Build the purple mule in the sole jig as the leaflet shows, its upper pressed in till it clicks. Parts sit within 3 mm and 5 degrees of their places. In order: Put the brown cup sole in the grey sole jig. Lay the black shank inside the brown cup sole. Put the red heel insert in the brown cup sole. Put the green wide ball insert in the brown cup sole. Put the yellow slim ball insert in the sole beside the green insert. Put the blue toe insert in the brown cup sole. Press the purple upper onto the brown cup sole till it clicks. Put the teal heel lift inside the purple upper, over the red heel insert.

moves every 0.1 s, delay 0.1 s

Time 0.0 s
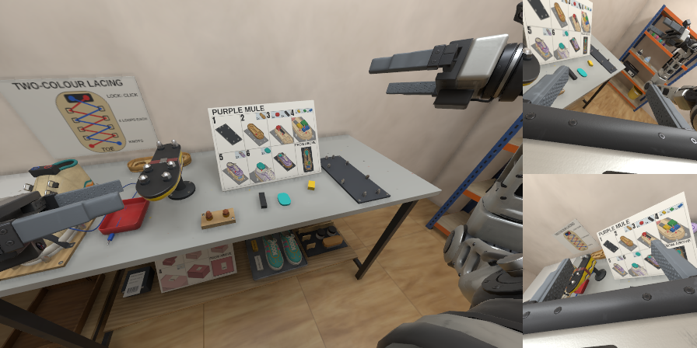C536 R557515340435514574573537557110e599579289 L451545295577510563562462431110e411600222 E475536

hold
R500498500 L500498500
R500493500e500493500 L500493500e500493500
R500485500e499485500 L500486500e501485499
R500479500e500479500 L500479500e500479500
R500475500e503475501 L500474500e497476503
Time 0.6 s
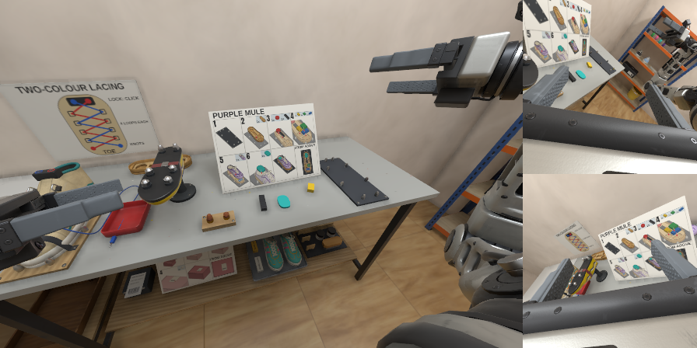C536 R557515340435514574573537557110e600579290 L451545295577510563562462431110e411601223 E475536

R500475500e503475501 L500475500e497477503
R500478500e501478501 L500478500e499479501
R500480500e500480500 L500480500e501480500
R500480500e499481500 L500481500e501480499
R500479500e500480500 L500480500e500480500
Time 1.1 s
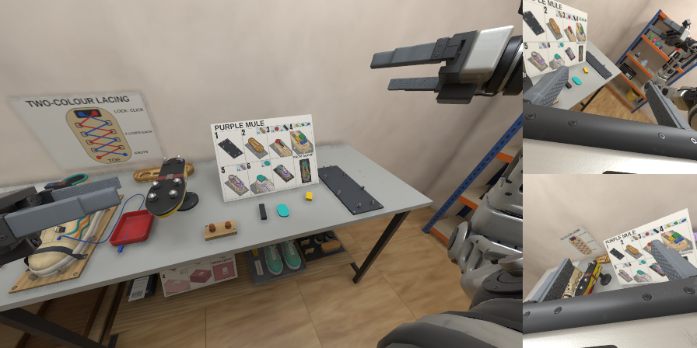C536 R557513340435514574573537557110e600578290 L451543295577510563562462431110e410601224 E475536

R500481500e500481500 L500480500e500480500
R500481500e499481500 L500481500e501480500
R500480500e499480500 L500480500e501480499
R500481500e499481499 L500481500e501480498
R500486500e497486498 L500485500e503482495
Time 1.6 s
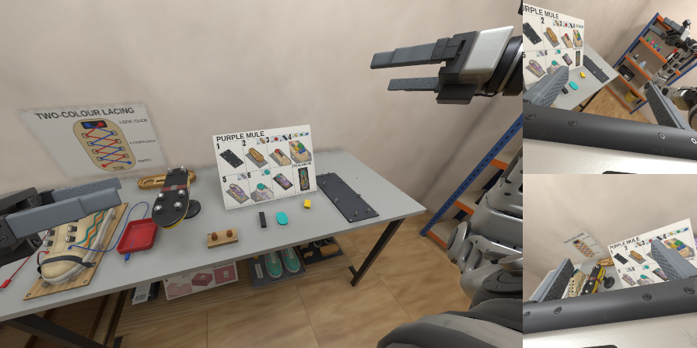C536 R557514340435514574573537557110e600578290 L451543295577510563562462431110e410601223 E475536

R500492500e497492498 L500492500e503490496
hold
hold
hold
hold
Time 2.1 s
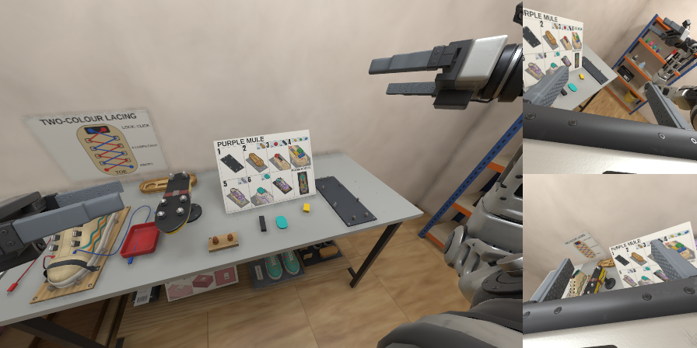C536 R557515340435514574573537557110e599579289 L451545295577510563562462431110e411601222 E475536

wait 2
R498500501500499499500
R494501503
R490501505499497498500e499496505
R487502507498496497500e499494507
R484503509498495496500e500493508
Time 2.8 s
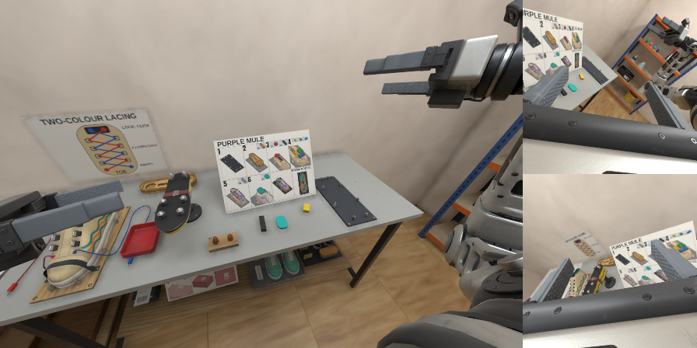C536 R555516341433516573573536559110e599578290 L451545295577510563562462431110e411600222 E475536

R482505511499495495500e499492508
R479506512498495494500e500490509
R477508513497494493500e500488509
R475511513497494492500e500487509
R475513514497494491500e501487509
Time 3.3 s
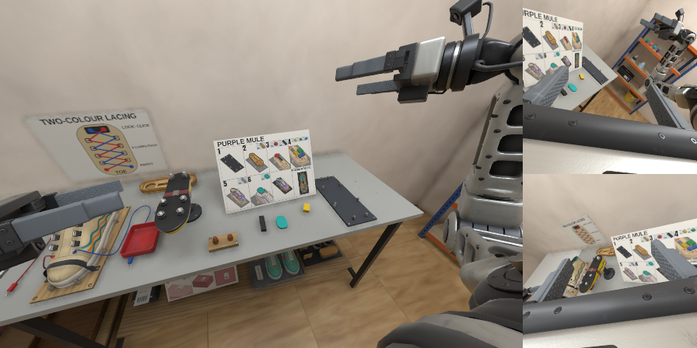C536 R544519347429526565570531564110e599573295 L451545295577510563562462431110e411600222 E475536

R475517515497494490500e501486509
R476520516497495489500e502484508
R478523515496496489500e501485508
R482526515496496489500e500486507
R485528516496497488500e502485505
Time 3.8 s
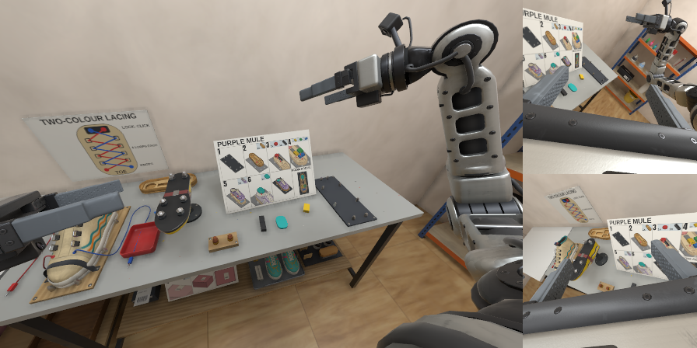C536 R531528355429544555568522570110e600565300 L451545295577510563562462431110e411600222 E475536

R489530516496498488500e503484504
R493532515495499488500e504485503
R498533514495500488500e504486502
R502533514496500488500e504487501
R505532513496500489500e504488500
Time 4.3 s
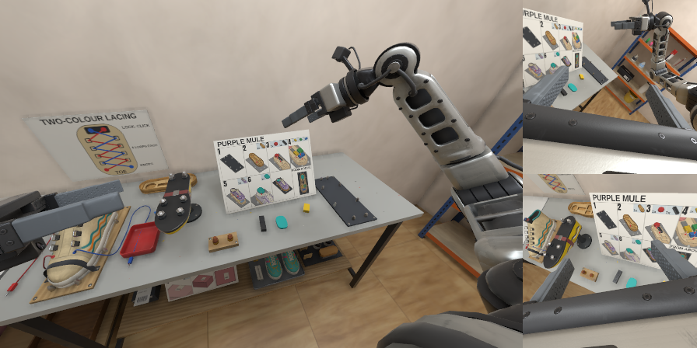C536 R526545364440564548570513570110e601556302 L451545295577510563562462431110e411600222 E475536

R508531511496501490500e504490499
R511529510497502491500e503492499
R511526509497502492500e503493499
R512522507497501492500e503492499
R511519506498501493500e503492499
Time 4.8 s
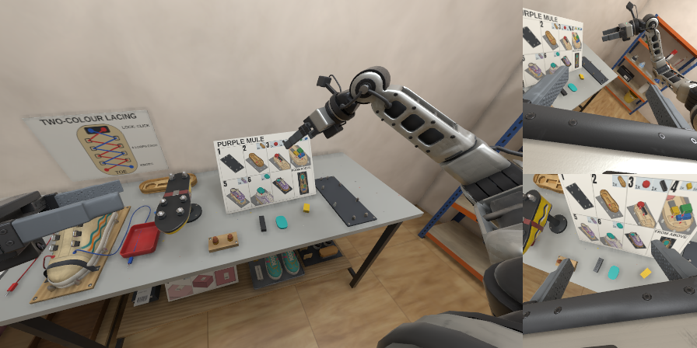C536 R530562370454577544573504568110e603551302 L451545295577510563562462431110e411600222 E475536

R510515504499501495500e503495498
R508511503499501497500e501498499
R505507502499501498500e500499500
Re500499500
hold
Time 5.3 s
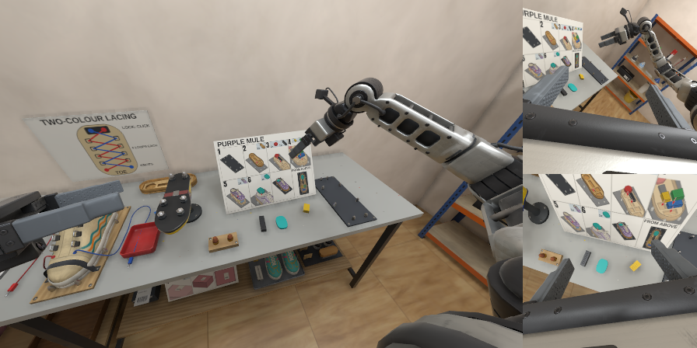C536 R535569372461582543574500567110e604549301 L451545295577510563562462431110e411601222 E475536

R500500500
hold
hold
B500500504
B500500513
B500500526
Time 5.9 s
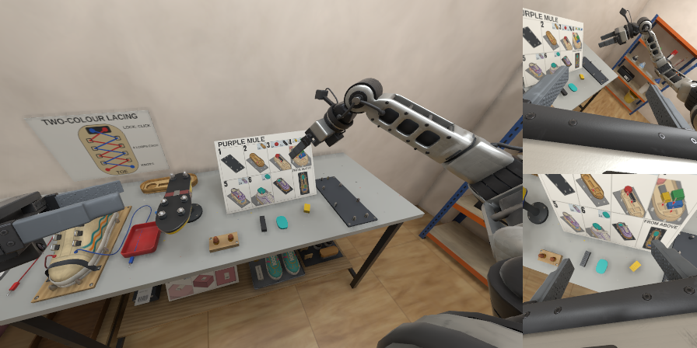C536 R535569372461582543574500567110e605549300 L451545295577510563562462431110e411601223 E475536

R498500500 B500500540
B500500552
L499500499 B500500561
R499500500 B500500567
B500500572
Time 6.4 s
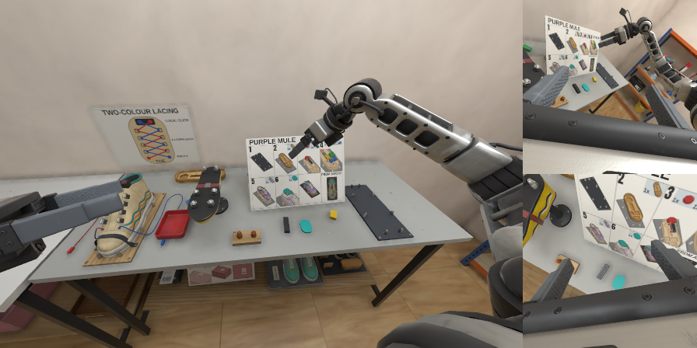C536 R535569372461582543574500567110e606549298 L451545295577510563562462431110e411601224 E475536

B500500575
B500500575
L500500500 B500500573
B500500568
B500500560
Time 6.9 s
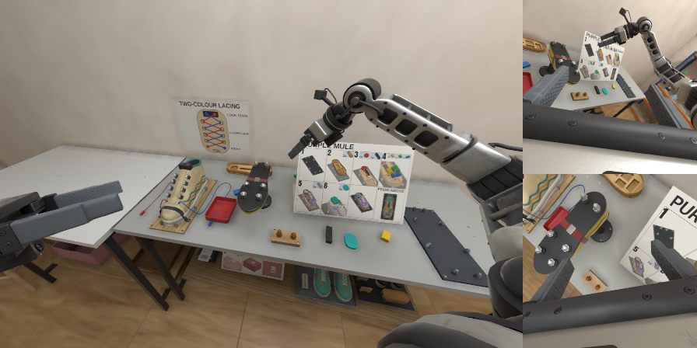C536 R534569372462582543574500567110e606549299 L451545295577510563562462431110e411601224 E475536

B500500550
B500500539
R501500500 B500500527
L501500501 B500500514
R502500499 B503500505
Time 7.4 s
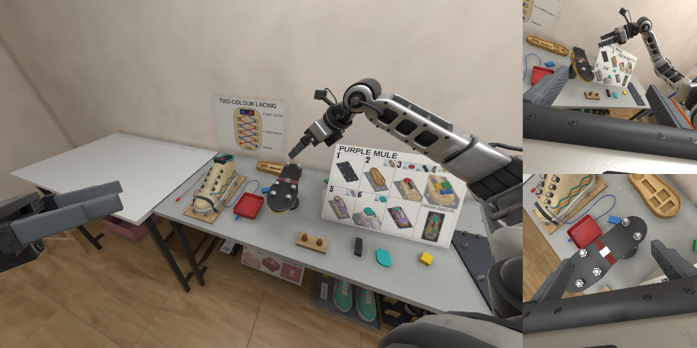C536 R535569372462582543574500567110e605549301 L451545295577510563562462431110e411601222 E475536

B511500502
B523500505
B534500508
B544500511
B552501513
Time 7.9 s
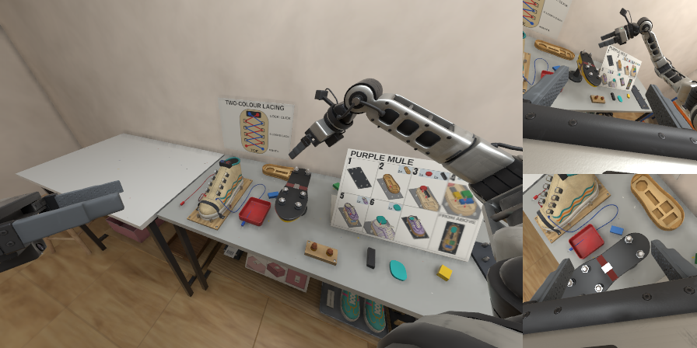C536 R535569372461582543574500567110e606549298 L451545295577510563562462431110e412601220 E475536

B559501514
B563501515
B565501516
B566501517
B565501516
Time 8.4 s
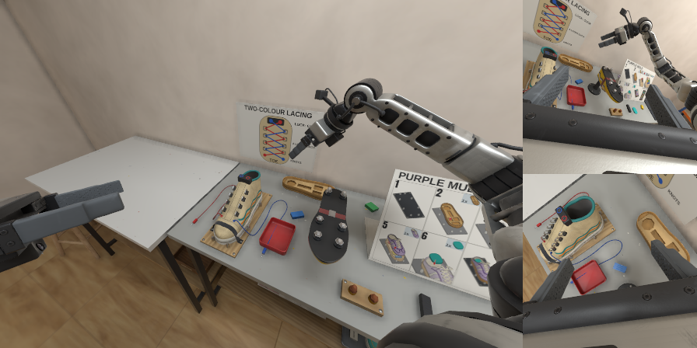C536 R535569372461582543574500567110e606549297 L451545295577510563562462431110e413601219 E475536

B561501515
B556501514
B549501512
B540500510
B530500507
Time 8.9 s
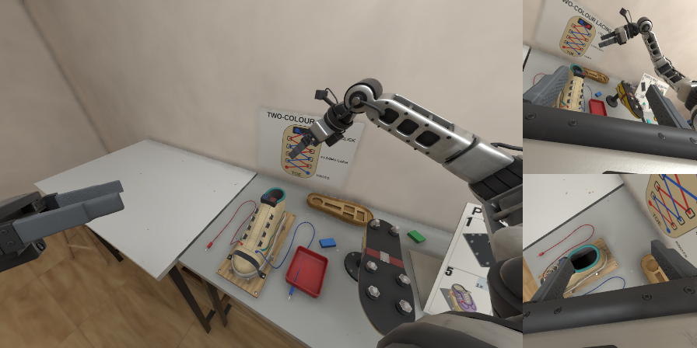C536 R535570372462582543574500567110e606549298 L451545295577510563561462431110e412600220 E475536

R501499499 B519500505
R501499499
hold
hold
hold
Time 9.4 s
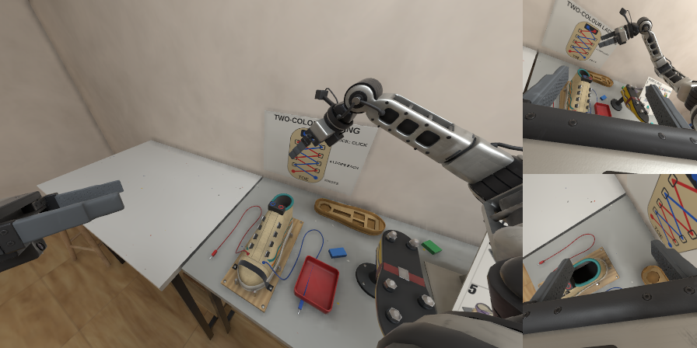C536 R535569372461582543574500567110e604549301 L451545295577510563562462431110e411601222 E475536

hold
hold
hold
R506504499500499499500
R513510498499497499500
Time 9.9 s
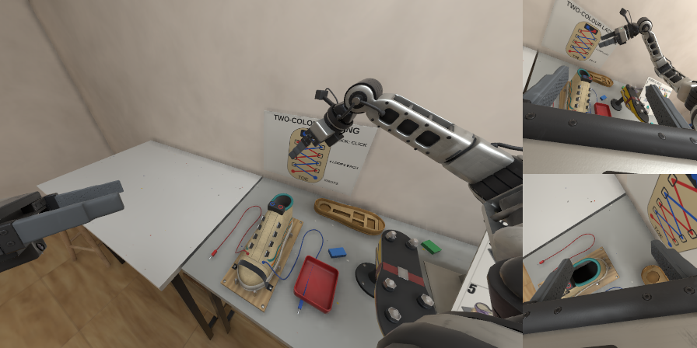C536 R535570372461582543574500567110e604549301 L451545295577510563562462431110e411601222 E475536

R524517496498495498500
R534523494497493496500
R540528493496491495500
R543530493496491495500
R544531493496491495500
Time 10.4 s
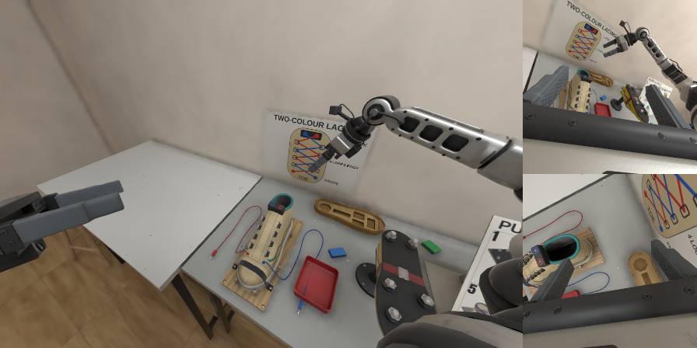C536 R551581369462586534565499576110e612545293 L451545295577510563562462431110e411601222 E475536

R544531493496491495500
R543531493496491496500
R540532494497491496500
R533535496498493496500
R523539498498495497500
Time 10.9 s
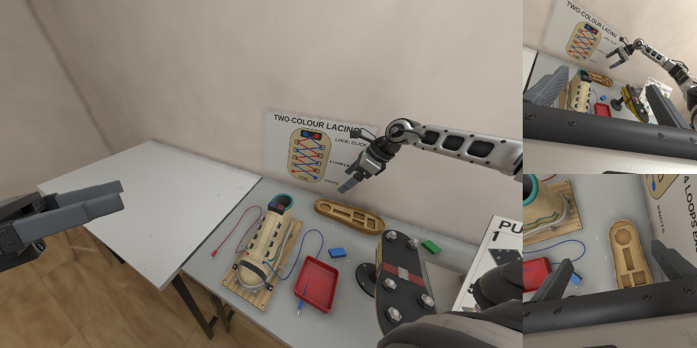C536 R574599366465591522552500585110e616538286 L451545295577510563562462431110e411601222 E475536

R513542501
R506544502499499499500
R503543503
R502539503
R501529502
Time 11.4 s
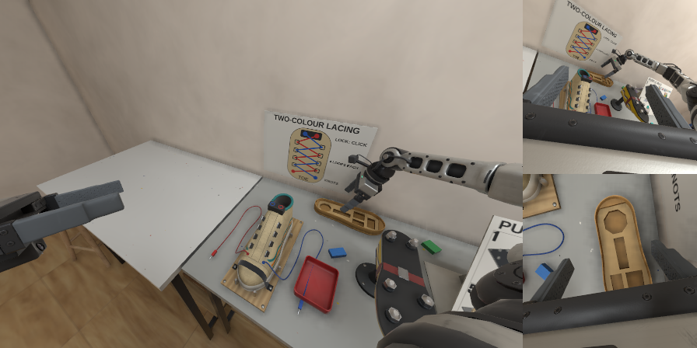C536 R580621366466592519549501587110e614546289 L451545295577510563562462431110e411601222 E475536

R501519501
R501509501
hold
hold
hold
hold
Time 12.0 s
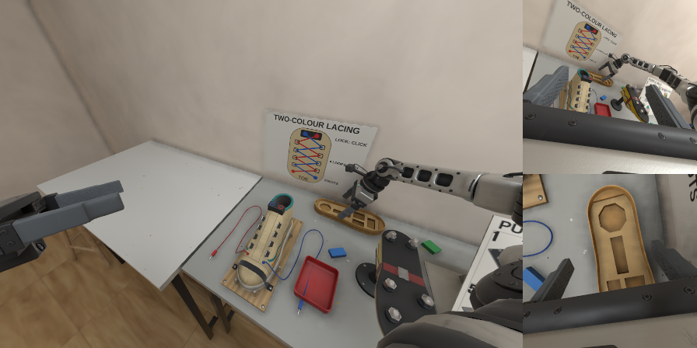C536 R580628367466592519549500587110e612551291 L451545295577510563562462431110e411601222 E475536

R501504502
R502510503
R503518504
R503523504
R502522503501500500500
R501518501
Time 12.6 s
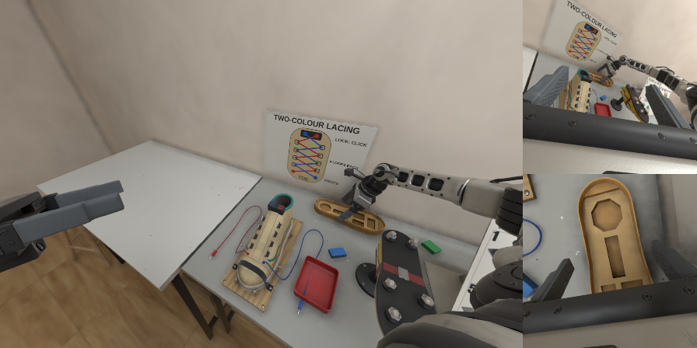C536 R581635368466592519549500587110e609556292 L451545295577510563562462431110e411601222 E475536

R500512500
R500508500
hold
hold
R500500500500501500460
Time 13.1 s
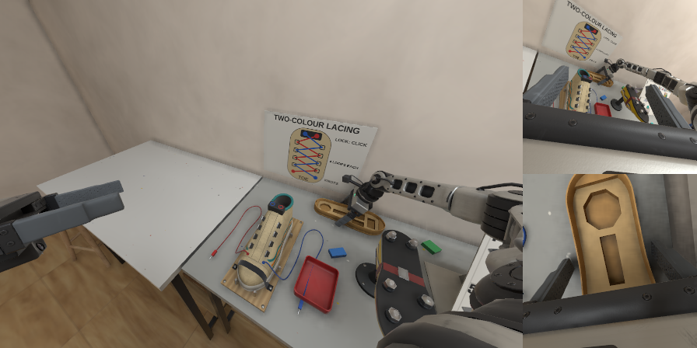C536 R581642369466592520549500587110e608560293 L451545295577510563562462431110e411601222 E475536

R500500500500501500460
R500500500500500500460
hold
hold
hold
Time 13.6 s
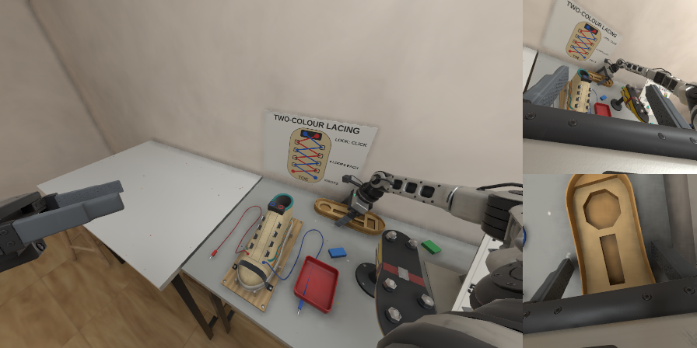C536 R581642369466592520549500587109e608560293 L451545295577510563562462431110e411601222 E475536

R500500500500500500472
R500500500
hold
hold
hold
R500497500 L495500501499499502480
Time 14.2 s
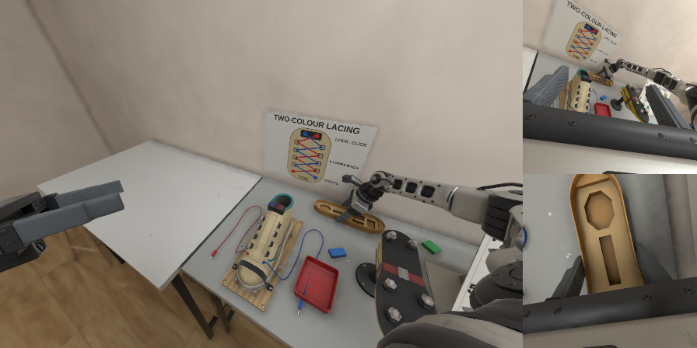C536 R581641369466592520549500587068e608560293 L451545295577510563562462431110e411601222 E475536

R500494499 L488500503497497504500
R499488499 L478501505495494506500
R499483498 L470501507494492509500
R497475497 L464501508493491511500
R495468495 L461501509491490511500
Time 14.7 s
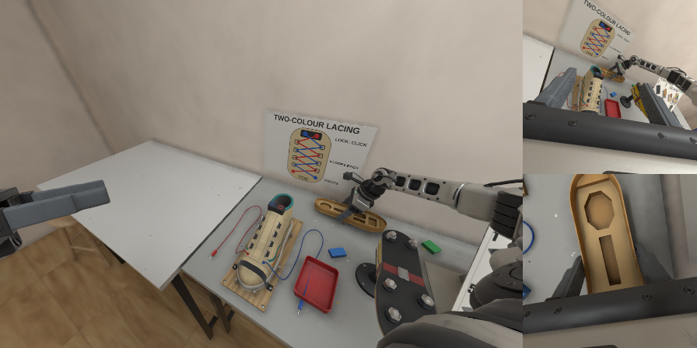C536 R581637368466592520549500587068e609556292 L443546298570521568570464439090e404595223 E475536

R493461492 L460501509491490512500
R491457490 L459501508491490512500e478475503
R488453488 L459501508491490512500
R485451488 L459501508491490512500
R480453490 L459500508492490512500
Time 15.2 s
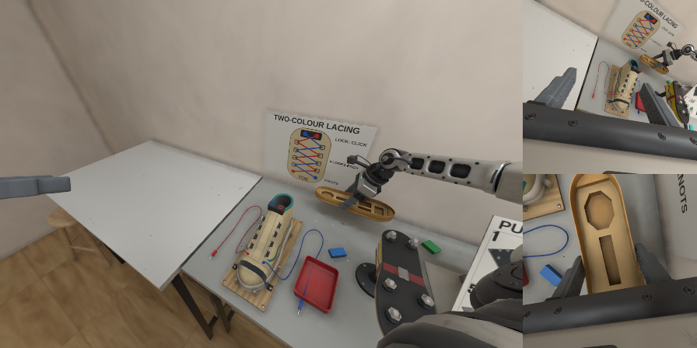C536 R577616364466592520550499587068e615542287 L421546302550546573587473458090e391582224 E475536

R475457493 L459500507492490512500
R468462497 L459501507491489513500
R461467501 L459500507491489512500
R456472504 L462500507492491511500
R453474506e481526527 L466500506493492510500
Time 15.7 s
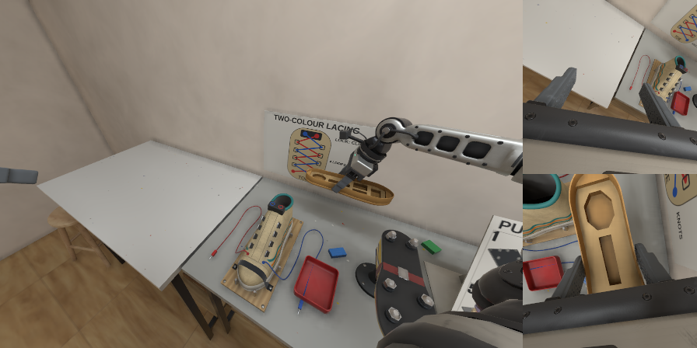C536 R561594361466592520549499587068e615540287 L398546307523567571597489479090e383567225 E475536

R451474506e475524531 L475500504495494508500
R452475506 L484499502497496505500
R459479506 L492500501
R467482505 L498500500500499501500
R476487503
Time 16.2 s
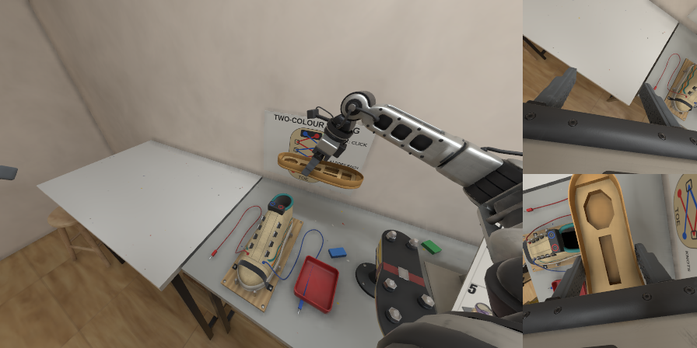C536 R537580364466592520549500587068e602552303 L387546309507574567599500489090e381561226 E475536

R485492501 L501500500
R493497501
hold
hold
hold
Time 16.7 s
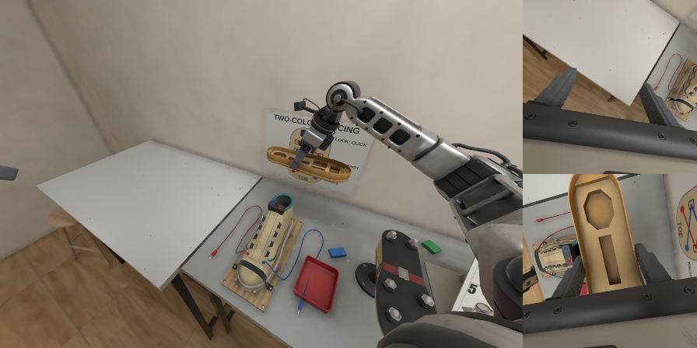C536 R529576365466592520549500587068e596553308 L387546309507574567599500490090e381561226 E475536

hold
B499500500
B495500500
R500499499 B488500500
B479500500
B470500500
B462500500
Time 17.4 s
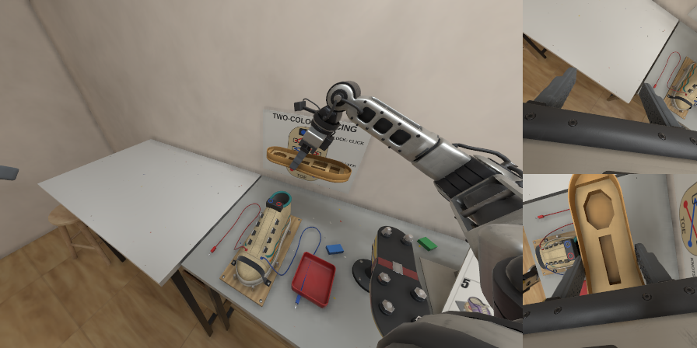C536 R529577365466592520549500587068e596553307 L387546309507574567599500489090e381561226 E475536

B455500501
B448500501
L500499499 B442500501
B438500500
B435500500
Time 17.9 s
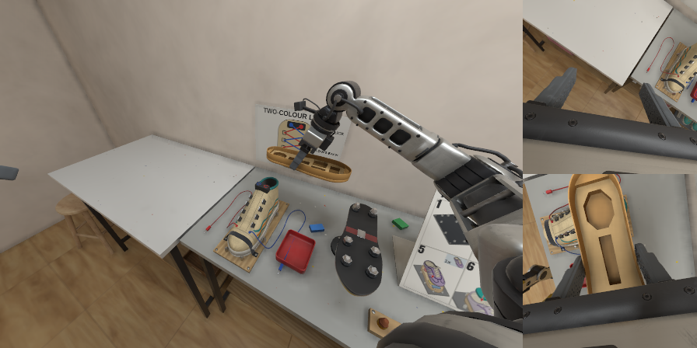C536 R529576365466592520549500587068e596553307 L387546309507574567599500490090e381561226 E475536

B432500501
B430500501
B430500501
B431500500
B433500500
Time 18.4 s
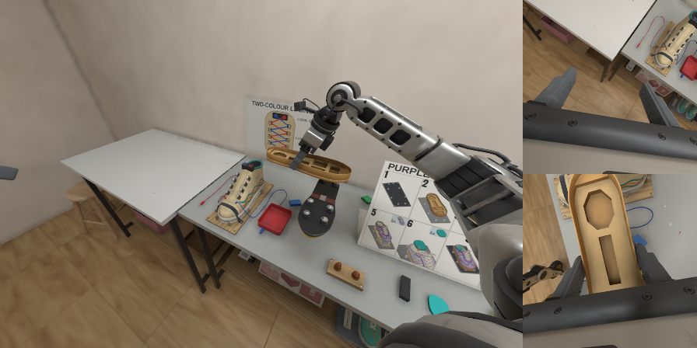C536 R529576365466592520549500587068e596553308 L387546309507574567599500490090e381561227 E475536

B436500501
B439500501
B444500501
B451500500
B458500500
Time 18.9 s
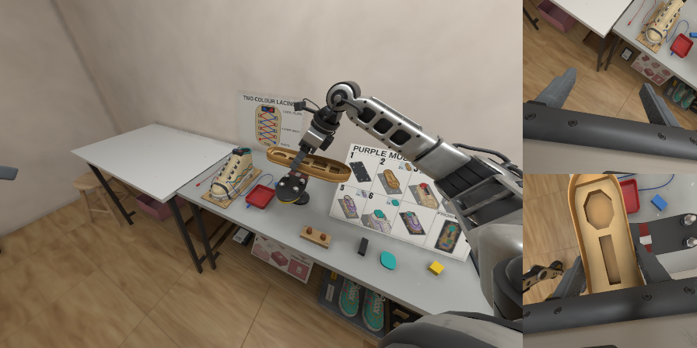C536 R529576365466592520549500587068e596553308 L387546309507574567599500490090e381561227 E475536

B465500500
B473500501
B482500500
B490500500
B498500498
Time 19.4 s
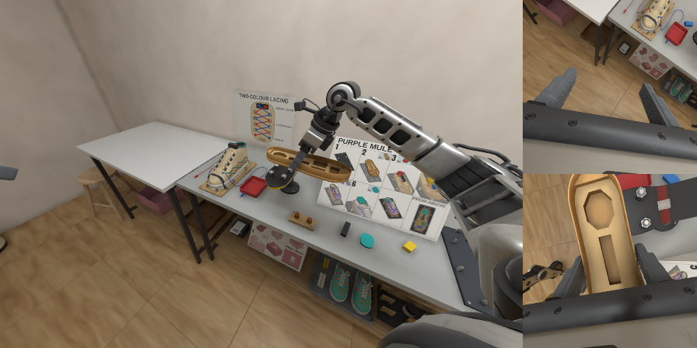C536 R529576365466592520549499587068e596553308 L387546309507574567599500490090e380561227 E475536

B503500494
B505500487
B506500480
B509499473
R501500500 L501500501 B511499467
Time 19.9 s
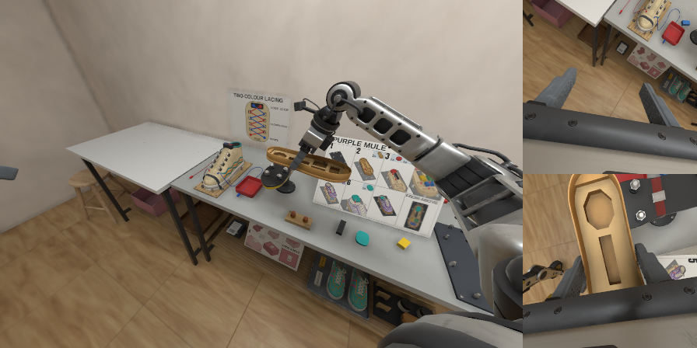C536 R529576365466592520549500587068e596553308 L387546309507574567599500490090e381561227 E475536

R501500501 B513500461
B515500455
B518499449
B519499443
R501501501 L501500501 B521499438
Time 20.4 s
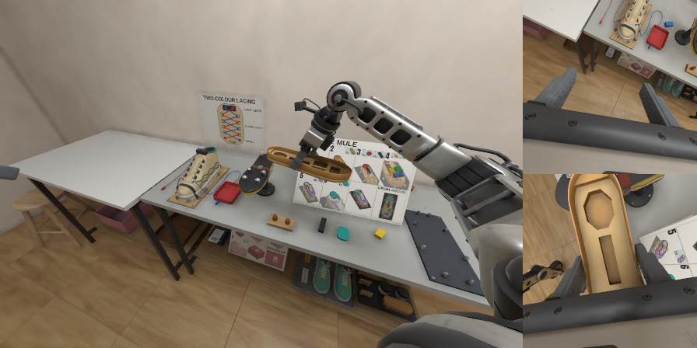C536 R530576365466592520549500587068e596553308 L387546309507574567599500490090e381561227 E475536

B522498434
B524498430
R501500500 L501500501 B525498426
B526499423
B527498420
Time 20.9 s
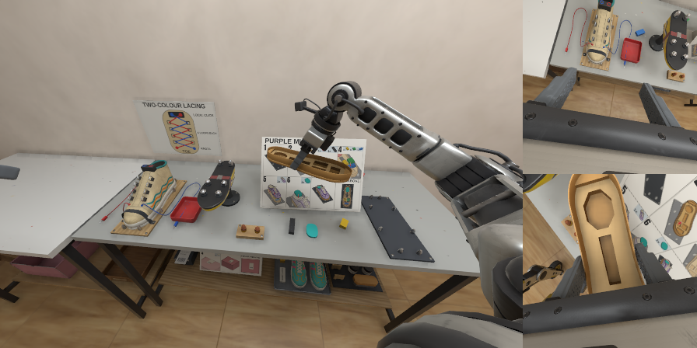C536 R530576365466592520549500587068e597553307 L387546309507574567599500489090e381561227 E475536

B528498418
B529498417
B529498416
B529498415
B528497416
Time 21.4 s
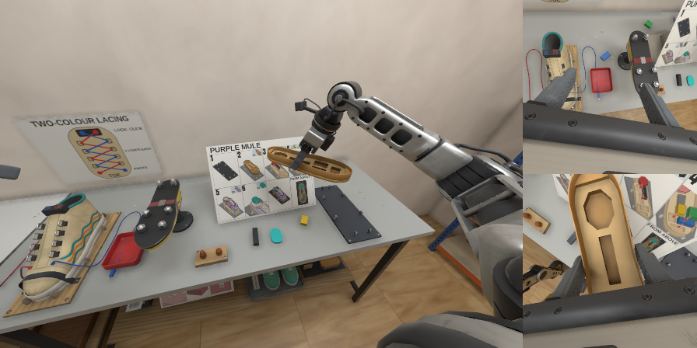C536 R530576365466592520549500587068e597553307 L387546309507574567599500489090e381561227 E475536

B528497417
B528498418
B527498419
B526498422
B525498425
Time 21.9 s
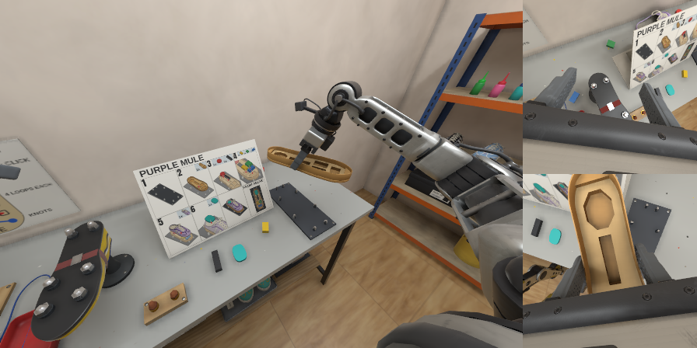C536 R530576365466592520549500587068e597553307 L387546309507574567599500490090e381561227 E475536

B524499429
B523499433
B522499437
B520499442
B518499447
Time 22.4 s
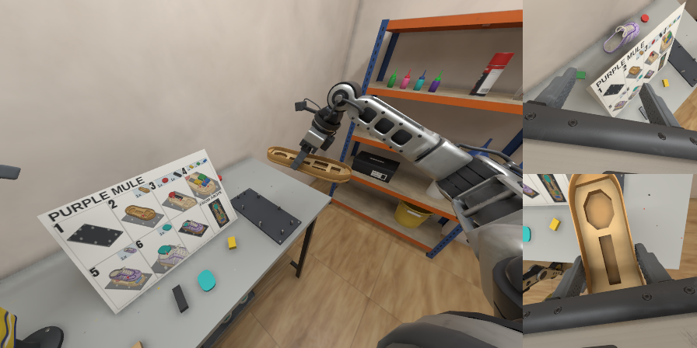C536 R530576365466592520549500587068e597553307 L387546309507574567599500490090e381561227 E475536

B516499453
R499499499 L499500499 B514499459
L499500499 B512500465
B510500471
B507500478
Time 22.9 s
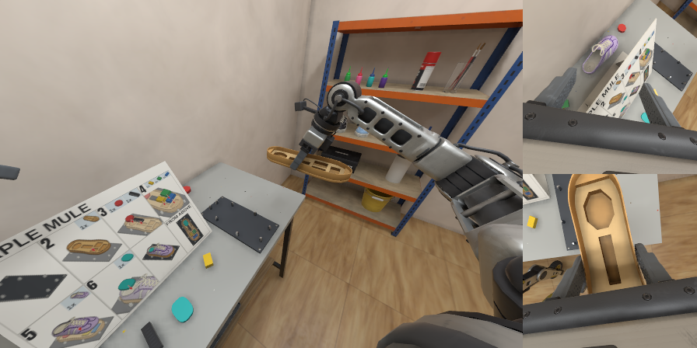C536 R530576365466592520549500587068e596553307 L387546309507574567599500490090e381561227 E475536

R500499500 B505500485
R499499500 L500499498 B503500492
hold
hold
L500500500
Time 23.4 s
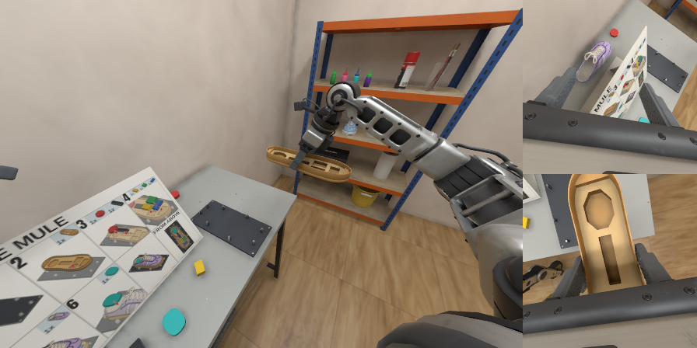C536 R529576365466592520549500587068e596553308 L387546309507574567599500490090e381561226 E475536

hold
hold
hold
R495503500
R488509500
R477517501
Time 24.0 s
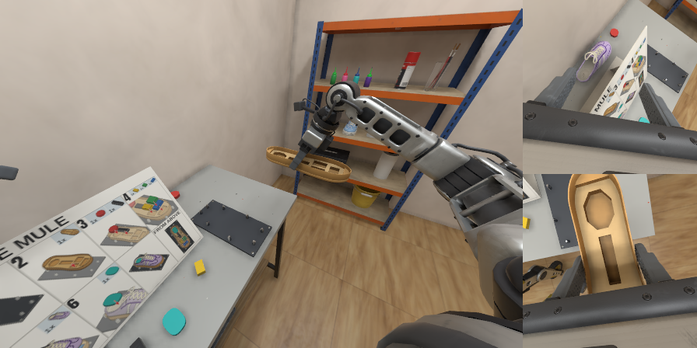C536 R528577365466592520549500587068e596553308 L387546309507574567599500490090e381561227 E475536

R469522501
R463526501
R460529502
R459530502
R459530501
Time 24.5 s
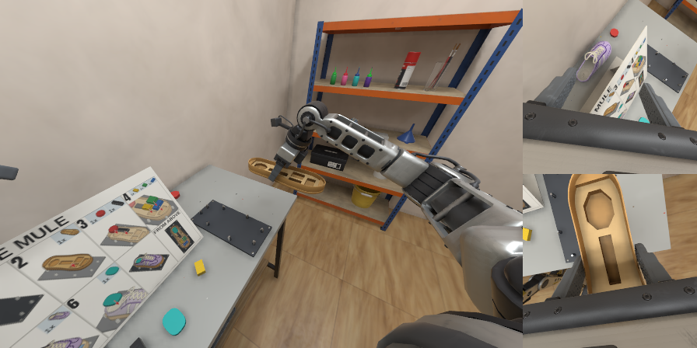C536 R512589366466592520549500587068e585560313 L387546309507574567599500490090e381561227 E475536

R459530501500501500500
R459530501
R459530502
R460529502
R460529501
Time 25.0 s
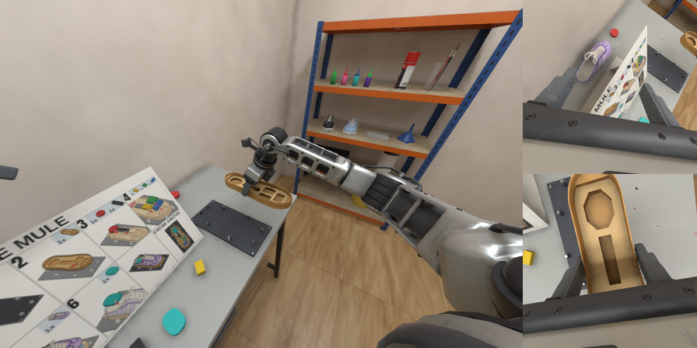C536 R489606367466592520550500587068e567568317 L387546309507574567599500490090e381561227 E475536

R462529501
R468528501
R476524501
R486518501
R495512501
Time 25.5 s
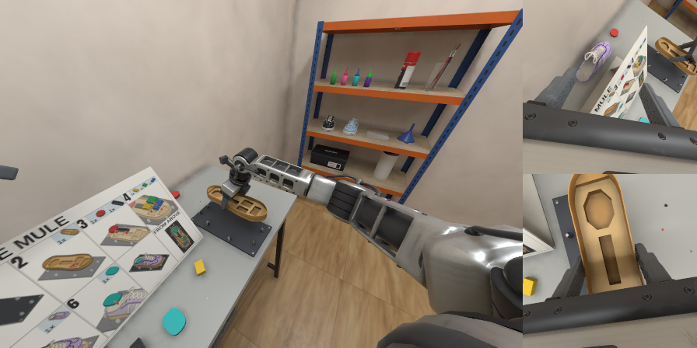C536 R471622368466592520550500587068e549573317 L387546309507574567599500490090e381561226 E475536

R499505500
hold
R500499500
hold
hold
R498502497499500499500
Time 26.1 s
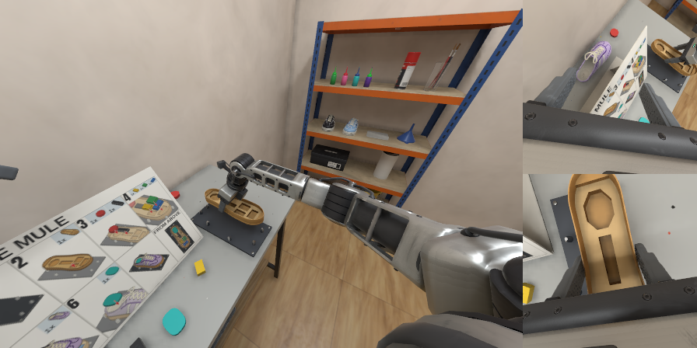C536 R469625368466592520550500587068e547574316 L387546309507574567599500490090e381561226 E475536

R496505492
R493509487499500498500
R491512485499501498500
R493514488
R496515493500500499500
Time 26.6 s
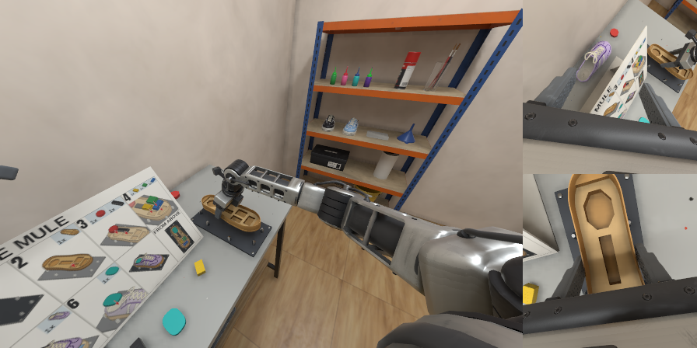C536 R466629363469593519551500586068e545576315 L387546309507574567599500490090e381561227 E475536

R499514497
R500513499
R500512499
R500511499
R500509500
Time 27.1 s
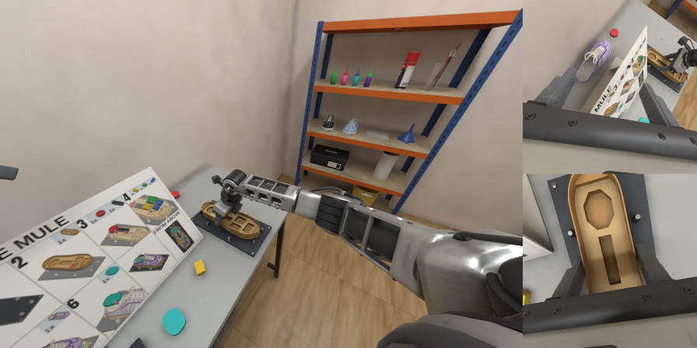C536 R465637361469593519551500586068e543578313 L387546309507574567599500490090e381561227 E475536

R500506500
hold
R500500500
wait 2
R500500500500500500528
hold
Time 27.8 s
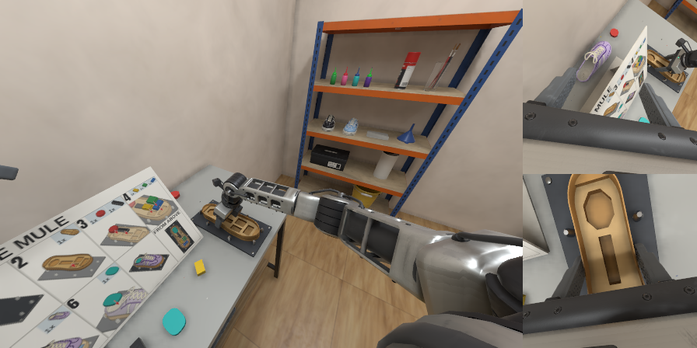C536 R465639361469593519551500586068e543579313 L387546309507574567599500490090e381561226 E475536

hold
R500500500
R500498500
R500495500
R500489500
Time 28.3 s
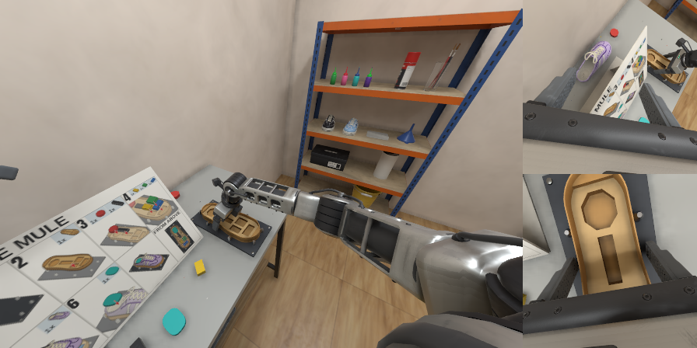C536 R465639361469593519551500586096e543579313 L387546309507574567599500490090e381561227 E475536

R500483500
R499480496
R498480488500501501500
R495481477
R491484464501501502500
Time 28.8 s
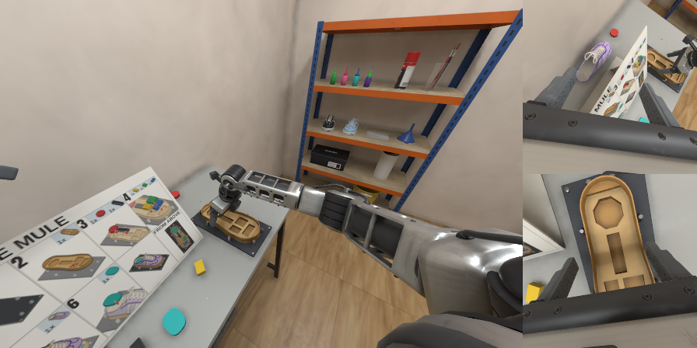C536 R464629358468593519551500586096e546577314 L387546309507574567599500490090e381561226 E475536

R489487455502502503460
R488490450502502503460
R487492449502502503474e500515490
R486493448501501504500
R487494447501502504500
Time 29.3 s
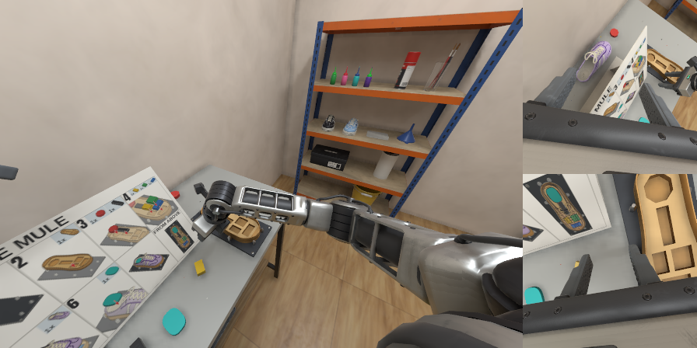C536 R458623332464590524554500584052e549582311 L387546309507574567599500490090e381561227 E475536

R487496447502502503500
R487498448502502503500
R487499448502502503500
R487501447502501503500e481509487
R486502447502501503500e477499495
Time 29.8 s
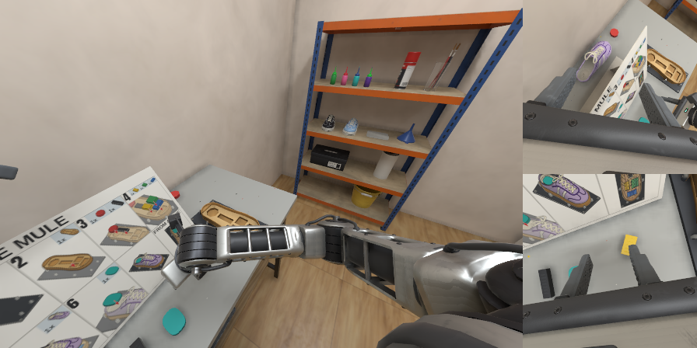C536 R451621304459587528557500582052e543590304 L387546309507574567599500490090e381561227 E475536

R487503448502502503500e472492500
R487505448502502503500e467490500
R487507449501502503500e463489497
R488508450501502503500e460487493
R488511457502502503500e462487490
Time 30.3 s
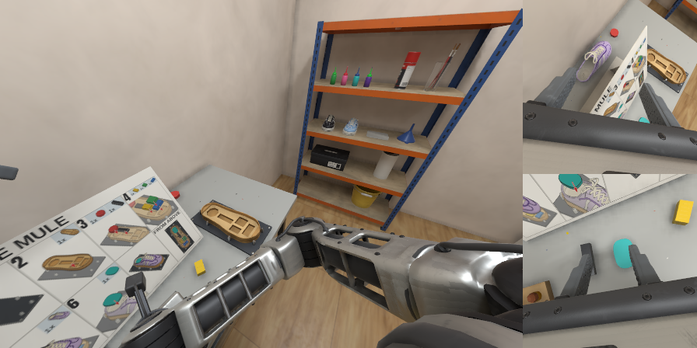C536 R443624276455583533560500580052e526587302 L387546309507574567599500490090e381561227 E475536

R488514468e467487490
R490513482500501501500e477489493
R493510493500500501500e488492498
R496507499e495495500
hold
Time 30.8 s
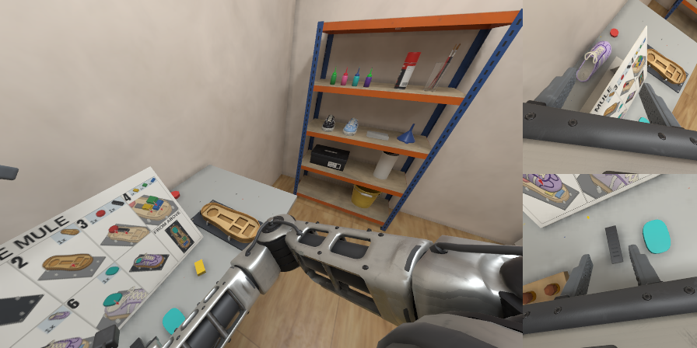C536 R438630264453581536561500579052e511581298 L387546309507574567599500490090e381561227 E475536

hold
R500500500
hold
R498504502e499497502
R496509507e496492504
R493515511500499500484e496492504
R490519512e498497501
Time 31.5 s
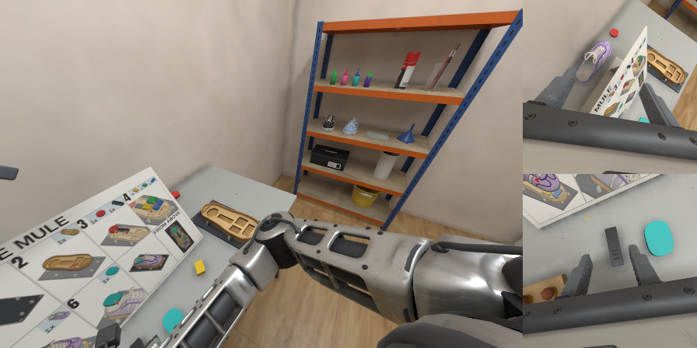C536 R437632265453581536561500579052e510579299 L387546309507574567599500490090e381561227 E475536

R491517510
R494511506
R497506502
hold
R500500500
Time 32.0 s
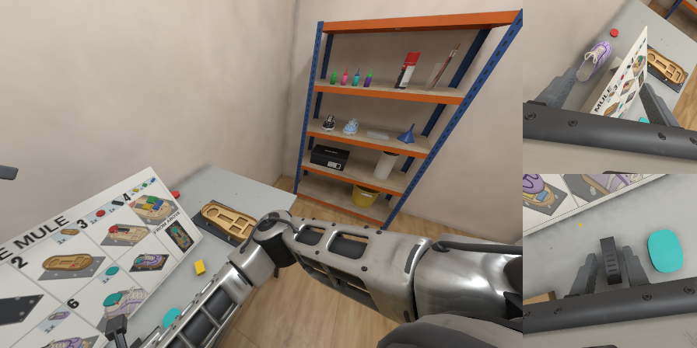C536 R433640270453581535561500580036e509578299 L387546309507574567599500490090e381561227 E475536

R500500500500500500464
hold
R500500500
hold
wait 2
R500497500
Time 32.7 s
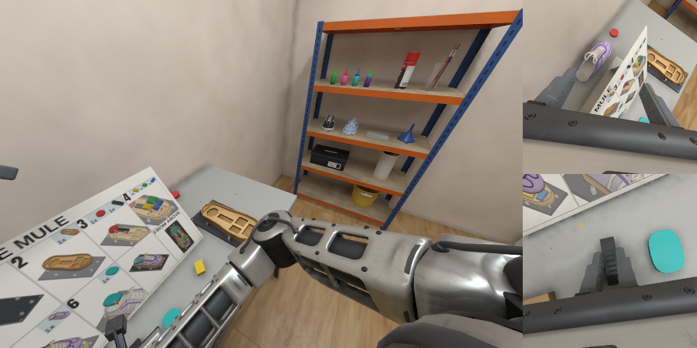C536 R433640270453581535560500580018e509579299 L387546309507574567599500490090e381561227 E475536

R500492501
R501486503
R502481506
R505479516500499500500
R509480526
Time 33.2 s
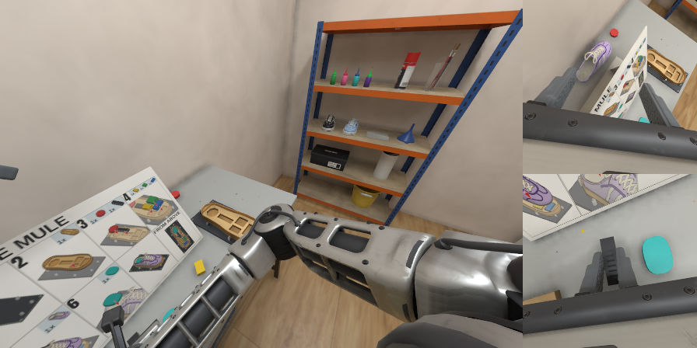C536 R434633272453581535560500580018e510576301 L387546309507574567599500490090e381561227 E475536

R512482538500499500500
R515484546500498500500
R516486550500498499500
R516488550500498500500e535478524
R517490550500498500500
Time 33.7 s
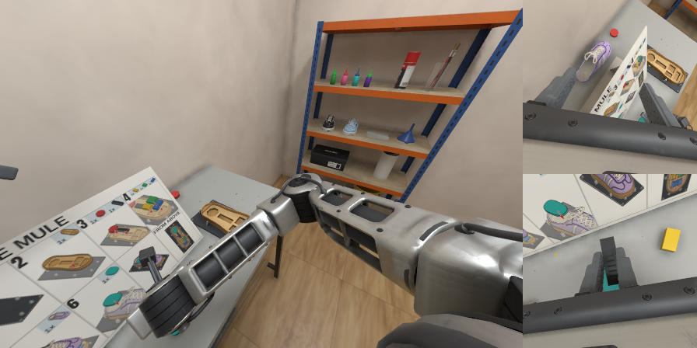C536 R441624294452581533558500582018e524567315 L387546309507574567599500490090e381561226 E475536

R517492551501498500500
R517494551501498500500
R517496551500498500500
R517497551500498500500e528484507
R517499552500498500500e524484505
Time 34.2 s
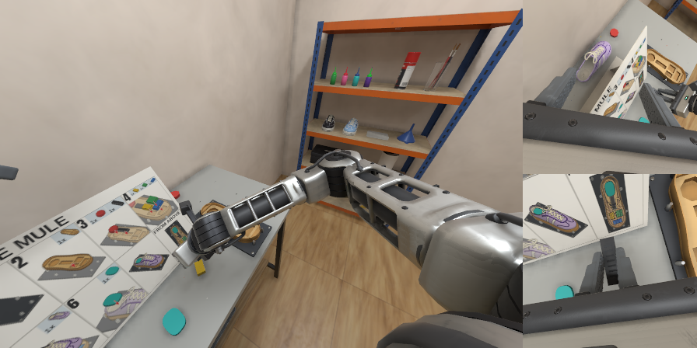C536 R451620322451581532554500584018e543557323 L387546309507574567599500490090e381561227 E475536

R518501551e522488503
R518503551500498500500e518490502
R517506551e514492501
R516507549500498500500e507494501
R514511541
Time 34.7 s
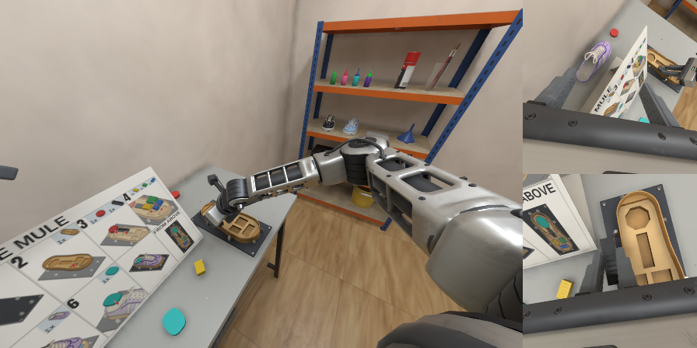C536 R461622349450581530552500586018e554551324 L387546309507574567599500490090e381561226 E475536

R511513532501499500500
R507513518
R503510508
R501506502
hold
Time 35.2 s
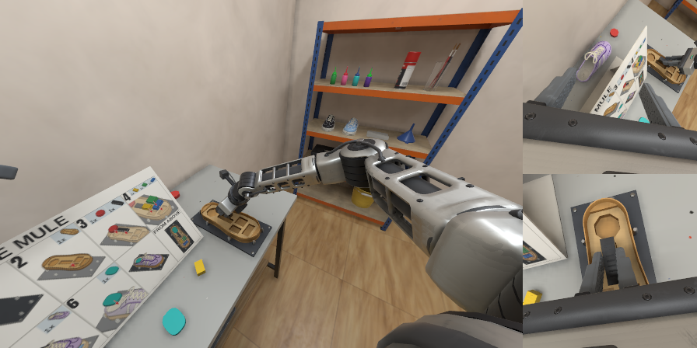C536 R465628362449581530550500586018e554552324 L387546309507574567599500490090e381561227 E475536

hold
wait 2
R500503500
R500507500500499500500
R500511500
R500513500
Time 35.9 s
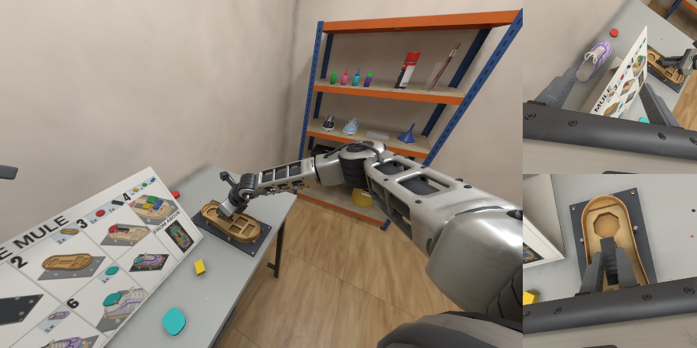C536 R465629361449581529550500587018e554553324 L387546309507574567599500490090e381561227 E475536

R500512500
R500509501
R500507501
R500505500
hold
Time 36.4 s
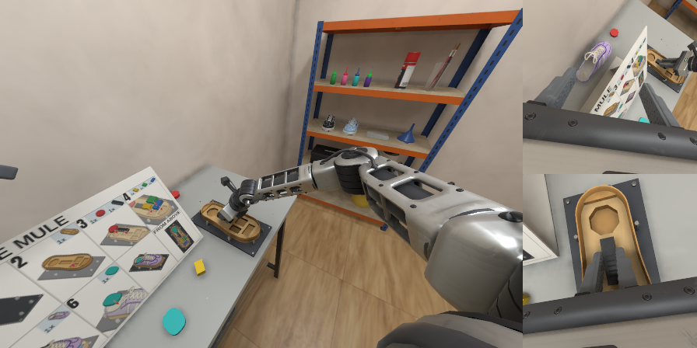C536 R465635362449581529550500587018e552556323 L387546309507574567599500490090e381561227 E475536

R500500500
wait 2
R500500500500500500510
R500500500500500500504
R500498500
R500495500
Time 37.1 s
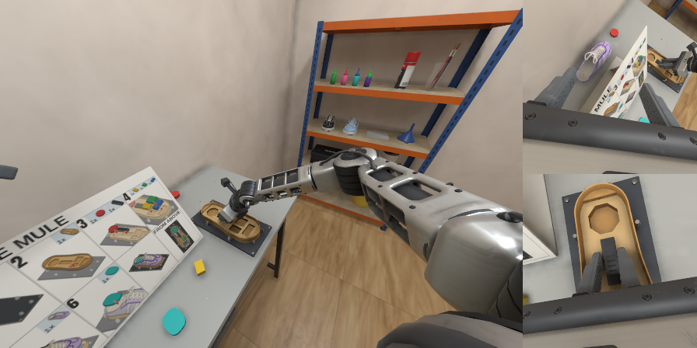C536 R465636362449581529550500587022e552557323 L387546309507574567599500490090e381561227 E475536

R500490499
R502484496500501500500
R505480489499503499500e511486502
R510478480499505499500e518486501
R514479470500507500500e524491499
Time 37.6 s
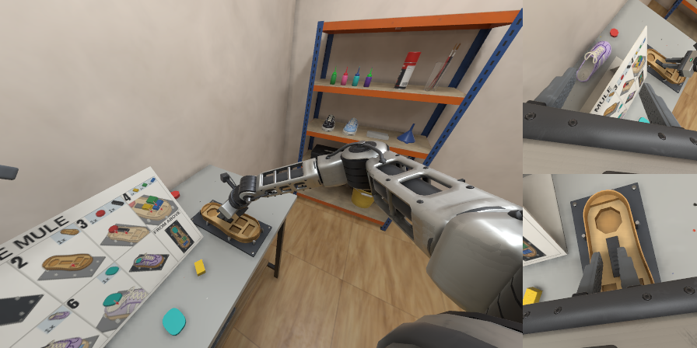C536 R466628358451581530552500585022e555553324 L387546309507574567599500489090e381561227 E475536

R518478463500509500500e524494498
R519478459499510500500
R520478457499510499500
R520479458499510499500
R519481460500509499500
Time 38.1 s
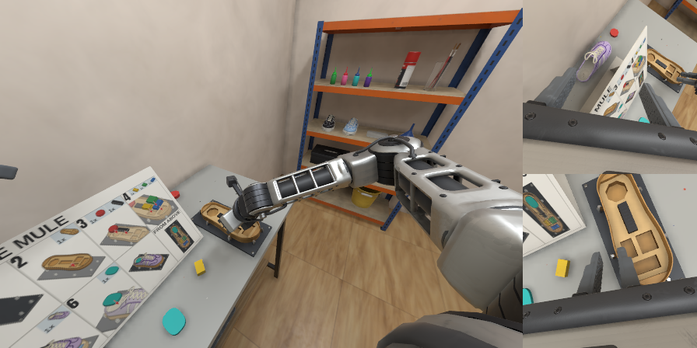C536 R476615337457582538566500575022e568550323 L387546309507574567599500490090e381561227 E475536

R515485467500508499500e505496500
R510490477499506500500
R506495487
hold
R501500499
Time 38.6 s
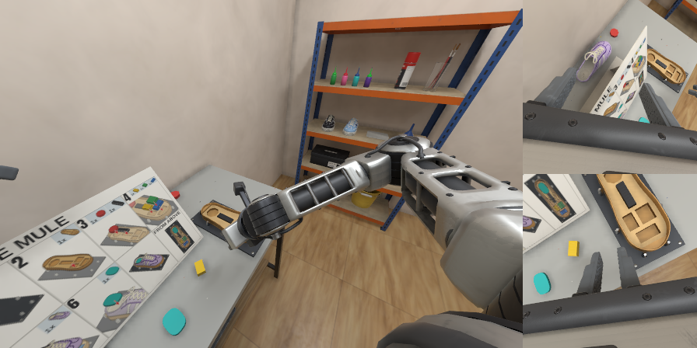C536 R482609324461582542573500568022e571549322 L387546309507574567599500490090e381561227 E475536

hold
hold
B500500498
B500500491
B500500480
B500500469
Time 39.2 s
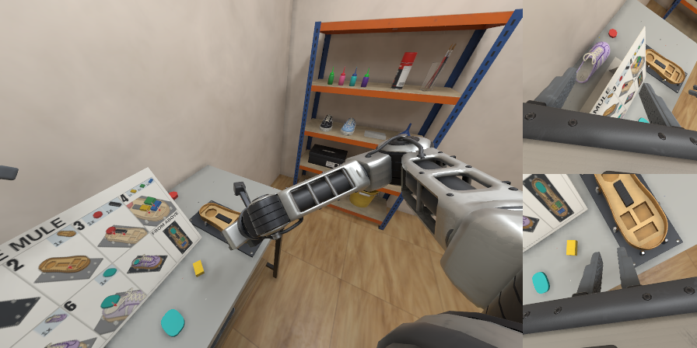C536 R482610324461582542573500568022e571549322 L387546309507574567599500490090e381561226 E475536

L501500501 B500500460
R501500500500501500500 L501500501 B500500451
B500500443
B500500436
B500500431
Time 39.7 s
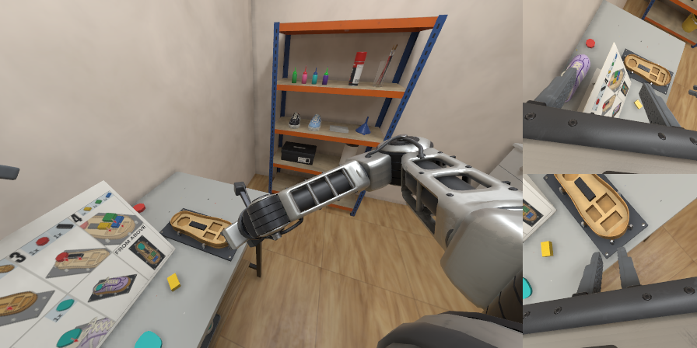C536 R483609324461582542574500567022e569549323 L387546309507574567599500489090e381561224 E475536

L501500501 B500500426
R501500500 B500500422
B500500420
B500500421
B500500422
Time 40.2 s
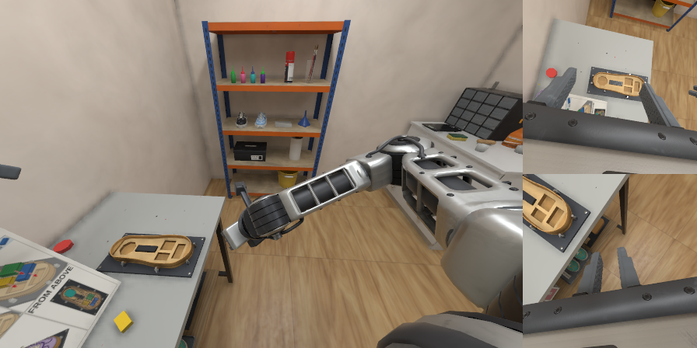C536 R483610324461582542574500567022e568549324 L387546309507574567599500489090e381561223 E475536

B500500424
B500500427
B500500432
B500500439
R499500500 L499500499 B500500447
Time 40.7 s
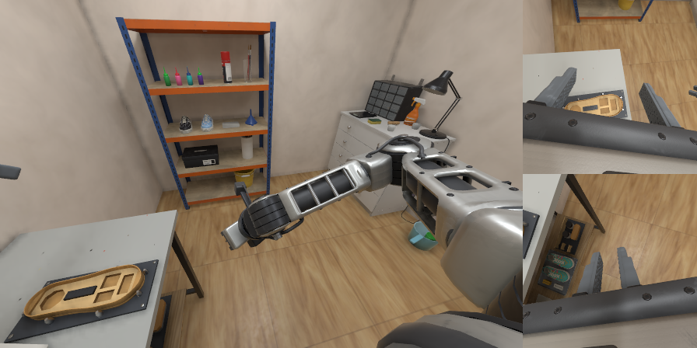C536 R483610324461582542574500567022e569549323 L387546309507574567599500490090e381561224 E475536

B500500455
B500500464
L500500499 B500500474
B500500484
R499500499 L499500499 B501500494
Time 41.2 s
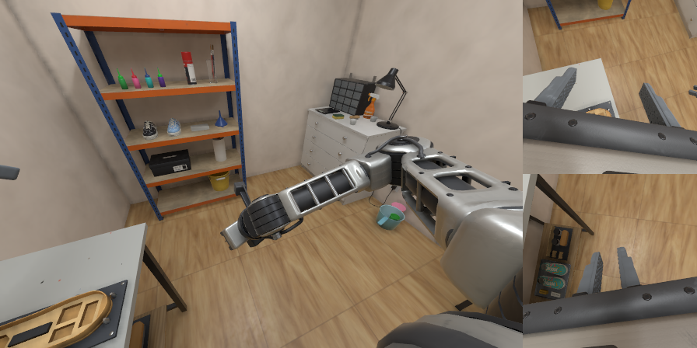C536 R482610324461582542574500567022e571549322 L387546309507574567599500490090e381561226 E475536

L499500499 B506500499
R499500500 B515500501
B526500500
B536500500
B545500500
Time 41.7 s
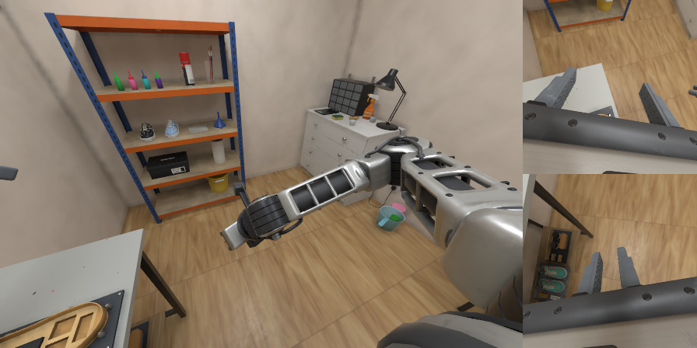C536 R482609324461582542574500567022e571549320 L387546309507574567599500490090e381561225 E475536

B552500500
B558500500
B563500500
B567500500
B568500499
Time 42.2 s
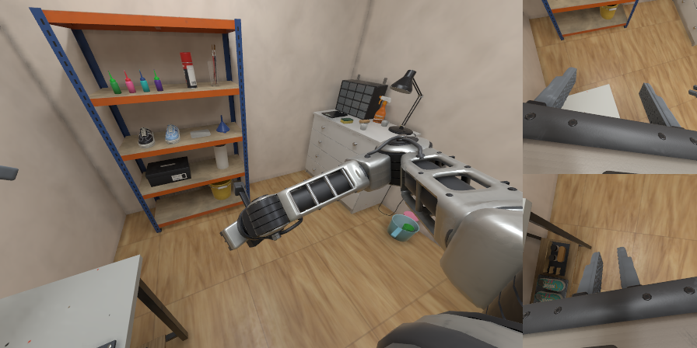C536 R482609324461582542574500567022e572549319 L387546309507574567599500490090e382561223 E475536

B567500499
B565500500
B562500501
B557500500
B551500500
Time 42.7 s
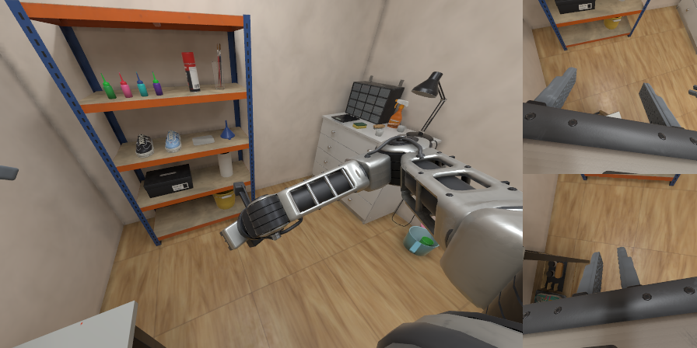C536 R482610324461582542574500567022e572549319 L387546309507574567599500490090e382561223 E475536

B543500500
B534500500
B525500500
B515500500
hold
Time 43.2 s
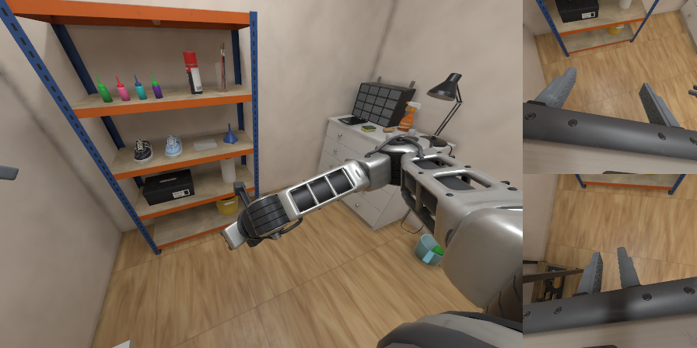C536 R482610324461582542574500567022e571549321 L387546309507574567599500489090e381561225 E475536

B500500503
B499500507
B500500512
B500500516
B500500521
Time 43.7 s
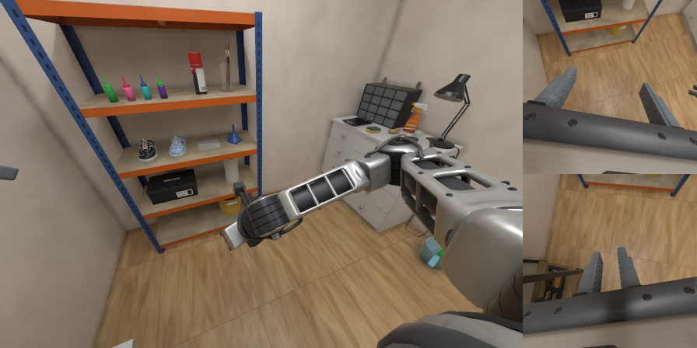C536 R482610324461582542574500567022e572549321 L387546309507574567599500490090e381561227 E475536

R499500500500499500500 L499500499 B500500525
R499500500 B501500530
B501500534
L500500500 B500500538
B500500542
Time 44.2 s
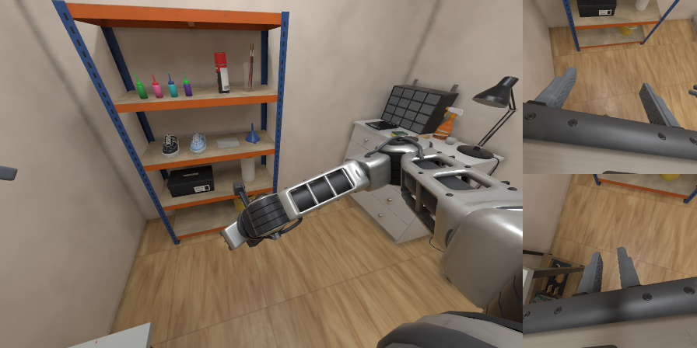C536 R482610324461582542573500568022e572549321 L386546309507574567599500490090e381561228 E475536

B500500546
B500500550
B500500553
L500500499 B500500557
B500500560
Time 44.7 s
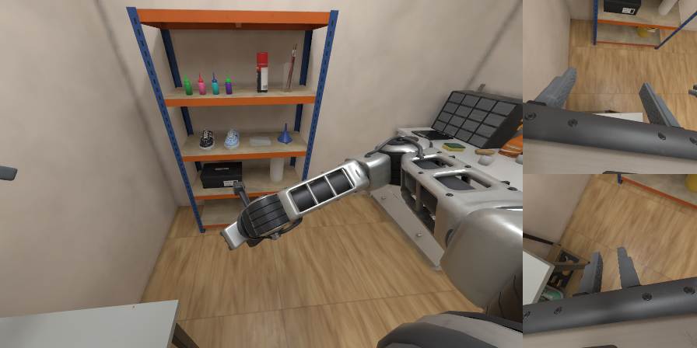C536 R482610324461582542573500568022e573549320 L386546309507574567599500490090e381561229 E475536

R499500500 B500500563
B500500566
B500500570
B500500573
L499500499 B500500575
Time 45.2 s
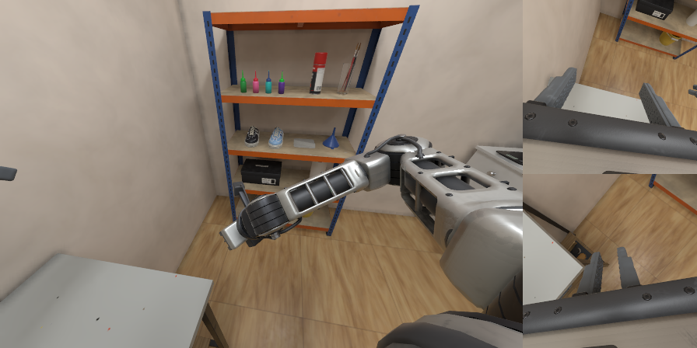C536 R482610324461582542573500568022e574549320 L386546308507574567599500490090e381561229 E475536

B500500576
B500500578
B500500581
B500500583
B500500584
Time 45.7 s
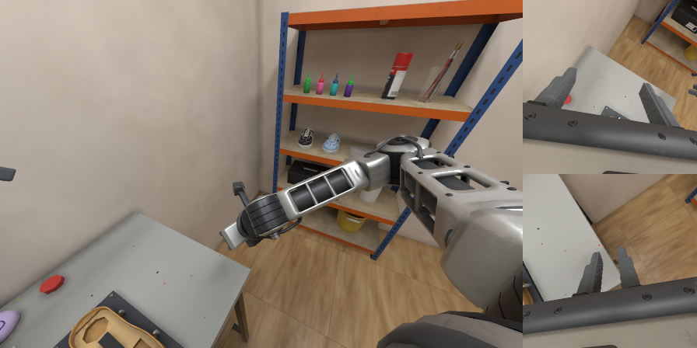C536 R482610324461582542573500568022e574549320 L386546308507574567599500490090e381561230 E475536

B500500584
B500500585
B500500587
B500500587
B500500587
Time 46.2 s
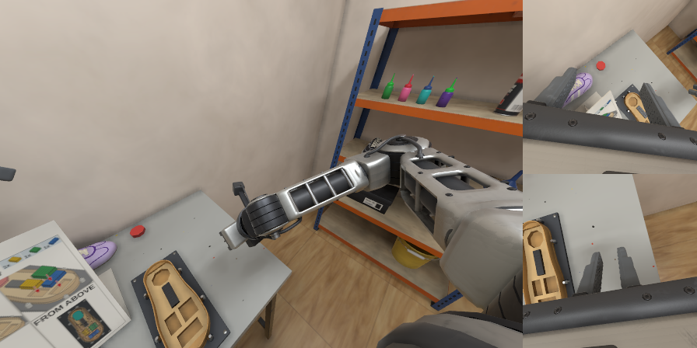C536 R482610324461582542573500568022e574549320 L386546308507574567599500490090e381561230 E475536

B500500587
R500500499 B500500587
B500500586
B500500586
B500500585
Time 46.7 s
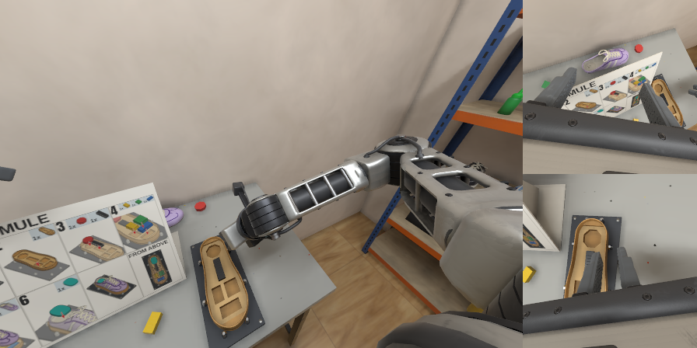C536 R482610324461582542573500568022e574549320 L386546308507574567599500490090e381561230 E475536

B500500583
B500500582
B500500580
B500500578
B500500576
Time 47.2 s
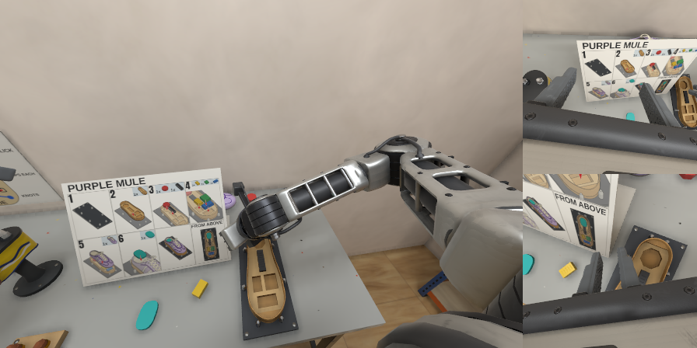C536 R482610324461582542573500568022e574549320 L386546308507574567599500490090e381561229 E475536

B500500574
B500500572
B500500569
B500500566
B500500563
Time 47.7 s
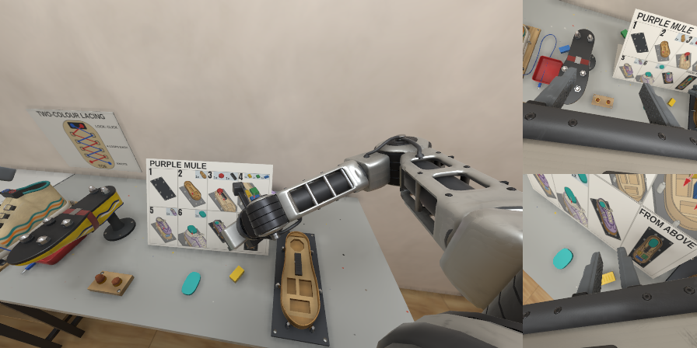C536 R482610324461582542573500568022e573549320 L386546308507574567599500490090e381561229 E475536

L501500501 B500500560
B500500556
B500500552
R501500501 B500500549
B500500545
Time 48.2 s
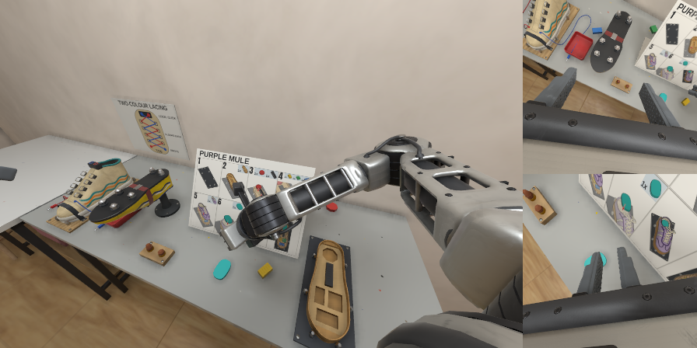C536 R482610324461582542573500568022e572549321 L386546309507574567599500490090e381561228 E475536

B500500541
B500500537
B500500533
B500500529
B500500525
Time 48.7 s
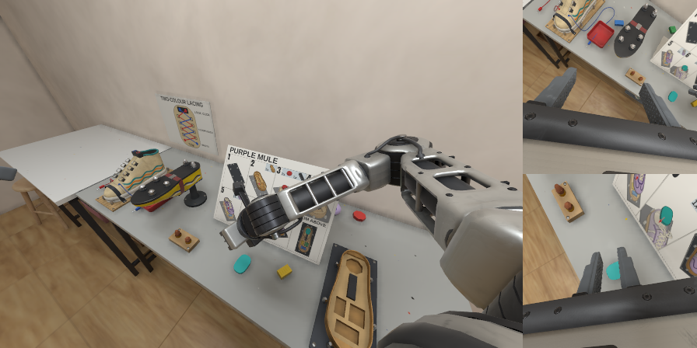C536 R482610324461582542573500568022e572549321 L386546309507574567599500490090e381561227 E475536

L500500501 B500500520
B500500515
R501500500 L501500501 B500500511
B500500506
hold
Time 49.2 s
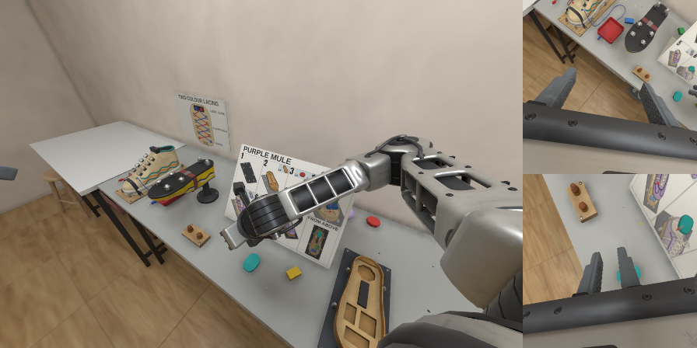C536 R482610324461582542573500568022e571549322 L387546309507574567599500490090e381561227 E475536

hold
hold
hold
R507502499498502499540
R515504497496504498540
R526507494493506496540
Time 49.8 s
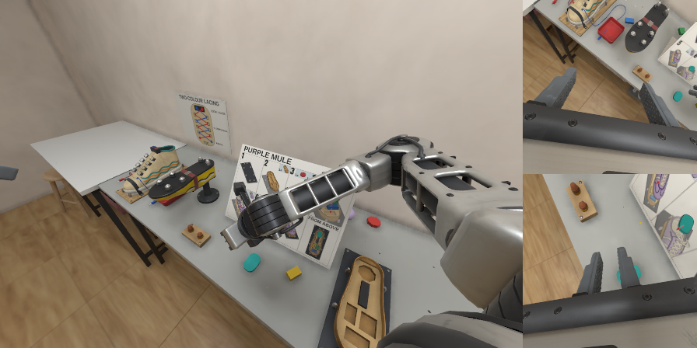C536 R483610324462583541574501567034e572549322 L387546309507574567599500490090e381561226 E475536

R536510491490508494513
R543512490488510492500
R546513489487511492500
R547513489487512492500e527495486
R547513489487512492500e529492485
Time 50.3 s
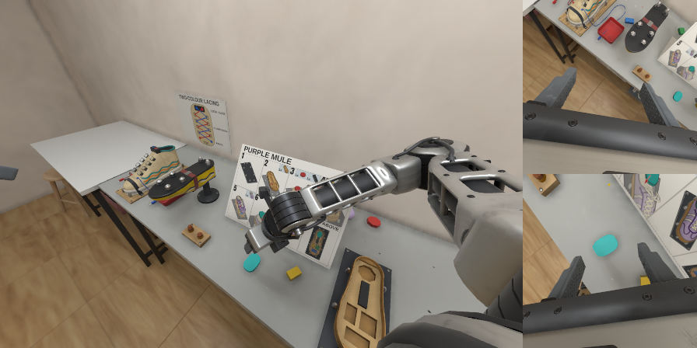C536 R503615319477593530584503554075e584548316 L387546309507574567599500489090e381561226 E475536

R547512489487511492500
R547512489488511492500
R548510490490512493500
R549508492493513495500
R551505495497514497500
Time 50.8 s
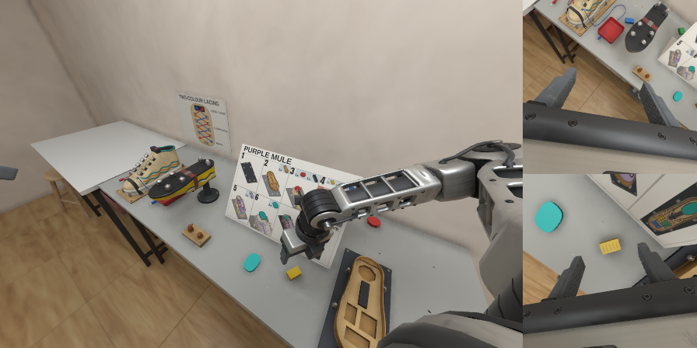C536 R529622313495599511594501534075e600545306 L387546309507574567599500490090e381561226 E475536

R553502498501515499500
R554500500503516500500
R555500501504516500500
R555500501505516499500
R555500501505516499500e518487446
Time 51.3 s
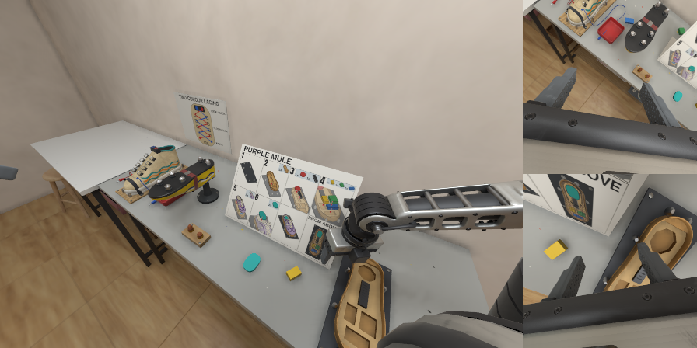C536 R557623312500599512600500506075e619539280 L387546309507574567599500489090e381561226 E475536

R553500504505515500500
R549501510506513500500
R544504521507511499500
R538506533508508498500
R533508542509506497500
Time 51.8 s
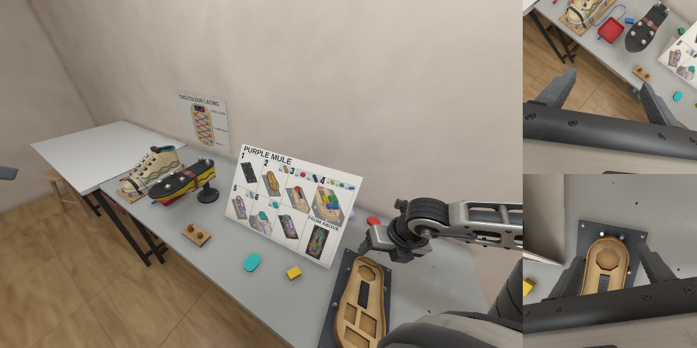C536 R585624316505597523598500480075e624533258 L387546309507574567599500490090e381561227 E475536

R529508546510505497500e498509517
R527509548510504497500e498510519
R527508548510504497500
R527508546510504497500
R524507542509503497500
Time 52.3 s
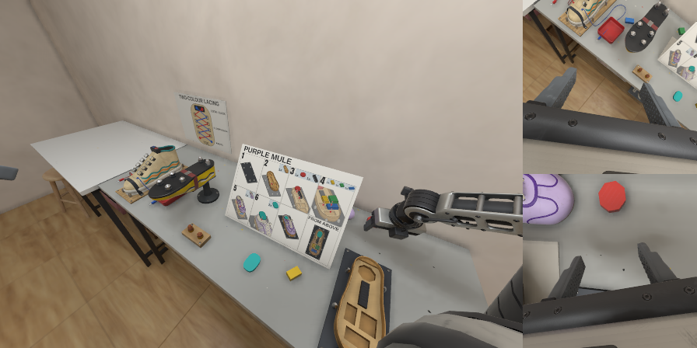C536 R601628340512592538595500470075e623537267 L387546309507574567599500490090e381561226 E475536

R517505531507502498500
R511503520504502499500
R506501509
R501500503
hold
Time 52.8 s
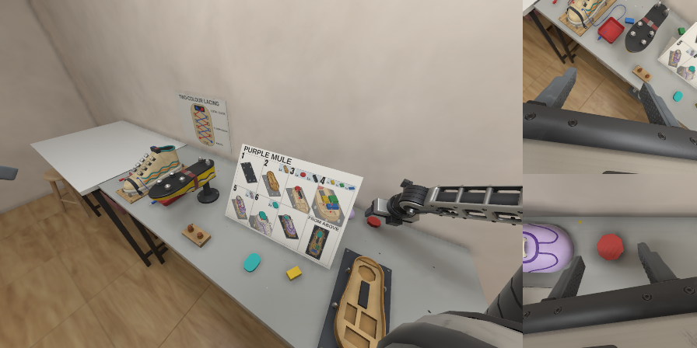C536 R610631355517587547594500466075e620539275 L387546309507574567599500490090e381561226 E475536

hold
R500507503501501500500
R502514507501501500484
R503518510
R503519510
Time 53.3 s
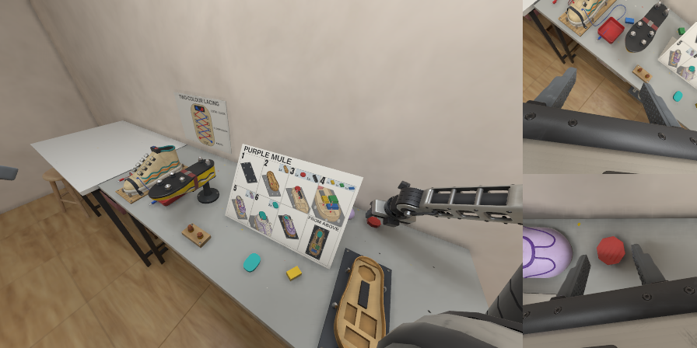C536 R611634357517586547594500465059e619540278 L387546309507574567599500490090e381561226 E475536

R502514508
R502508504
R501503502
hold
hold
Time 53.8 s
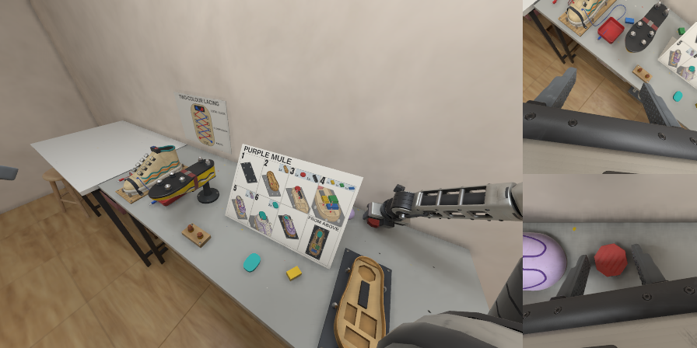C536 R612640360517586547594500465059e616542285 L387546309507574567599500490090e381561226 E475536

R500500500500501500460
R500500500500501500460
R499500500500500500460
R499500500500500500490
R500500500500500500490
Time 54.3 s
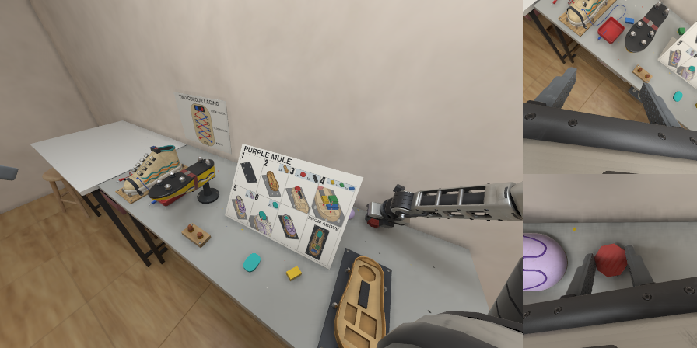C536 R612640360518586547594500465042e616542285 L387546309507574567599500490090e381561226 E475536

R500500500500500500490
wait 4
R500497500
R500493499
R500488496500501500500
R501485491500503500500
R501483482500507500500
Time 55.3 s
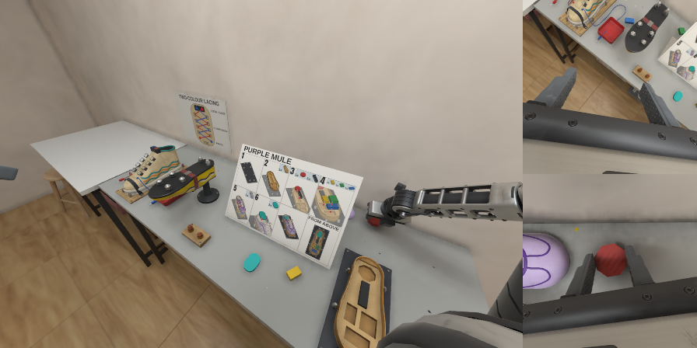C536 R612637359518586547593500464042e618541282 L387546309507574567599500490090e381561226 E475536

R501483473500512500500
R501484465500515500500e510495472
R501485460500516500500e510497470
R500487458500517500500e508498470
R497488459500518500500
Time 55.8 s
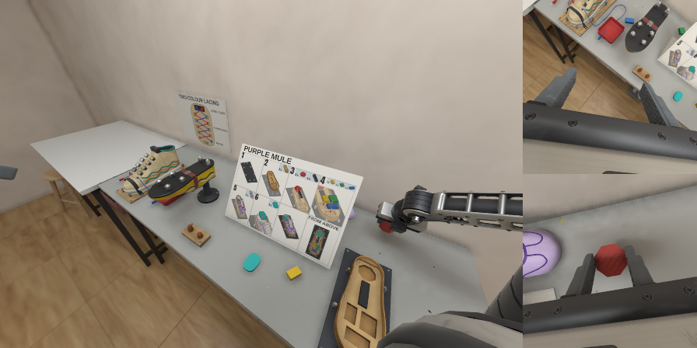C536 R612628344528586542583500445042e623538268 L387546309507574567599500490090e381561226 E475536

R490491462499518500500
R483495466499517500500
R475499470499517500500
R470500473500518500500
R468501474500518500500
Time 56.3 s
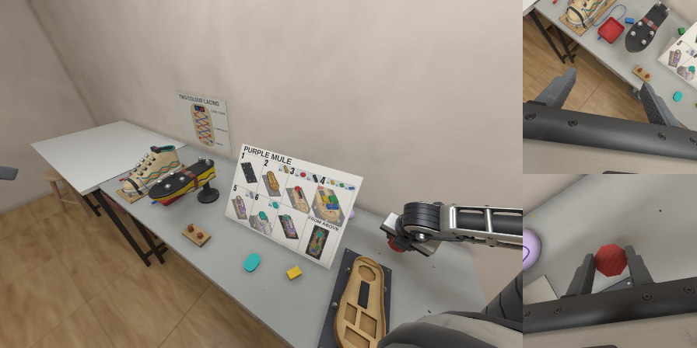C536 R605624324540586531561500421042e624537262 L387546309507574567599500490090e381561226 E475536

R468501475500518500500
R469502477499517500500
R471504480500516500500
R473508486500514500500
R477510491500511500500
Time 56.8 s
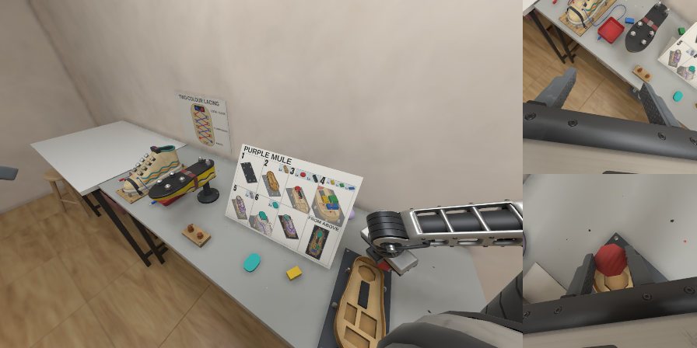C536 R588625311548586517533500406042e619540279 L387546309507574567599500490090e381561226 E475536

R483509496500508500500
R490506499500505501500
R495503500
hold
hold
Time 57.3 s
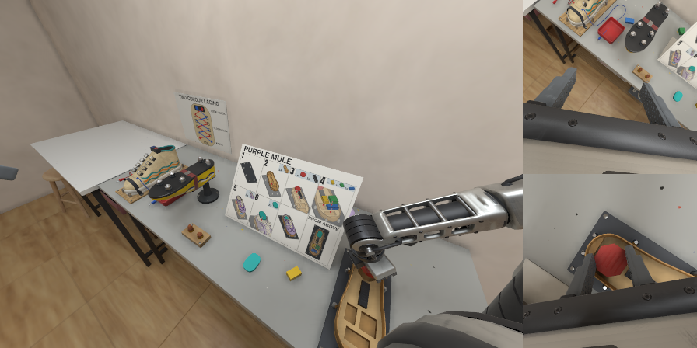C536 R580629309549586510520500402042e613543291 L387546309507574567599500490090e381561226 E475536

hold
R500504501
R501508501
R501511501
R501511501
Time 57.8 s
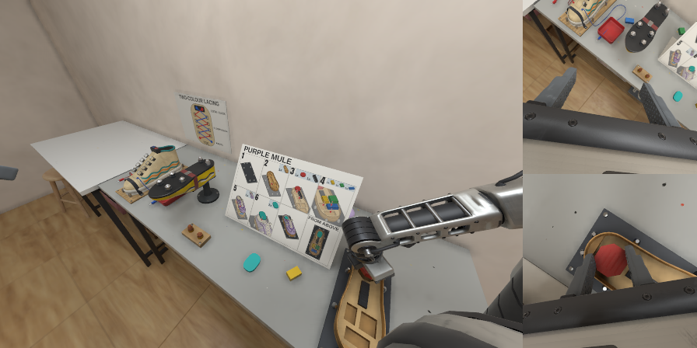C536 R580631309549586511520500402042e612543292 L387546309507574567599500490090e381561226 E475536

R500511501
R500510500
R500507500e498505501
R500505500e500505499
hold
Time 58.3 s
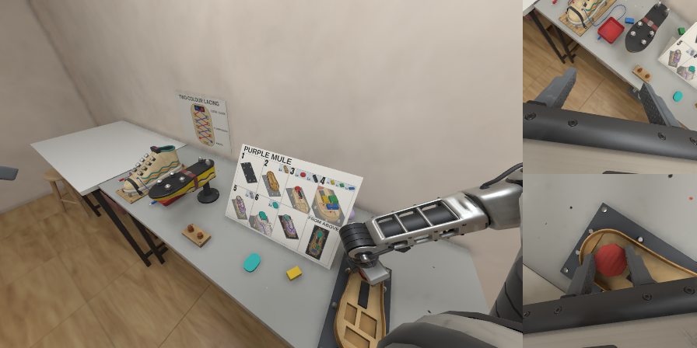C536 R580636309549586511520500402042e610545294 L387546309507574567599500490090e381561226 E475536

hold
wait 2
R500500500500500500510
R500500500500500500504
R500498500
R500495500
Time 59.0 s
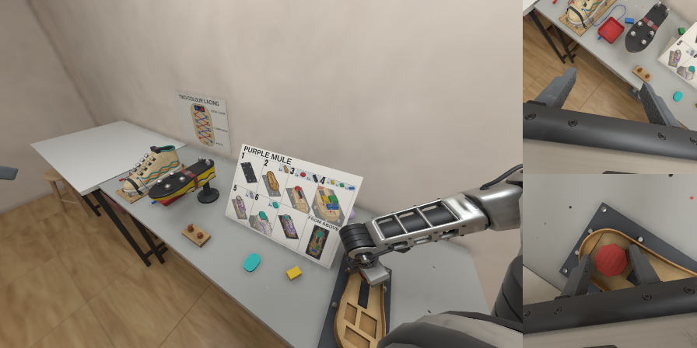C536 R580636309549586511520500402046e610546294 L387546309507574567599500490090e381561226 E475536

R500490500
R501486501499499500500
R503484503499497500540
R505487506499493501540
R508491509498488502530
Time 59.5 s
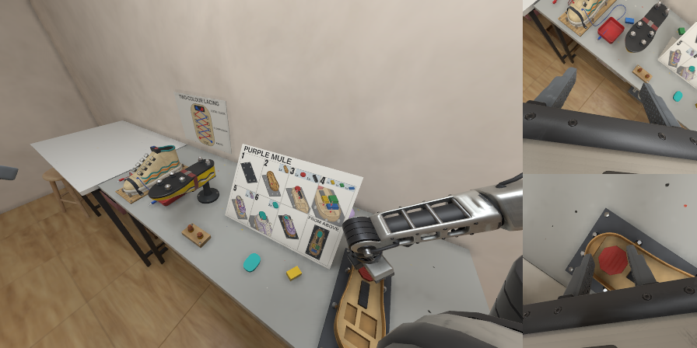C536 R580630310549587511523500403058e613544291 L387546309507574567599500490090e381561226 E475536

R511496512497485503500
R512498514497483503500
R512499514497482503500
R512500514497482503500
R512500514497482503500
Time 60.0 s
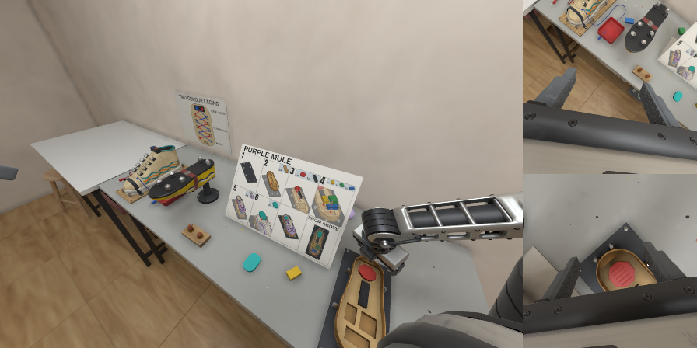C536 R586628316540590519549497413088e619540279 L387546309507574567599500490090e381561226 E475536

R512499514497482503500
R512499513497482503500
R512500513497482503500
R512500513497482503500
R512499513496482503500
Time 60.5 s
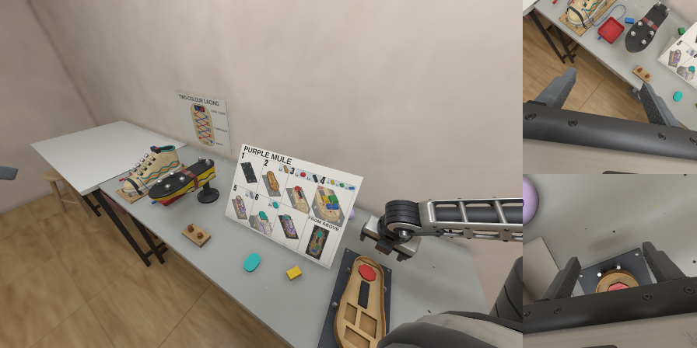C536 R593628324527593525575496434088e622536270 L387546309507574567599500490090e381561226 E475536

R512499513496482503500
R511499512497482503500
R511499512497482503500e502501492
R510499514498482503500e501502495
R508499515499482503500e500499500
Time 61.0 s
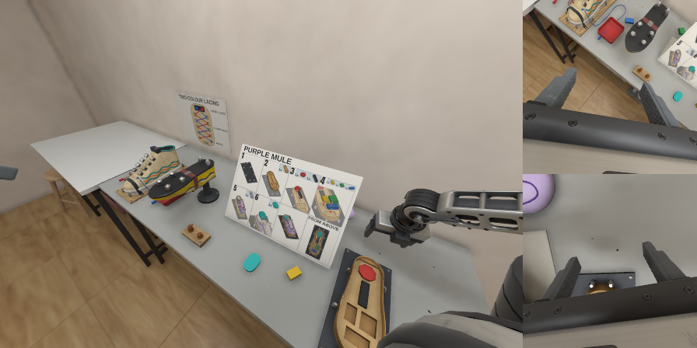C536 R599627330513596525593497463088e623534265 L387546309507574567599500490090e381561226 E475536

R505498516501482502500
R499497519504482502500
R495497520506483502500
R493497521507483502500
R491497521508483502500
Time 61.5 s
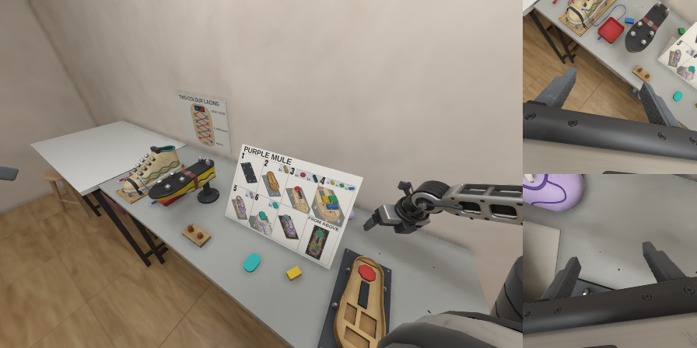C536 R600626340499595532600502495088e623535266 L387546309507574567599500490090e381561226 E475536

R491496521508483502500
R491496521508483501500
R491496522508483502500
R491496522508483502500
R491496521508483502500
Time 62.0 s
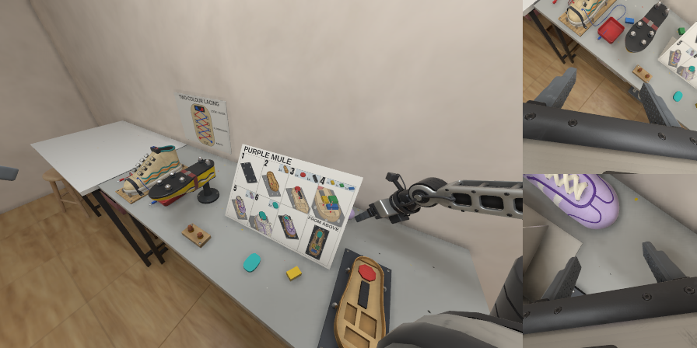C536 R596624352484589542596504527088e622536270 L387546309507574567599500490090e381561226 E475536

R490496521508483502500
R490496521508483501500
R485496522507483501500
R477496524505483502500
R469496527504483502500
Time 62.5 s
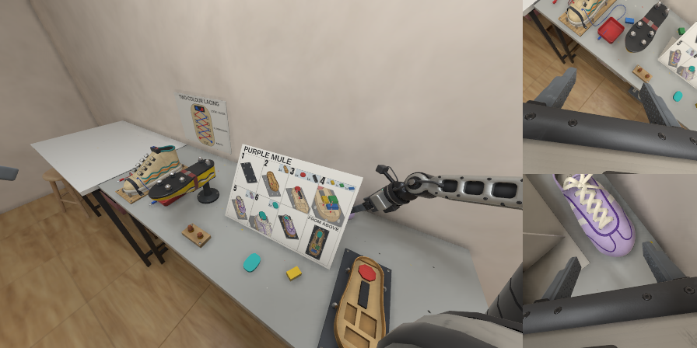C536 R590622363467582547583501556088e620539278 L387546309507574567599500490090e381561226 E475536

R462496529503483502500
R459496529502483501500
R460496527501484501500
R467497522501487501500
R478498515501491501500
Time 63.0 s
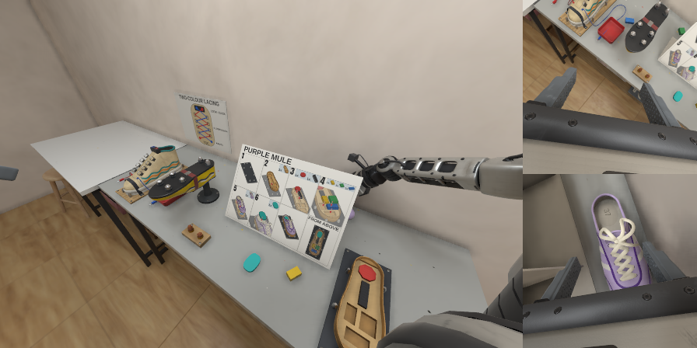C536 R570620379451579538562501579088e610543295 L387546309507574567599500490090e381561226 E475536

R488499509501495500500
hold
R499500500
hold
hold
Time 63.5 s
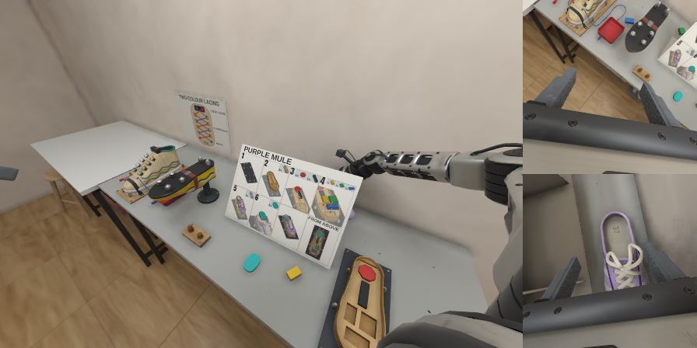C536 R564619383447578534554500584088e605545301 L387546309507574567599500490090e381561226 E475536

R500504503e496500505
R500510505500500501500e492501508
R499517507e489508510
R500524507
R500527505
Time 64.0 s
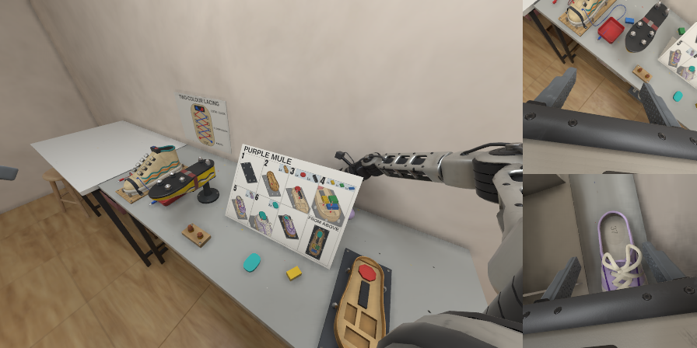C536 R564623385447578534554500584088e602546304 L387546309507574567599500490090e381561226 E475536

R501527503
R501523501
R500519501
R500513500
R500507500
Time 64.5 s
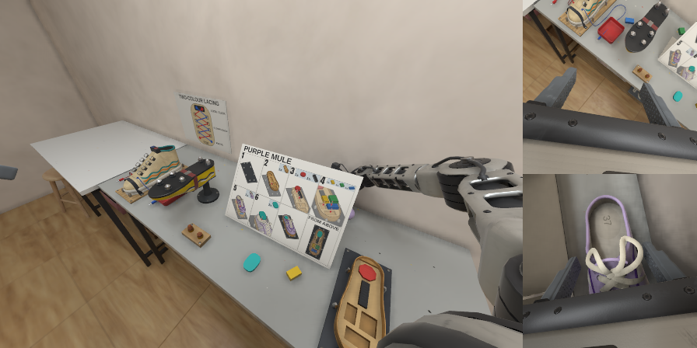C536 R564636387447577534554500584088e596554308 L387546309507574567599500490090e381561226 E475536

R501503500
R500501500
hold
R500499500500500500470
R500500500
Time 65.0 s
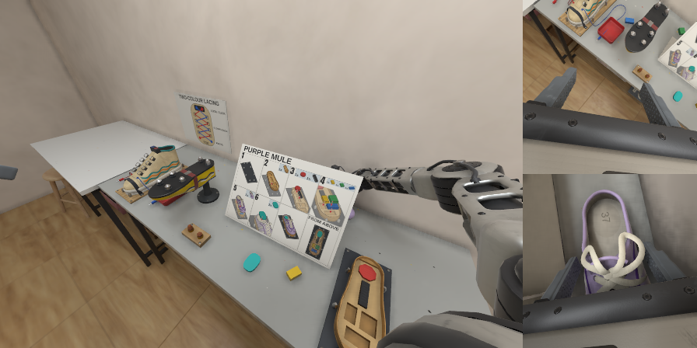C536 R564638387447578534554500584088e595555308 L387546309507574567599500490090e381561226 E475536

hold
hold
hold
hold
R499497499
R499492499
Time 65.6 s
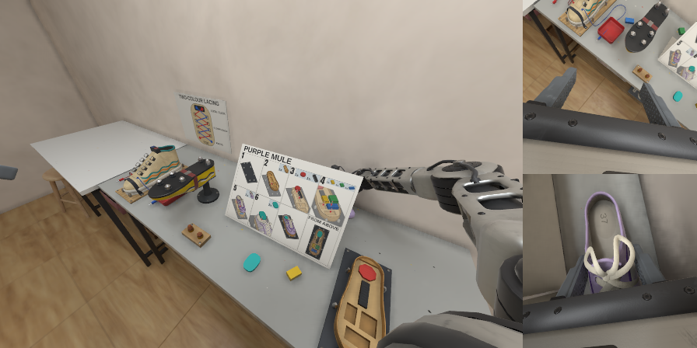C536 R564638387447578534554500584059e595555308 L387546309507574567599500490090e381561226 E475536

R500485499
R499479498
R498471497
R498463497
R498456497
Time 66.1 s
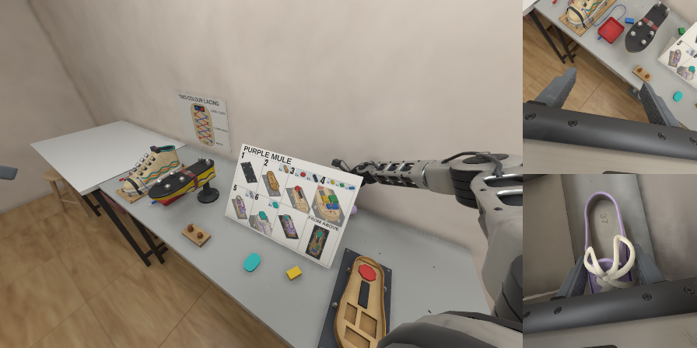C536 R563629386447578534554500584059e600549305 L387546309507574567599500490090e381561226 E475536

R498451497
R498448496
R498447497
R498447498
R498447499
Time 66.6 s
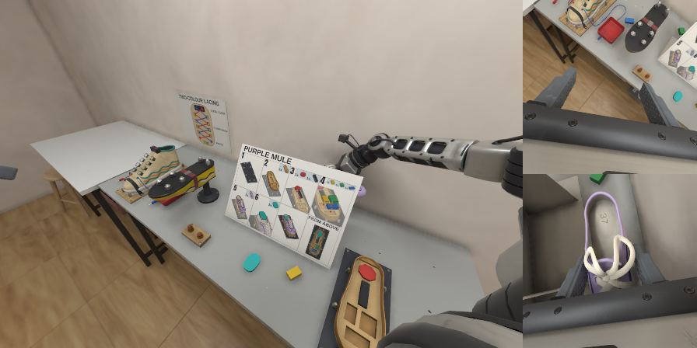C536 R562603384447578534554500584059e608539298 L387546309507574567599500490090e381561226 E475536

R498447499e503490495
R498448498e501489497
R495452495
R489459489
R481467480
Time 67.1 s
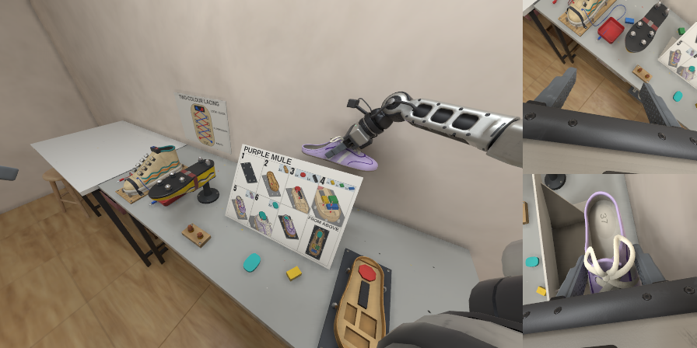C536 R561575383447578534554500584059e610535295 L387546309507574567599500490090e381561226 E475536

R474475473
R470482469
R471487470
R478490477
R486494485
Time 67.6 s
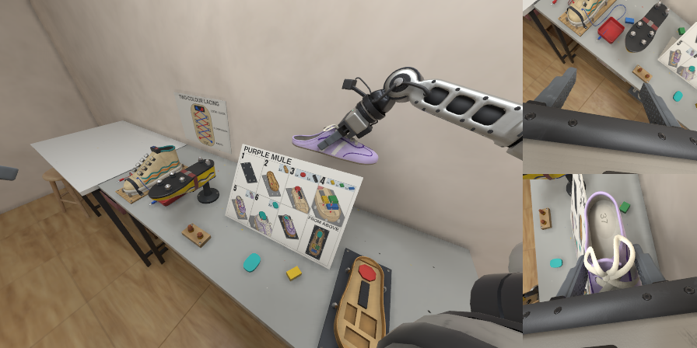C536 R547562369447578534555500584059e614535290 L387546309507574567599500490090e381561226 E475536

R493497493
hold
hold
hold
B500500507
B500500519
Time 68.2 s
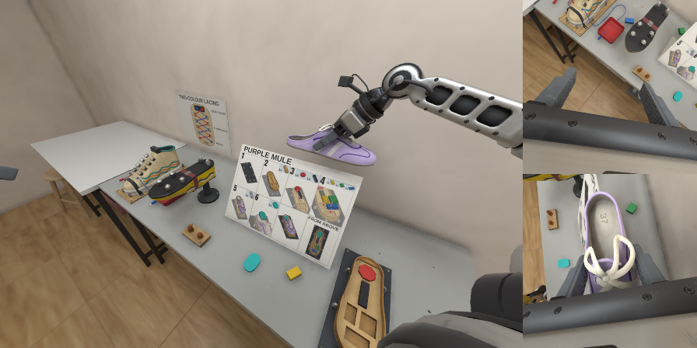C536 R544560365447578534554500584059e614535289 L387546309507574567599500490090e381561226 E475536

R499500500 L499500499 B500500533
R498500500500500499500 B500500545
L499500499 B500500556
B500500565
R499499499 L499500499 B500500571
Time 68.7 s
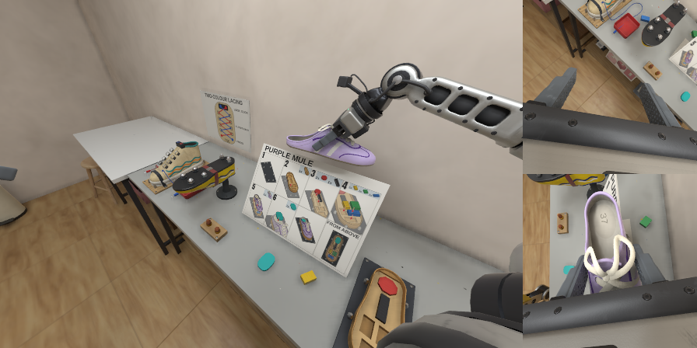C536 R543561365447578534554500584059e614535290 L386546309507574567599500490090e380561226 E475536

B500500574
R499499500 B500500574
B500500573
B500500569
B500500562
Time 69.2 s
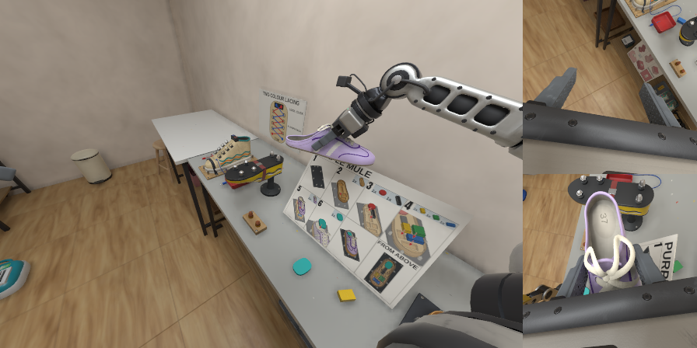C536 R543560365447578534554500584059e614535290 L386546308507574567599500489090e380561226 E475536

B500500552
R502500500 B500500541
L501500501 B500500529
B500500516
R502500499 L501500501 B502500505
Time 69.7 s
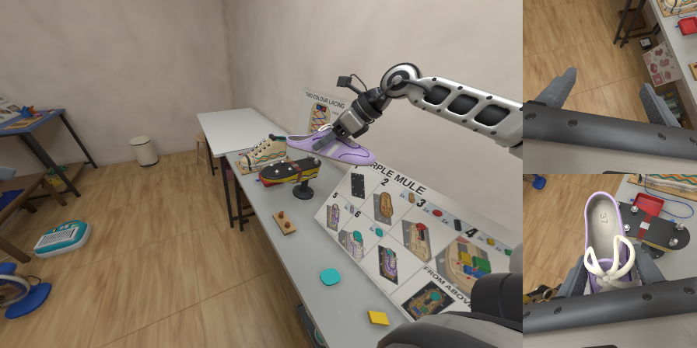C536 R543560365448578534554500584059e614535290 L386546309507574567599500489090e381561226 E475536

L501500501 B509500499
B520500499
B530500500
B539500501
B548500500
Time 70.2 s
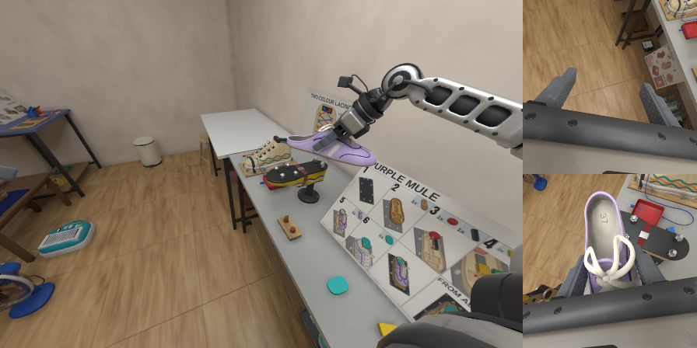C536 R544560365447578534554500584059e614535290 L386546309507574567599500490090e380561226 E475536

B555500500
B560500500
B564500501
B567500501
B568500501
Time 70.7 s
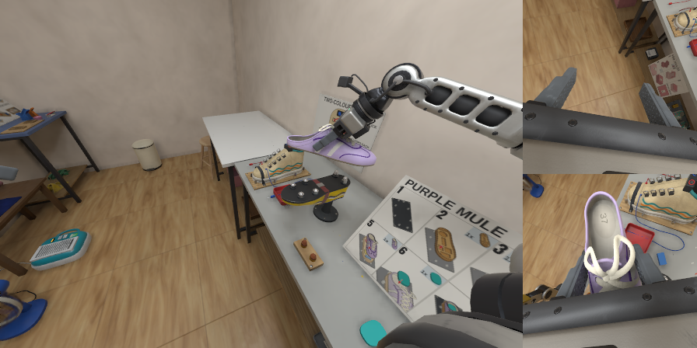C536 R544560365447578534554500584059e614535290 L386546309507574567599500490090e381561226 E475536

B568500500
B565500500
B561500500
B556500501
B550500501
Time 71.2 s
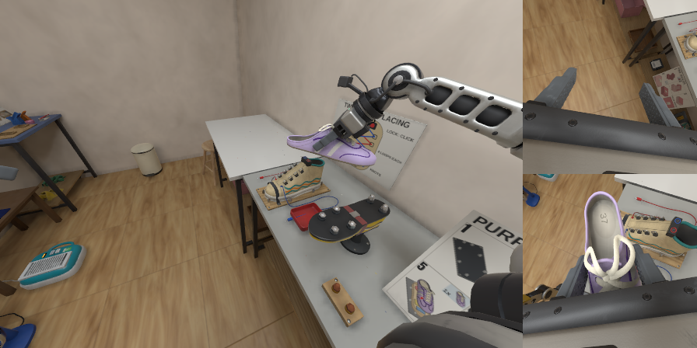C536 R544561365447578534554500584059e614535289 L387546309507574567599500490090e381561226 E475536

B542500500
B533500500
B523500500
B513500500
hold
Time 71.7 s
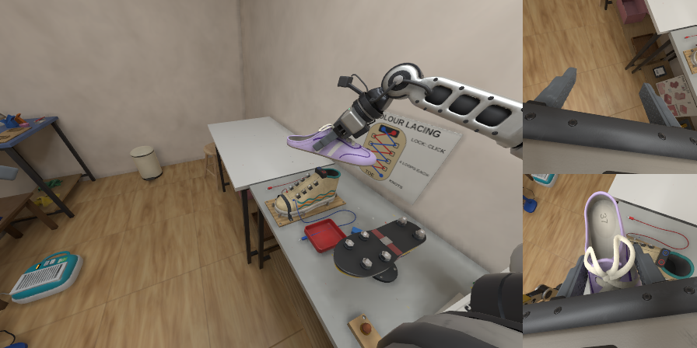C536 R544561365447578534554500584059e614535289 L387546309507574567599500489090e381561226 E475536

B500500496
B500500491
B500500486
B500500482
B500500476
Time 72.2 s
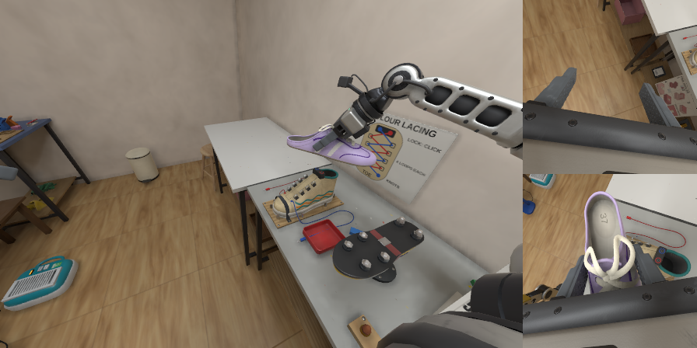C536 R544561365447578534554500584059e614535289 L387546309507574567599500490090e381561226 E475536

R501499499 L501500500 B501500471
L501500501 B501500467
B500500462
B500500457
B500500453
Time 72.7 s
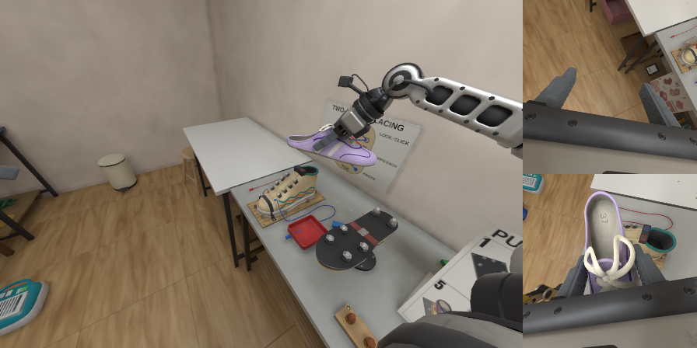C536 R544560365447578534554500584059e614535289 L387546309507574567599500490090e381561226 E475536

R501500500 B500500449
L500500501 B500500445
B500500441
B500500437
B500500434
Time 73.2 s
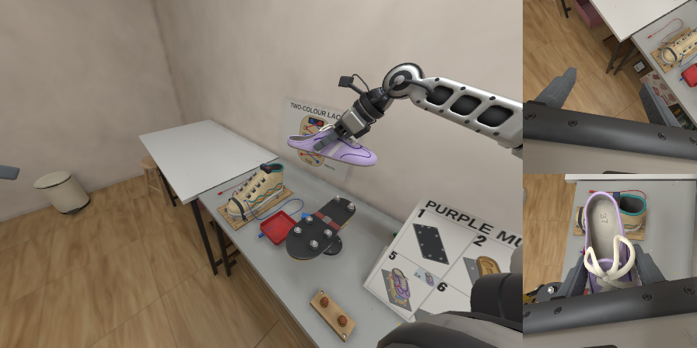C536 R544560365447578534554500584059e614535289 L387546309507574567599500490090e381561227 E475536

B500500431
L501500500 B500500428
B500500425
R501500500 B500500422
B500500420
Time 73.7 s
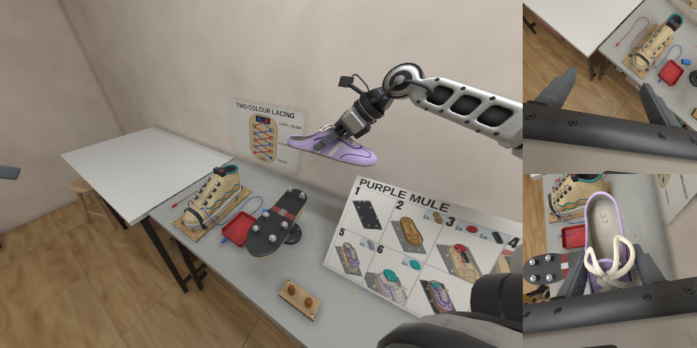C536 R544560365447578534554500584059e614535289 L387546309507574567599500490090e381561227 E475536

B500500419
B500500417
B500500416
B500500415
B500500414
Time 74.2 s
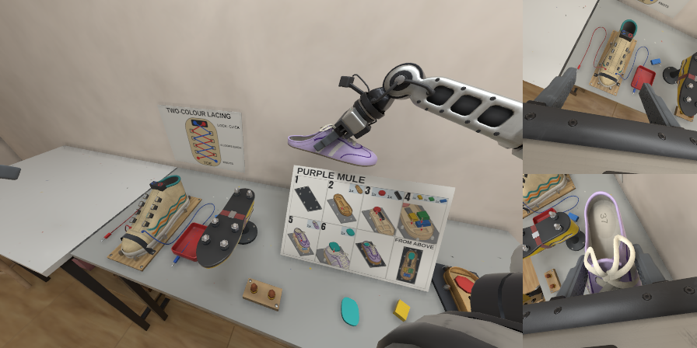C536 R544560365447578534554500584059e614535289 L387546309507574567599500490090e381561227 E475536

B500500413
B500500413
B500500414
B500500414
B500500415
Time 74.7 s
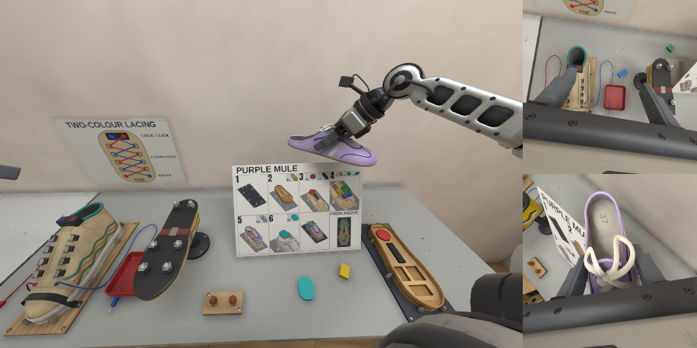C536 R544560365447578534554500584059e614535289 L387546309507574567599500490090e381561227 E475536

B500500416
B500500417
B500500419
B500500421
B500500423
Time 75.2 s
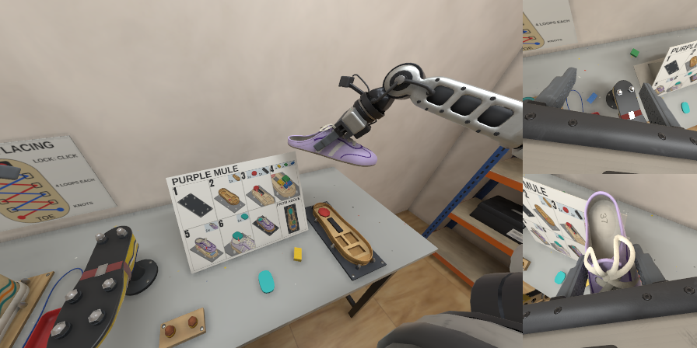C536 R544560365447578534554500584059e614535289 L387546309507574567599500490090e381561227 E475536

B500500425
B500500428
B500500432
B500500435
B500500438
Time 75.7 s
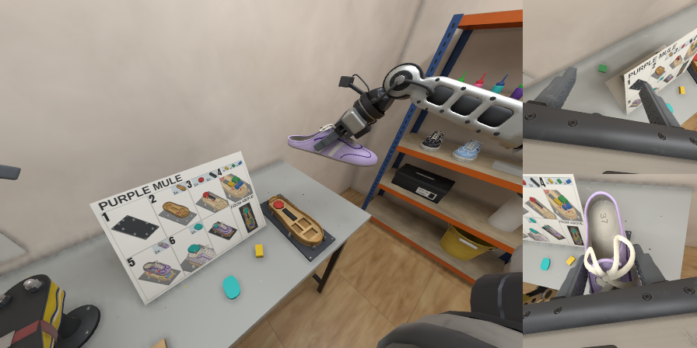C536 R544560365447578534554500584059e614535289 L387546309507574567599500490090e381561227 E475536

B500500441
R499500500 B500500446
L499500499 B500500450
B500500454
B500500458
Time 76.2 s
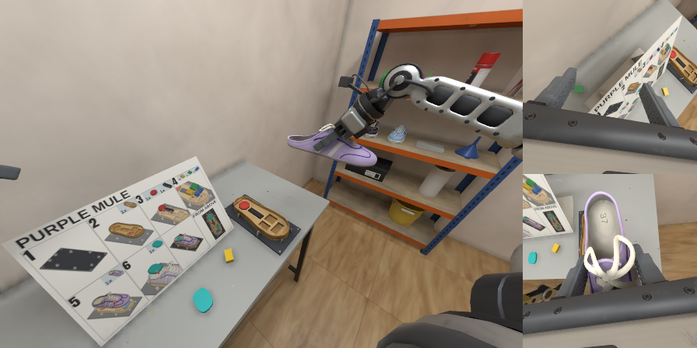C536 R544561365447578534554500584059e614535289 L387546309507574567599500490090e381561227 E475536

B500500463
B500500468
R499499500 B500500472
B500500477
B500500482
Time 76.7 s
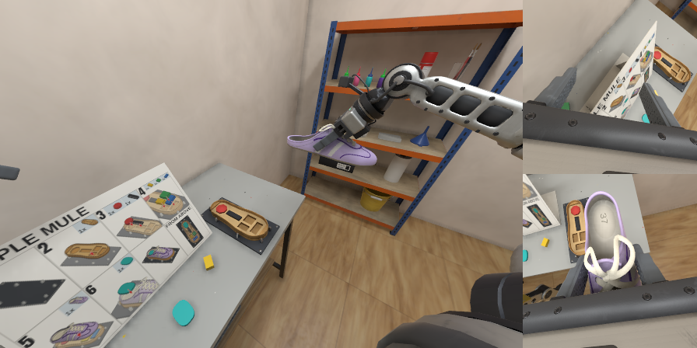C536 R544561365447578534554500584059e614535289 L387546309507574567599500490090e381561227 E475536

R499500500 L499500499 B500500487
B500500492
hold
hold
hold
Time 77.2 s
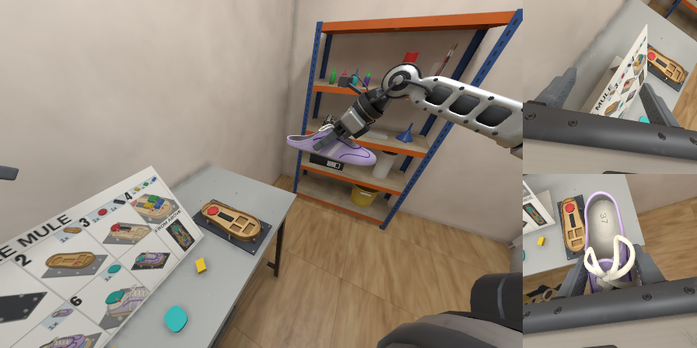C536 R544561365447578534554500584059e614535289 L387546309507574567599500490090e381561226 E475536

E510501
E534502
E568503
E599505
E619506
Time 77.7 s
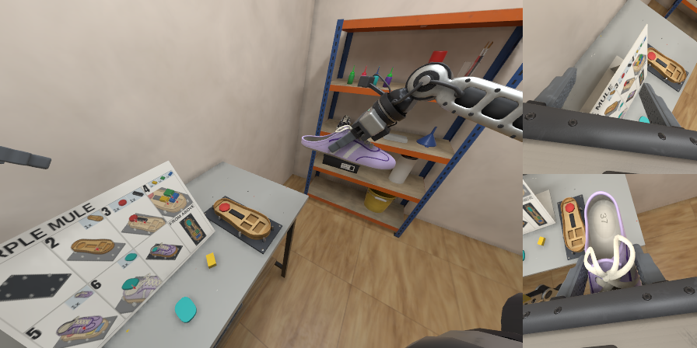C537 R560560359452578540564500577059e620535276 L397546322515574565598500478090e381561240 E482536

E622507
E609506
E579504
hold
hold
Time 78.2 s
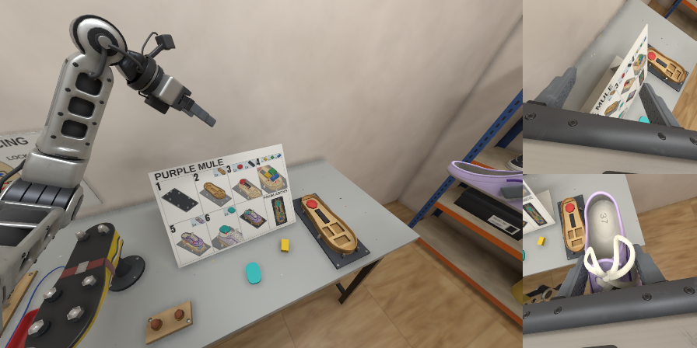C538 R623560303482578560596500528059e628534200 L468545363549574546569500427090e410560304 E516538

hold
hold
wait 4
L499500500500500501500
L497500501501500502500e494494499
L494500503502500504500e488488497
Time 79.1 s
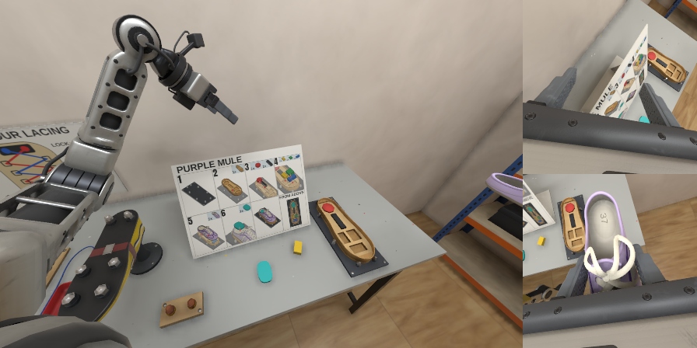C539 R628560295486578561598500522059e626534192 L477545365551574543564500423090e415560310 E520538

L490501504502500505500e482484494
L486503505502500506500e481481493
L481505506502499507500e476478489
L475507506501498507500e473476485
L467509506500496507500e473476482
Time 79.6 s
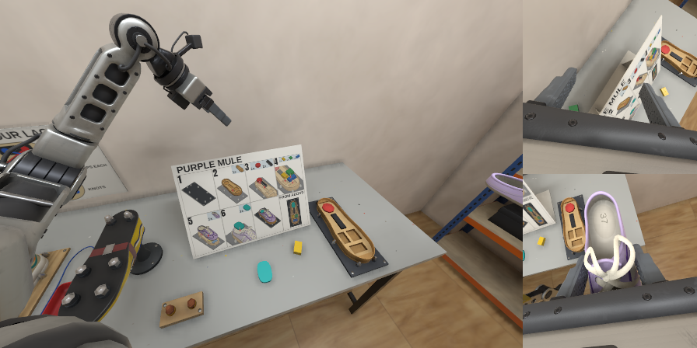C539 R628560295486578561598500522059e626534192 L471547367543578546563510423090e405551307 E520538

L460512506499495506500e473478478
L454515505498493504500e472477474
L449518503497491502500e471480469
L445519500496490500500e474486468
L445520496496489499500e477490467
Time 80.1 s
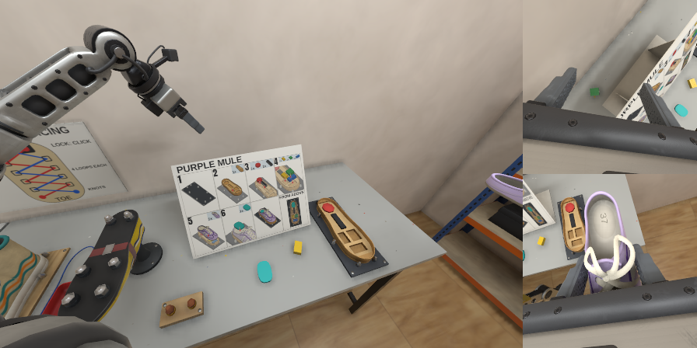C539 R628560295486578561598500522059e626534192 L449554370531582548571514431090e390539294 E520538

L446521493496489498500
L450521491497489496500
L456520490497489495500e486497469
L463518490498491496500
L471515491498493496500
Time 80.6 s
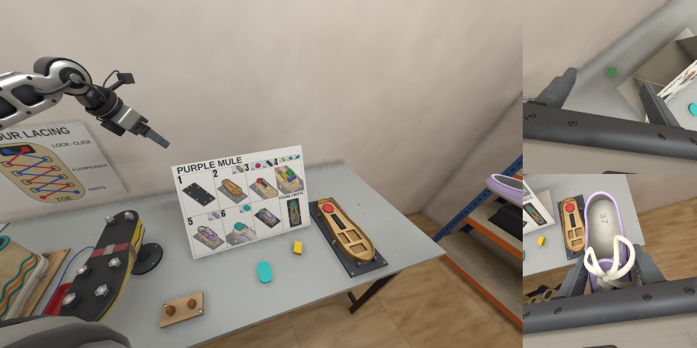C539 R628560295486578561598500522059e626534192 L421565367526584548584505446090e380535276 E520538

Re500498500 L480511492498495497500e495506486
L488507495499497498500
hold
hold
hold
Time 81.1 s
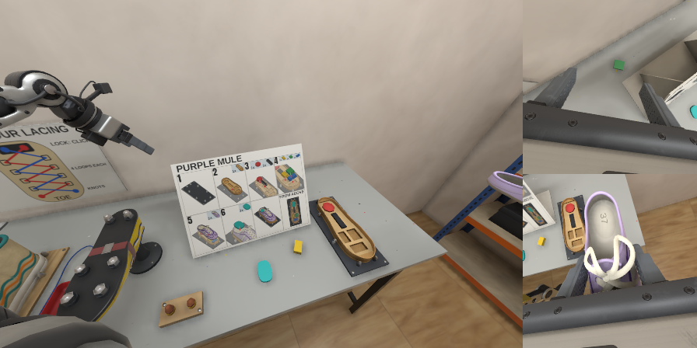C539 R628559295486578561598500522059e626533192 L411569364526584548588500453090e378535269 E520538

L500501500
L500501500500500500472
L501507502
L503514505
L505527510499501501500
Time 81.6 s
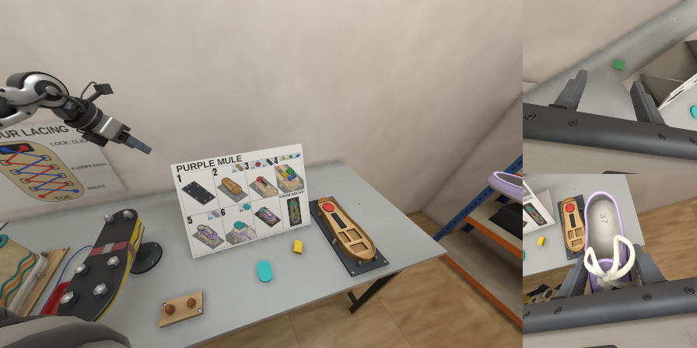C539 R628559295486578561598500522059e626533192 L412570364526584548588500453062e378535269 E520538

L508538514499502501500
L509546516
L510549517500502500500
L511549517500502500500
L511549516500502501500
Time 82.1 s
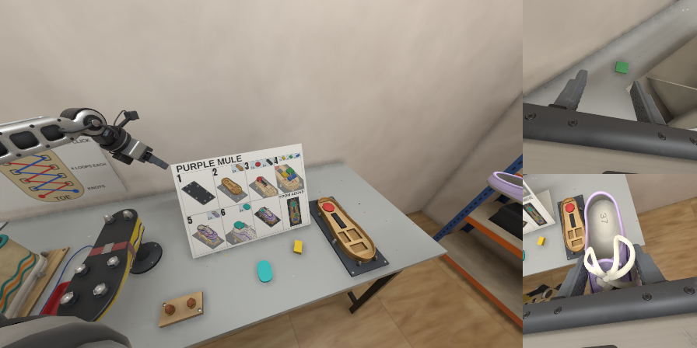C539 R628559295486578561598500522059e626533192 L416591372527585546587500450062e380537277 E520538

L513546512
L516542507500500500500
L519537502501498500500
L520535499501497500500
L520532497
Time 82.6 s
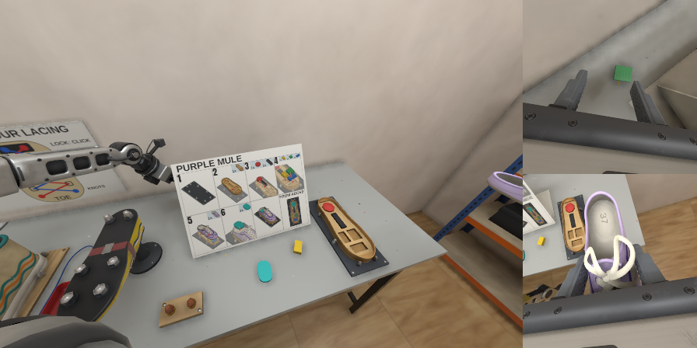C539 R628559295486578561598500522059e626533192 L424615377526585546586501450062e386543288 E520538

L519529497500498499500
L515522498501498499500e507504509
L509515499
L505506500
hold
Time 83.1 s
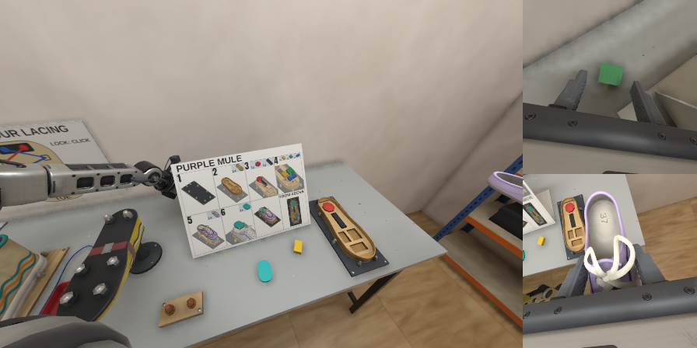C539 R628559295486578561598500522059e626533192 L433629376526584548588500452062e390547293 E520538

hold
hold
L501507503
L502513506500500500494
L504517508
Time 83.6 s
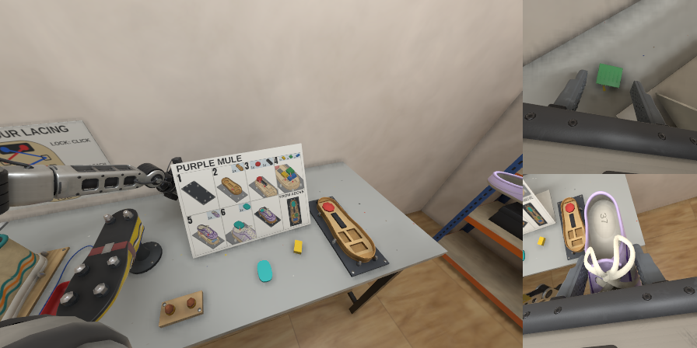C539 R628558295486578561598500522059e626533192 L433631377526584548588500452059e391548294 E520538

L505517510
L504513507
L502507504
L501503502
hold
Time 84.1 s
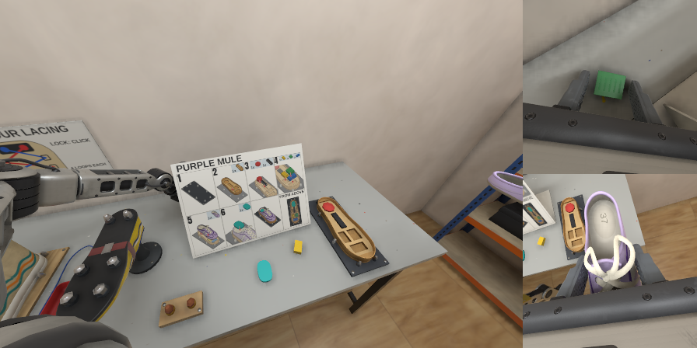C539 R628558295486578561598500522059e626533192 L435638380526584548588500452056e396552298 E520538

hold
L499500500500500500460
L499500500500500500460
L500500500500500500460
L500500500500500500490
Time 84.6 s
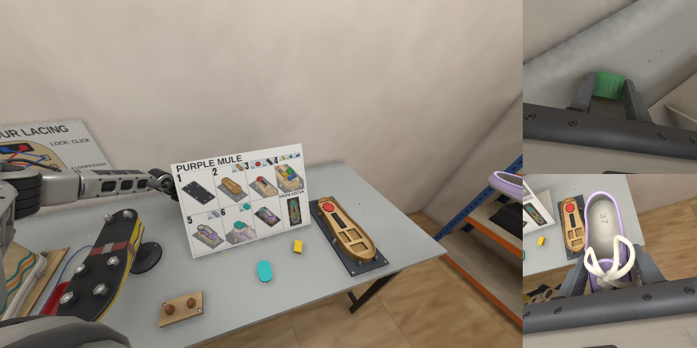C539 R628559295486578561598500522059e626533192 L435638380526584548588500452038e396552299 E520538

L500500500500500500490
L500500500500500500490
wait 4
L499496500
L498491499
L495483497500501500500
L491476494500504500500
L483469490501507499500
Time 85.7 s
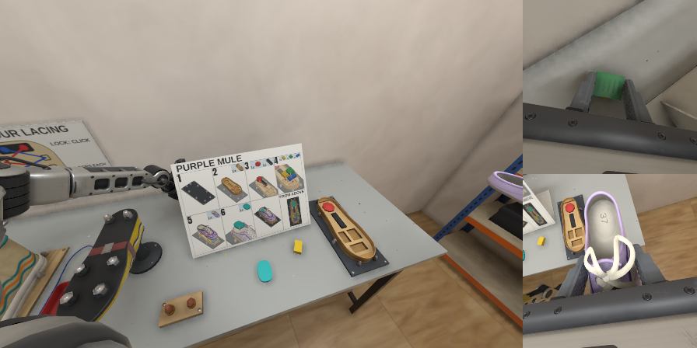C539 R628559295486578561598500522059e626533192 L434633379526584548587500451038e394550297 E520538

L476466485502510498500
L474463481503512497500
L477461478503514497500
L485458475503514497500
L494456473503513496500
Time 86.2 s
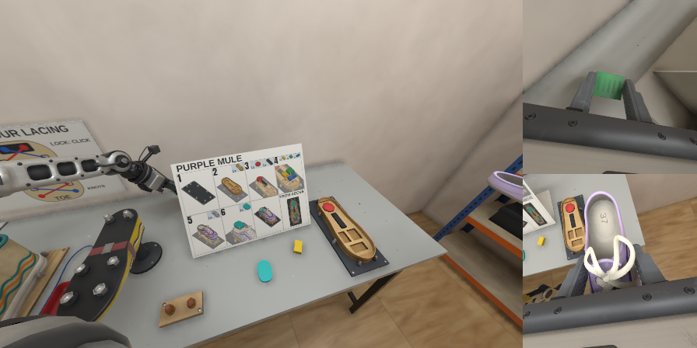C539 R628558295486578561598500522059e626533192 L422613370539580545575500434038e383541283 E520538

L501455471504512495500
L505454470504512494500
L507453469504512494500
L507454469504512494500
L508454469504511494500e495496469
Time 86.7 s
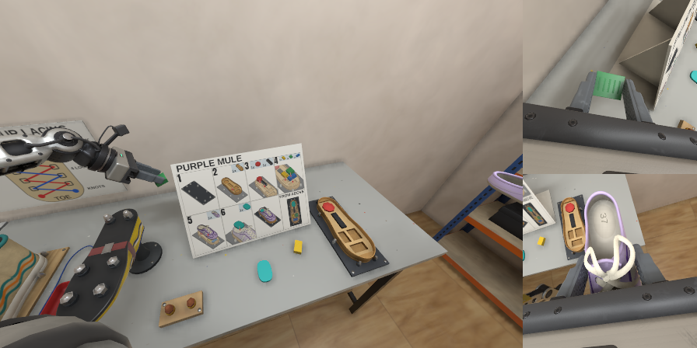C539 R628559295486578561598500522059e626533192 L423588353556573540559499419038e377532265 E520538

L509456470504511495500
L516465475503510496500
L525477482501508497500
L536491491500505500500
L545503497499502502500
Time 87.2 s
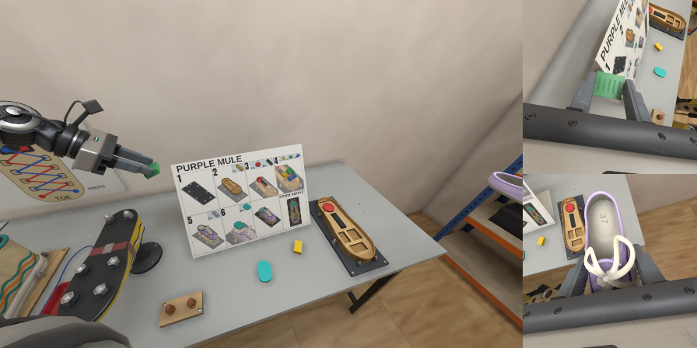C539 R628559295486578561598500522059e626533192 L432570340567566533544500410038e375531253 E520538

L551510501499501503500
L553512503499501503500
L553512503498501503500
L553512503498500503500
L553512503499500503500
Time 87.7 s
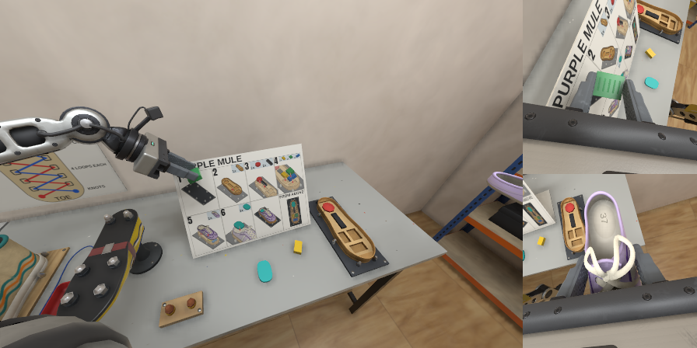C539 R628559295486578561598500522059e626533192 L460575341564571529542500409038e377533268 E520538

L553512502499500503500
L553512502498500503500
L553512503498500503500e530518547
L553512503499501503500
L553512503499501503500
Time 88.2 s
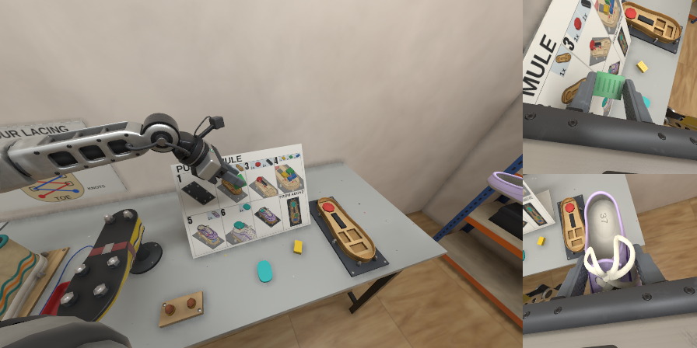C539 R628559295487578561598500522059e626533192 L489582342560576527541500409038e390543293 E520538

L552513502499501503500
L552514501499501503500
L551517499499501503500
L550520496499502502500e546511523
L549523495499502501500
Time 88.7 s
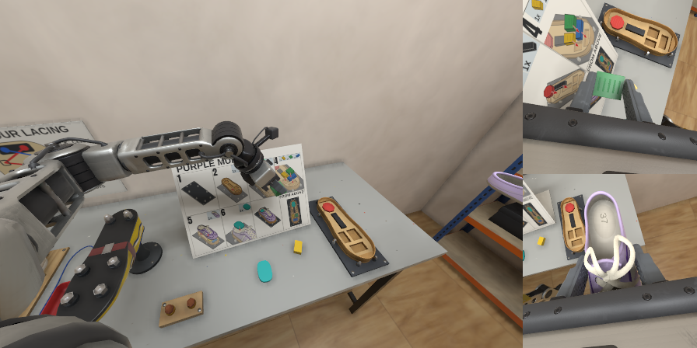C539 R628559295487578561598500522059e626533192 L517590342556580523539500408038e414551312 E520538

L549523495500503501500
L548525494500503502500
L548524493500503501500
L548525493499503501500
L549525494499503501500
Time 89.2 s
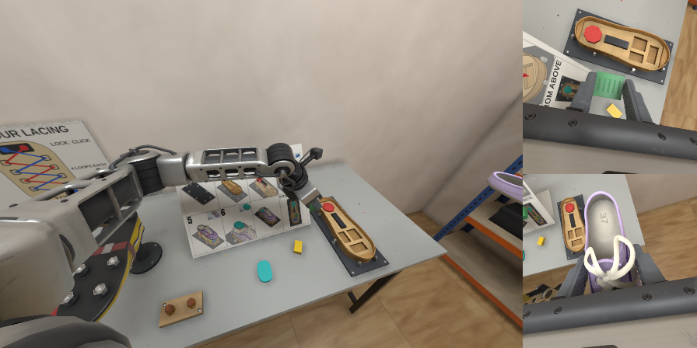C539 R628559295487578561598500522059e626533192 L544603339554582520534500406038e440558319 E520538

L549525494500503501500
L548524494500503501500
L548524495500502501500
L546525495499502501500
L538525496500502501500
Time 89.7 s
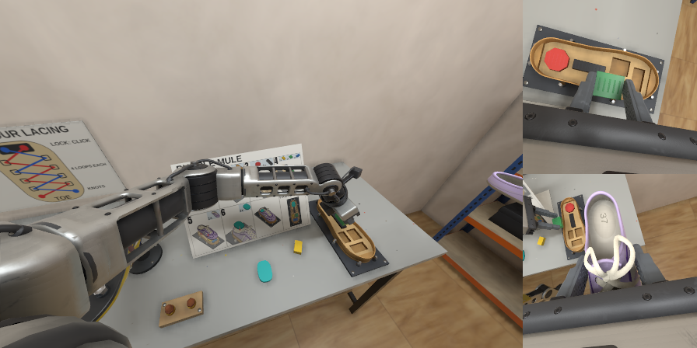C539 R628559295487578561598500522059e626533192 L571617335553583516529500404038e468564315 E520538

L529524497500502501500
L516519498
L506513500
L501506501
L500502500
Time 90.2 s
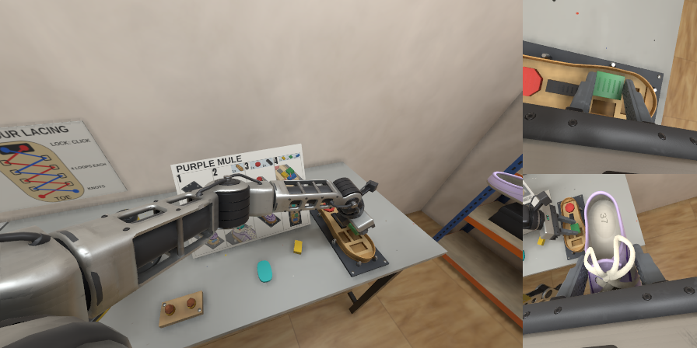C539 R628559295486578561598500522059e626533192 L582627334552584515527500404038e484567307 E520538

hold
hold
L500503500
L500507499
L500511499500501500500
L501512499
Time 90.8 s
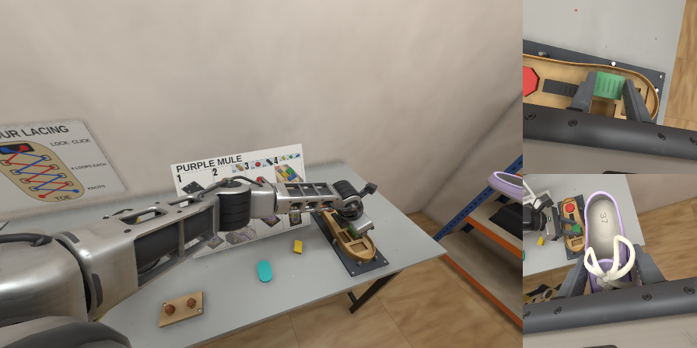C539 R628559295486578561598500522059e626533192 L582629333552584514527500404038e485568306 E520538

L501511499
L500509499
L499507500
L499507500
hold
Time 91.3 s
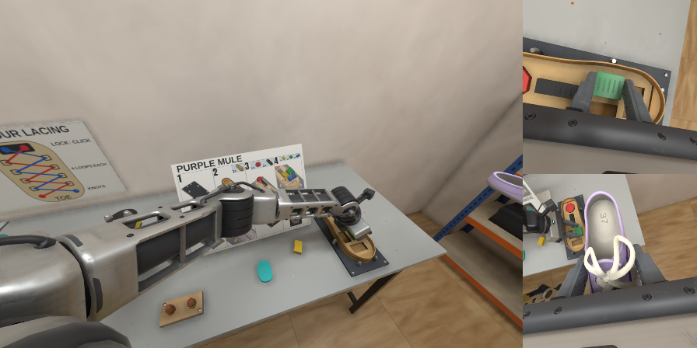C539 R628559295486578561598500522059e626533192 L582634333553584514526500404038e486570304 E520538

hold
hold
hold
L501500501500500500510
L500500500500500500504
L500499500
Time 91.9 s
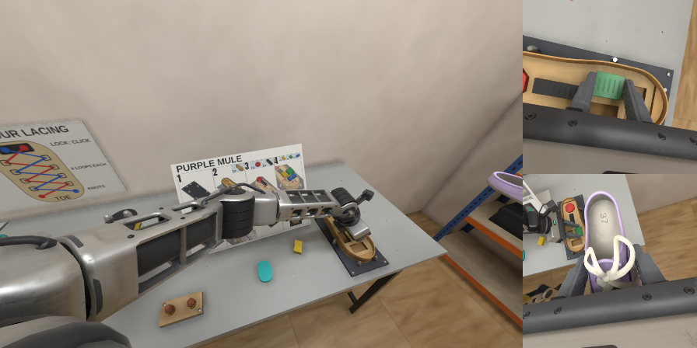C539 R628559295486578561598500522059e626533192 L582634333552584514526500404038e487570303 E520538

L500497500
L500493500
L497487500500501500500
L493482500500502500500
L484480498500504500500
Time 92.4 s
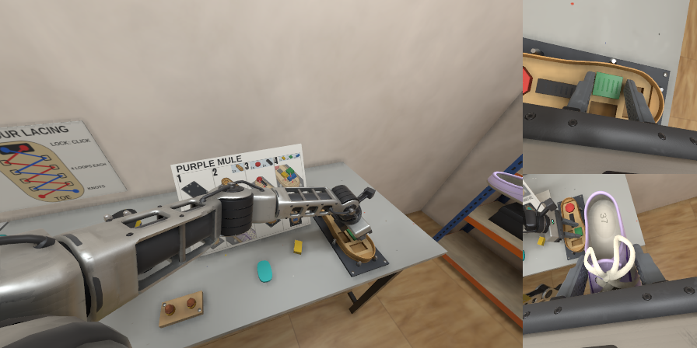C539 R628559295486578561598500522059e625533192 L581631333552584514526500403042e485569305 E520538

L473480496500507500530
L461482495500511499500
L454486494500513499500
L450490494500513500500
L448494493499514500500
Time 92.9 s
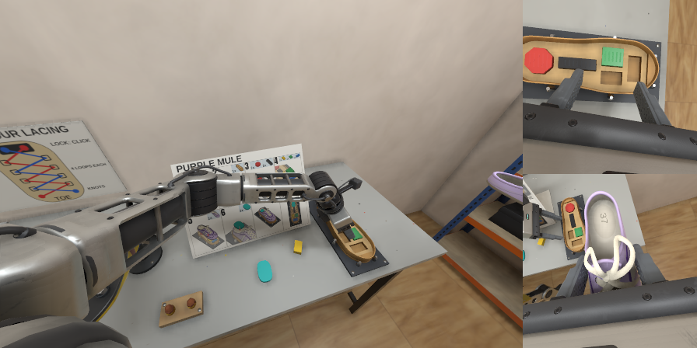C539 R628559295486578561598500522059e626533192 L565621331555583506511500401072e465567315 E520538

L447500493499514500500
L448504493499514499500
L450509493500514499500
L453513493500513500500e461498494
L465516494499511500500
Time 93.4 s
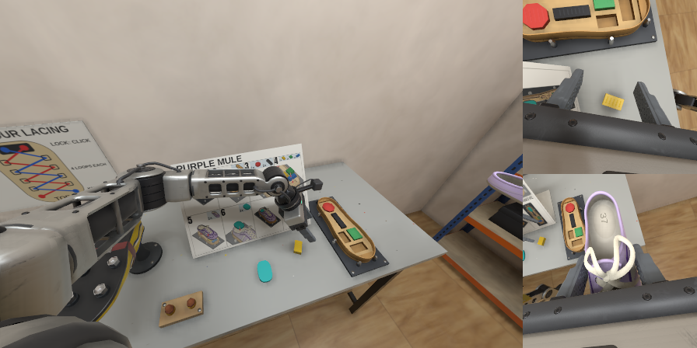C539 R628559295486578561598500522059e626533192 L537621328555583493486501401072e437567316 E520538

L478517495499508500500
L491515496500504500500
L498511498
hold
L501502500
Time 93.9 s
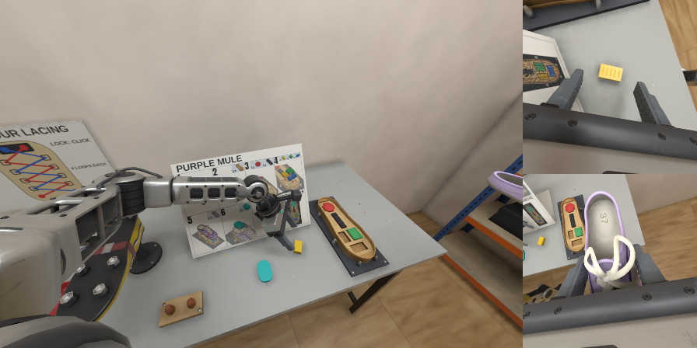C539 R628559295486578561598500522059e626533192 L527629326554583486474500403072e429568313 E520538

hold
hold
L504505498
L509512496500500500484
L512517494
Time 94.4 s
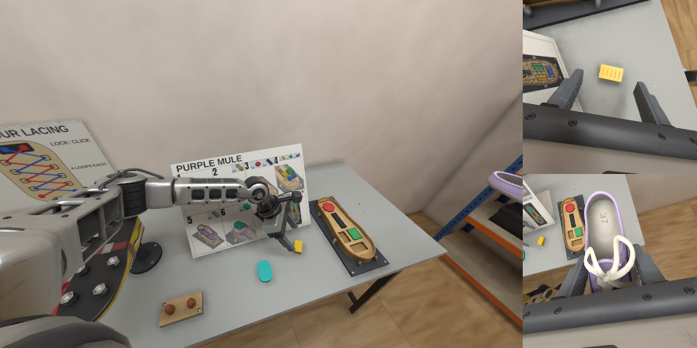C539 R628559295486578561598500522059e626533192 L528630325554583486474500403072e430568313 E520538

L513517495
L509513497
L505508499
L502504500
hold
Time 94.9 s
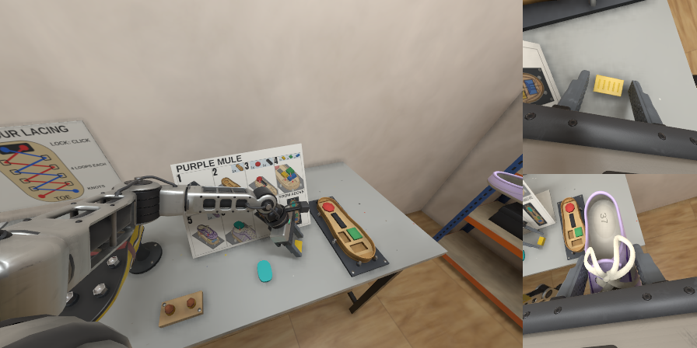C539 R628559295486578561598500522059e626533192 L533638323554583486474500403056e436573312 E520538

hold
L500499500500500500460
L500499500500500500460
L500500500500500500460
L500500500500500500490
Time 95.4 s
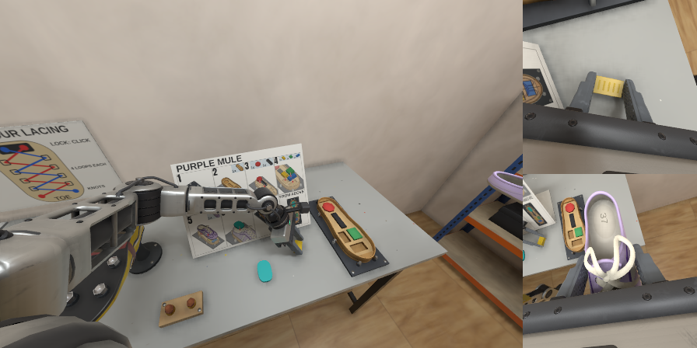C539 R628559295486578561598500522059e626533192 L533638323554583486474500403038e436573312 E520538

L500500500500500500490
L500500500500500500490
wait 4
L500497500
L500493500
L501487501
L503483501500499500500
L511481502500496500500
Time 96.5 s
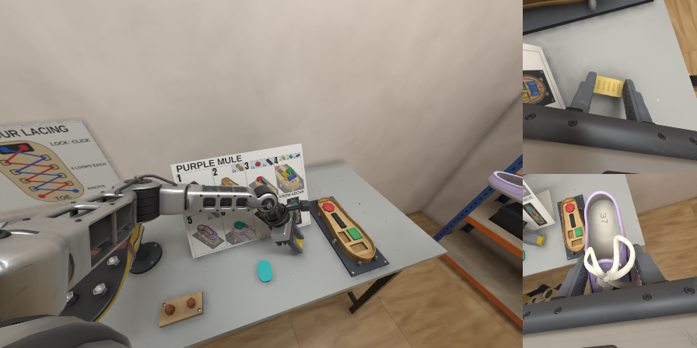C539 R628559295486578561598500522059e626533192 L533635323554583486474500403038e436571313 E520538

L520481503500492500500
L531482506499488500500
L538485507500485500500
L543488508500483500500
L545491509500482500500
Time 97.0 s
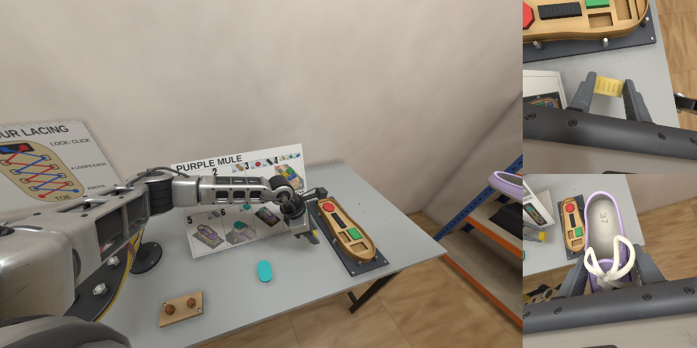C539 R628559295486578561598500522059e626533192 L546625326556583495491500400038e445569316 E520538

L544494509500483500500
L542498508501484500500
L535503507501486500500
L526508505500490500500
L514510503500494500500
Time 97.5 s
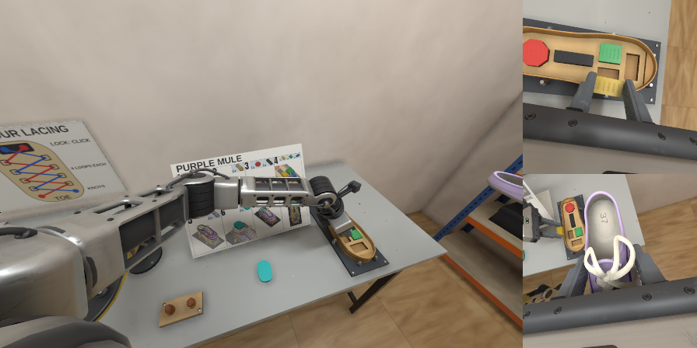C539 R628559295486578561598500522059e625533192 L568623330554583511521500402038e468569313 E520538

L506508501
hold
L500502500
hold
hold
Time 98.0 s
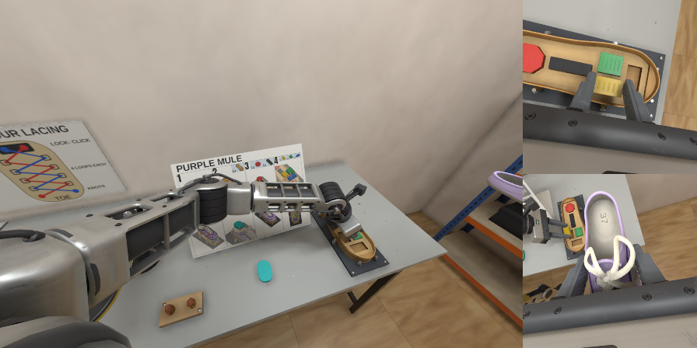C539 R628559295486578561598500522059e626533192 L573627331554583514526500403038e473570311 E520538

L500503499500499500500
L501507499
L501510500
L500512500
L500511500
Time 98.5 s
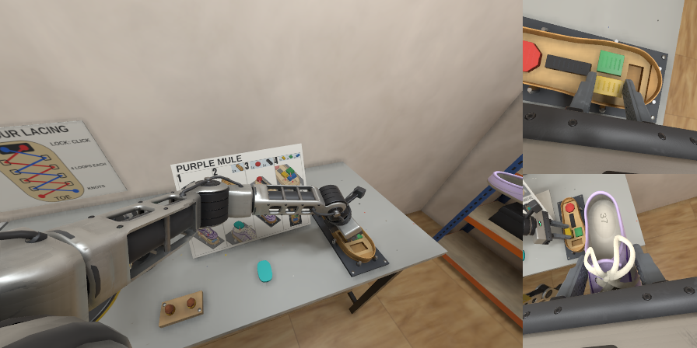C539 R628559295486578561598500522059e626533192 L573629330553583515527500404038e474571310 E520538

L500509500
L500507500
L500505500
hold
hold
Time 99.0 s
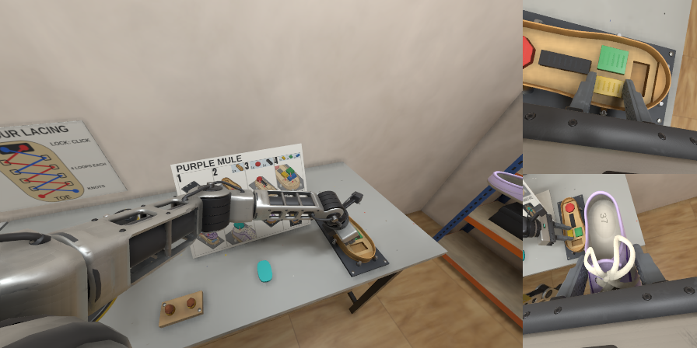C539 R628559295486578561598500522059e626533192 L573634330553583515527500404038e474573308 E520538

hold
L500500500500500500510
L500500500500500500504
L500498500
L500494500
L498489500
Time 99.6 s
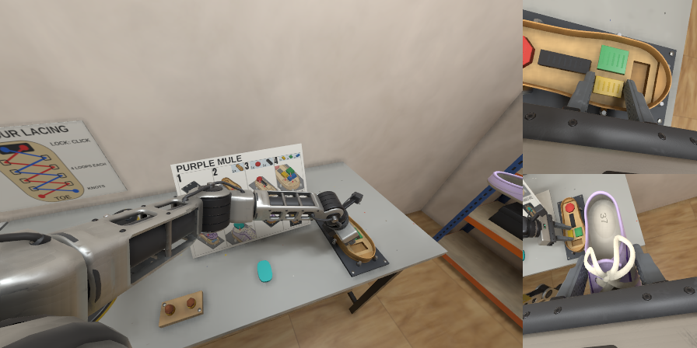C539 R628559295486578561598500522059e626533192 L573634330553583515527500404042e474573308 E520538

L495485499500500499500
L487482498500502498516
L474483497500504498500
L463484496500506498500
L454486495500507497500
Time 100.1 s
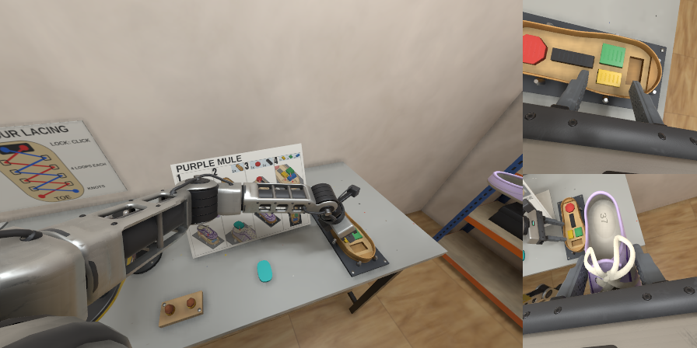C539 R628559295486578561598500522059e625533192 L567626330555582513524500403058e465571313 E520538

L449488494500508496500e441492506
L448489493500509496500
L448488493500509496500
L447489493500508496500
L447489493500508496500
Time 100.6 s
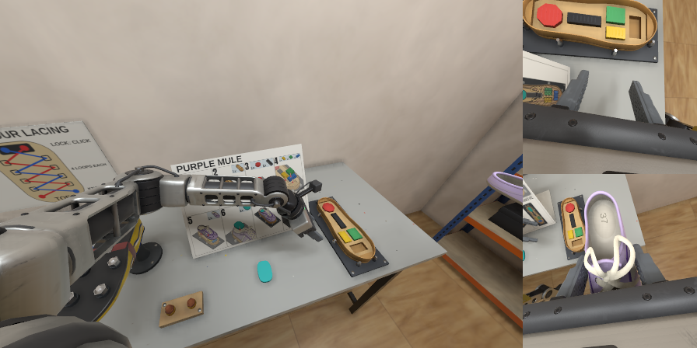C539 R628559295486578561598500522059e626533192 L540619327562578506510499400058e435567315 E520538

L447489493500509497500
L448488493500509497500
L448488493500508496500
L447488494500507496500
L447487495500505497500
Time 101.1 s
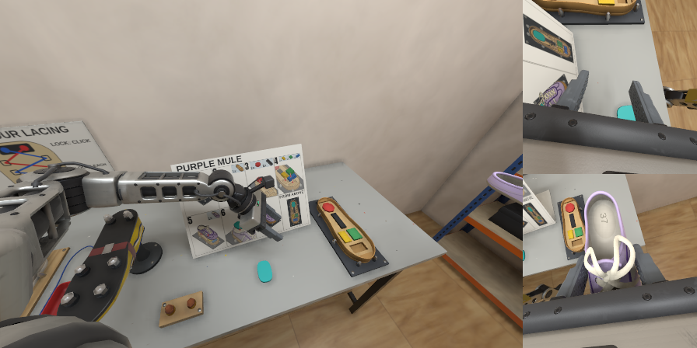C539 R628559295486578561598500522059e626533192 L511613323568574496495500400058e406559305 E520538

L448484498
L449483500500498500500
L449482502500495500500
L449482502499494501500
L449481503499494501500
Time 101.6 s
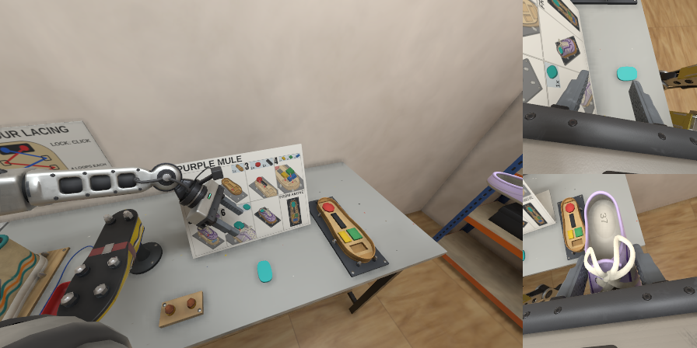C539 R628559295486578561598500522059e626533192 L483604322569572496495500400058e386545287 E520538

L449481503500494501500
L449482503500493502500e486477462
L449481503500493502500e490480462
L449481503499493501500
L448482502499494501500
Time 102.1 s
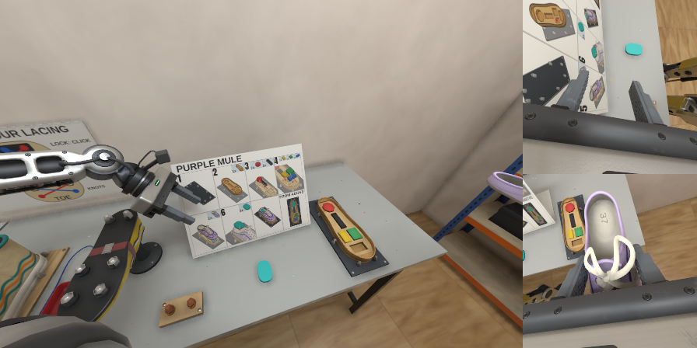C539 R628559295486578561598500522059e626533192 L455593324568574505507500400058e377531266 E520538

L449481503500494501500
L449481503500494501500
L449481502500493501500
L449481502500493501500
L449482503499494502500
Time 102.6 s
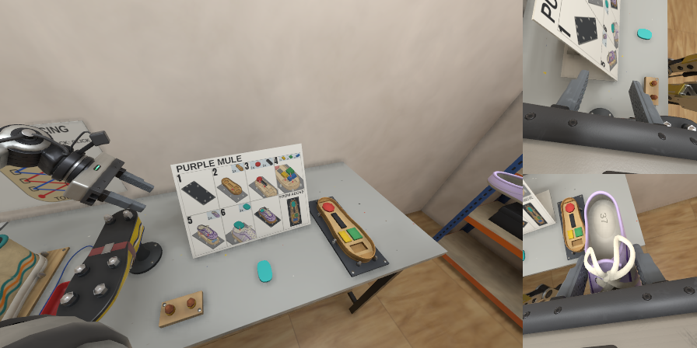C539 R628559295486578561598500522059e626533192 L427583326565575513519500402058e376524250 E520538

L449485503499494502500e500500491
L450493502499494502500
L452505500500495502500
L455517499499496502500
L457528499499497503500
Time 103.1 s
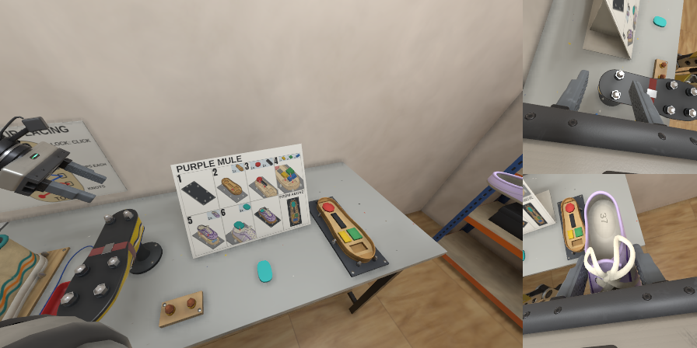C539 R628559295486578561598500522059e626533192 L400578327561577519530500405058e376523246 E520538

L458535498499497503500
L459536498499496503500
L464536496499495503500
L472537494499492503500
L483538492499488502500
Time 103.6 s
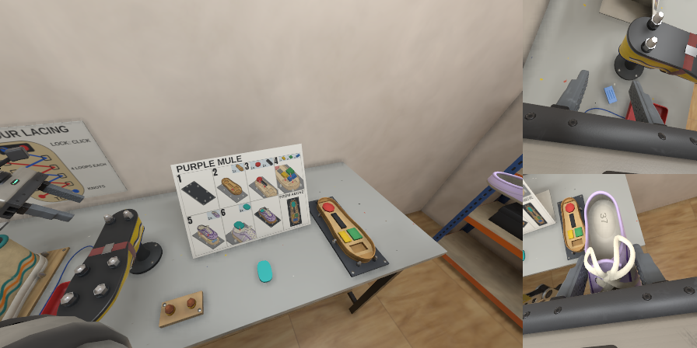C539 R628559295486578561598500522059e626533192 L378595326556580522537500407058e375527252 E520538

L494538490499484502500
L501539488499482502500
L504539486499482502500
L504538486499482501500e500505487
L503536487499482501500
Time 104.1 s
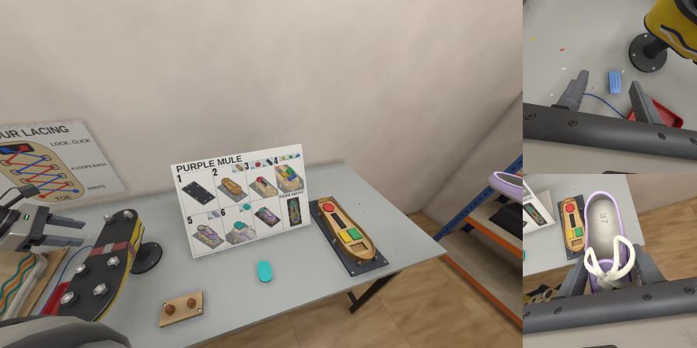C539 R628559295486578561598500522059e626533192 L374616320546582535562499421058e375529249 E520538

L503530490500485501500
L502520493500490501500
L501511496499495501500
L500505498499498500500
hold
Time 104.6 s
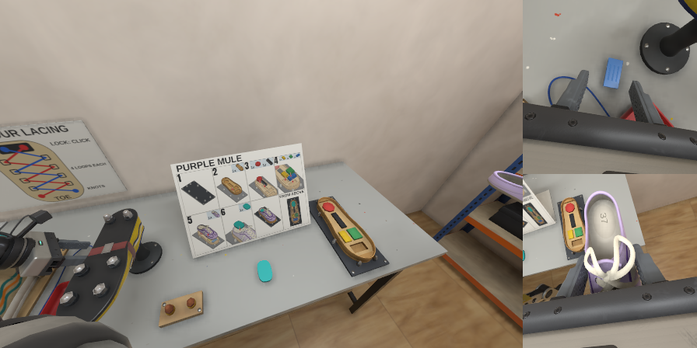C539 R628558295486578561598500522059e626533192 L375630315535583544578500438058e375531245 E520538

hold
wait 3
L501500501
hold
hold
hold
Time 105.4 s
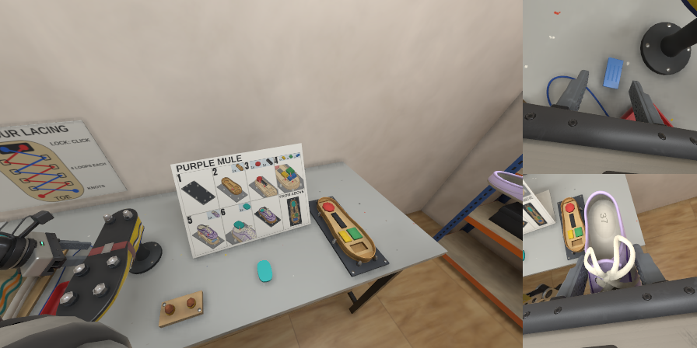C539 R628558295486578561598500522059e626533192 L376630315535583544578499438058e375532246 E520538

L504505501501501500500
L508511503501501501484
L509515506
L509516507
L506512506
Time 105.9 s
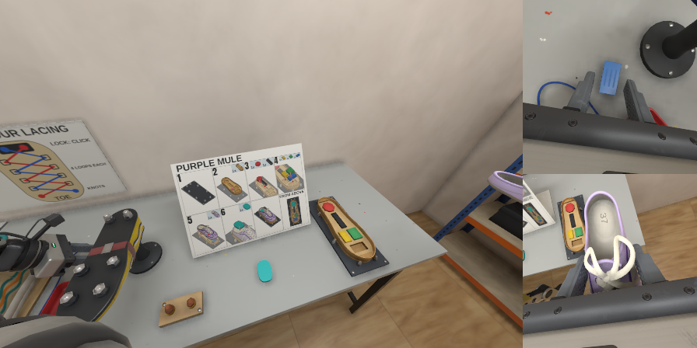C539 R628558295486578561598500522059e626533192 L379635317535583544578501437042e375534248 E520538

L503507504
L501503502
hold
hold
L500500499500501500460
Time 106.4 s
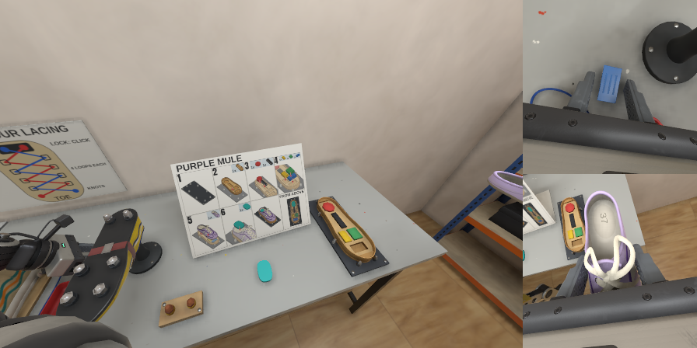C539 R628558295486578561598500522059e626533192 L380638319535583544578501437042e375536251 E520538

L500500499500501500460
L499500500500500500475
hold
L500500500
hold
hold
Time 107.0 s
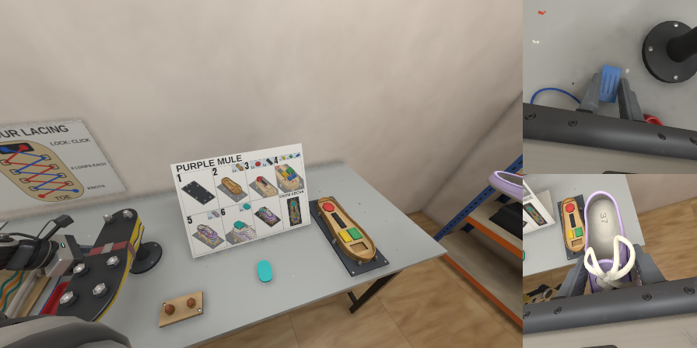C539 R628558295486578561598500522059e626533192 L380638318535583544577501437024e375536251 E520538

hold
L499496500
L499491501
L499483502
L499476504500501500500
L499467509500502499500
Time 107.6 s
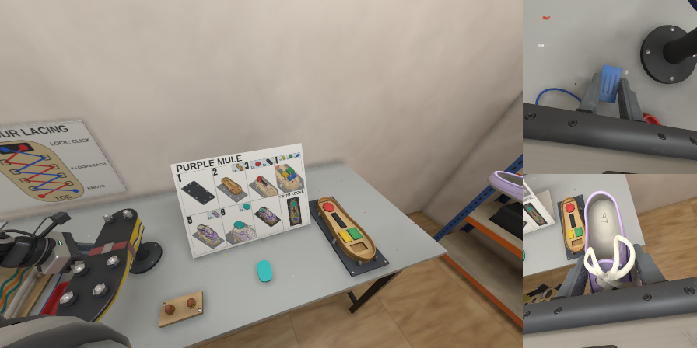C539 R628558295486578561598500522059e626533192 L380634319535583544577501437024e375534249 E520538

L500459515500503499500
L501454519500504500500
L502452522500505499500
L502451523501506499500
L502451522501506499500
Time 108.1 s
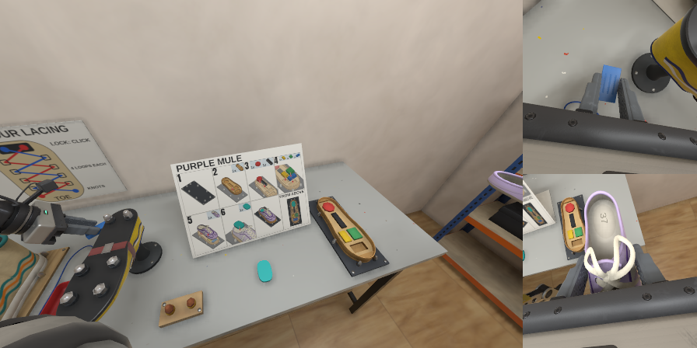C539 R628558295486578561598500522059e626533192 L380611327538583541573500432024e376524249 E520538

L509455519501507498500
L519459516502509497500
L530465511503513497500
L539470506503516496500
L544473503503518495500e498507504
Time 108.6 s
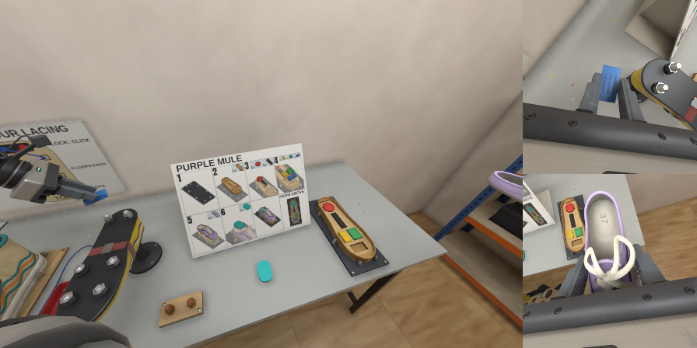C539 R628558295486578561598500522059e626533192 L388588336547580536561500421024e377520250 E520538

L546474502503518494500
L547478501503516494500
L548486499502514495500
L550496498502511496500
L551505497501509497500
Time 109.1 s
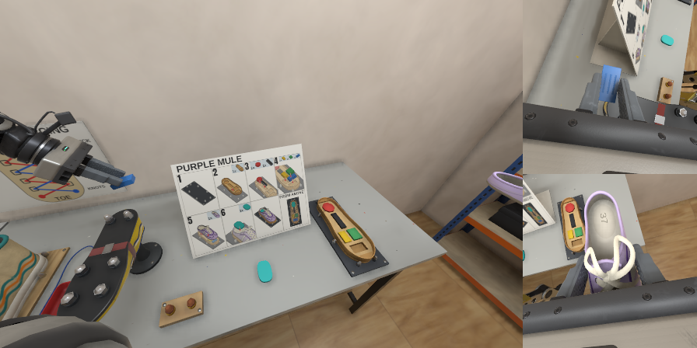C539 R628559295486578561598500522059e626533192 L413576337564574523534500406024e376523253 E520538

L552511496500507498500
L552514496500506498500
L552515495501505498500
L552515495501505498500
L552515495500505498500
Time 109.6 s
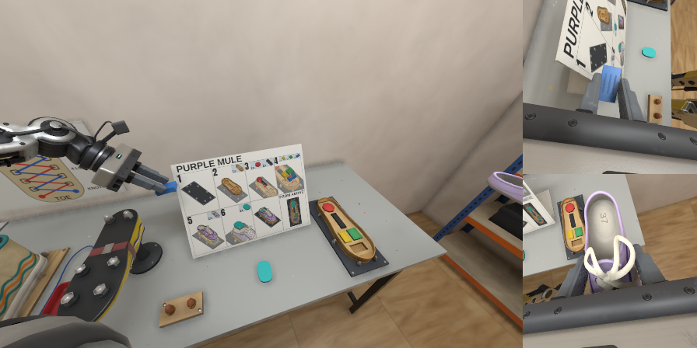C539 R628559295486578561598500522059e626533192 L441582334569571515521499402024e376526261 E520538

L552515496500505498500
L552515496501505498500
L552515495501506498500
L552514495500506498500
L552515495500505498500
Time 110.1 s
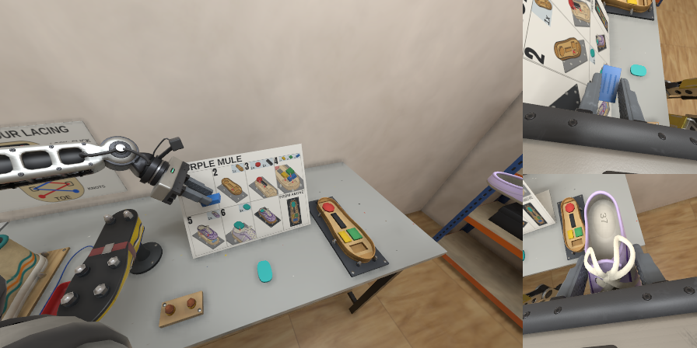C539 R628559295486578561598500522059e626533192 L470590331573568508511500401024e380537277 E520538

L552515495501505498500
L552515495501505498500
L552515496500504499500e529525533
L552515496500502501500
L551514496500499503500
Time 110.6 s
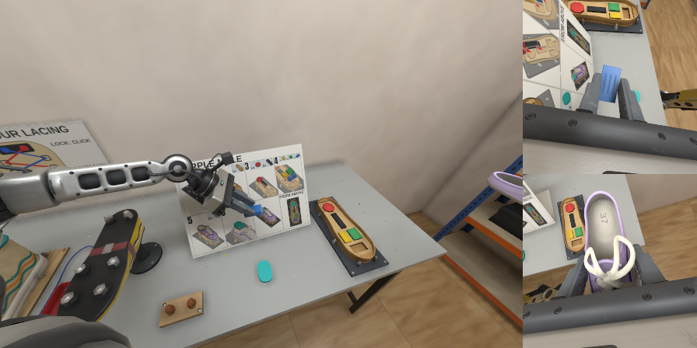C539 R628559295487578561598500522059e626533192 L498598328575566501501500400024e393553295 E520538

L551514496500496504500
L551515496500495504500
L551515496499494505500
L550515497499494505500
L550515497500494505500
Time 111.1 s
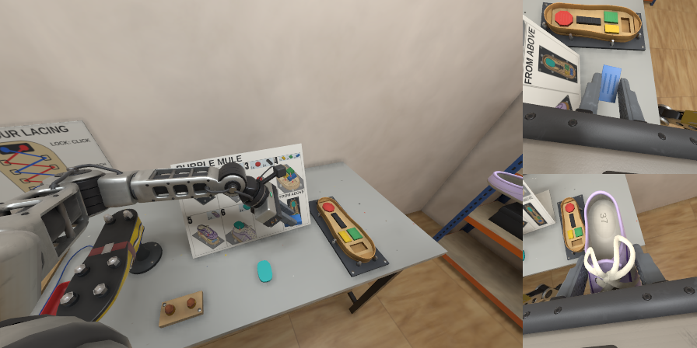C539 R628559295487578561598500522059e626533192 L527606326570571504507499400024e417564310 E520538

L551514496500494505500
L551514496499494505500
L551515496499494505500
L550515496499494505500
L550515496500495505500
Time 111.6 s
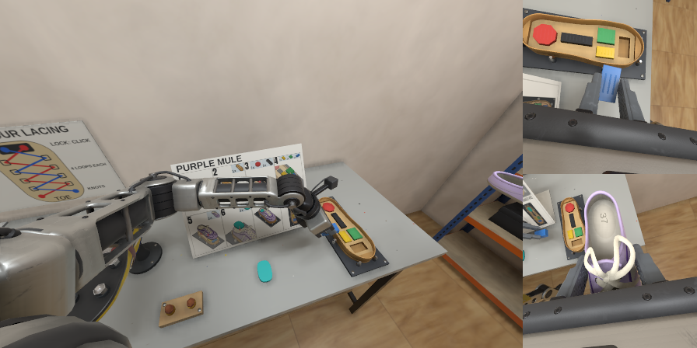C539 R628559295487578561598500522059e626533192 L555615324562578510518499402024e448572314 E520538

L548515496500495505500
L540517497500495504500
L529518498500496503500
L516515499
L507511500
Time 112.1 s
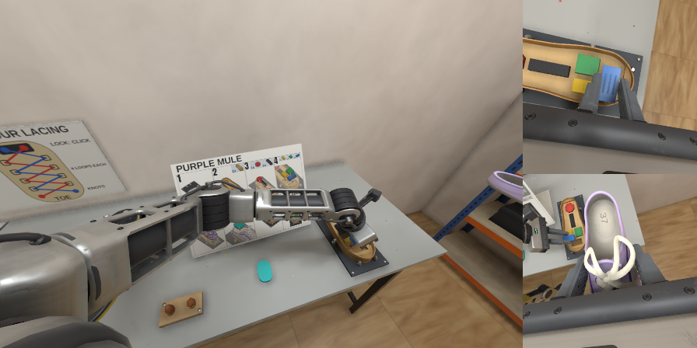C539 R628559295486578561598500522059e625533192 L578623321554582515526500404024e476573308 E520538

L501507501
hold
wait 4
L500500499
hold
hold
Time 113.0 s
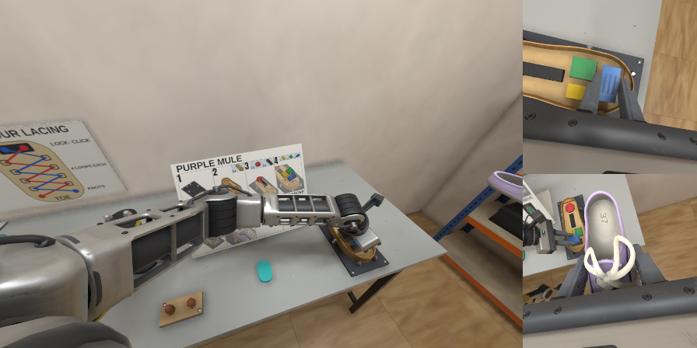C539 R628559295486578561598500522059e626533192 L580626321554583515527500404024e478574306 E520538

hold
L500503499
L501507499
L501510500
L501511500
L500511500
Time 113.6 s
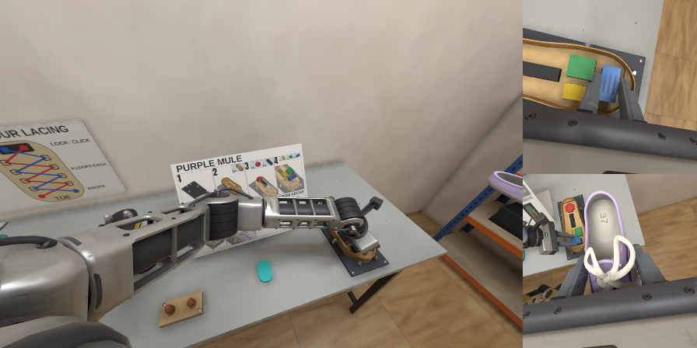C539 R628559295486578561598500522059e626533192 L580630321554583515527500404024e479575305 E520538

L500510500500499500500
L499508501
L500505500
L500502500
hold
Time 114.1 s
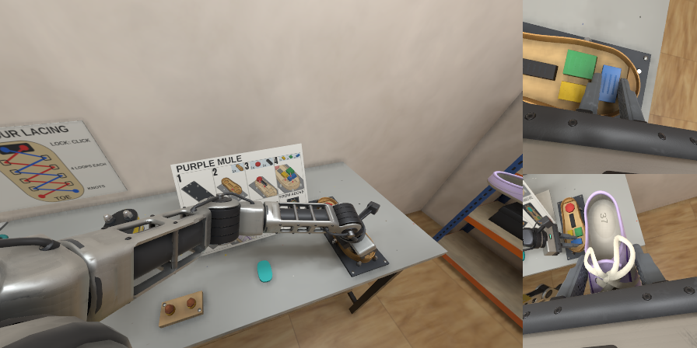C539 R628559295486578561598500522059e626533192 L580634321554583516527500404024e479577304 E520538

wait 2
L500500500500500500510
L500500500500500500504
R498501502 L500498499
R494504506 L500495500
R487508513 L499489500
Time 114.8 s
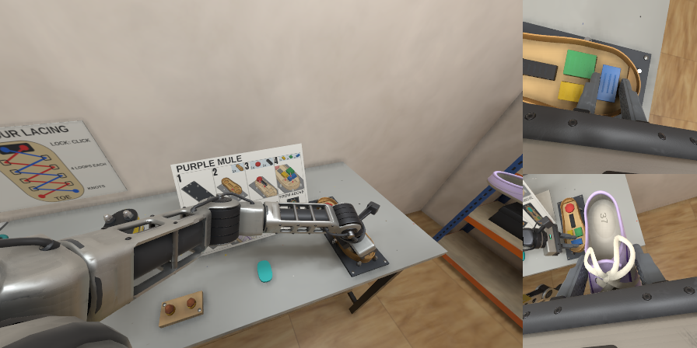C539 R628559295486578561598500522059e626533192 L580634321554583516527500404028e479577304 E520538

R481513521 L495484499499500501500
R475519527500499500500 L486482498499501504500
R472523530 L474482495498501506500e482489515
R471525531500499500500 L462484493497501508540
R471526531 L452488491497502511540
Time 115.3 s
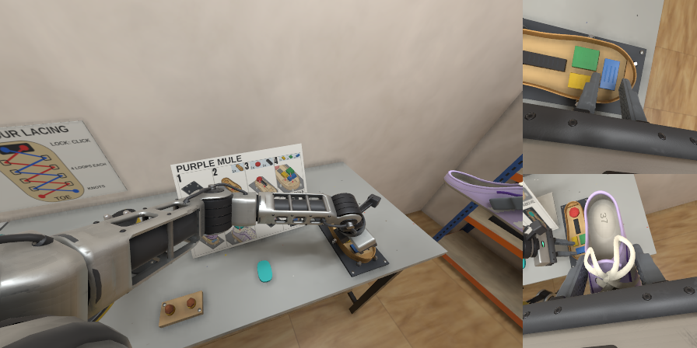C539 R617567307486578561597500523059e627530201 L574626320550585514527500404028e474573309 E520538

R472527531500499500500 L446491489497502512540
R473529530e497495537 L444494488496502513524
R473530529 L443496488496501513500
R474530528501499500500 L443499489496502513500
R475532528 L443501489496502513500
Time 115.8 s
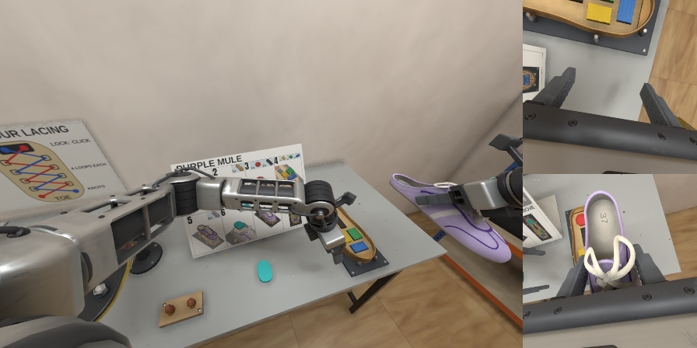C539 R602583324485578561597500524059e626528221 L546621315532595508524500403092e456568315 E520538

R476533528 L443503489497502513500
R475533527 L443506489497502513500
R476533526500499499500 L444509489497501513500
R477534526e482513537 L451512490497501511500
R478535525500499500500e481514534 L462516492497501509500
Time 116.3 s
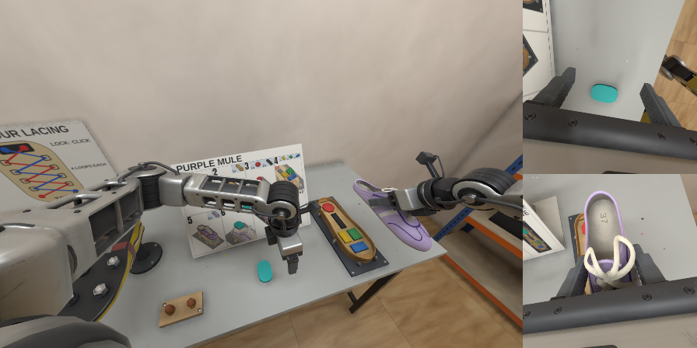C539 R588601339484578561597500526059e620533242 L515623309509600502521500402092e438566316 E520538

R481534522 L475516495498501506500
R486531517 L487514497
R491524511 L495509499500500502500
R496516506 L499504499500500501500
R499508502
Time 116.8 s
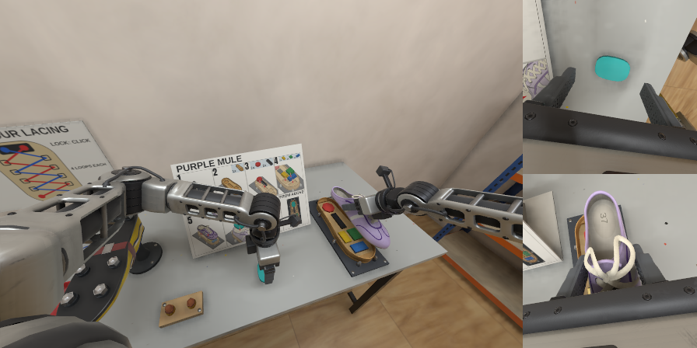C539 R579618349483578560596500527059e611542256 L503630307500600500520500402092e432567314 E520538

hold
R501500500
hold
hold
hold
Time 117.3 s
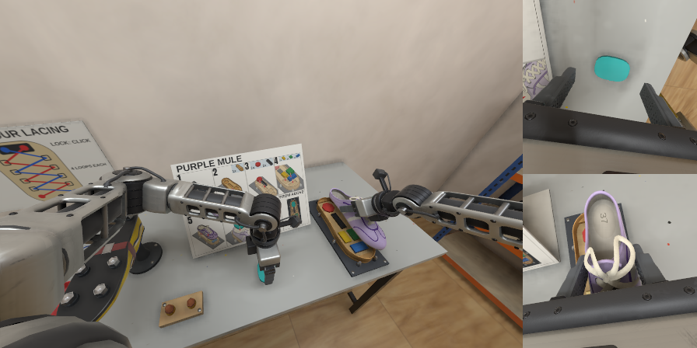C539 R579621350483578561596500527059e610544257 L503630307500600500520500402092e432567314 E520538

hold
hold
R501499500
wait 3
R495502499
R490504497
R484507496
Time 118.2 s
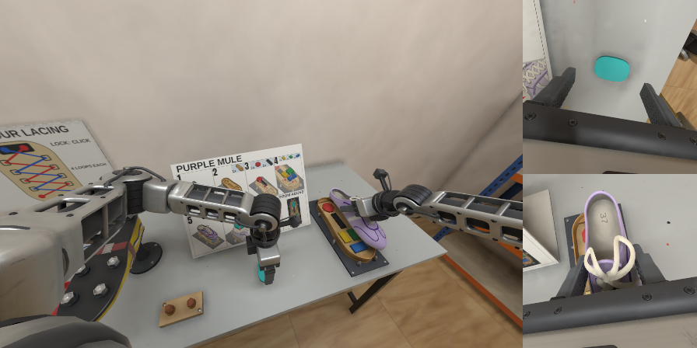C539 R578621350483578561596500527059e610544257 L503630307500600500520500402092e432567314 E520538

R483509496
R486511496
R493512497
R497510499
R499509500e496503504
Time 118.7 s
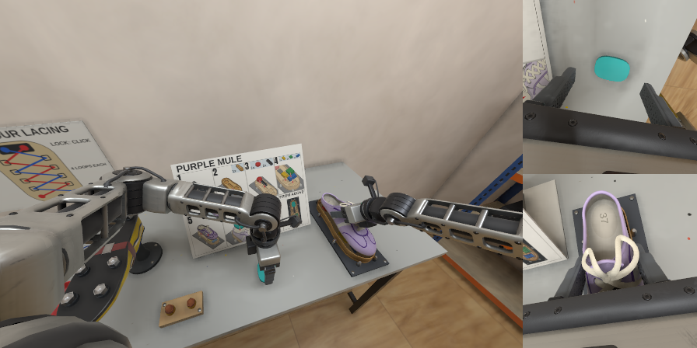C539 R571626348483578561596500527064e608547258 L503630307500600500520500402092e432567314 E520538

R500506500
R500504500
hold
hold
hold
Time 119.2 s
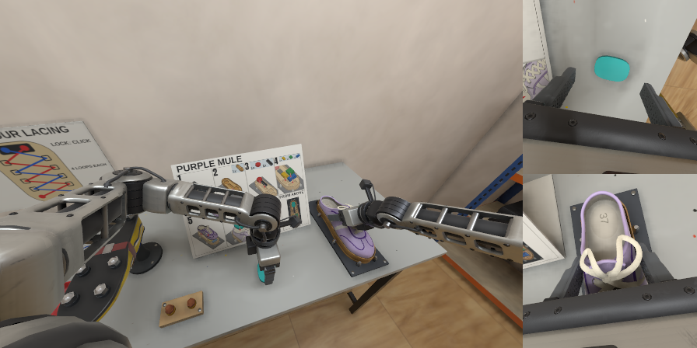C539 R571629348483578560596500527071e607548260 L503630307500600500520500402092e432567314 E520538

hold
R501503500
R501505500
R501508500
R501511500
R501514500
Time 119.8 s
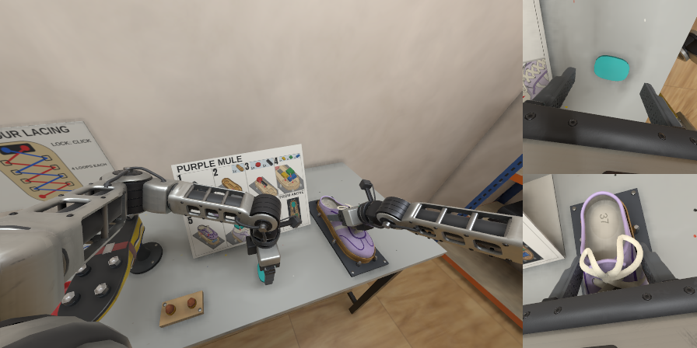C538 R571629349483578561596500527073e607549260 L503630307500600500520500402092e432567315 E520538

R501516500
hold
L501501502
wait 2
R501513499
R501509499
R501504499
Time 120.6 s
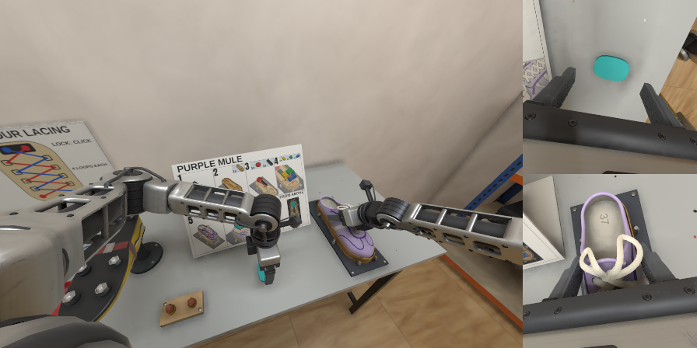C538 R571629349483577561596500527073e607549260 L503630307500600500520500402092e432567315 E520538

R500500499
R500496499
R501493499
hold
hold
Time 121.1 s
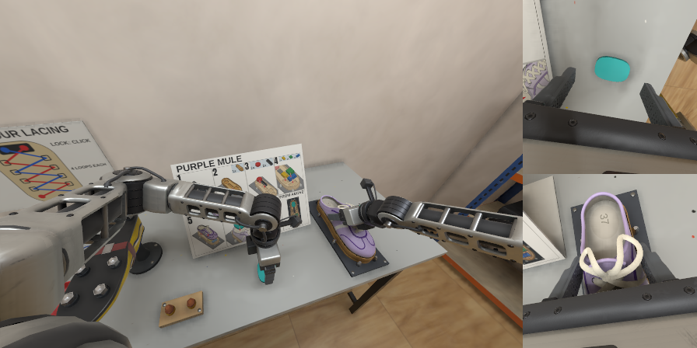C539 R571627348483578561596500527073e608548259 L503630307500600500520500402092e432567314 E520538

R499500501
hold
hold
R500502500
R500505499
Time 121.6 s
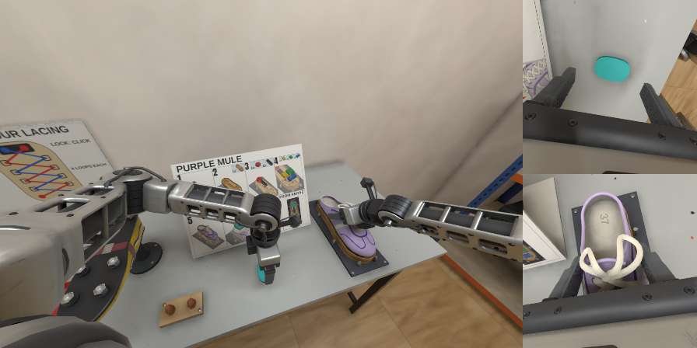C539 R571627348483578561596500527073e608548259 L503630307500600500520500402092e432567314 E520538

R500507499
R500508500
R500509500
R501513499
R501515499
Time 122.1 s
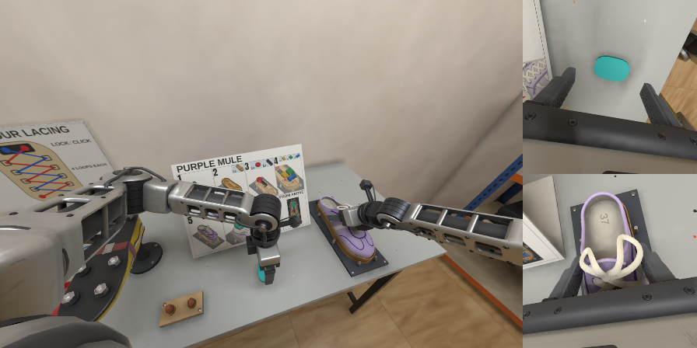C538 R571629349483577561596500527073e607550259 L503630307500600500520500402092e432567315 E520538

R501518499
Re496507503
hold
hold
hold
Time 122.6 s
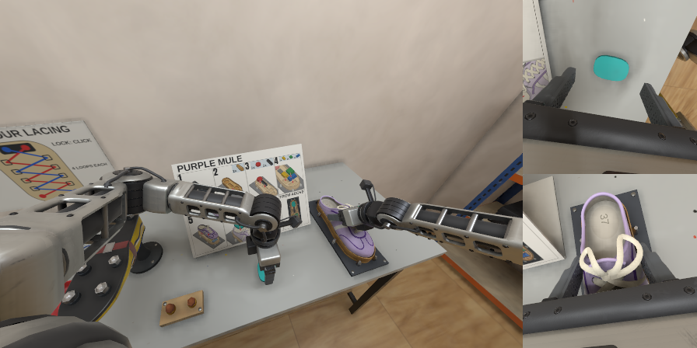C538 R571629349483577562596500527073e608549260 L503630307500600500520500402092e432567315 E520538

R501515499
R501511499
R501506499
R500501499
R500497499
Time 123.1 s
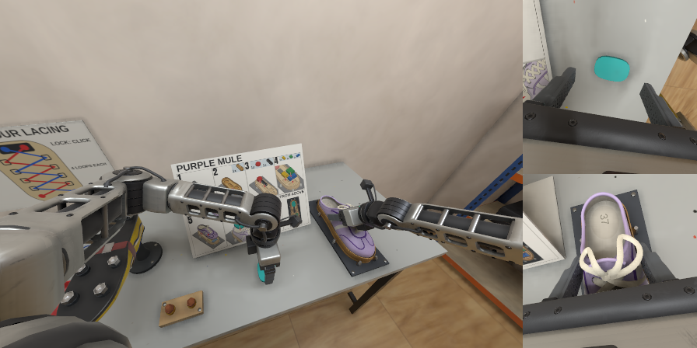C539 R571628348483577562596500527073e608549259 L503630307500600500520500402092e432567314 E520538

R501494499
R501494500
hold
R499499500
hold
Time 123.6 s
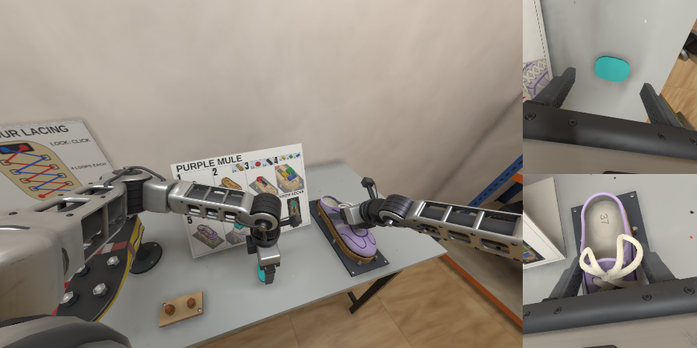C539 R571627348483578561596500527073e608548259 L503630307500600500520500402092e432567314 E520538

R499500500
R500503500
R500506500
R500508500
R500509500
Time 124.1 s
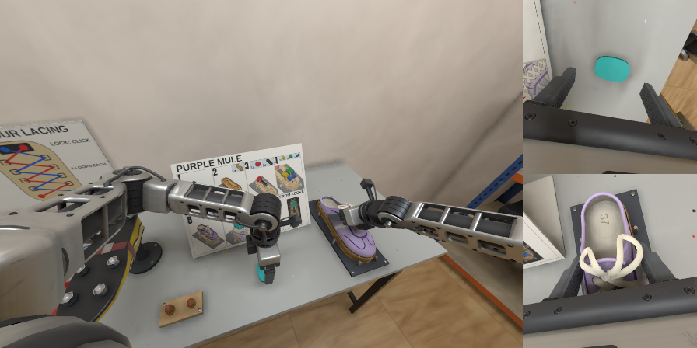C539 R571628348483578561596500527073e608548259 L503630307500600500520500402092e432567314 E520538

R501512499
R501516499
R501519499e494507505
R501522499
hold
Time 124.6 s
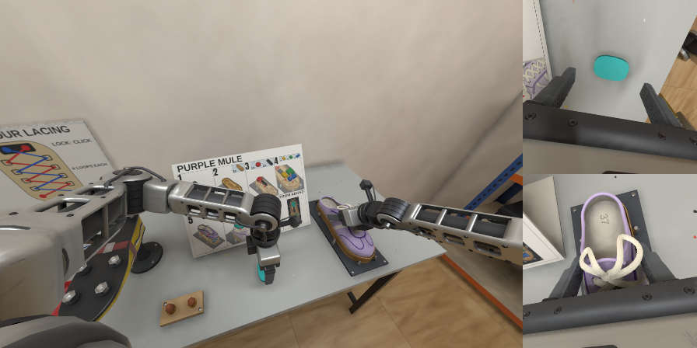C538 R571629349483577562596500527073e607550260 L503630307500600500520500402092e432567315 E520538

hold
R501518499
R501513499
R501508499
R501502499
R500497499
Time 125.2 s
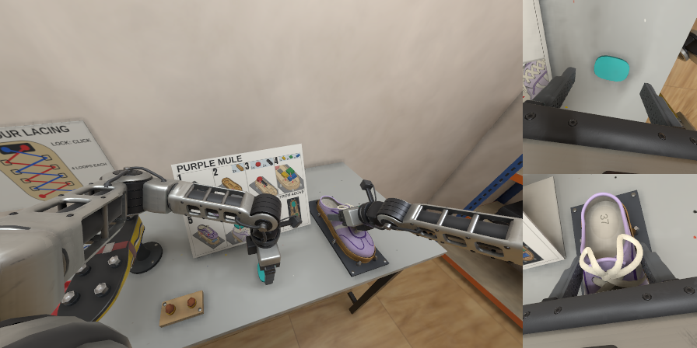C538 R571629349483577562596500527073e608549259 L503630307500600500520500402092e432567315 E520538

R501494499
R501494500
hold
hold
R499500500
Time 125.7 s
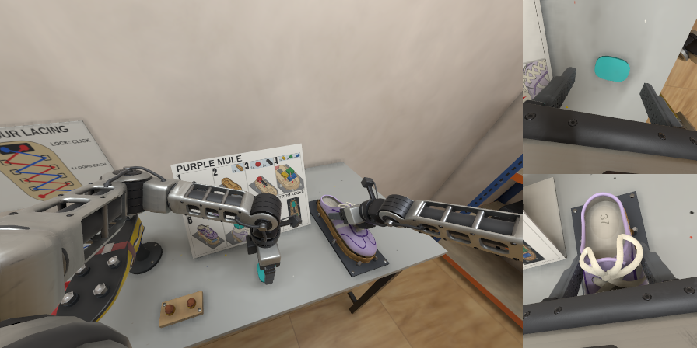C539 R572627348483578561596500527073e608548259 L503630307500600500520500402092e432567314 E520538

hold
R499499500
R499497500
R500493500
R500490500
R500487500
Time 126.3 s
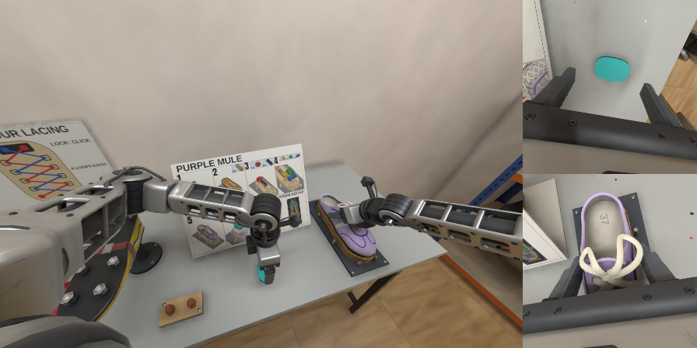C539 R571625348483578561596500527073e608547259 L503630307500600500520500402092e432567314 E520538

R500486500
R500487499
R500489500
R500492500
R500496500
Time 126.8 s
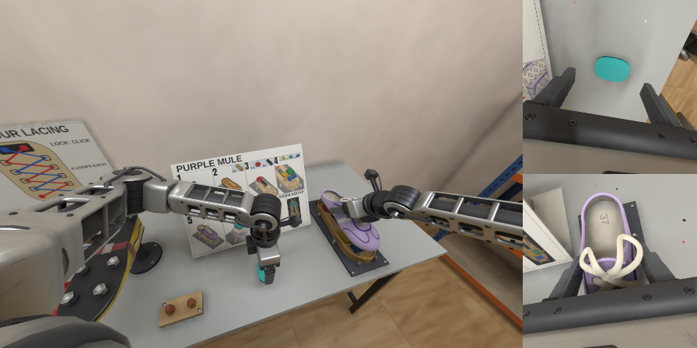C539 R571619348483578561596500527073e610543258 L503630307500600500520500402092e432567314 E520538

hold
hold
hold
R500503500e499499501
R500507500501501500500e498501502
R500512500e498508501
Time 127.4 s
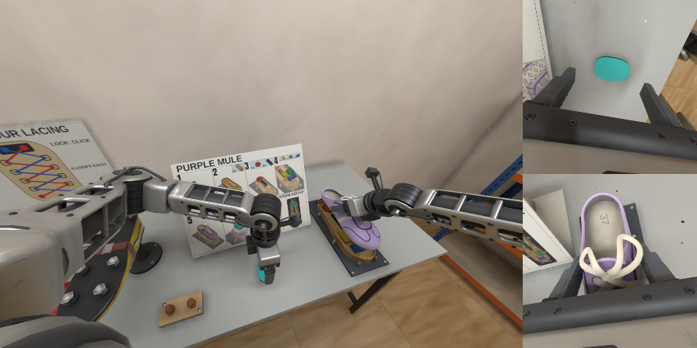C539 R571618348483578561596500527073e610543258 L503630307500600500520500402092e432567314 E520538

R500516500502500501500e498513501
R500516500
R500514499
R500510500
R500509500
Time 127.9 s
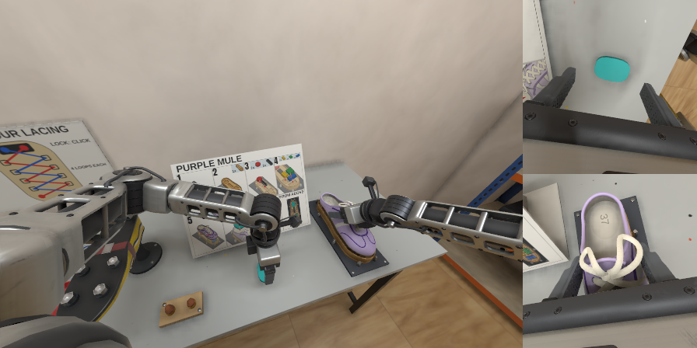C539 R571626348483576563597500526073e609548258 L503630307500600500520500402092e432567314 E520538

R501507500
R500505500
hold
hold
hold
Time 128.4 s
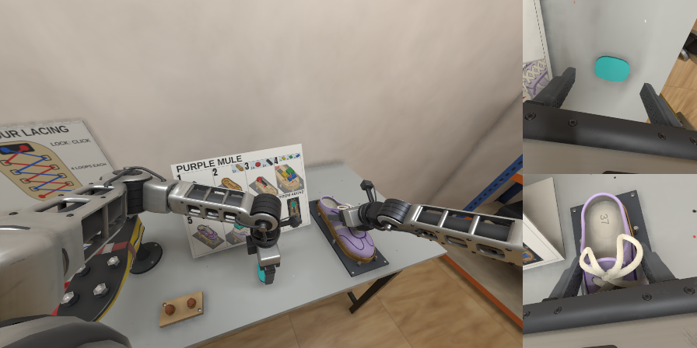C539 R571629348483576562597500526073e608549259 L503630307500600500520500402092e432567314 E520538

R500504500
R500506500
R500509500
R500512500
R500514500
R501516500
hold
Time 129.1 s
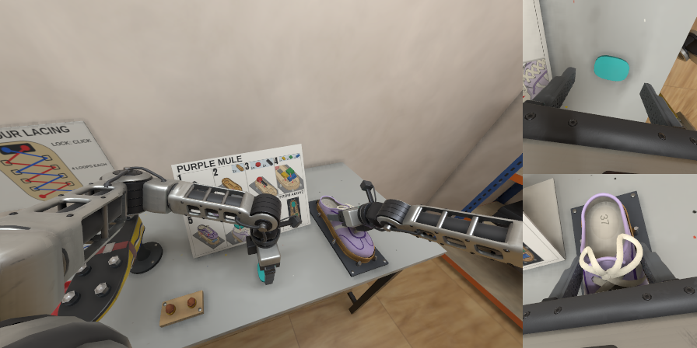C538 R571629349483576563596500526073e608550259 L503630307500600500520500402092e432567315 E520538

hold
R500518499
R500521499
R500523499
R500526499
R500528499
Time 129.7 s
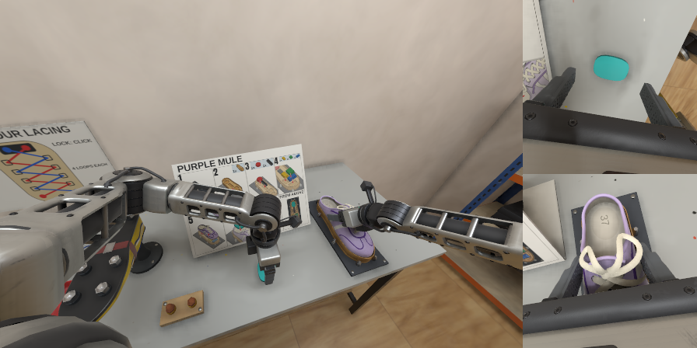C538 R571629350483575564596500526073e608551259 L503630307500600500520500402092e432567315 E520538

R500529500
hold
hold
R500524500498501500500
R500518500
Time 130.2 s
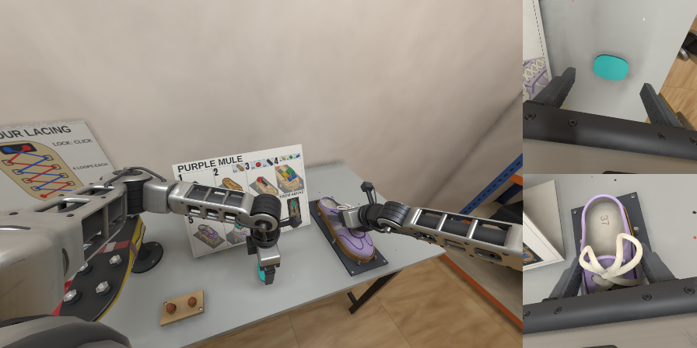C538 R572629350482574564596500526073e608552259 L503630307500600500520500402092e432567316 E520538

R500511500499501500500
R500504500e499498502
R499498500e500496501
R500494500500501500500e502497498
R500493500e502497498
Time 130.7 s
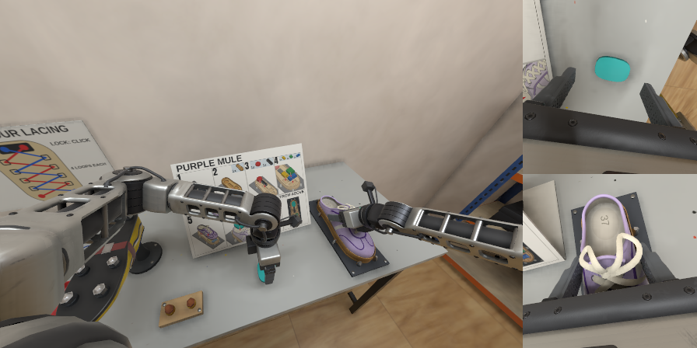C539 R571628348483575564597500525073e609551257 L503630307500600500520500402092e432567314 E520538

Re501496500
hold
hold
hold
R499503500
R499506500
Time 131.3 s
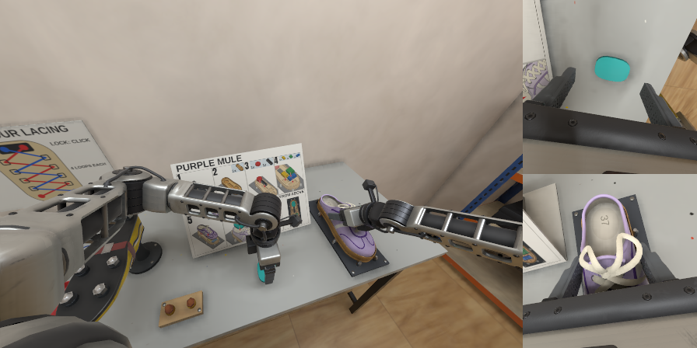C539 R571627348483574565597500525073e609550257 L503629307500600500520500402092e432567314 E520538

R500505500
hold
hold
R500501500500500500522
hold
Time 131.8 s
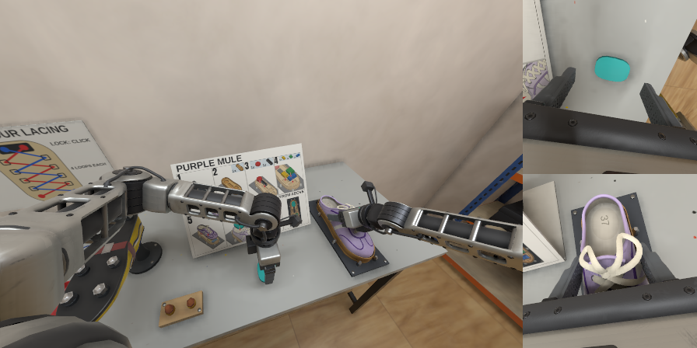C539 R571629348483574565597500525073e608551257 L503629307500600500520500402092e432567314 E520538

hold
hold
R500499499
R500495499
R501488500
R500482500
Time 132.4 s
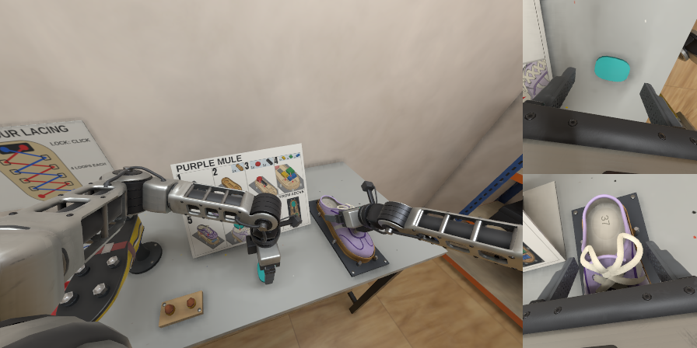C539 R571628348483574565597500525095e609551257 L503630307500600500520500402092e432567314 E520538

R500477499
R501474498
R505473492499501500500e509480492
R508475483498502500500e513480485
R514478472497503499500e518482476
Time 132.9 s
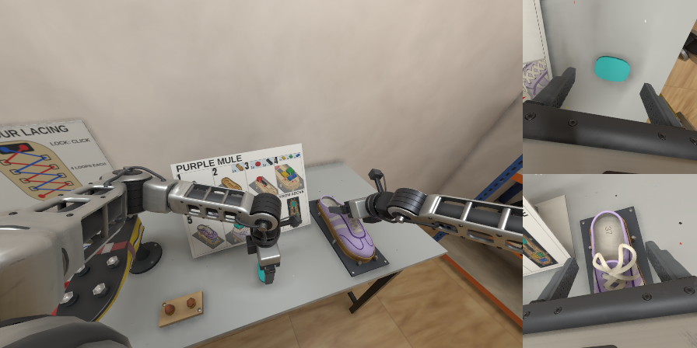C539 R572615347483575565597500525095e612543254 L503630307500600500520500402092e432567314 E520538

R519481464497504499500e521485468
R522482458496504499500e521485461 L500504499
R522481456496505499500 L501511498
R521483457495505499500 L501520497500500500486
R520485460495504500500 L501524499
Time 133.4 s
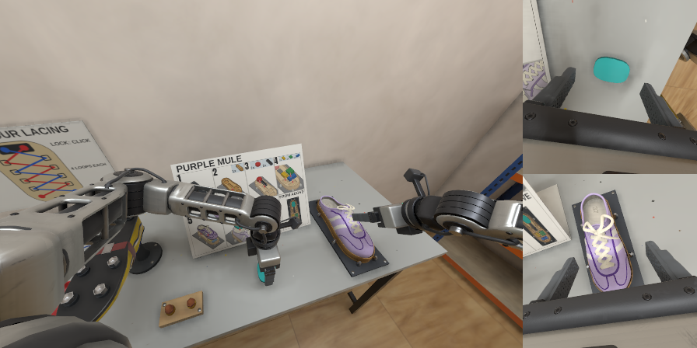C539 R582604327489578561598500517095e623535236 L503632306500600500520500402092e432568314 E520538

R516488468496503500500 L500522499
R511491477498503500500 L500515499
R507495487 L500508500
hold
R500500500499500499500
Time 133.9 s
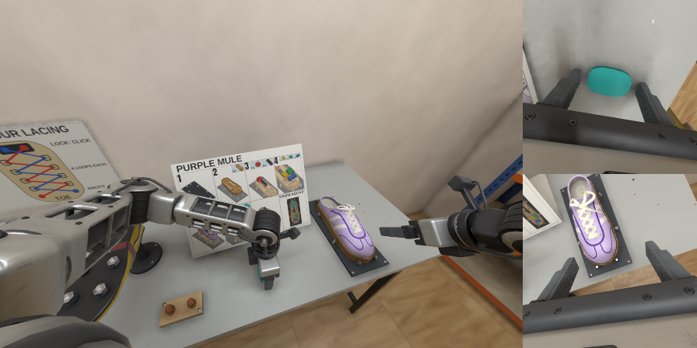C539 R589598312493581558599500511095e627533220 L503641306500600500520500402078e433572312 E520538

hold
R500500500500500500500 L500499500500500500460
L501499500500500500460
L501500500500500500460
L500500500500500500490
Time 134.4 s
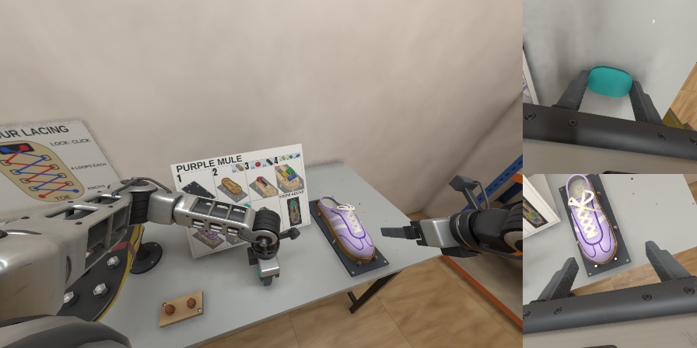C539 R589598312494582557599500511095e627533220 L504641306500600500520500402058e433572312 E520538

L499500500500500500490
L500500500500500500490
hold
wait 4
L500497500
L499493500
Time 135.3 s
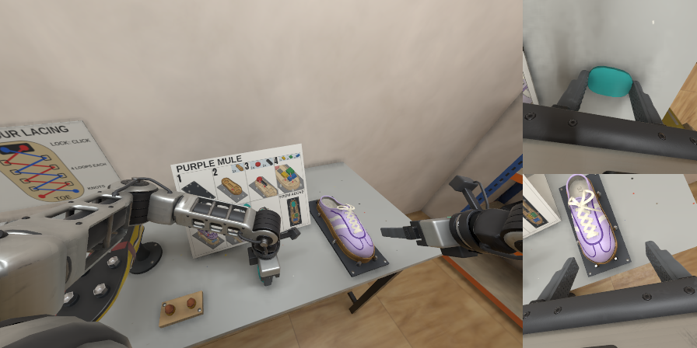C539 R589598312494582557599500511095e627533220 L504641306500600500520500402057e433572312 E520538

L499487502500499500500
L499481504500498500500
L497475508500495500500
L495472514500492500500
L492469521500488500500
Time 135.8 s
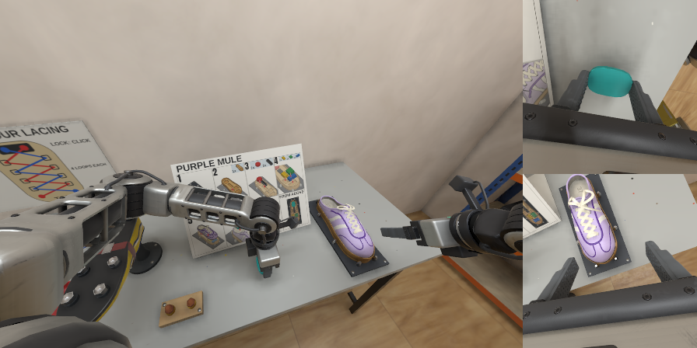C539 R589598312494582557599500511095e627533220 L502631308500600500525500403057e431569313 E520538

L491467526500485500500
L490469526500485500500
L491472523500486500500
L494479517500490500500
L496487511500494501500
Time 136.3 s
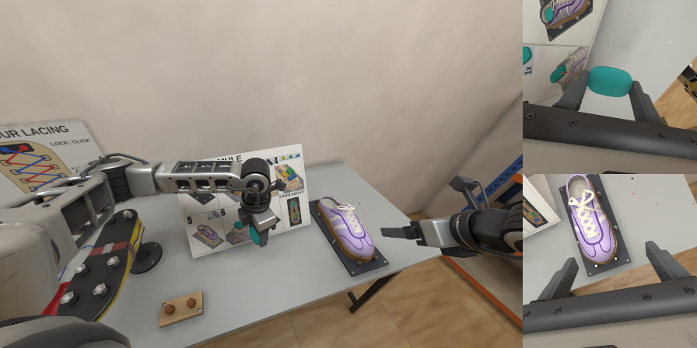C539 R589598312494582557599500512095e627533220 L498615321501600500549500413057e426560315 E520538

L498494506500497501500
L499499502500499500500
hold
hold
B500500499
B500500493
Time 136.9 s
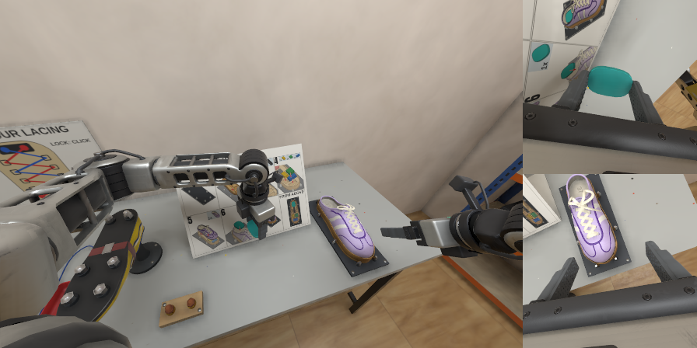C539 R589598312494582557599500511095e627533220 L497613323500600500552500415057e425559315 E520538

B500500481
L501500500 B500500467
R501500499 B500500455
B500500445
B500500436
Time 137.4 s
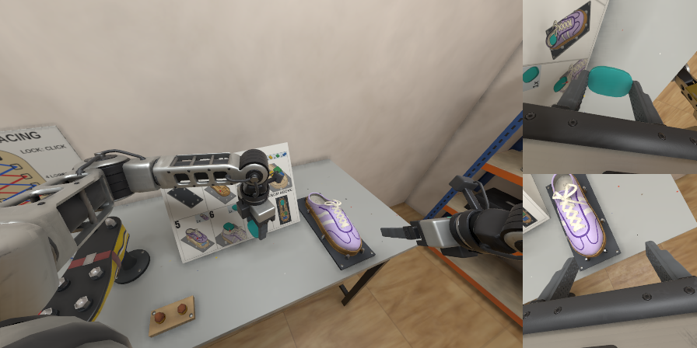C539 R589598311494582557599500511095e627533220 L497613323500600500552500415057e426559315 E520538

R501500500 L501500500 B500500430
B500500426
B500500425
B500500427
B500500431
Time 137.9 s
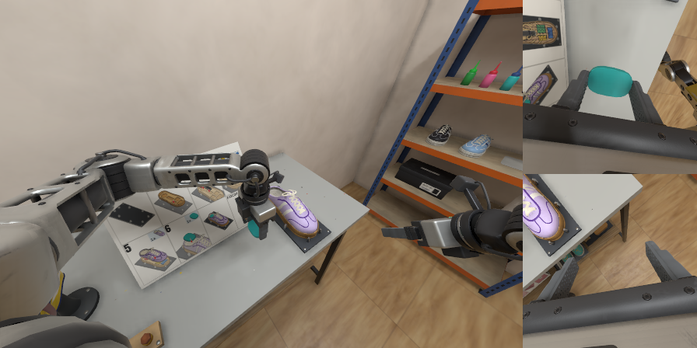C539 R589598311493582557599500511095e627533219 L498613323500600500552500415057e426559316 E520538

B500500437
B500500446
R499500500 B500500457
B500500469
L499500500 B500500482
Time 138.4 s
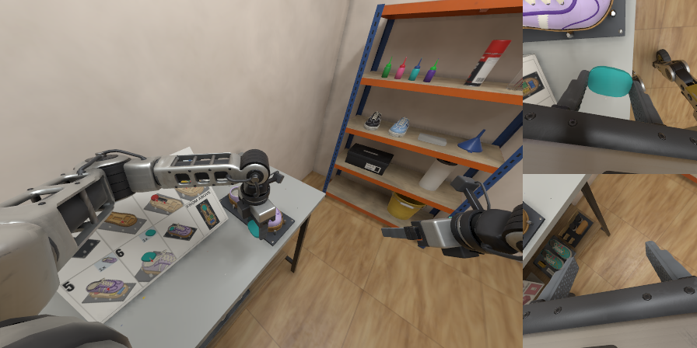C539 R589598311493582557599500512095e627533220 L498613323500600500552500415057e426559316 E520538

R499500501
L499500500
L499500500
hold
R500500500
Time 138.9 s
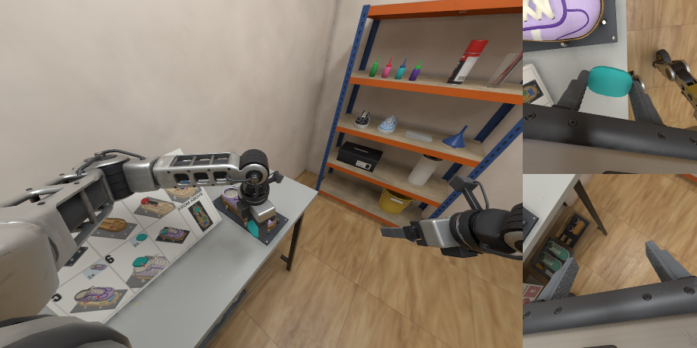C539 R589598312494582557599500512095e627533220 L497613323500600500552500415057e425559315 E520538

hold
hold
L497497506500499500500
L493494514500497500500
L488490526500495500500
L483488536500494500500
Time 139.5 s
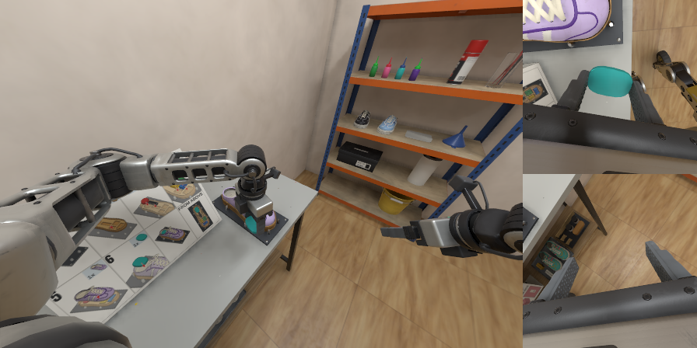C539 R589598312494582557599500511095e627533220 L495611327500600500554500416057e424558315 E520538

L480489543500493500500
L478491546500492500500
L477495548501491500500
L477499548501491500500
L478504548501492500500
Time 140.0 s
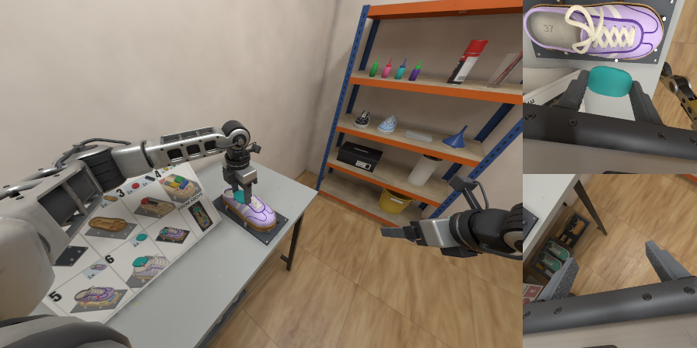C539 R589598312494582557599500511095e627533220 L484607351500600500566500425057e421554315 E520538

L478508547500492500500
L480514542500492501500
L483519536501493501500
L488523524501496500500
L493525514501498500500
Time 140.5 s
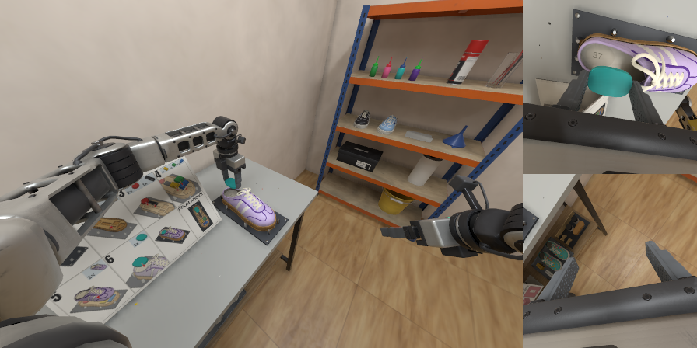C539 R589598312494582557599500511095e627533220 L473614374500600499576500435057e428554318 E520538

L498521506
L500514502
L501507500
hold
hold
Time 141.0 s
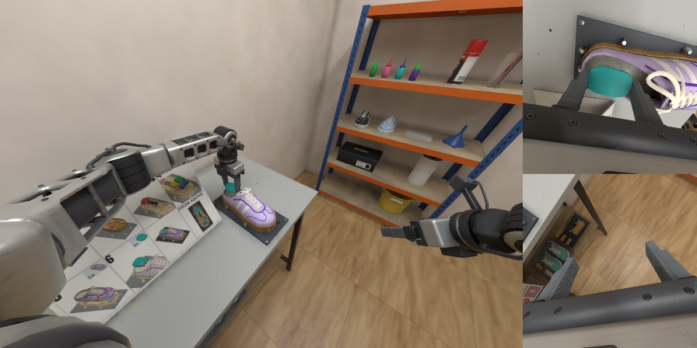C539 R589598312494582557599500511095e627533220 L472622376500600500577500436057e431557318 E520538

hold
L501502498
L502506497
L502510497
L502513498
L500514499
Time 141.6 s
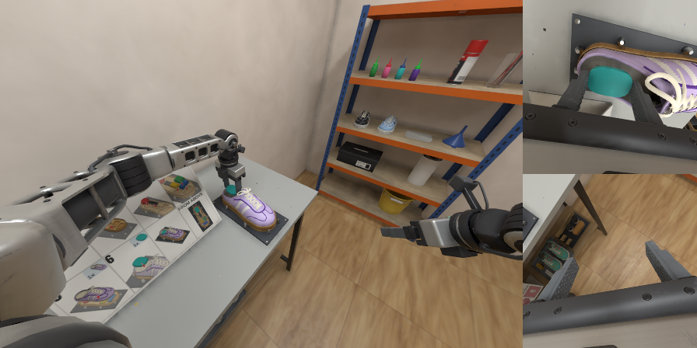C539 R589598312494582557599500511095e627533220 L473625375500600500577500436057e431558317 E520538

L500514499
L500513500
L500511500
L500509500
L500506500
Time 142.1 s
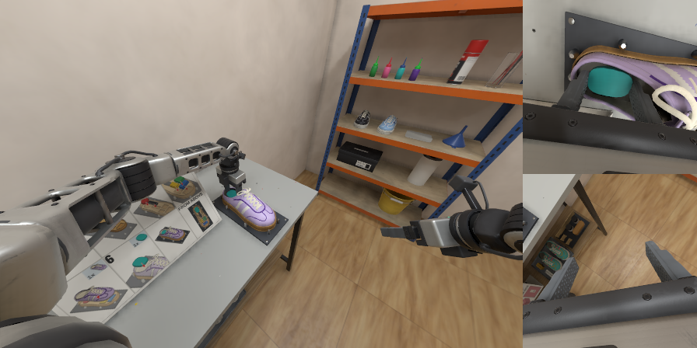C539 R589598312494582557599500511095e627533220 L473631375500600500577500436057e433561317 E520538

L500503500
hold
hold
hold
L501499500500499500510
L501500500500499500506
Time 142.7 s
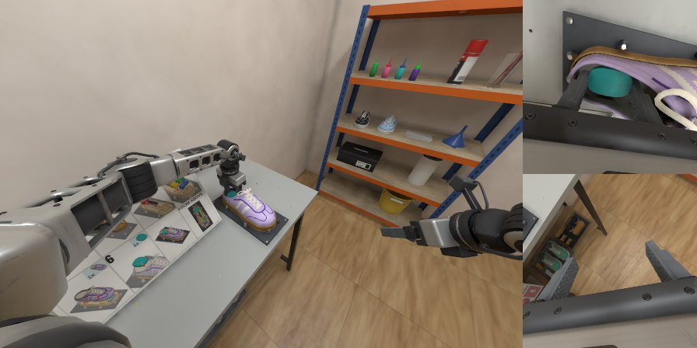C539 R589598312494582557599500511095e627533220 L473633375500600500577500436063e434562317 E520538

L500500500500500500500
hold
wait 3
L500497500
L500494500
L500492500
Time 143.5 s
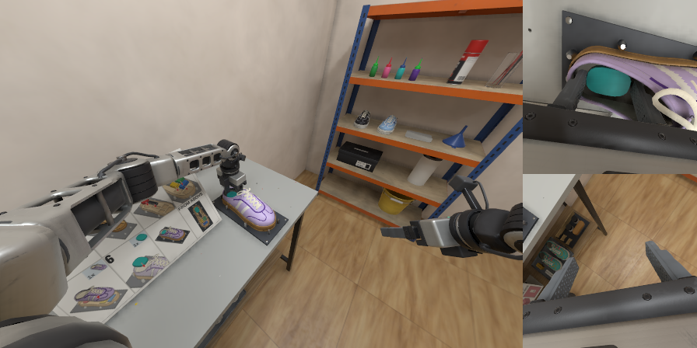C539 R589598312494582557599500511095e627533220 L474632375500600500577500436063e434562317 E520538

L500493499
L500496499
hold
hold
L500500501500500500460
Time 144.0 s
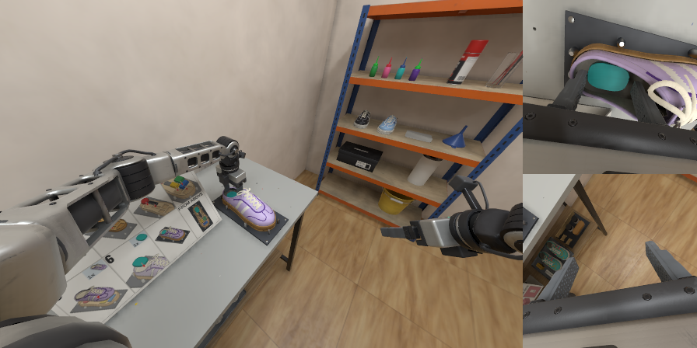C539 R589598312494582557599500511095e627533220 L474630375500600500577500436063e432560317 E520538

L500500500500500500460
L500500500500500500460
L500500500500500500477
L500500500
hold
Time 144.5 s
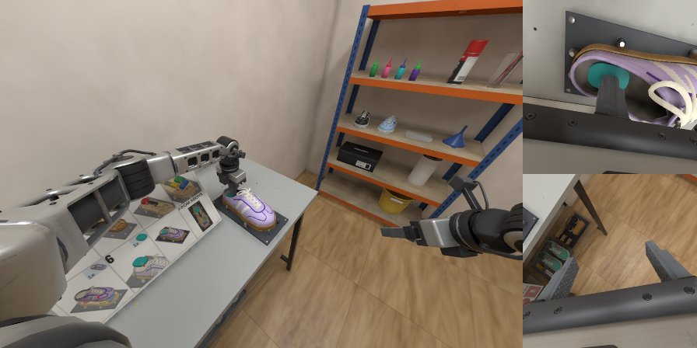C539 R589598312494582557599500511095e627533220 L474629375500600500577500436000e433560317 E520538

L502500498499500498500
L507501495496500495500
L512501491493500492500
L516500488491500489500
L516501488492500489500
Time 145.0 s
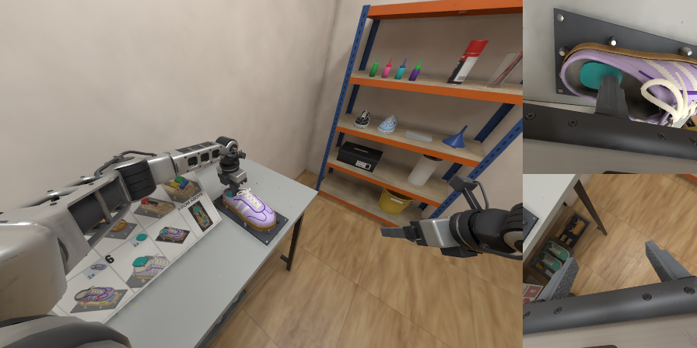C539 R589598312494582557599500511095e627533220 L476630372507600494577491436000e433561317 E520538

L513503490493500491500
L508505493495500494500
L503506497
L500505500
L498503502
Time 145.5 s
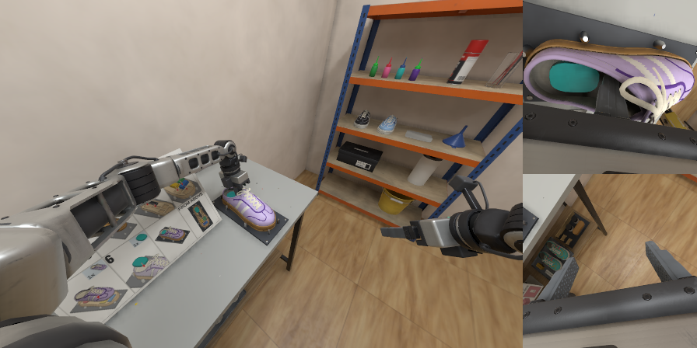C539 R589598312494582557599500511095e627533220 L482632368520597484574474438000e435564316 E520538

L497501503
L496500503
L495500503
L496500503
L498500503
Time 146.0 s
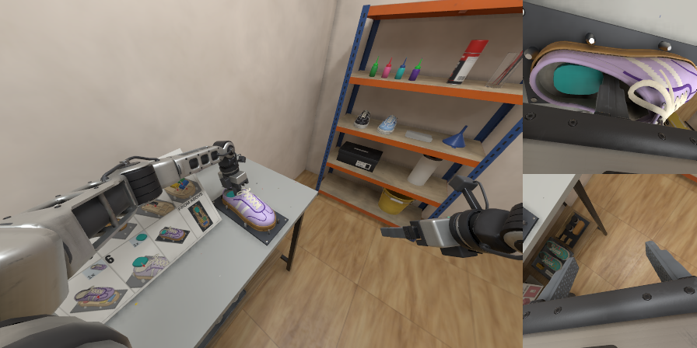C539 R589598312494582557599500511095e627533220 L480632369520597484574474438000e435564316 E520538

L499500501
hold
hold
L500500500
L500498500
L499495501
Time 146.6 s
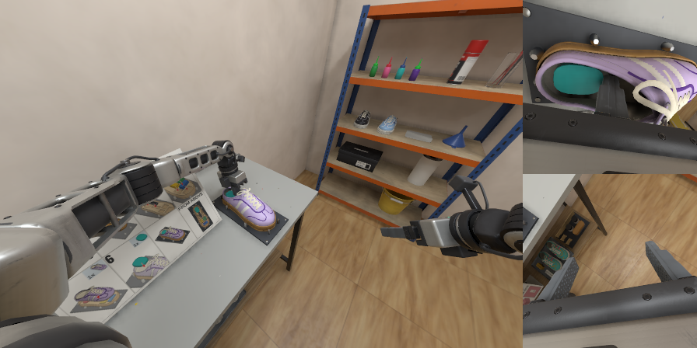C539 R589598312494582557599500511095e627533220 L480632370520597484574474438000e436564317 E520538

L499490502
L498484502
L497480502
L497477502
L498476502
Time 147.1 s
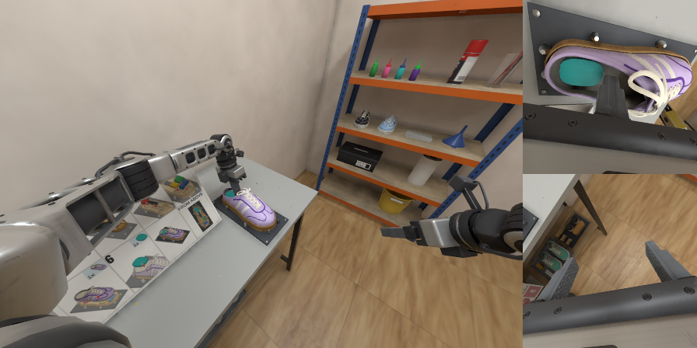C539 R589598312494582557599500511095e627533220 L479626371520597484574474438000e433561317 E520538

L497476502
L497477503502500500500
L497479503505500499500
L497480503509499498500
L497481504513498496500
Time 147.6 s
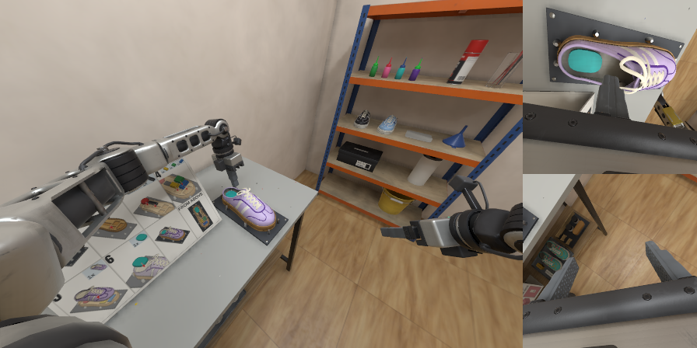C539 R589598312493582557599500511095e627533220 L477613372521597487574476437000e429556317 E520538

L496482503515498495500
L495483503516498495500
L495484503517498495500
L493487503518498495500
L491491503517498496500
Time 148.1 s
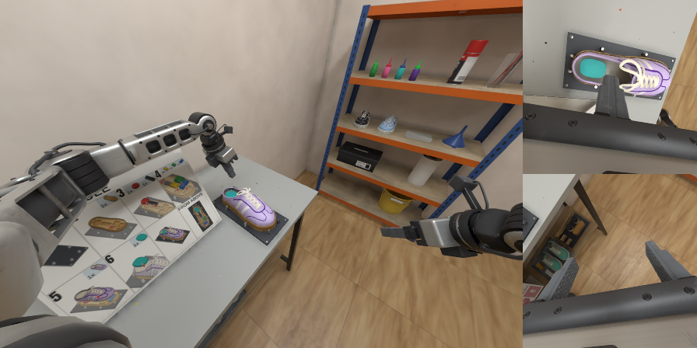C539 R589598312493582557599500512095e627533220 L475604374529595516575488435000e412554311 E520538

L491496502515498496500
L493501501513498496540
L495503501509499497540
L497503500505500499540
L499501500502500500540
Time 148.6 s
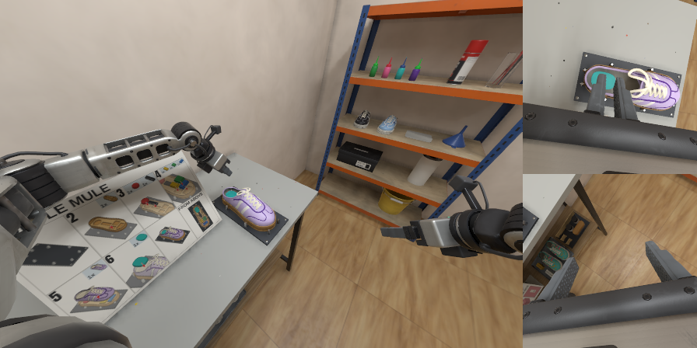C539 R589598312494582557599500511095e627533220 L471602375534585540577499436028e401554302 E520538

L500501500500500500530
hold
hold
hold
hold
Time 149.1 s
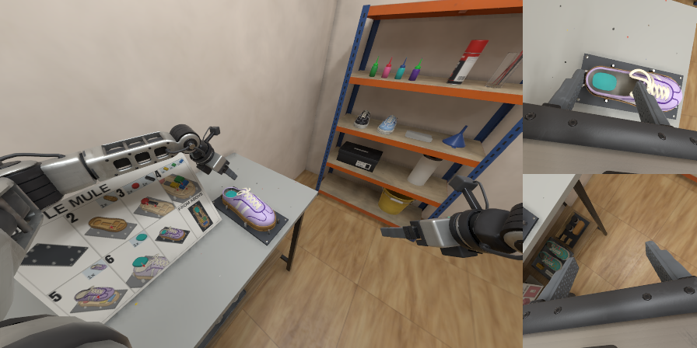C539 R589598312494582557599500511095e627533220 L471602375535584542577500436070e400554302 E520538

hold
hold
hold
hold
hold
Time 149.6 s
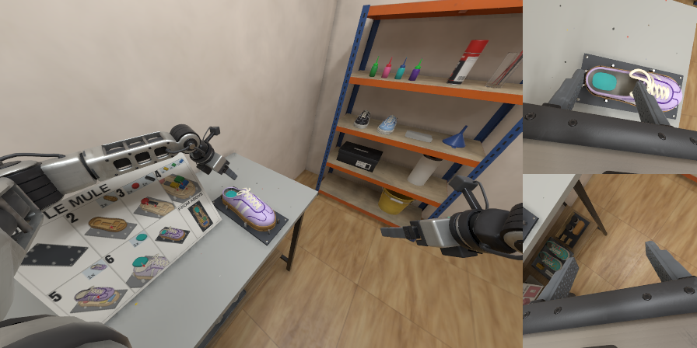C539 R589598312494582557599500511095e627533220 L471602375535584542577500436070e400554302 E520538

done
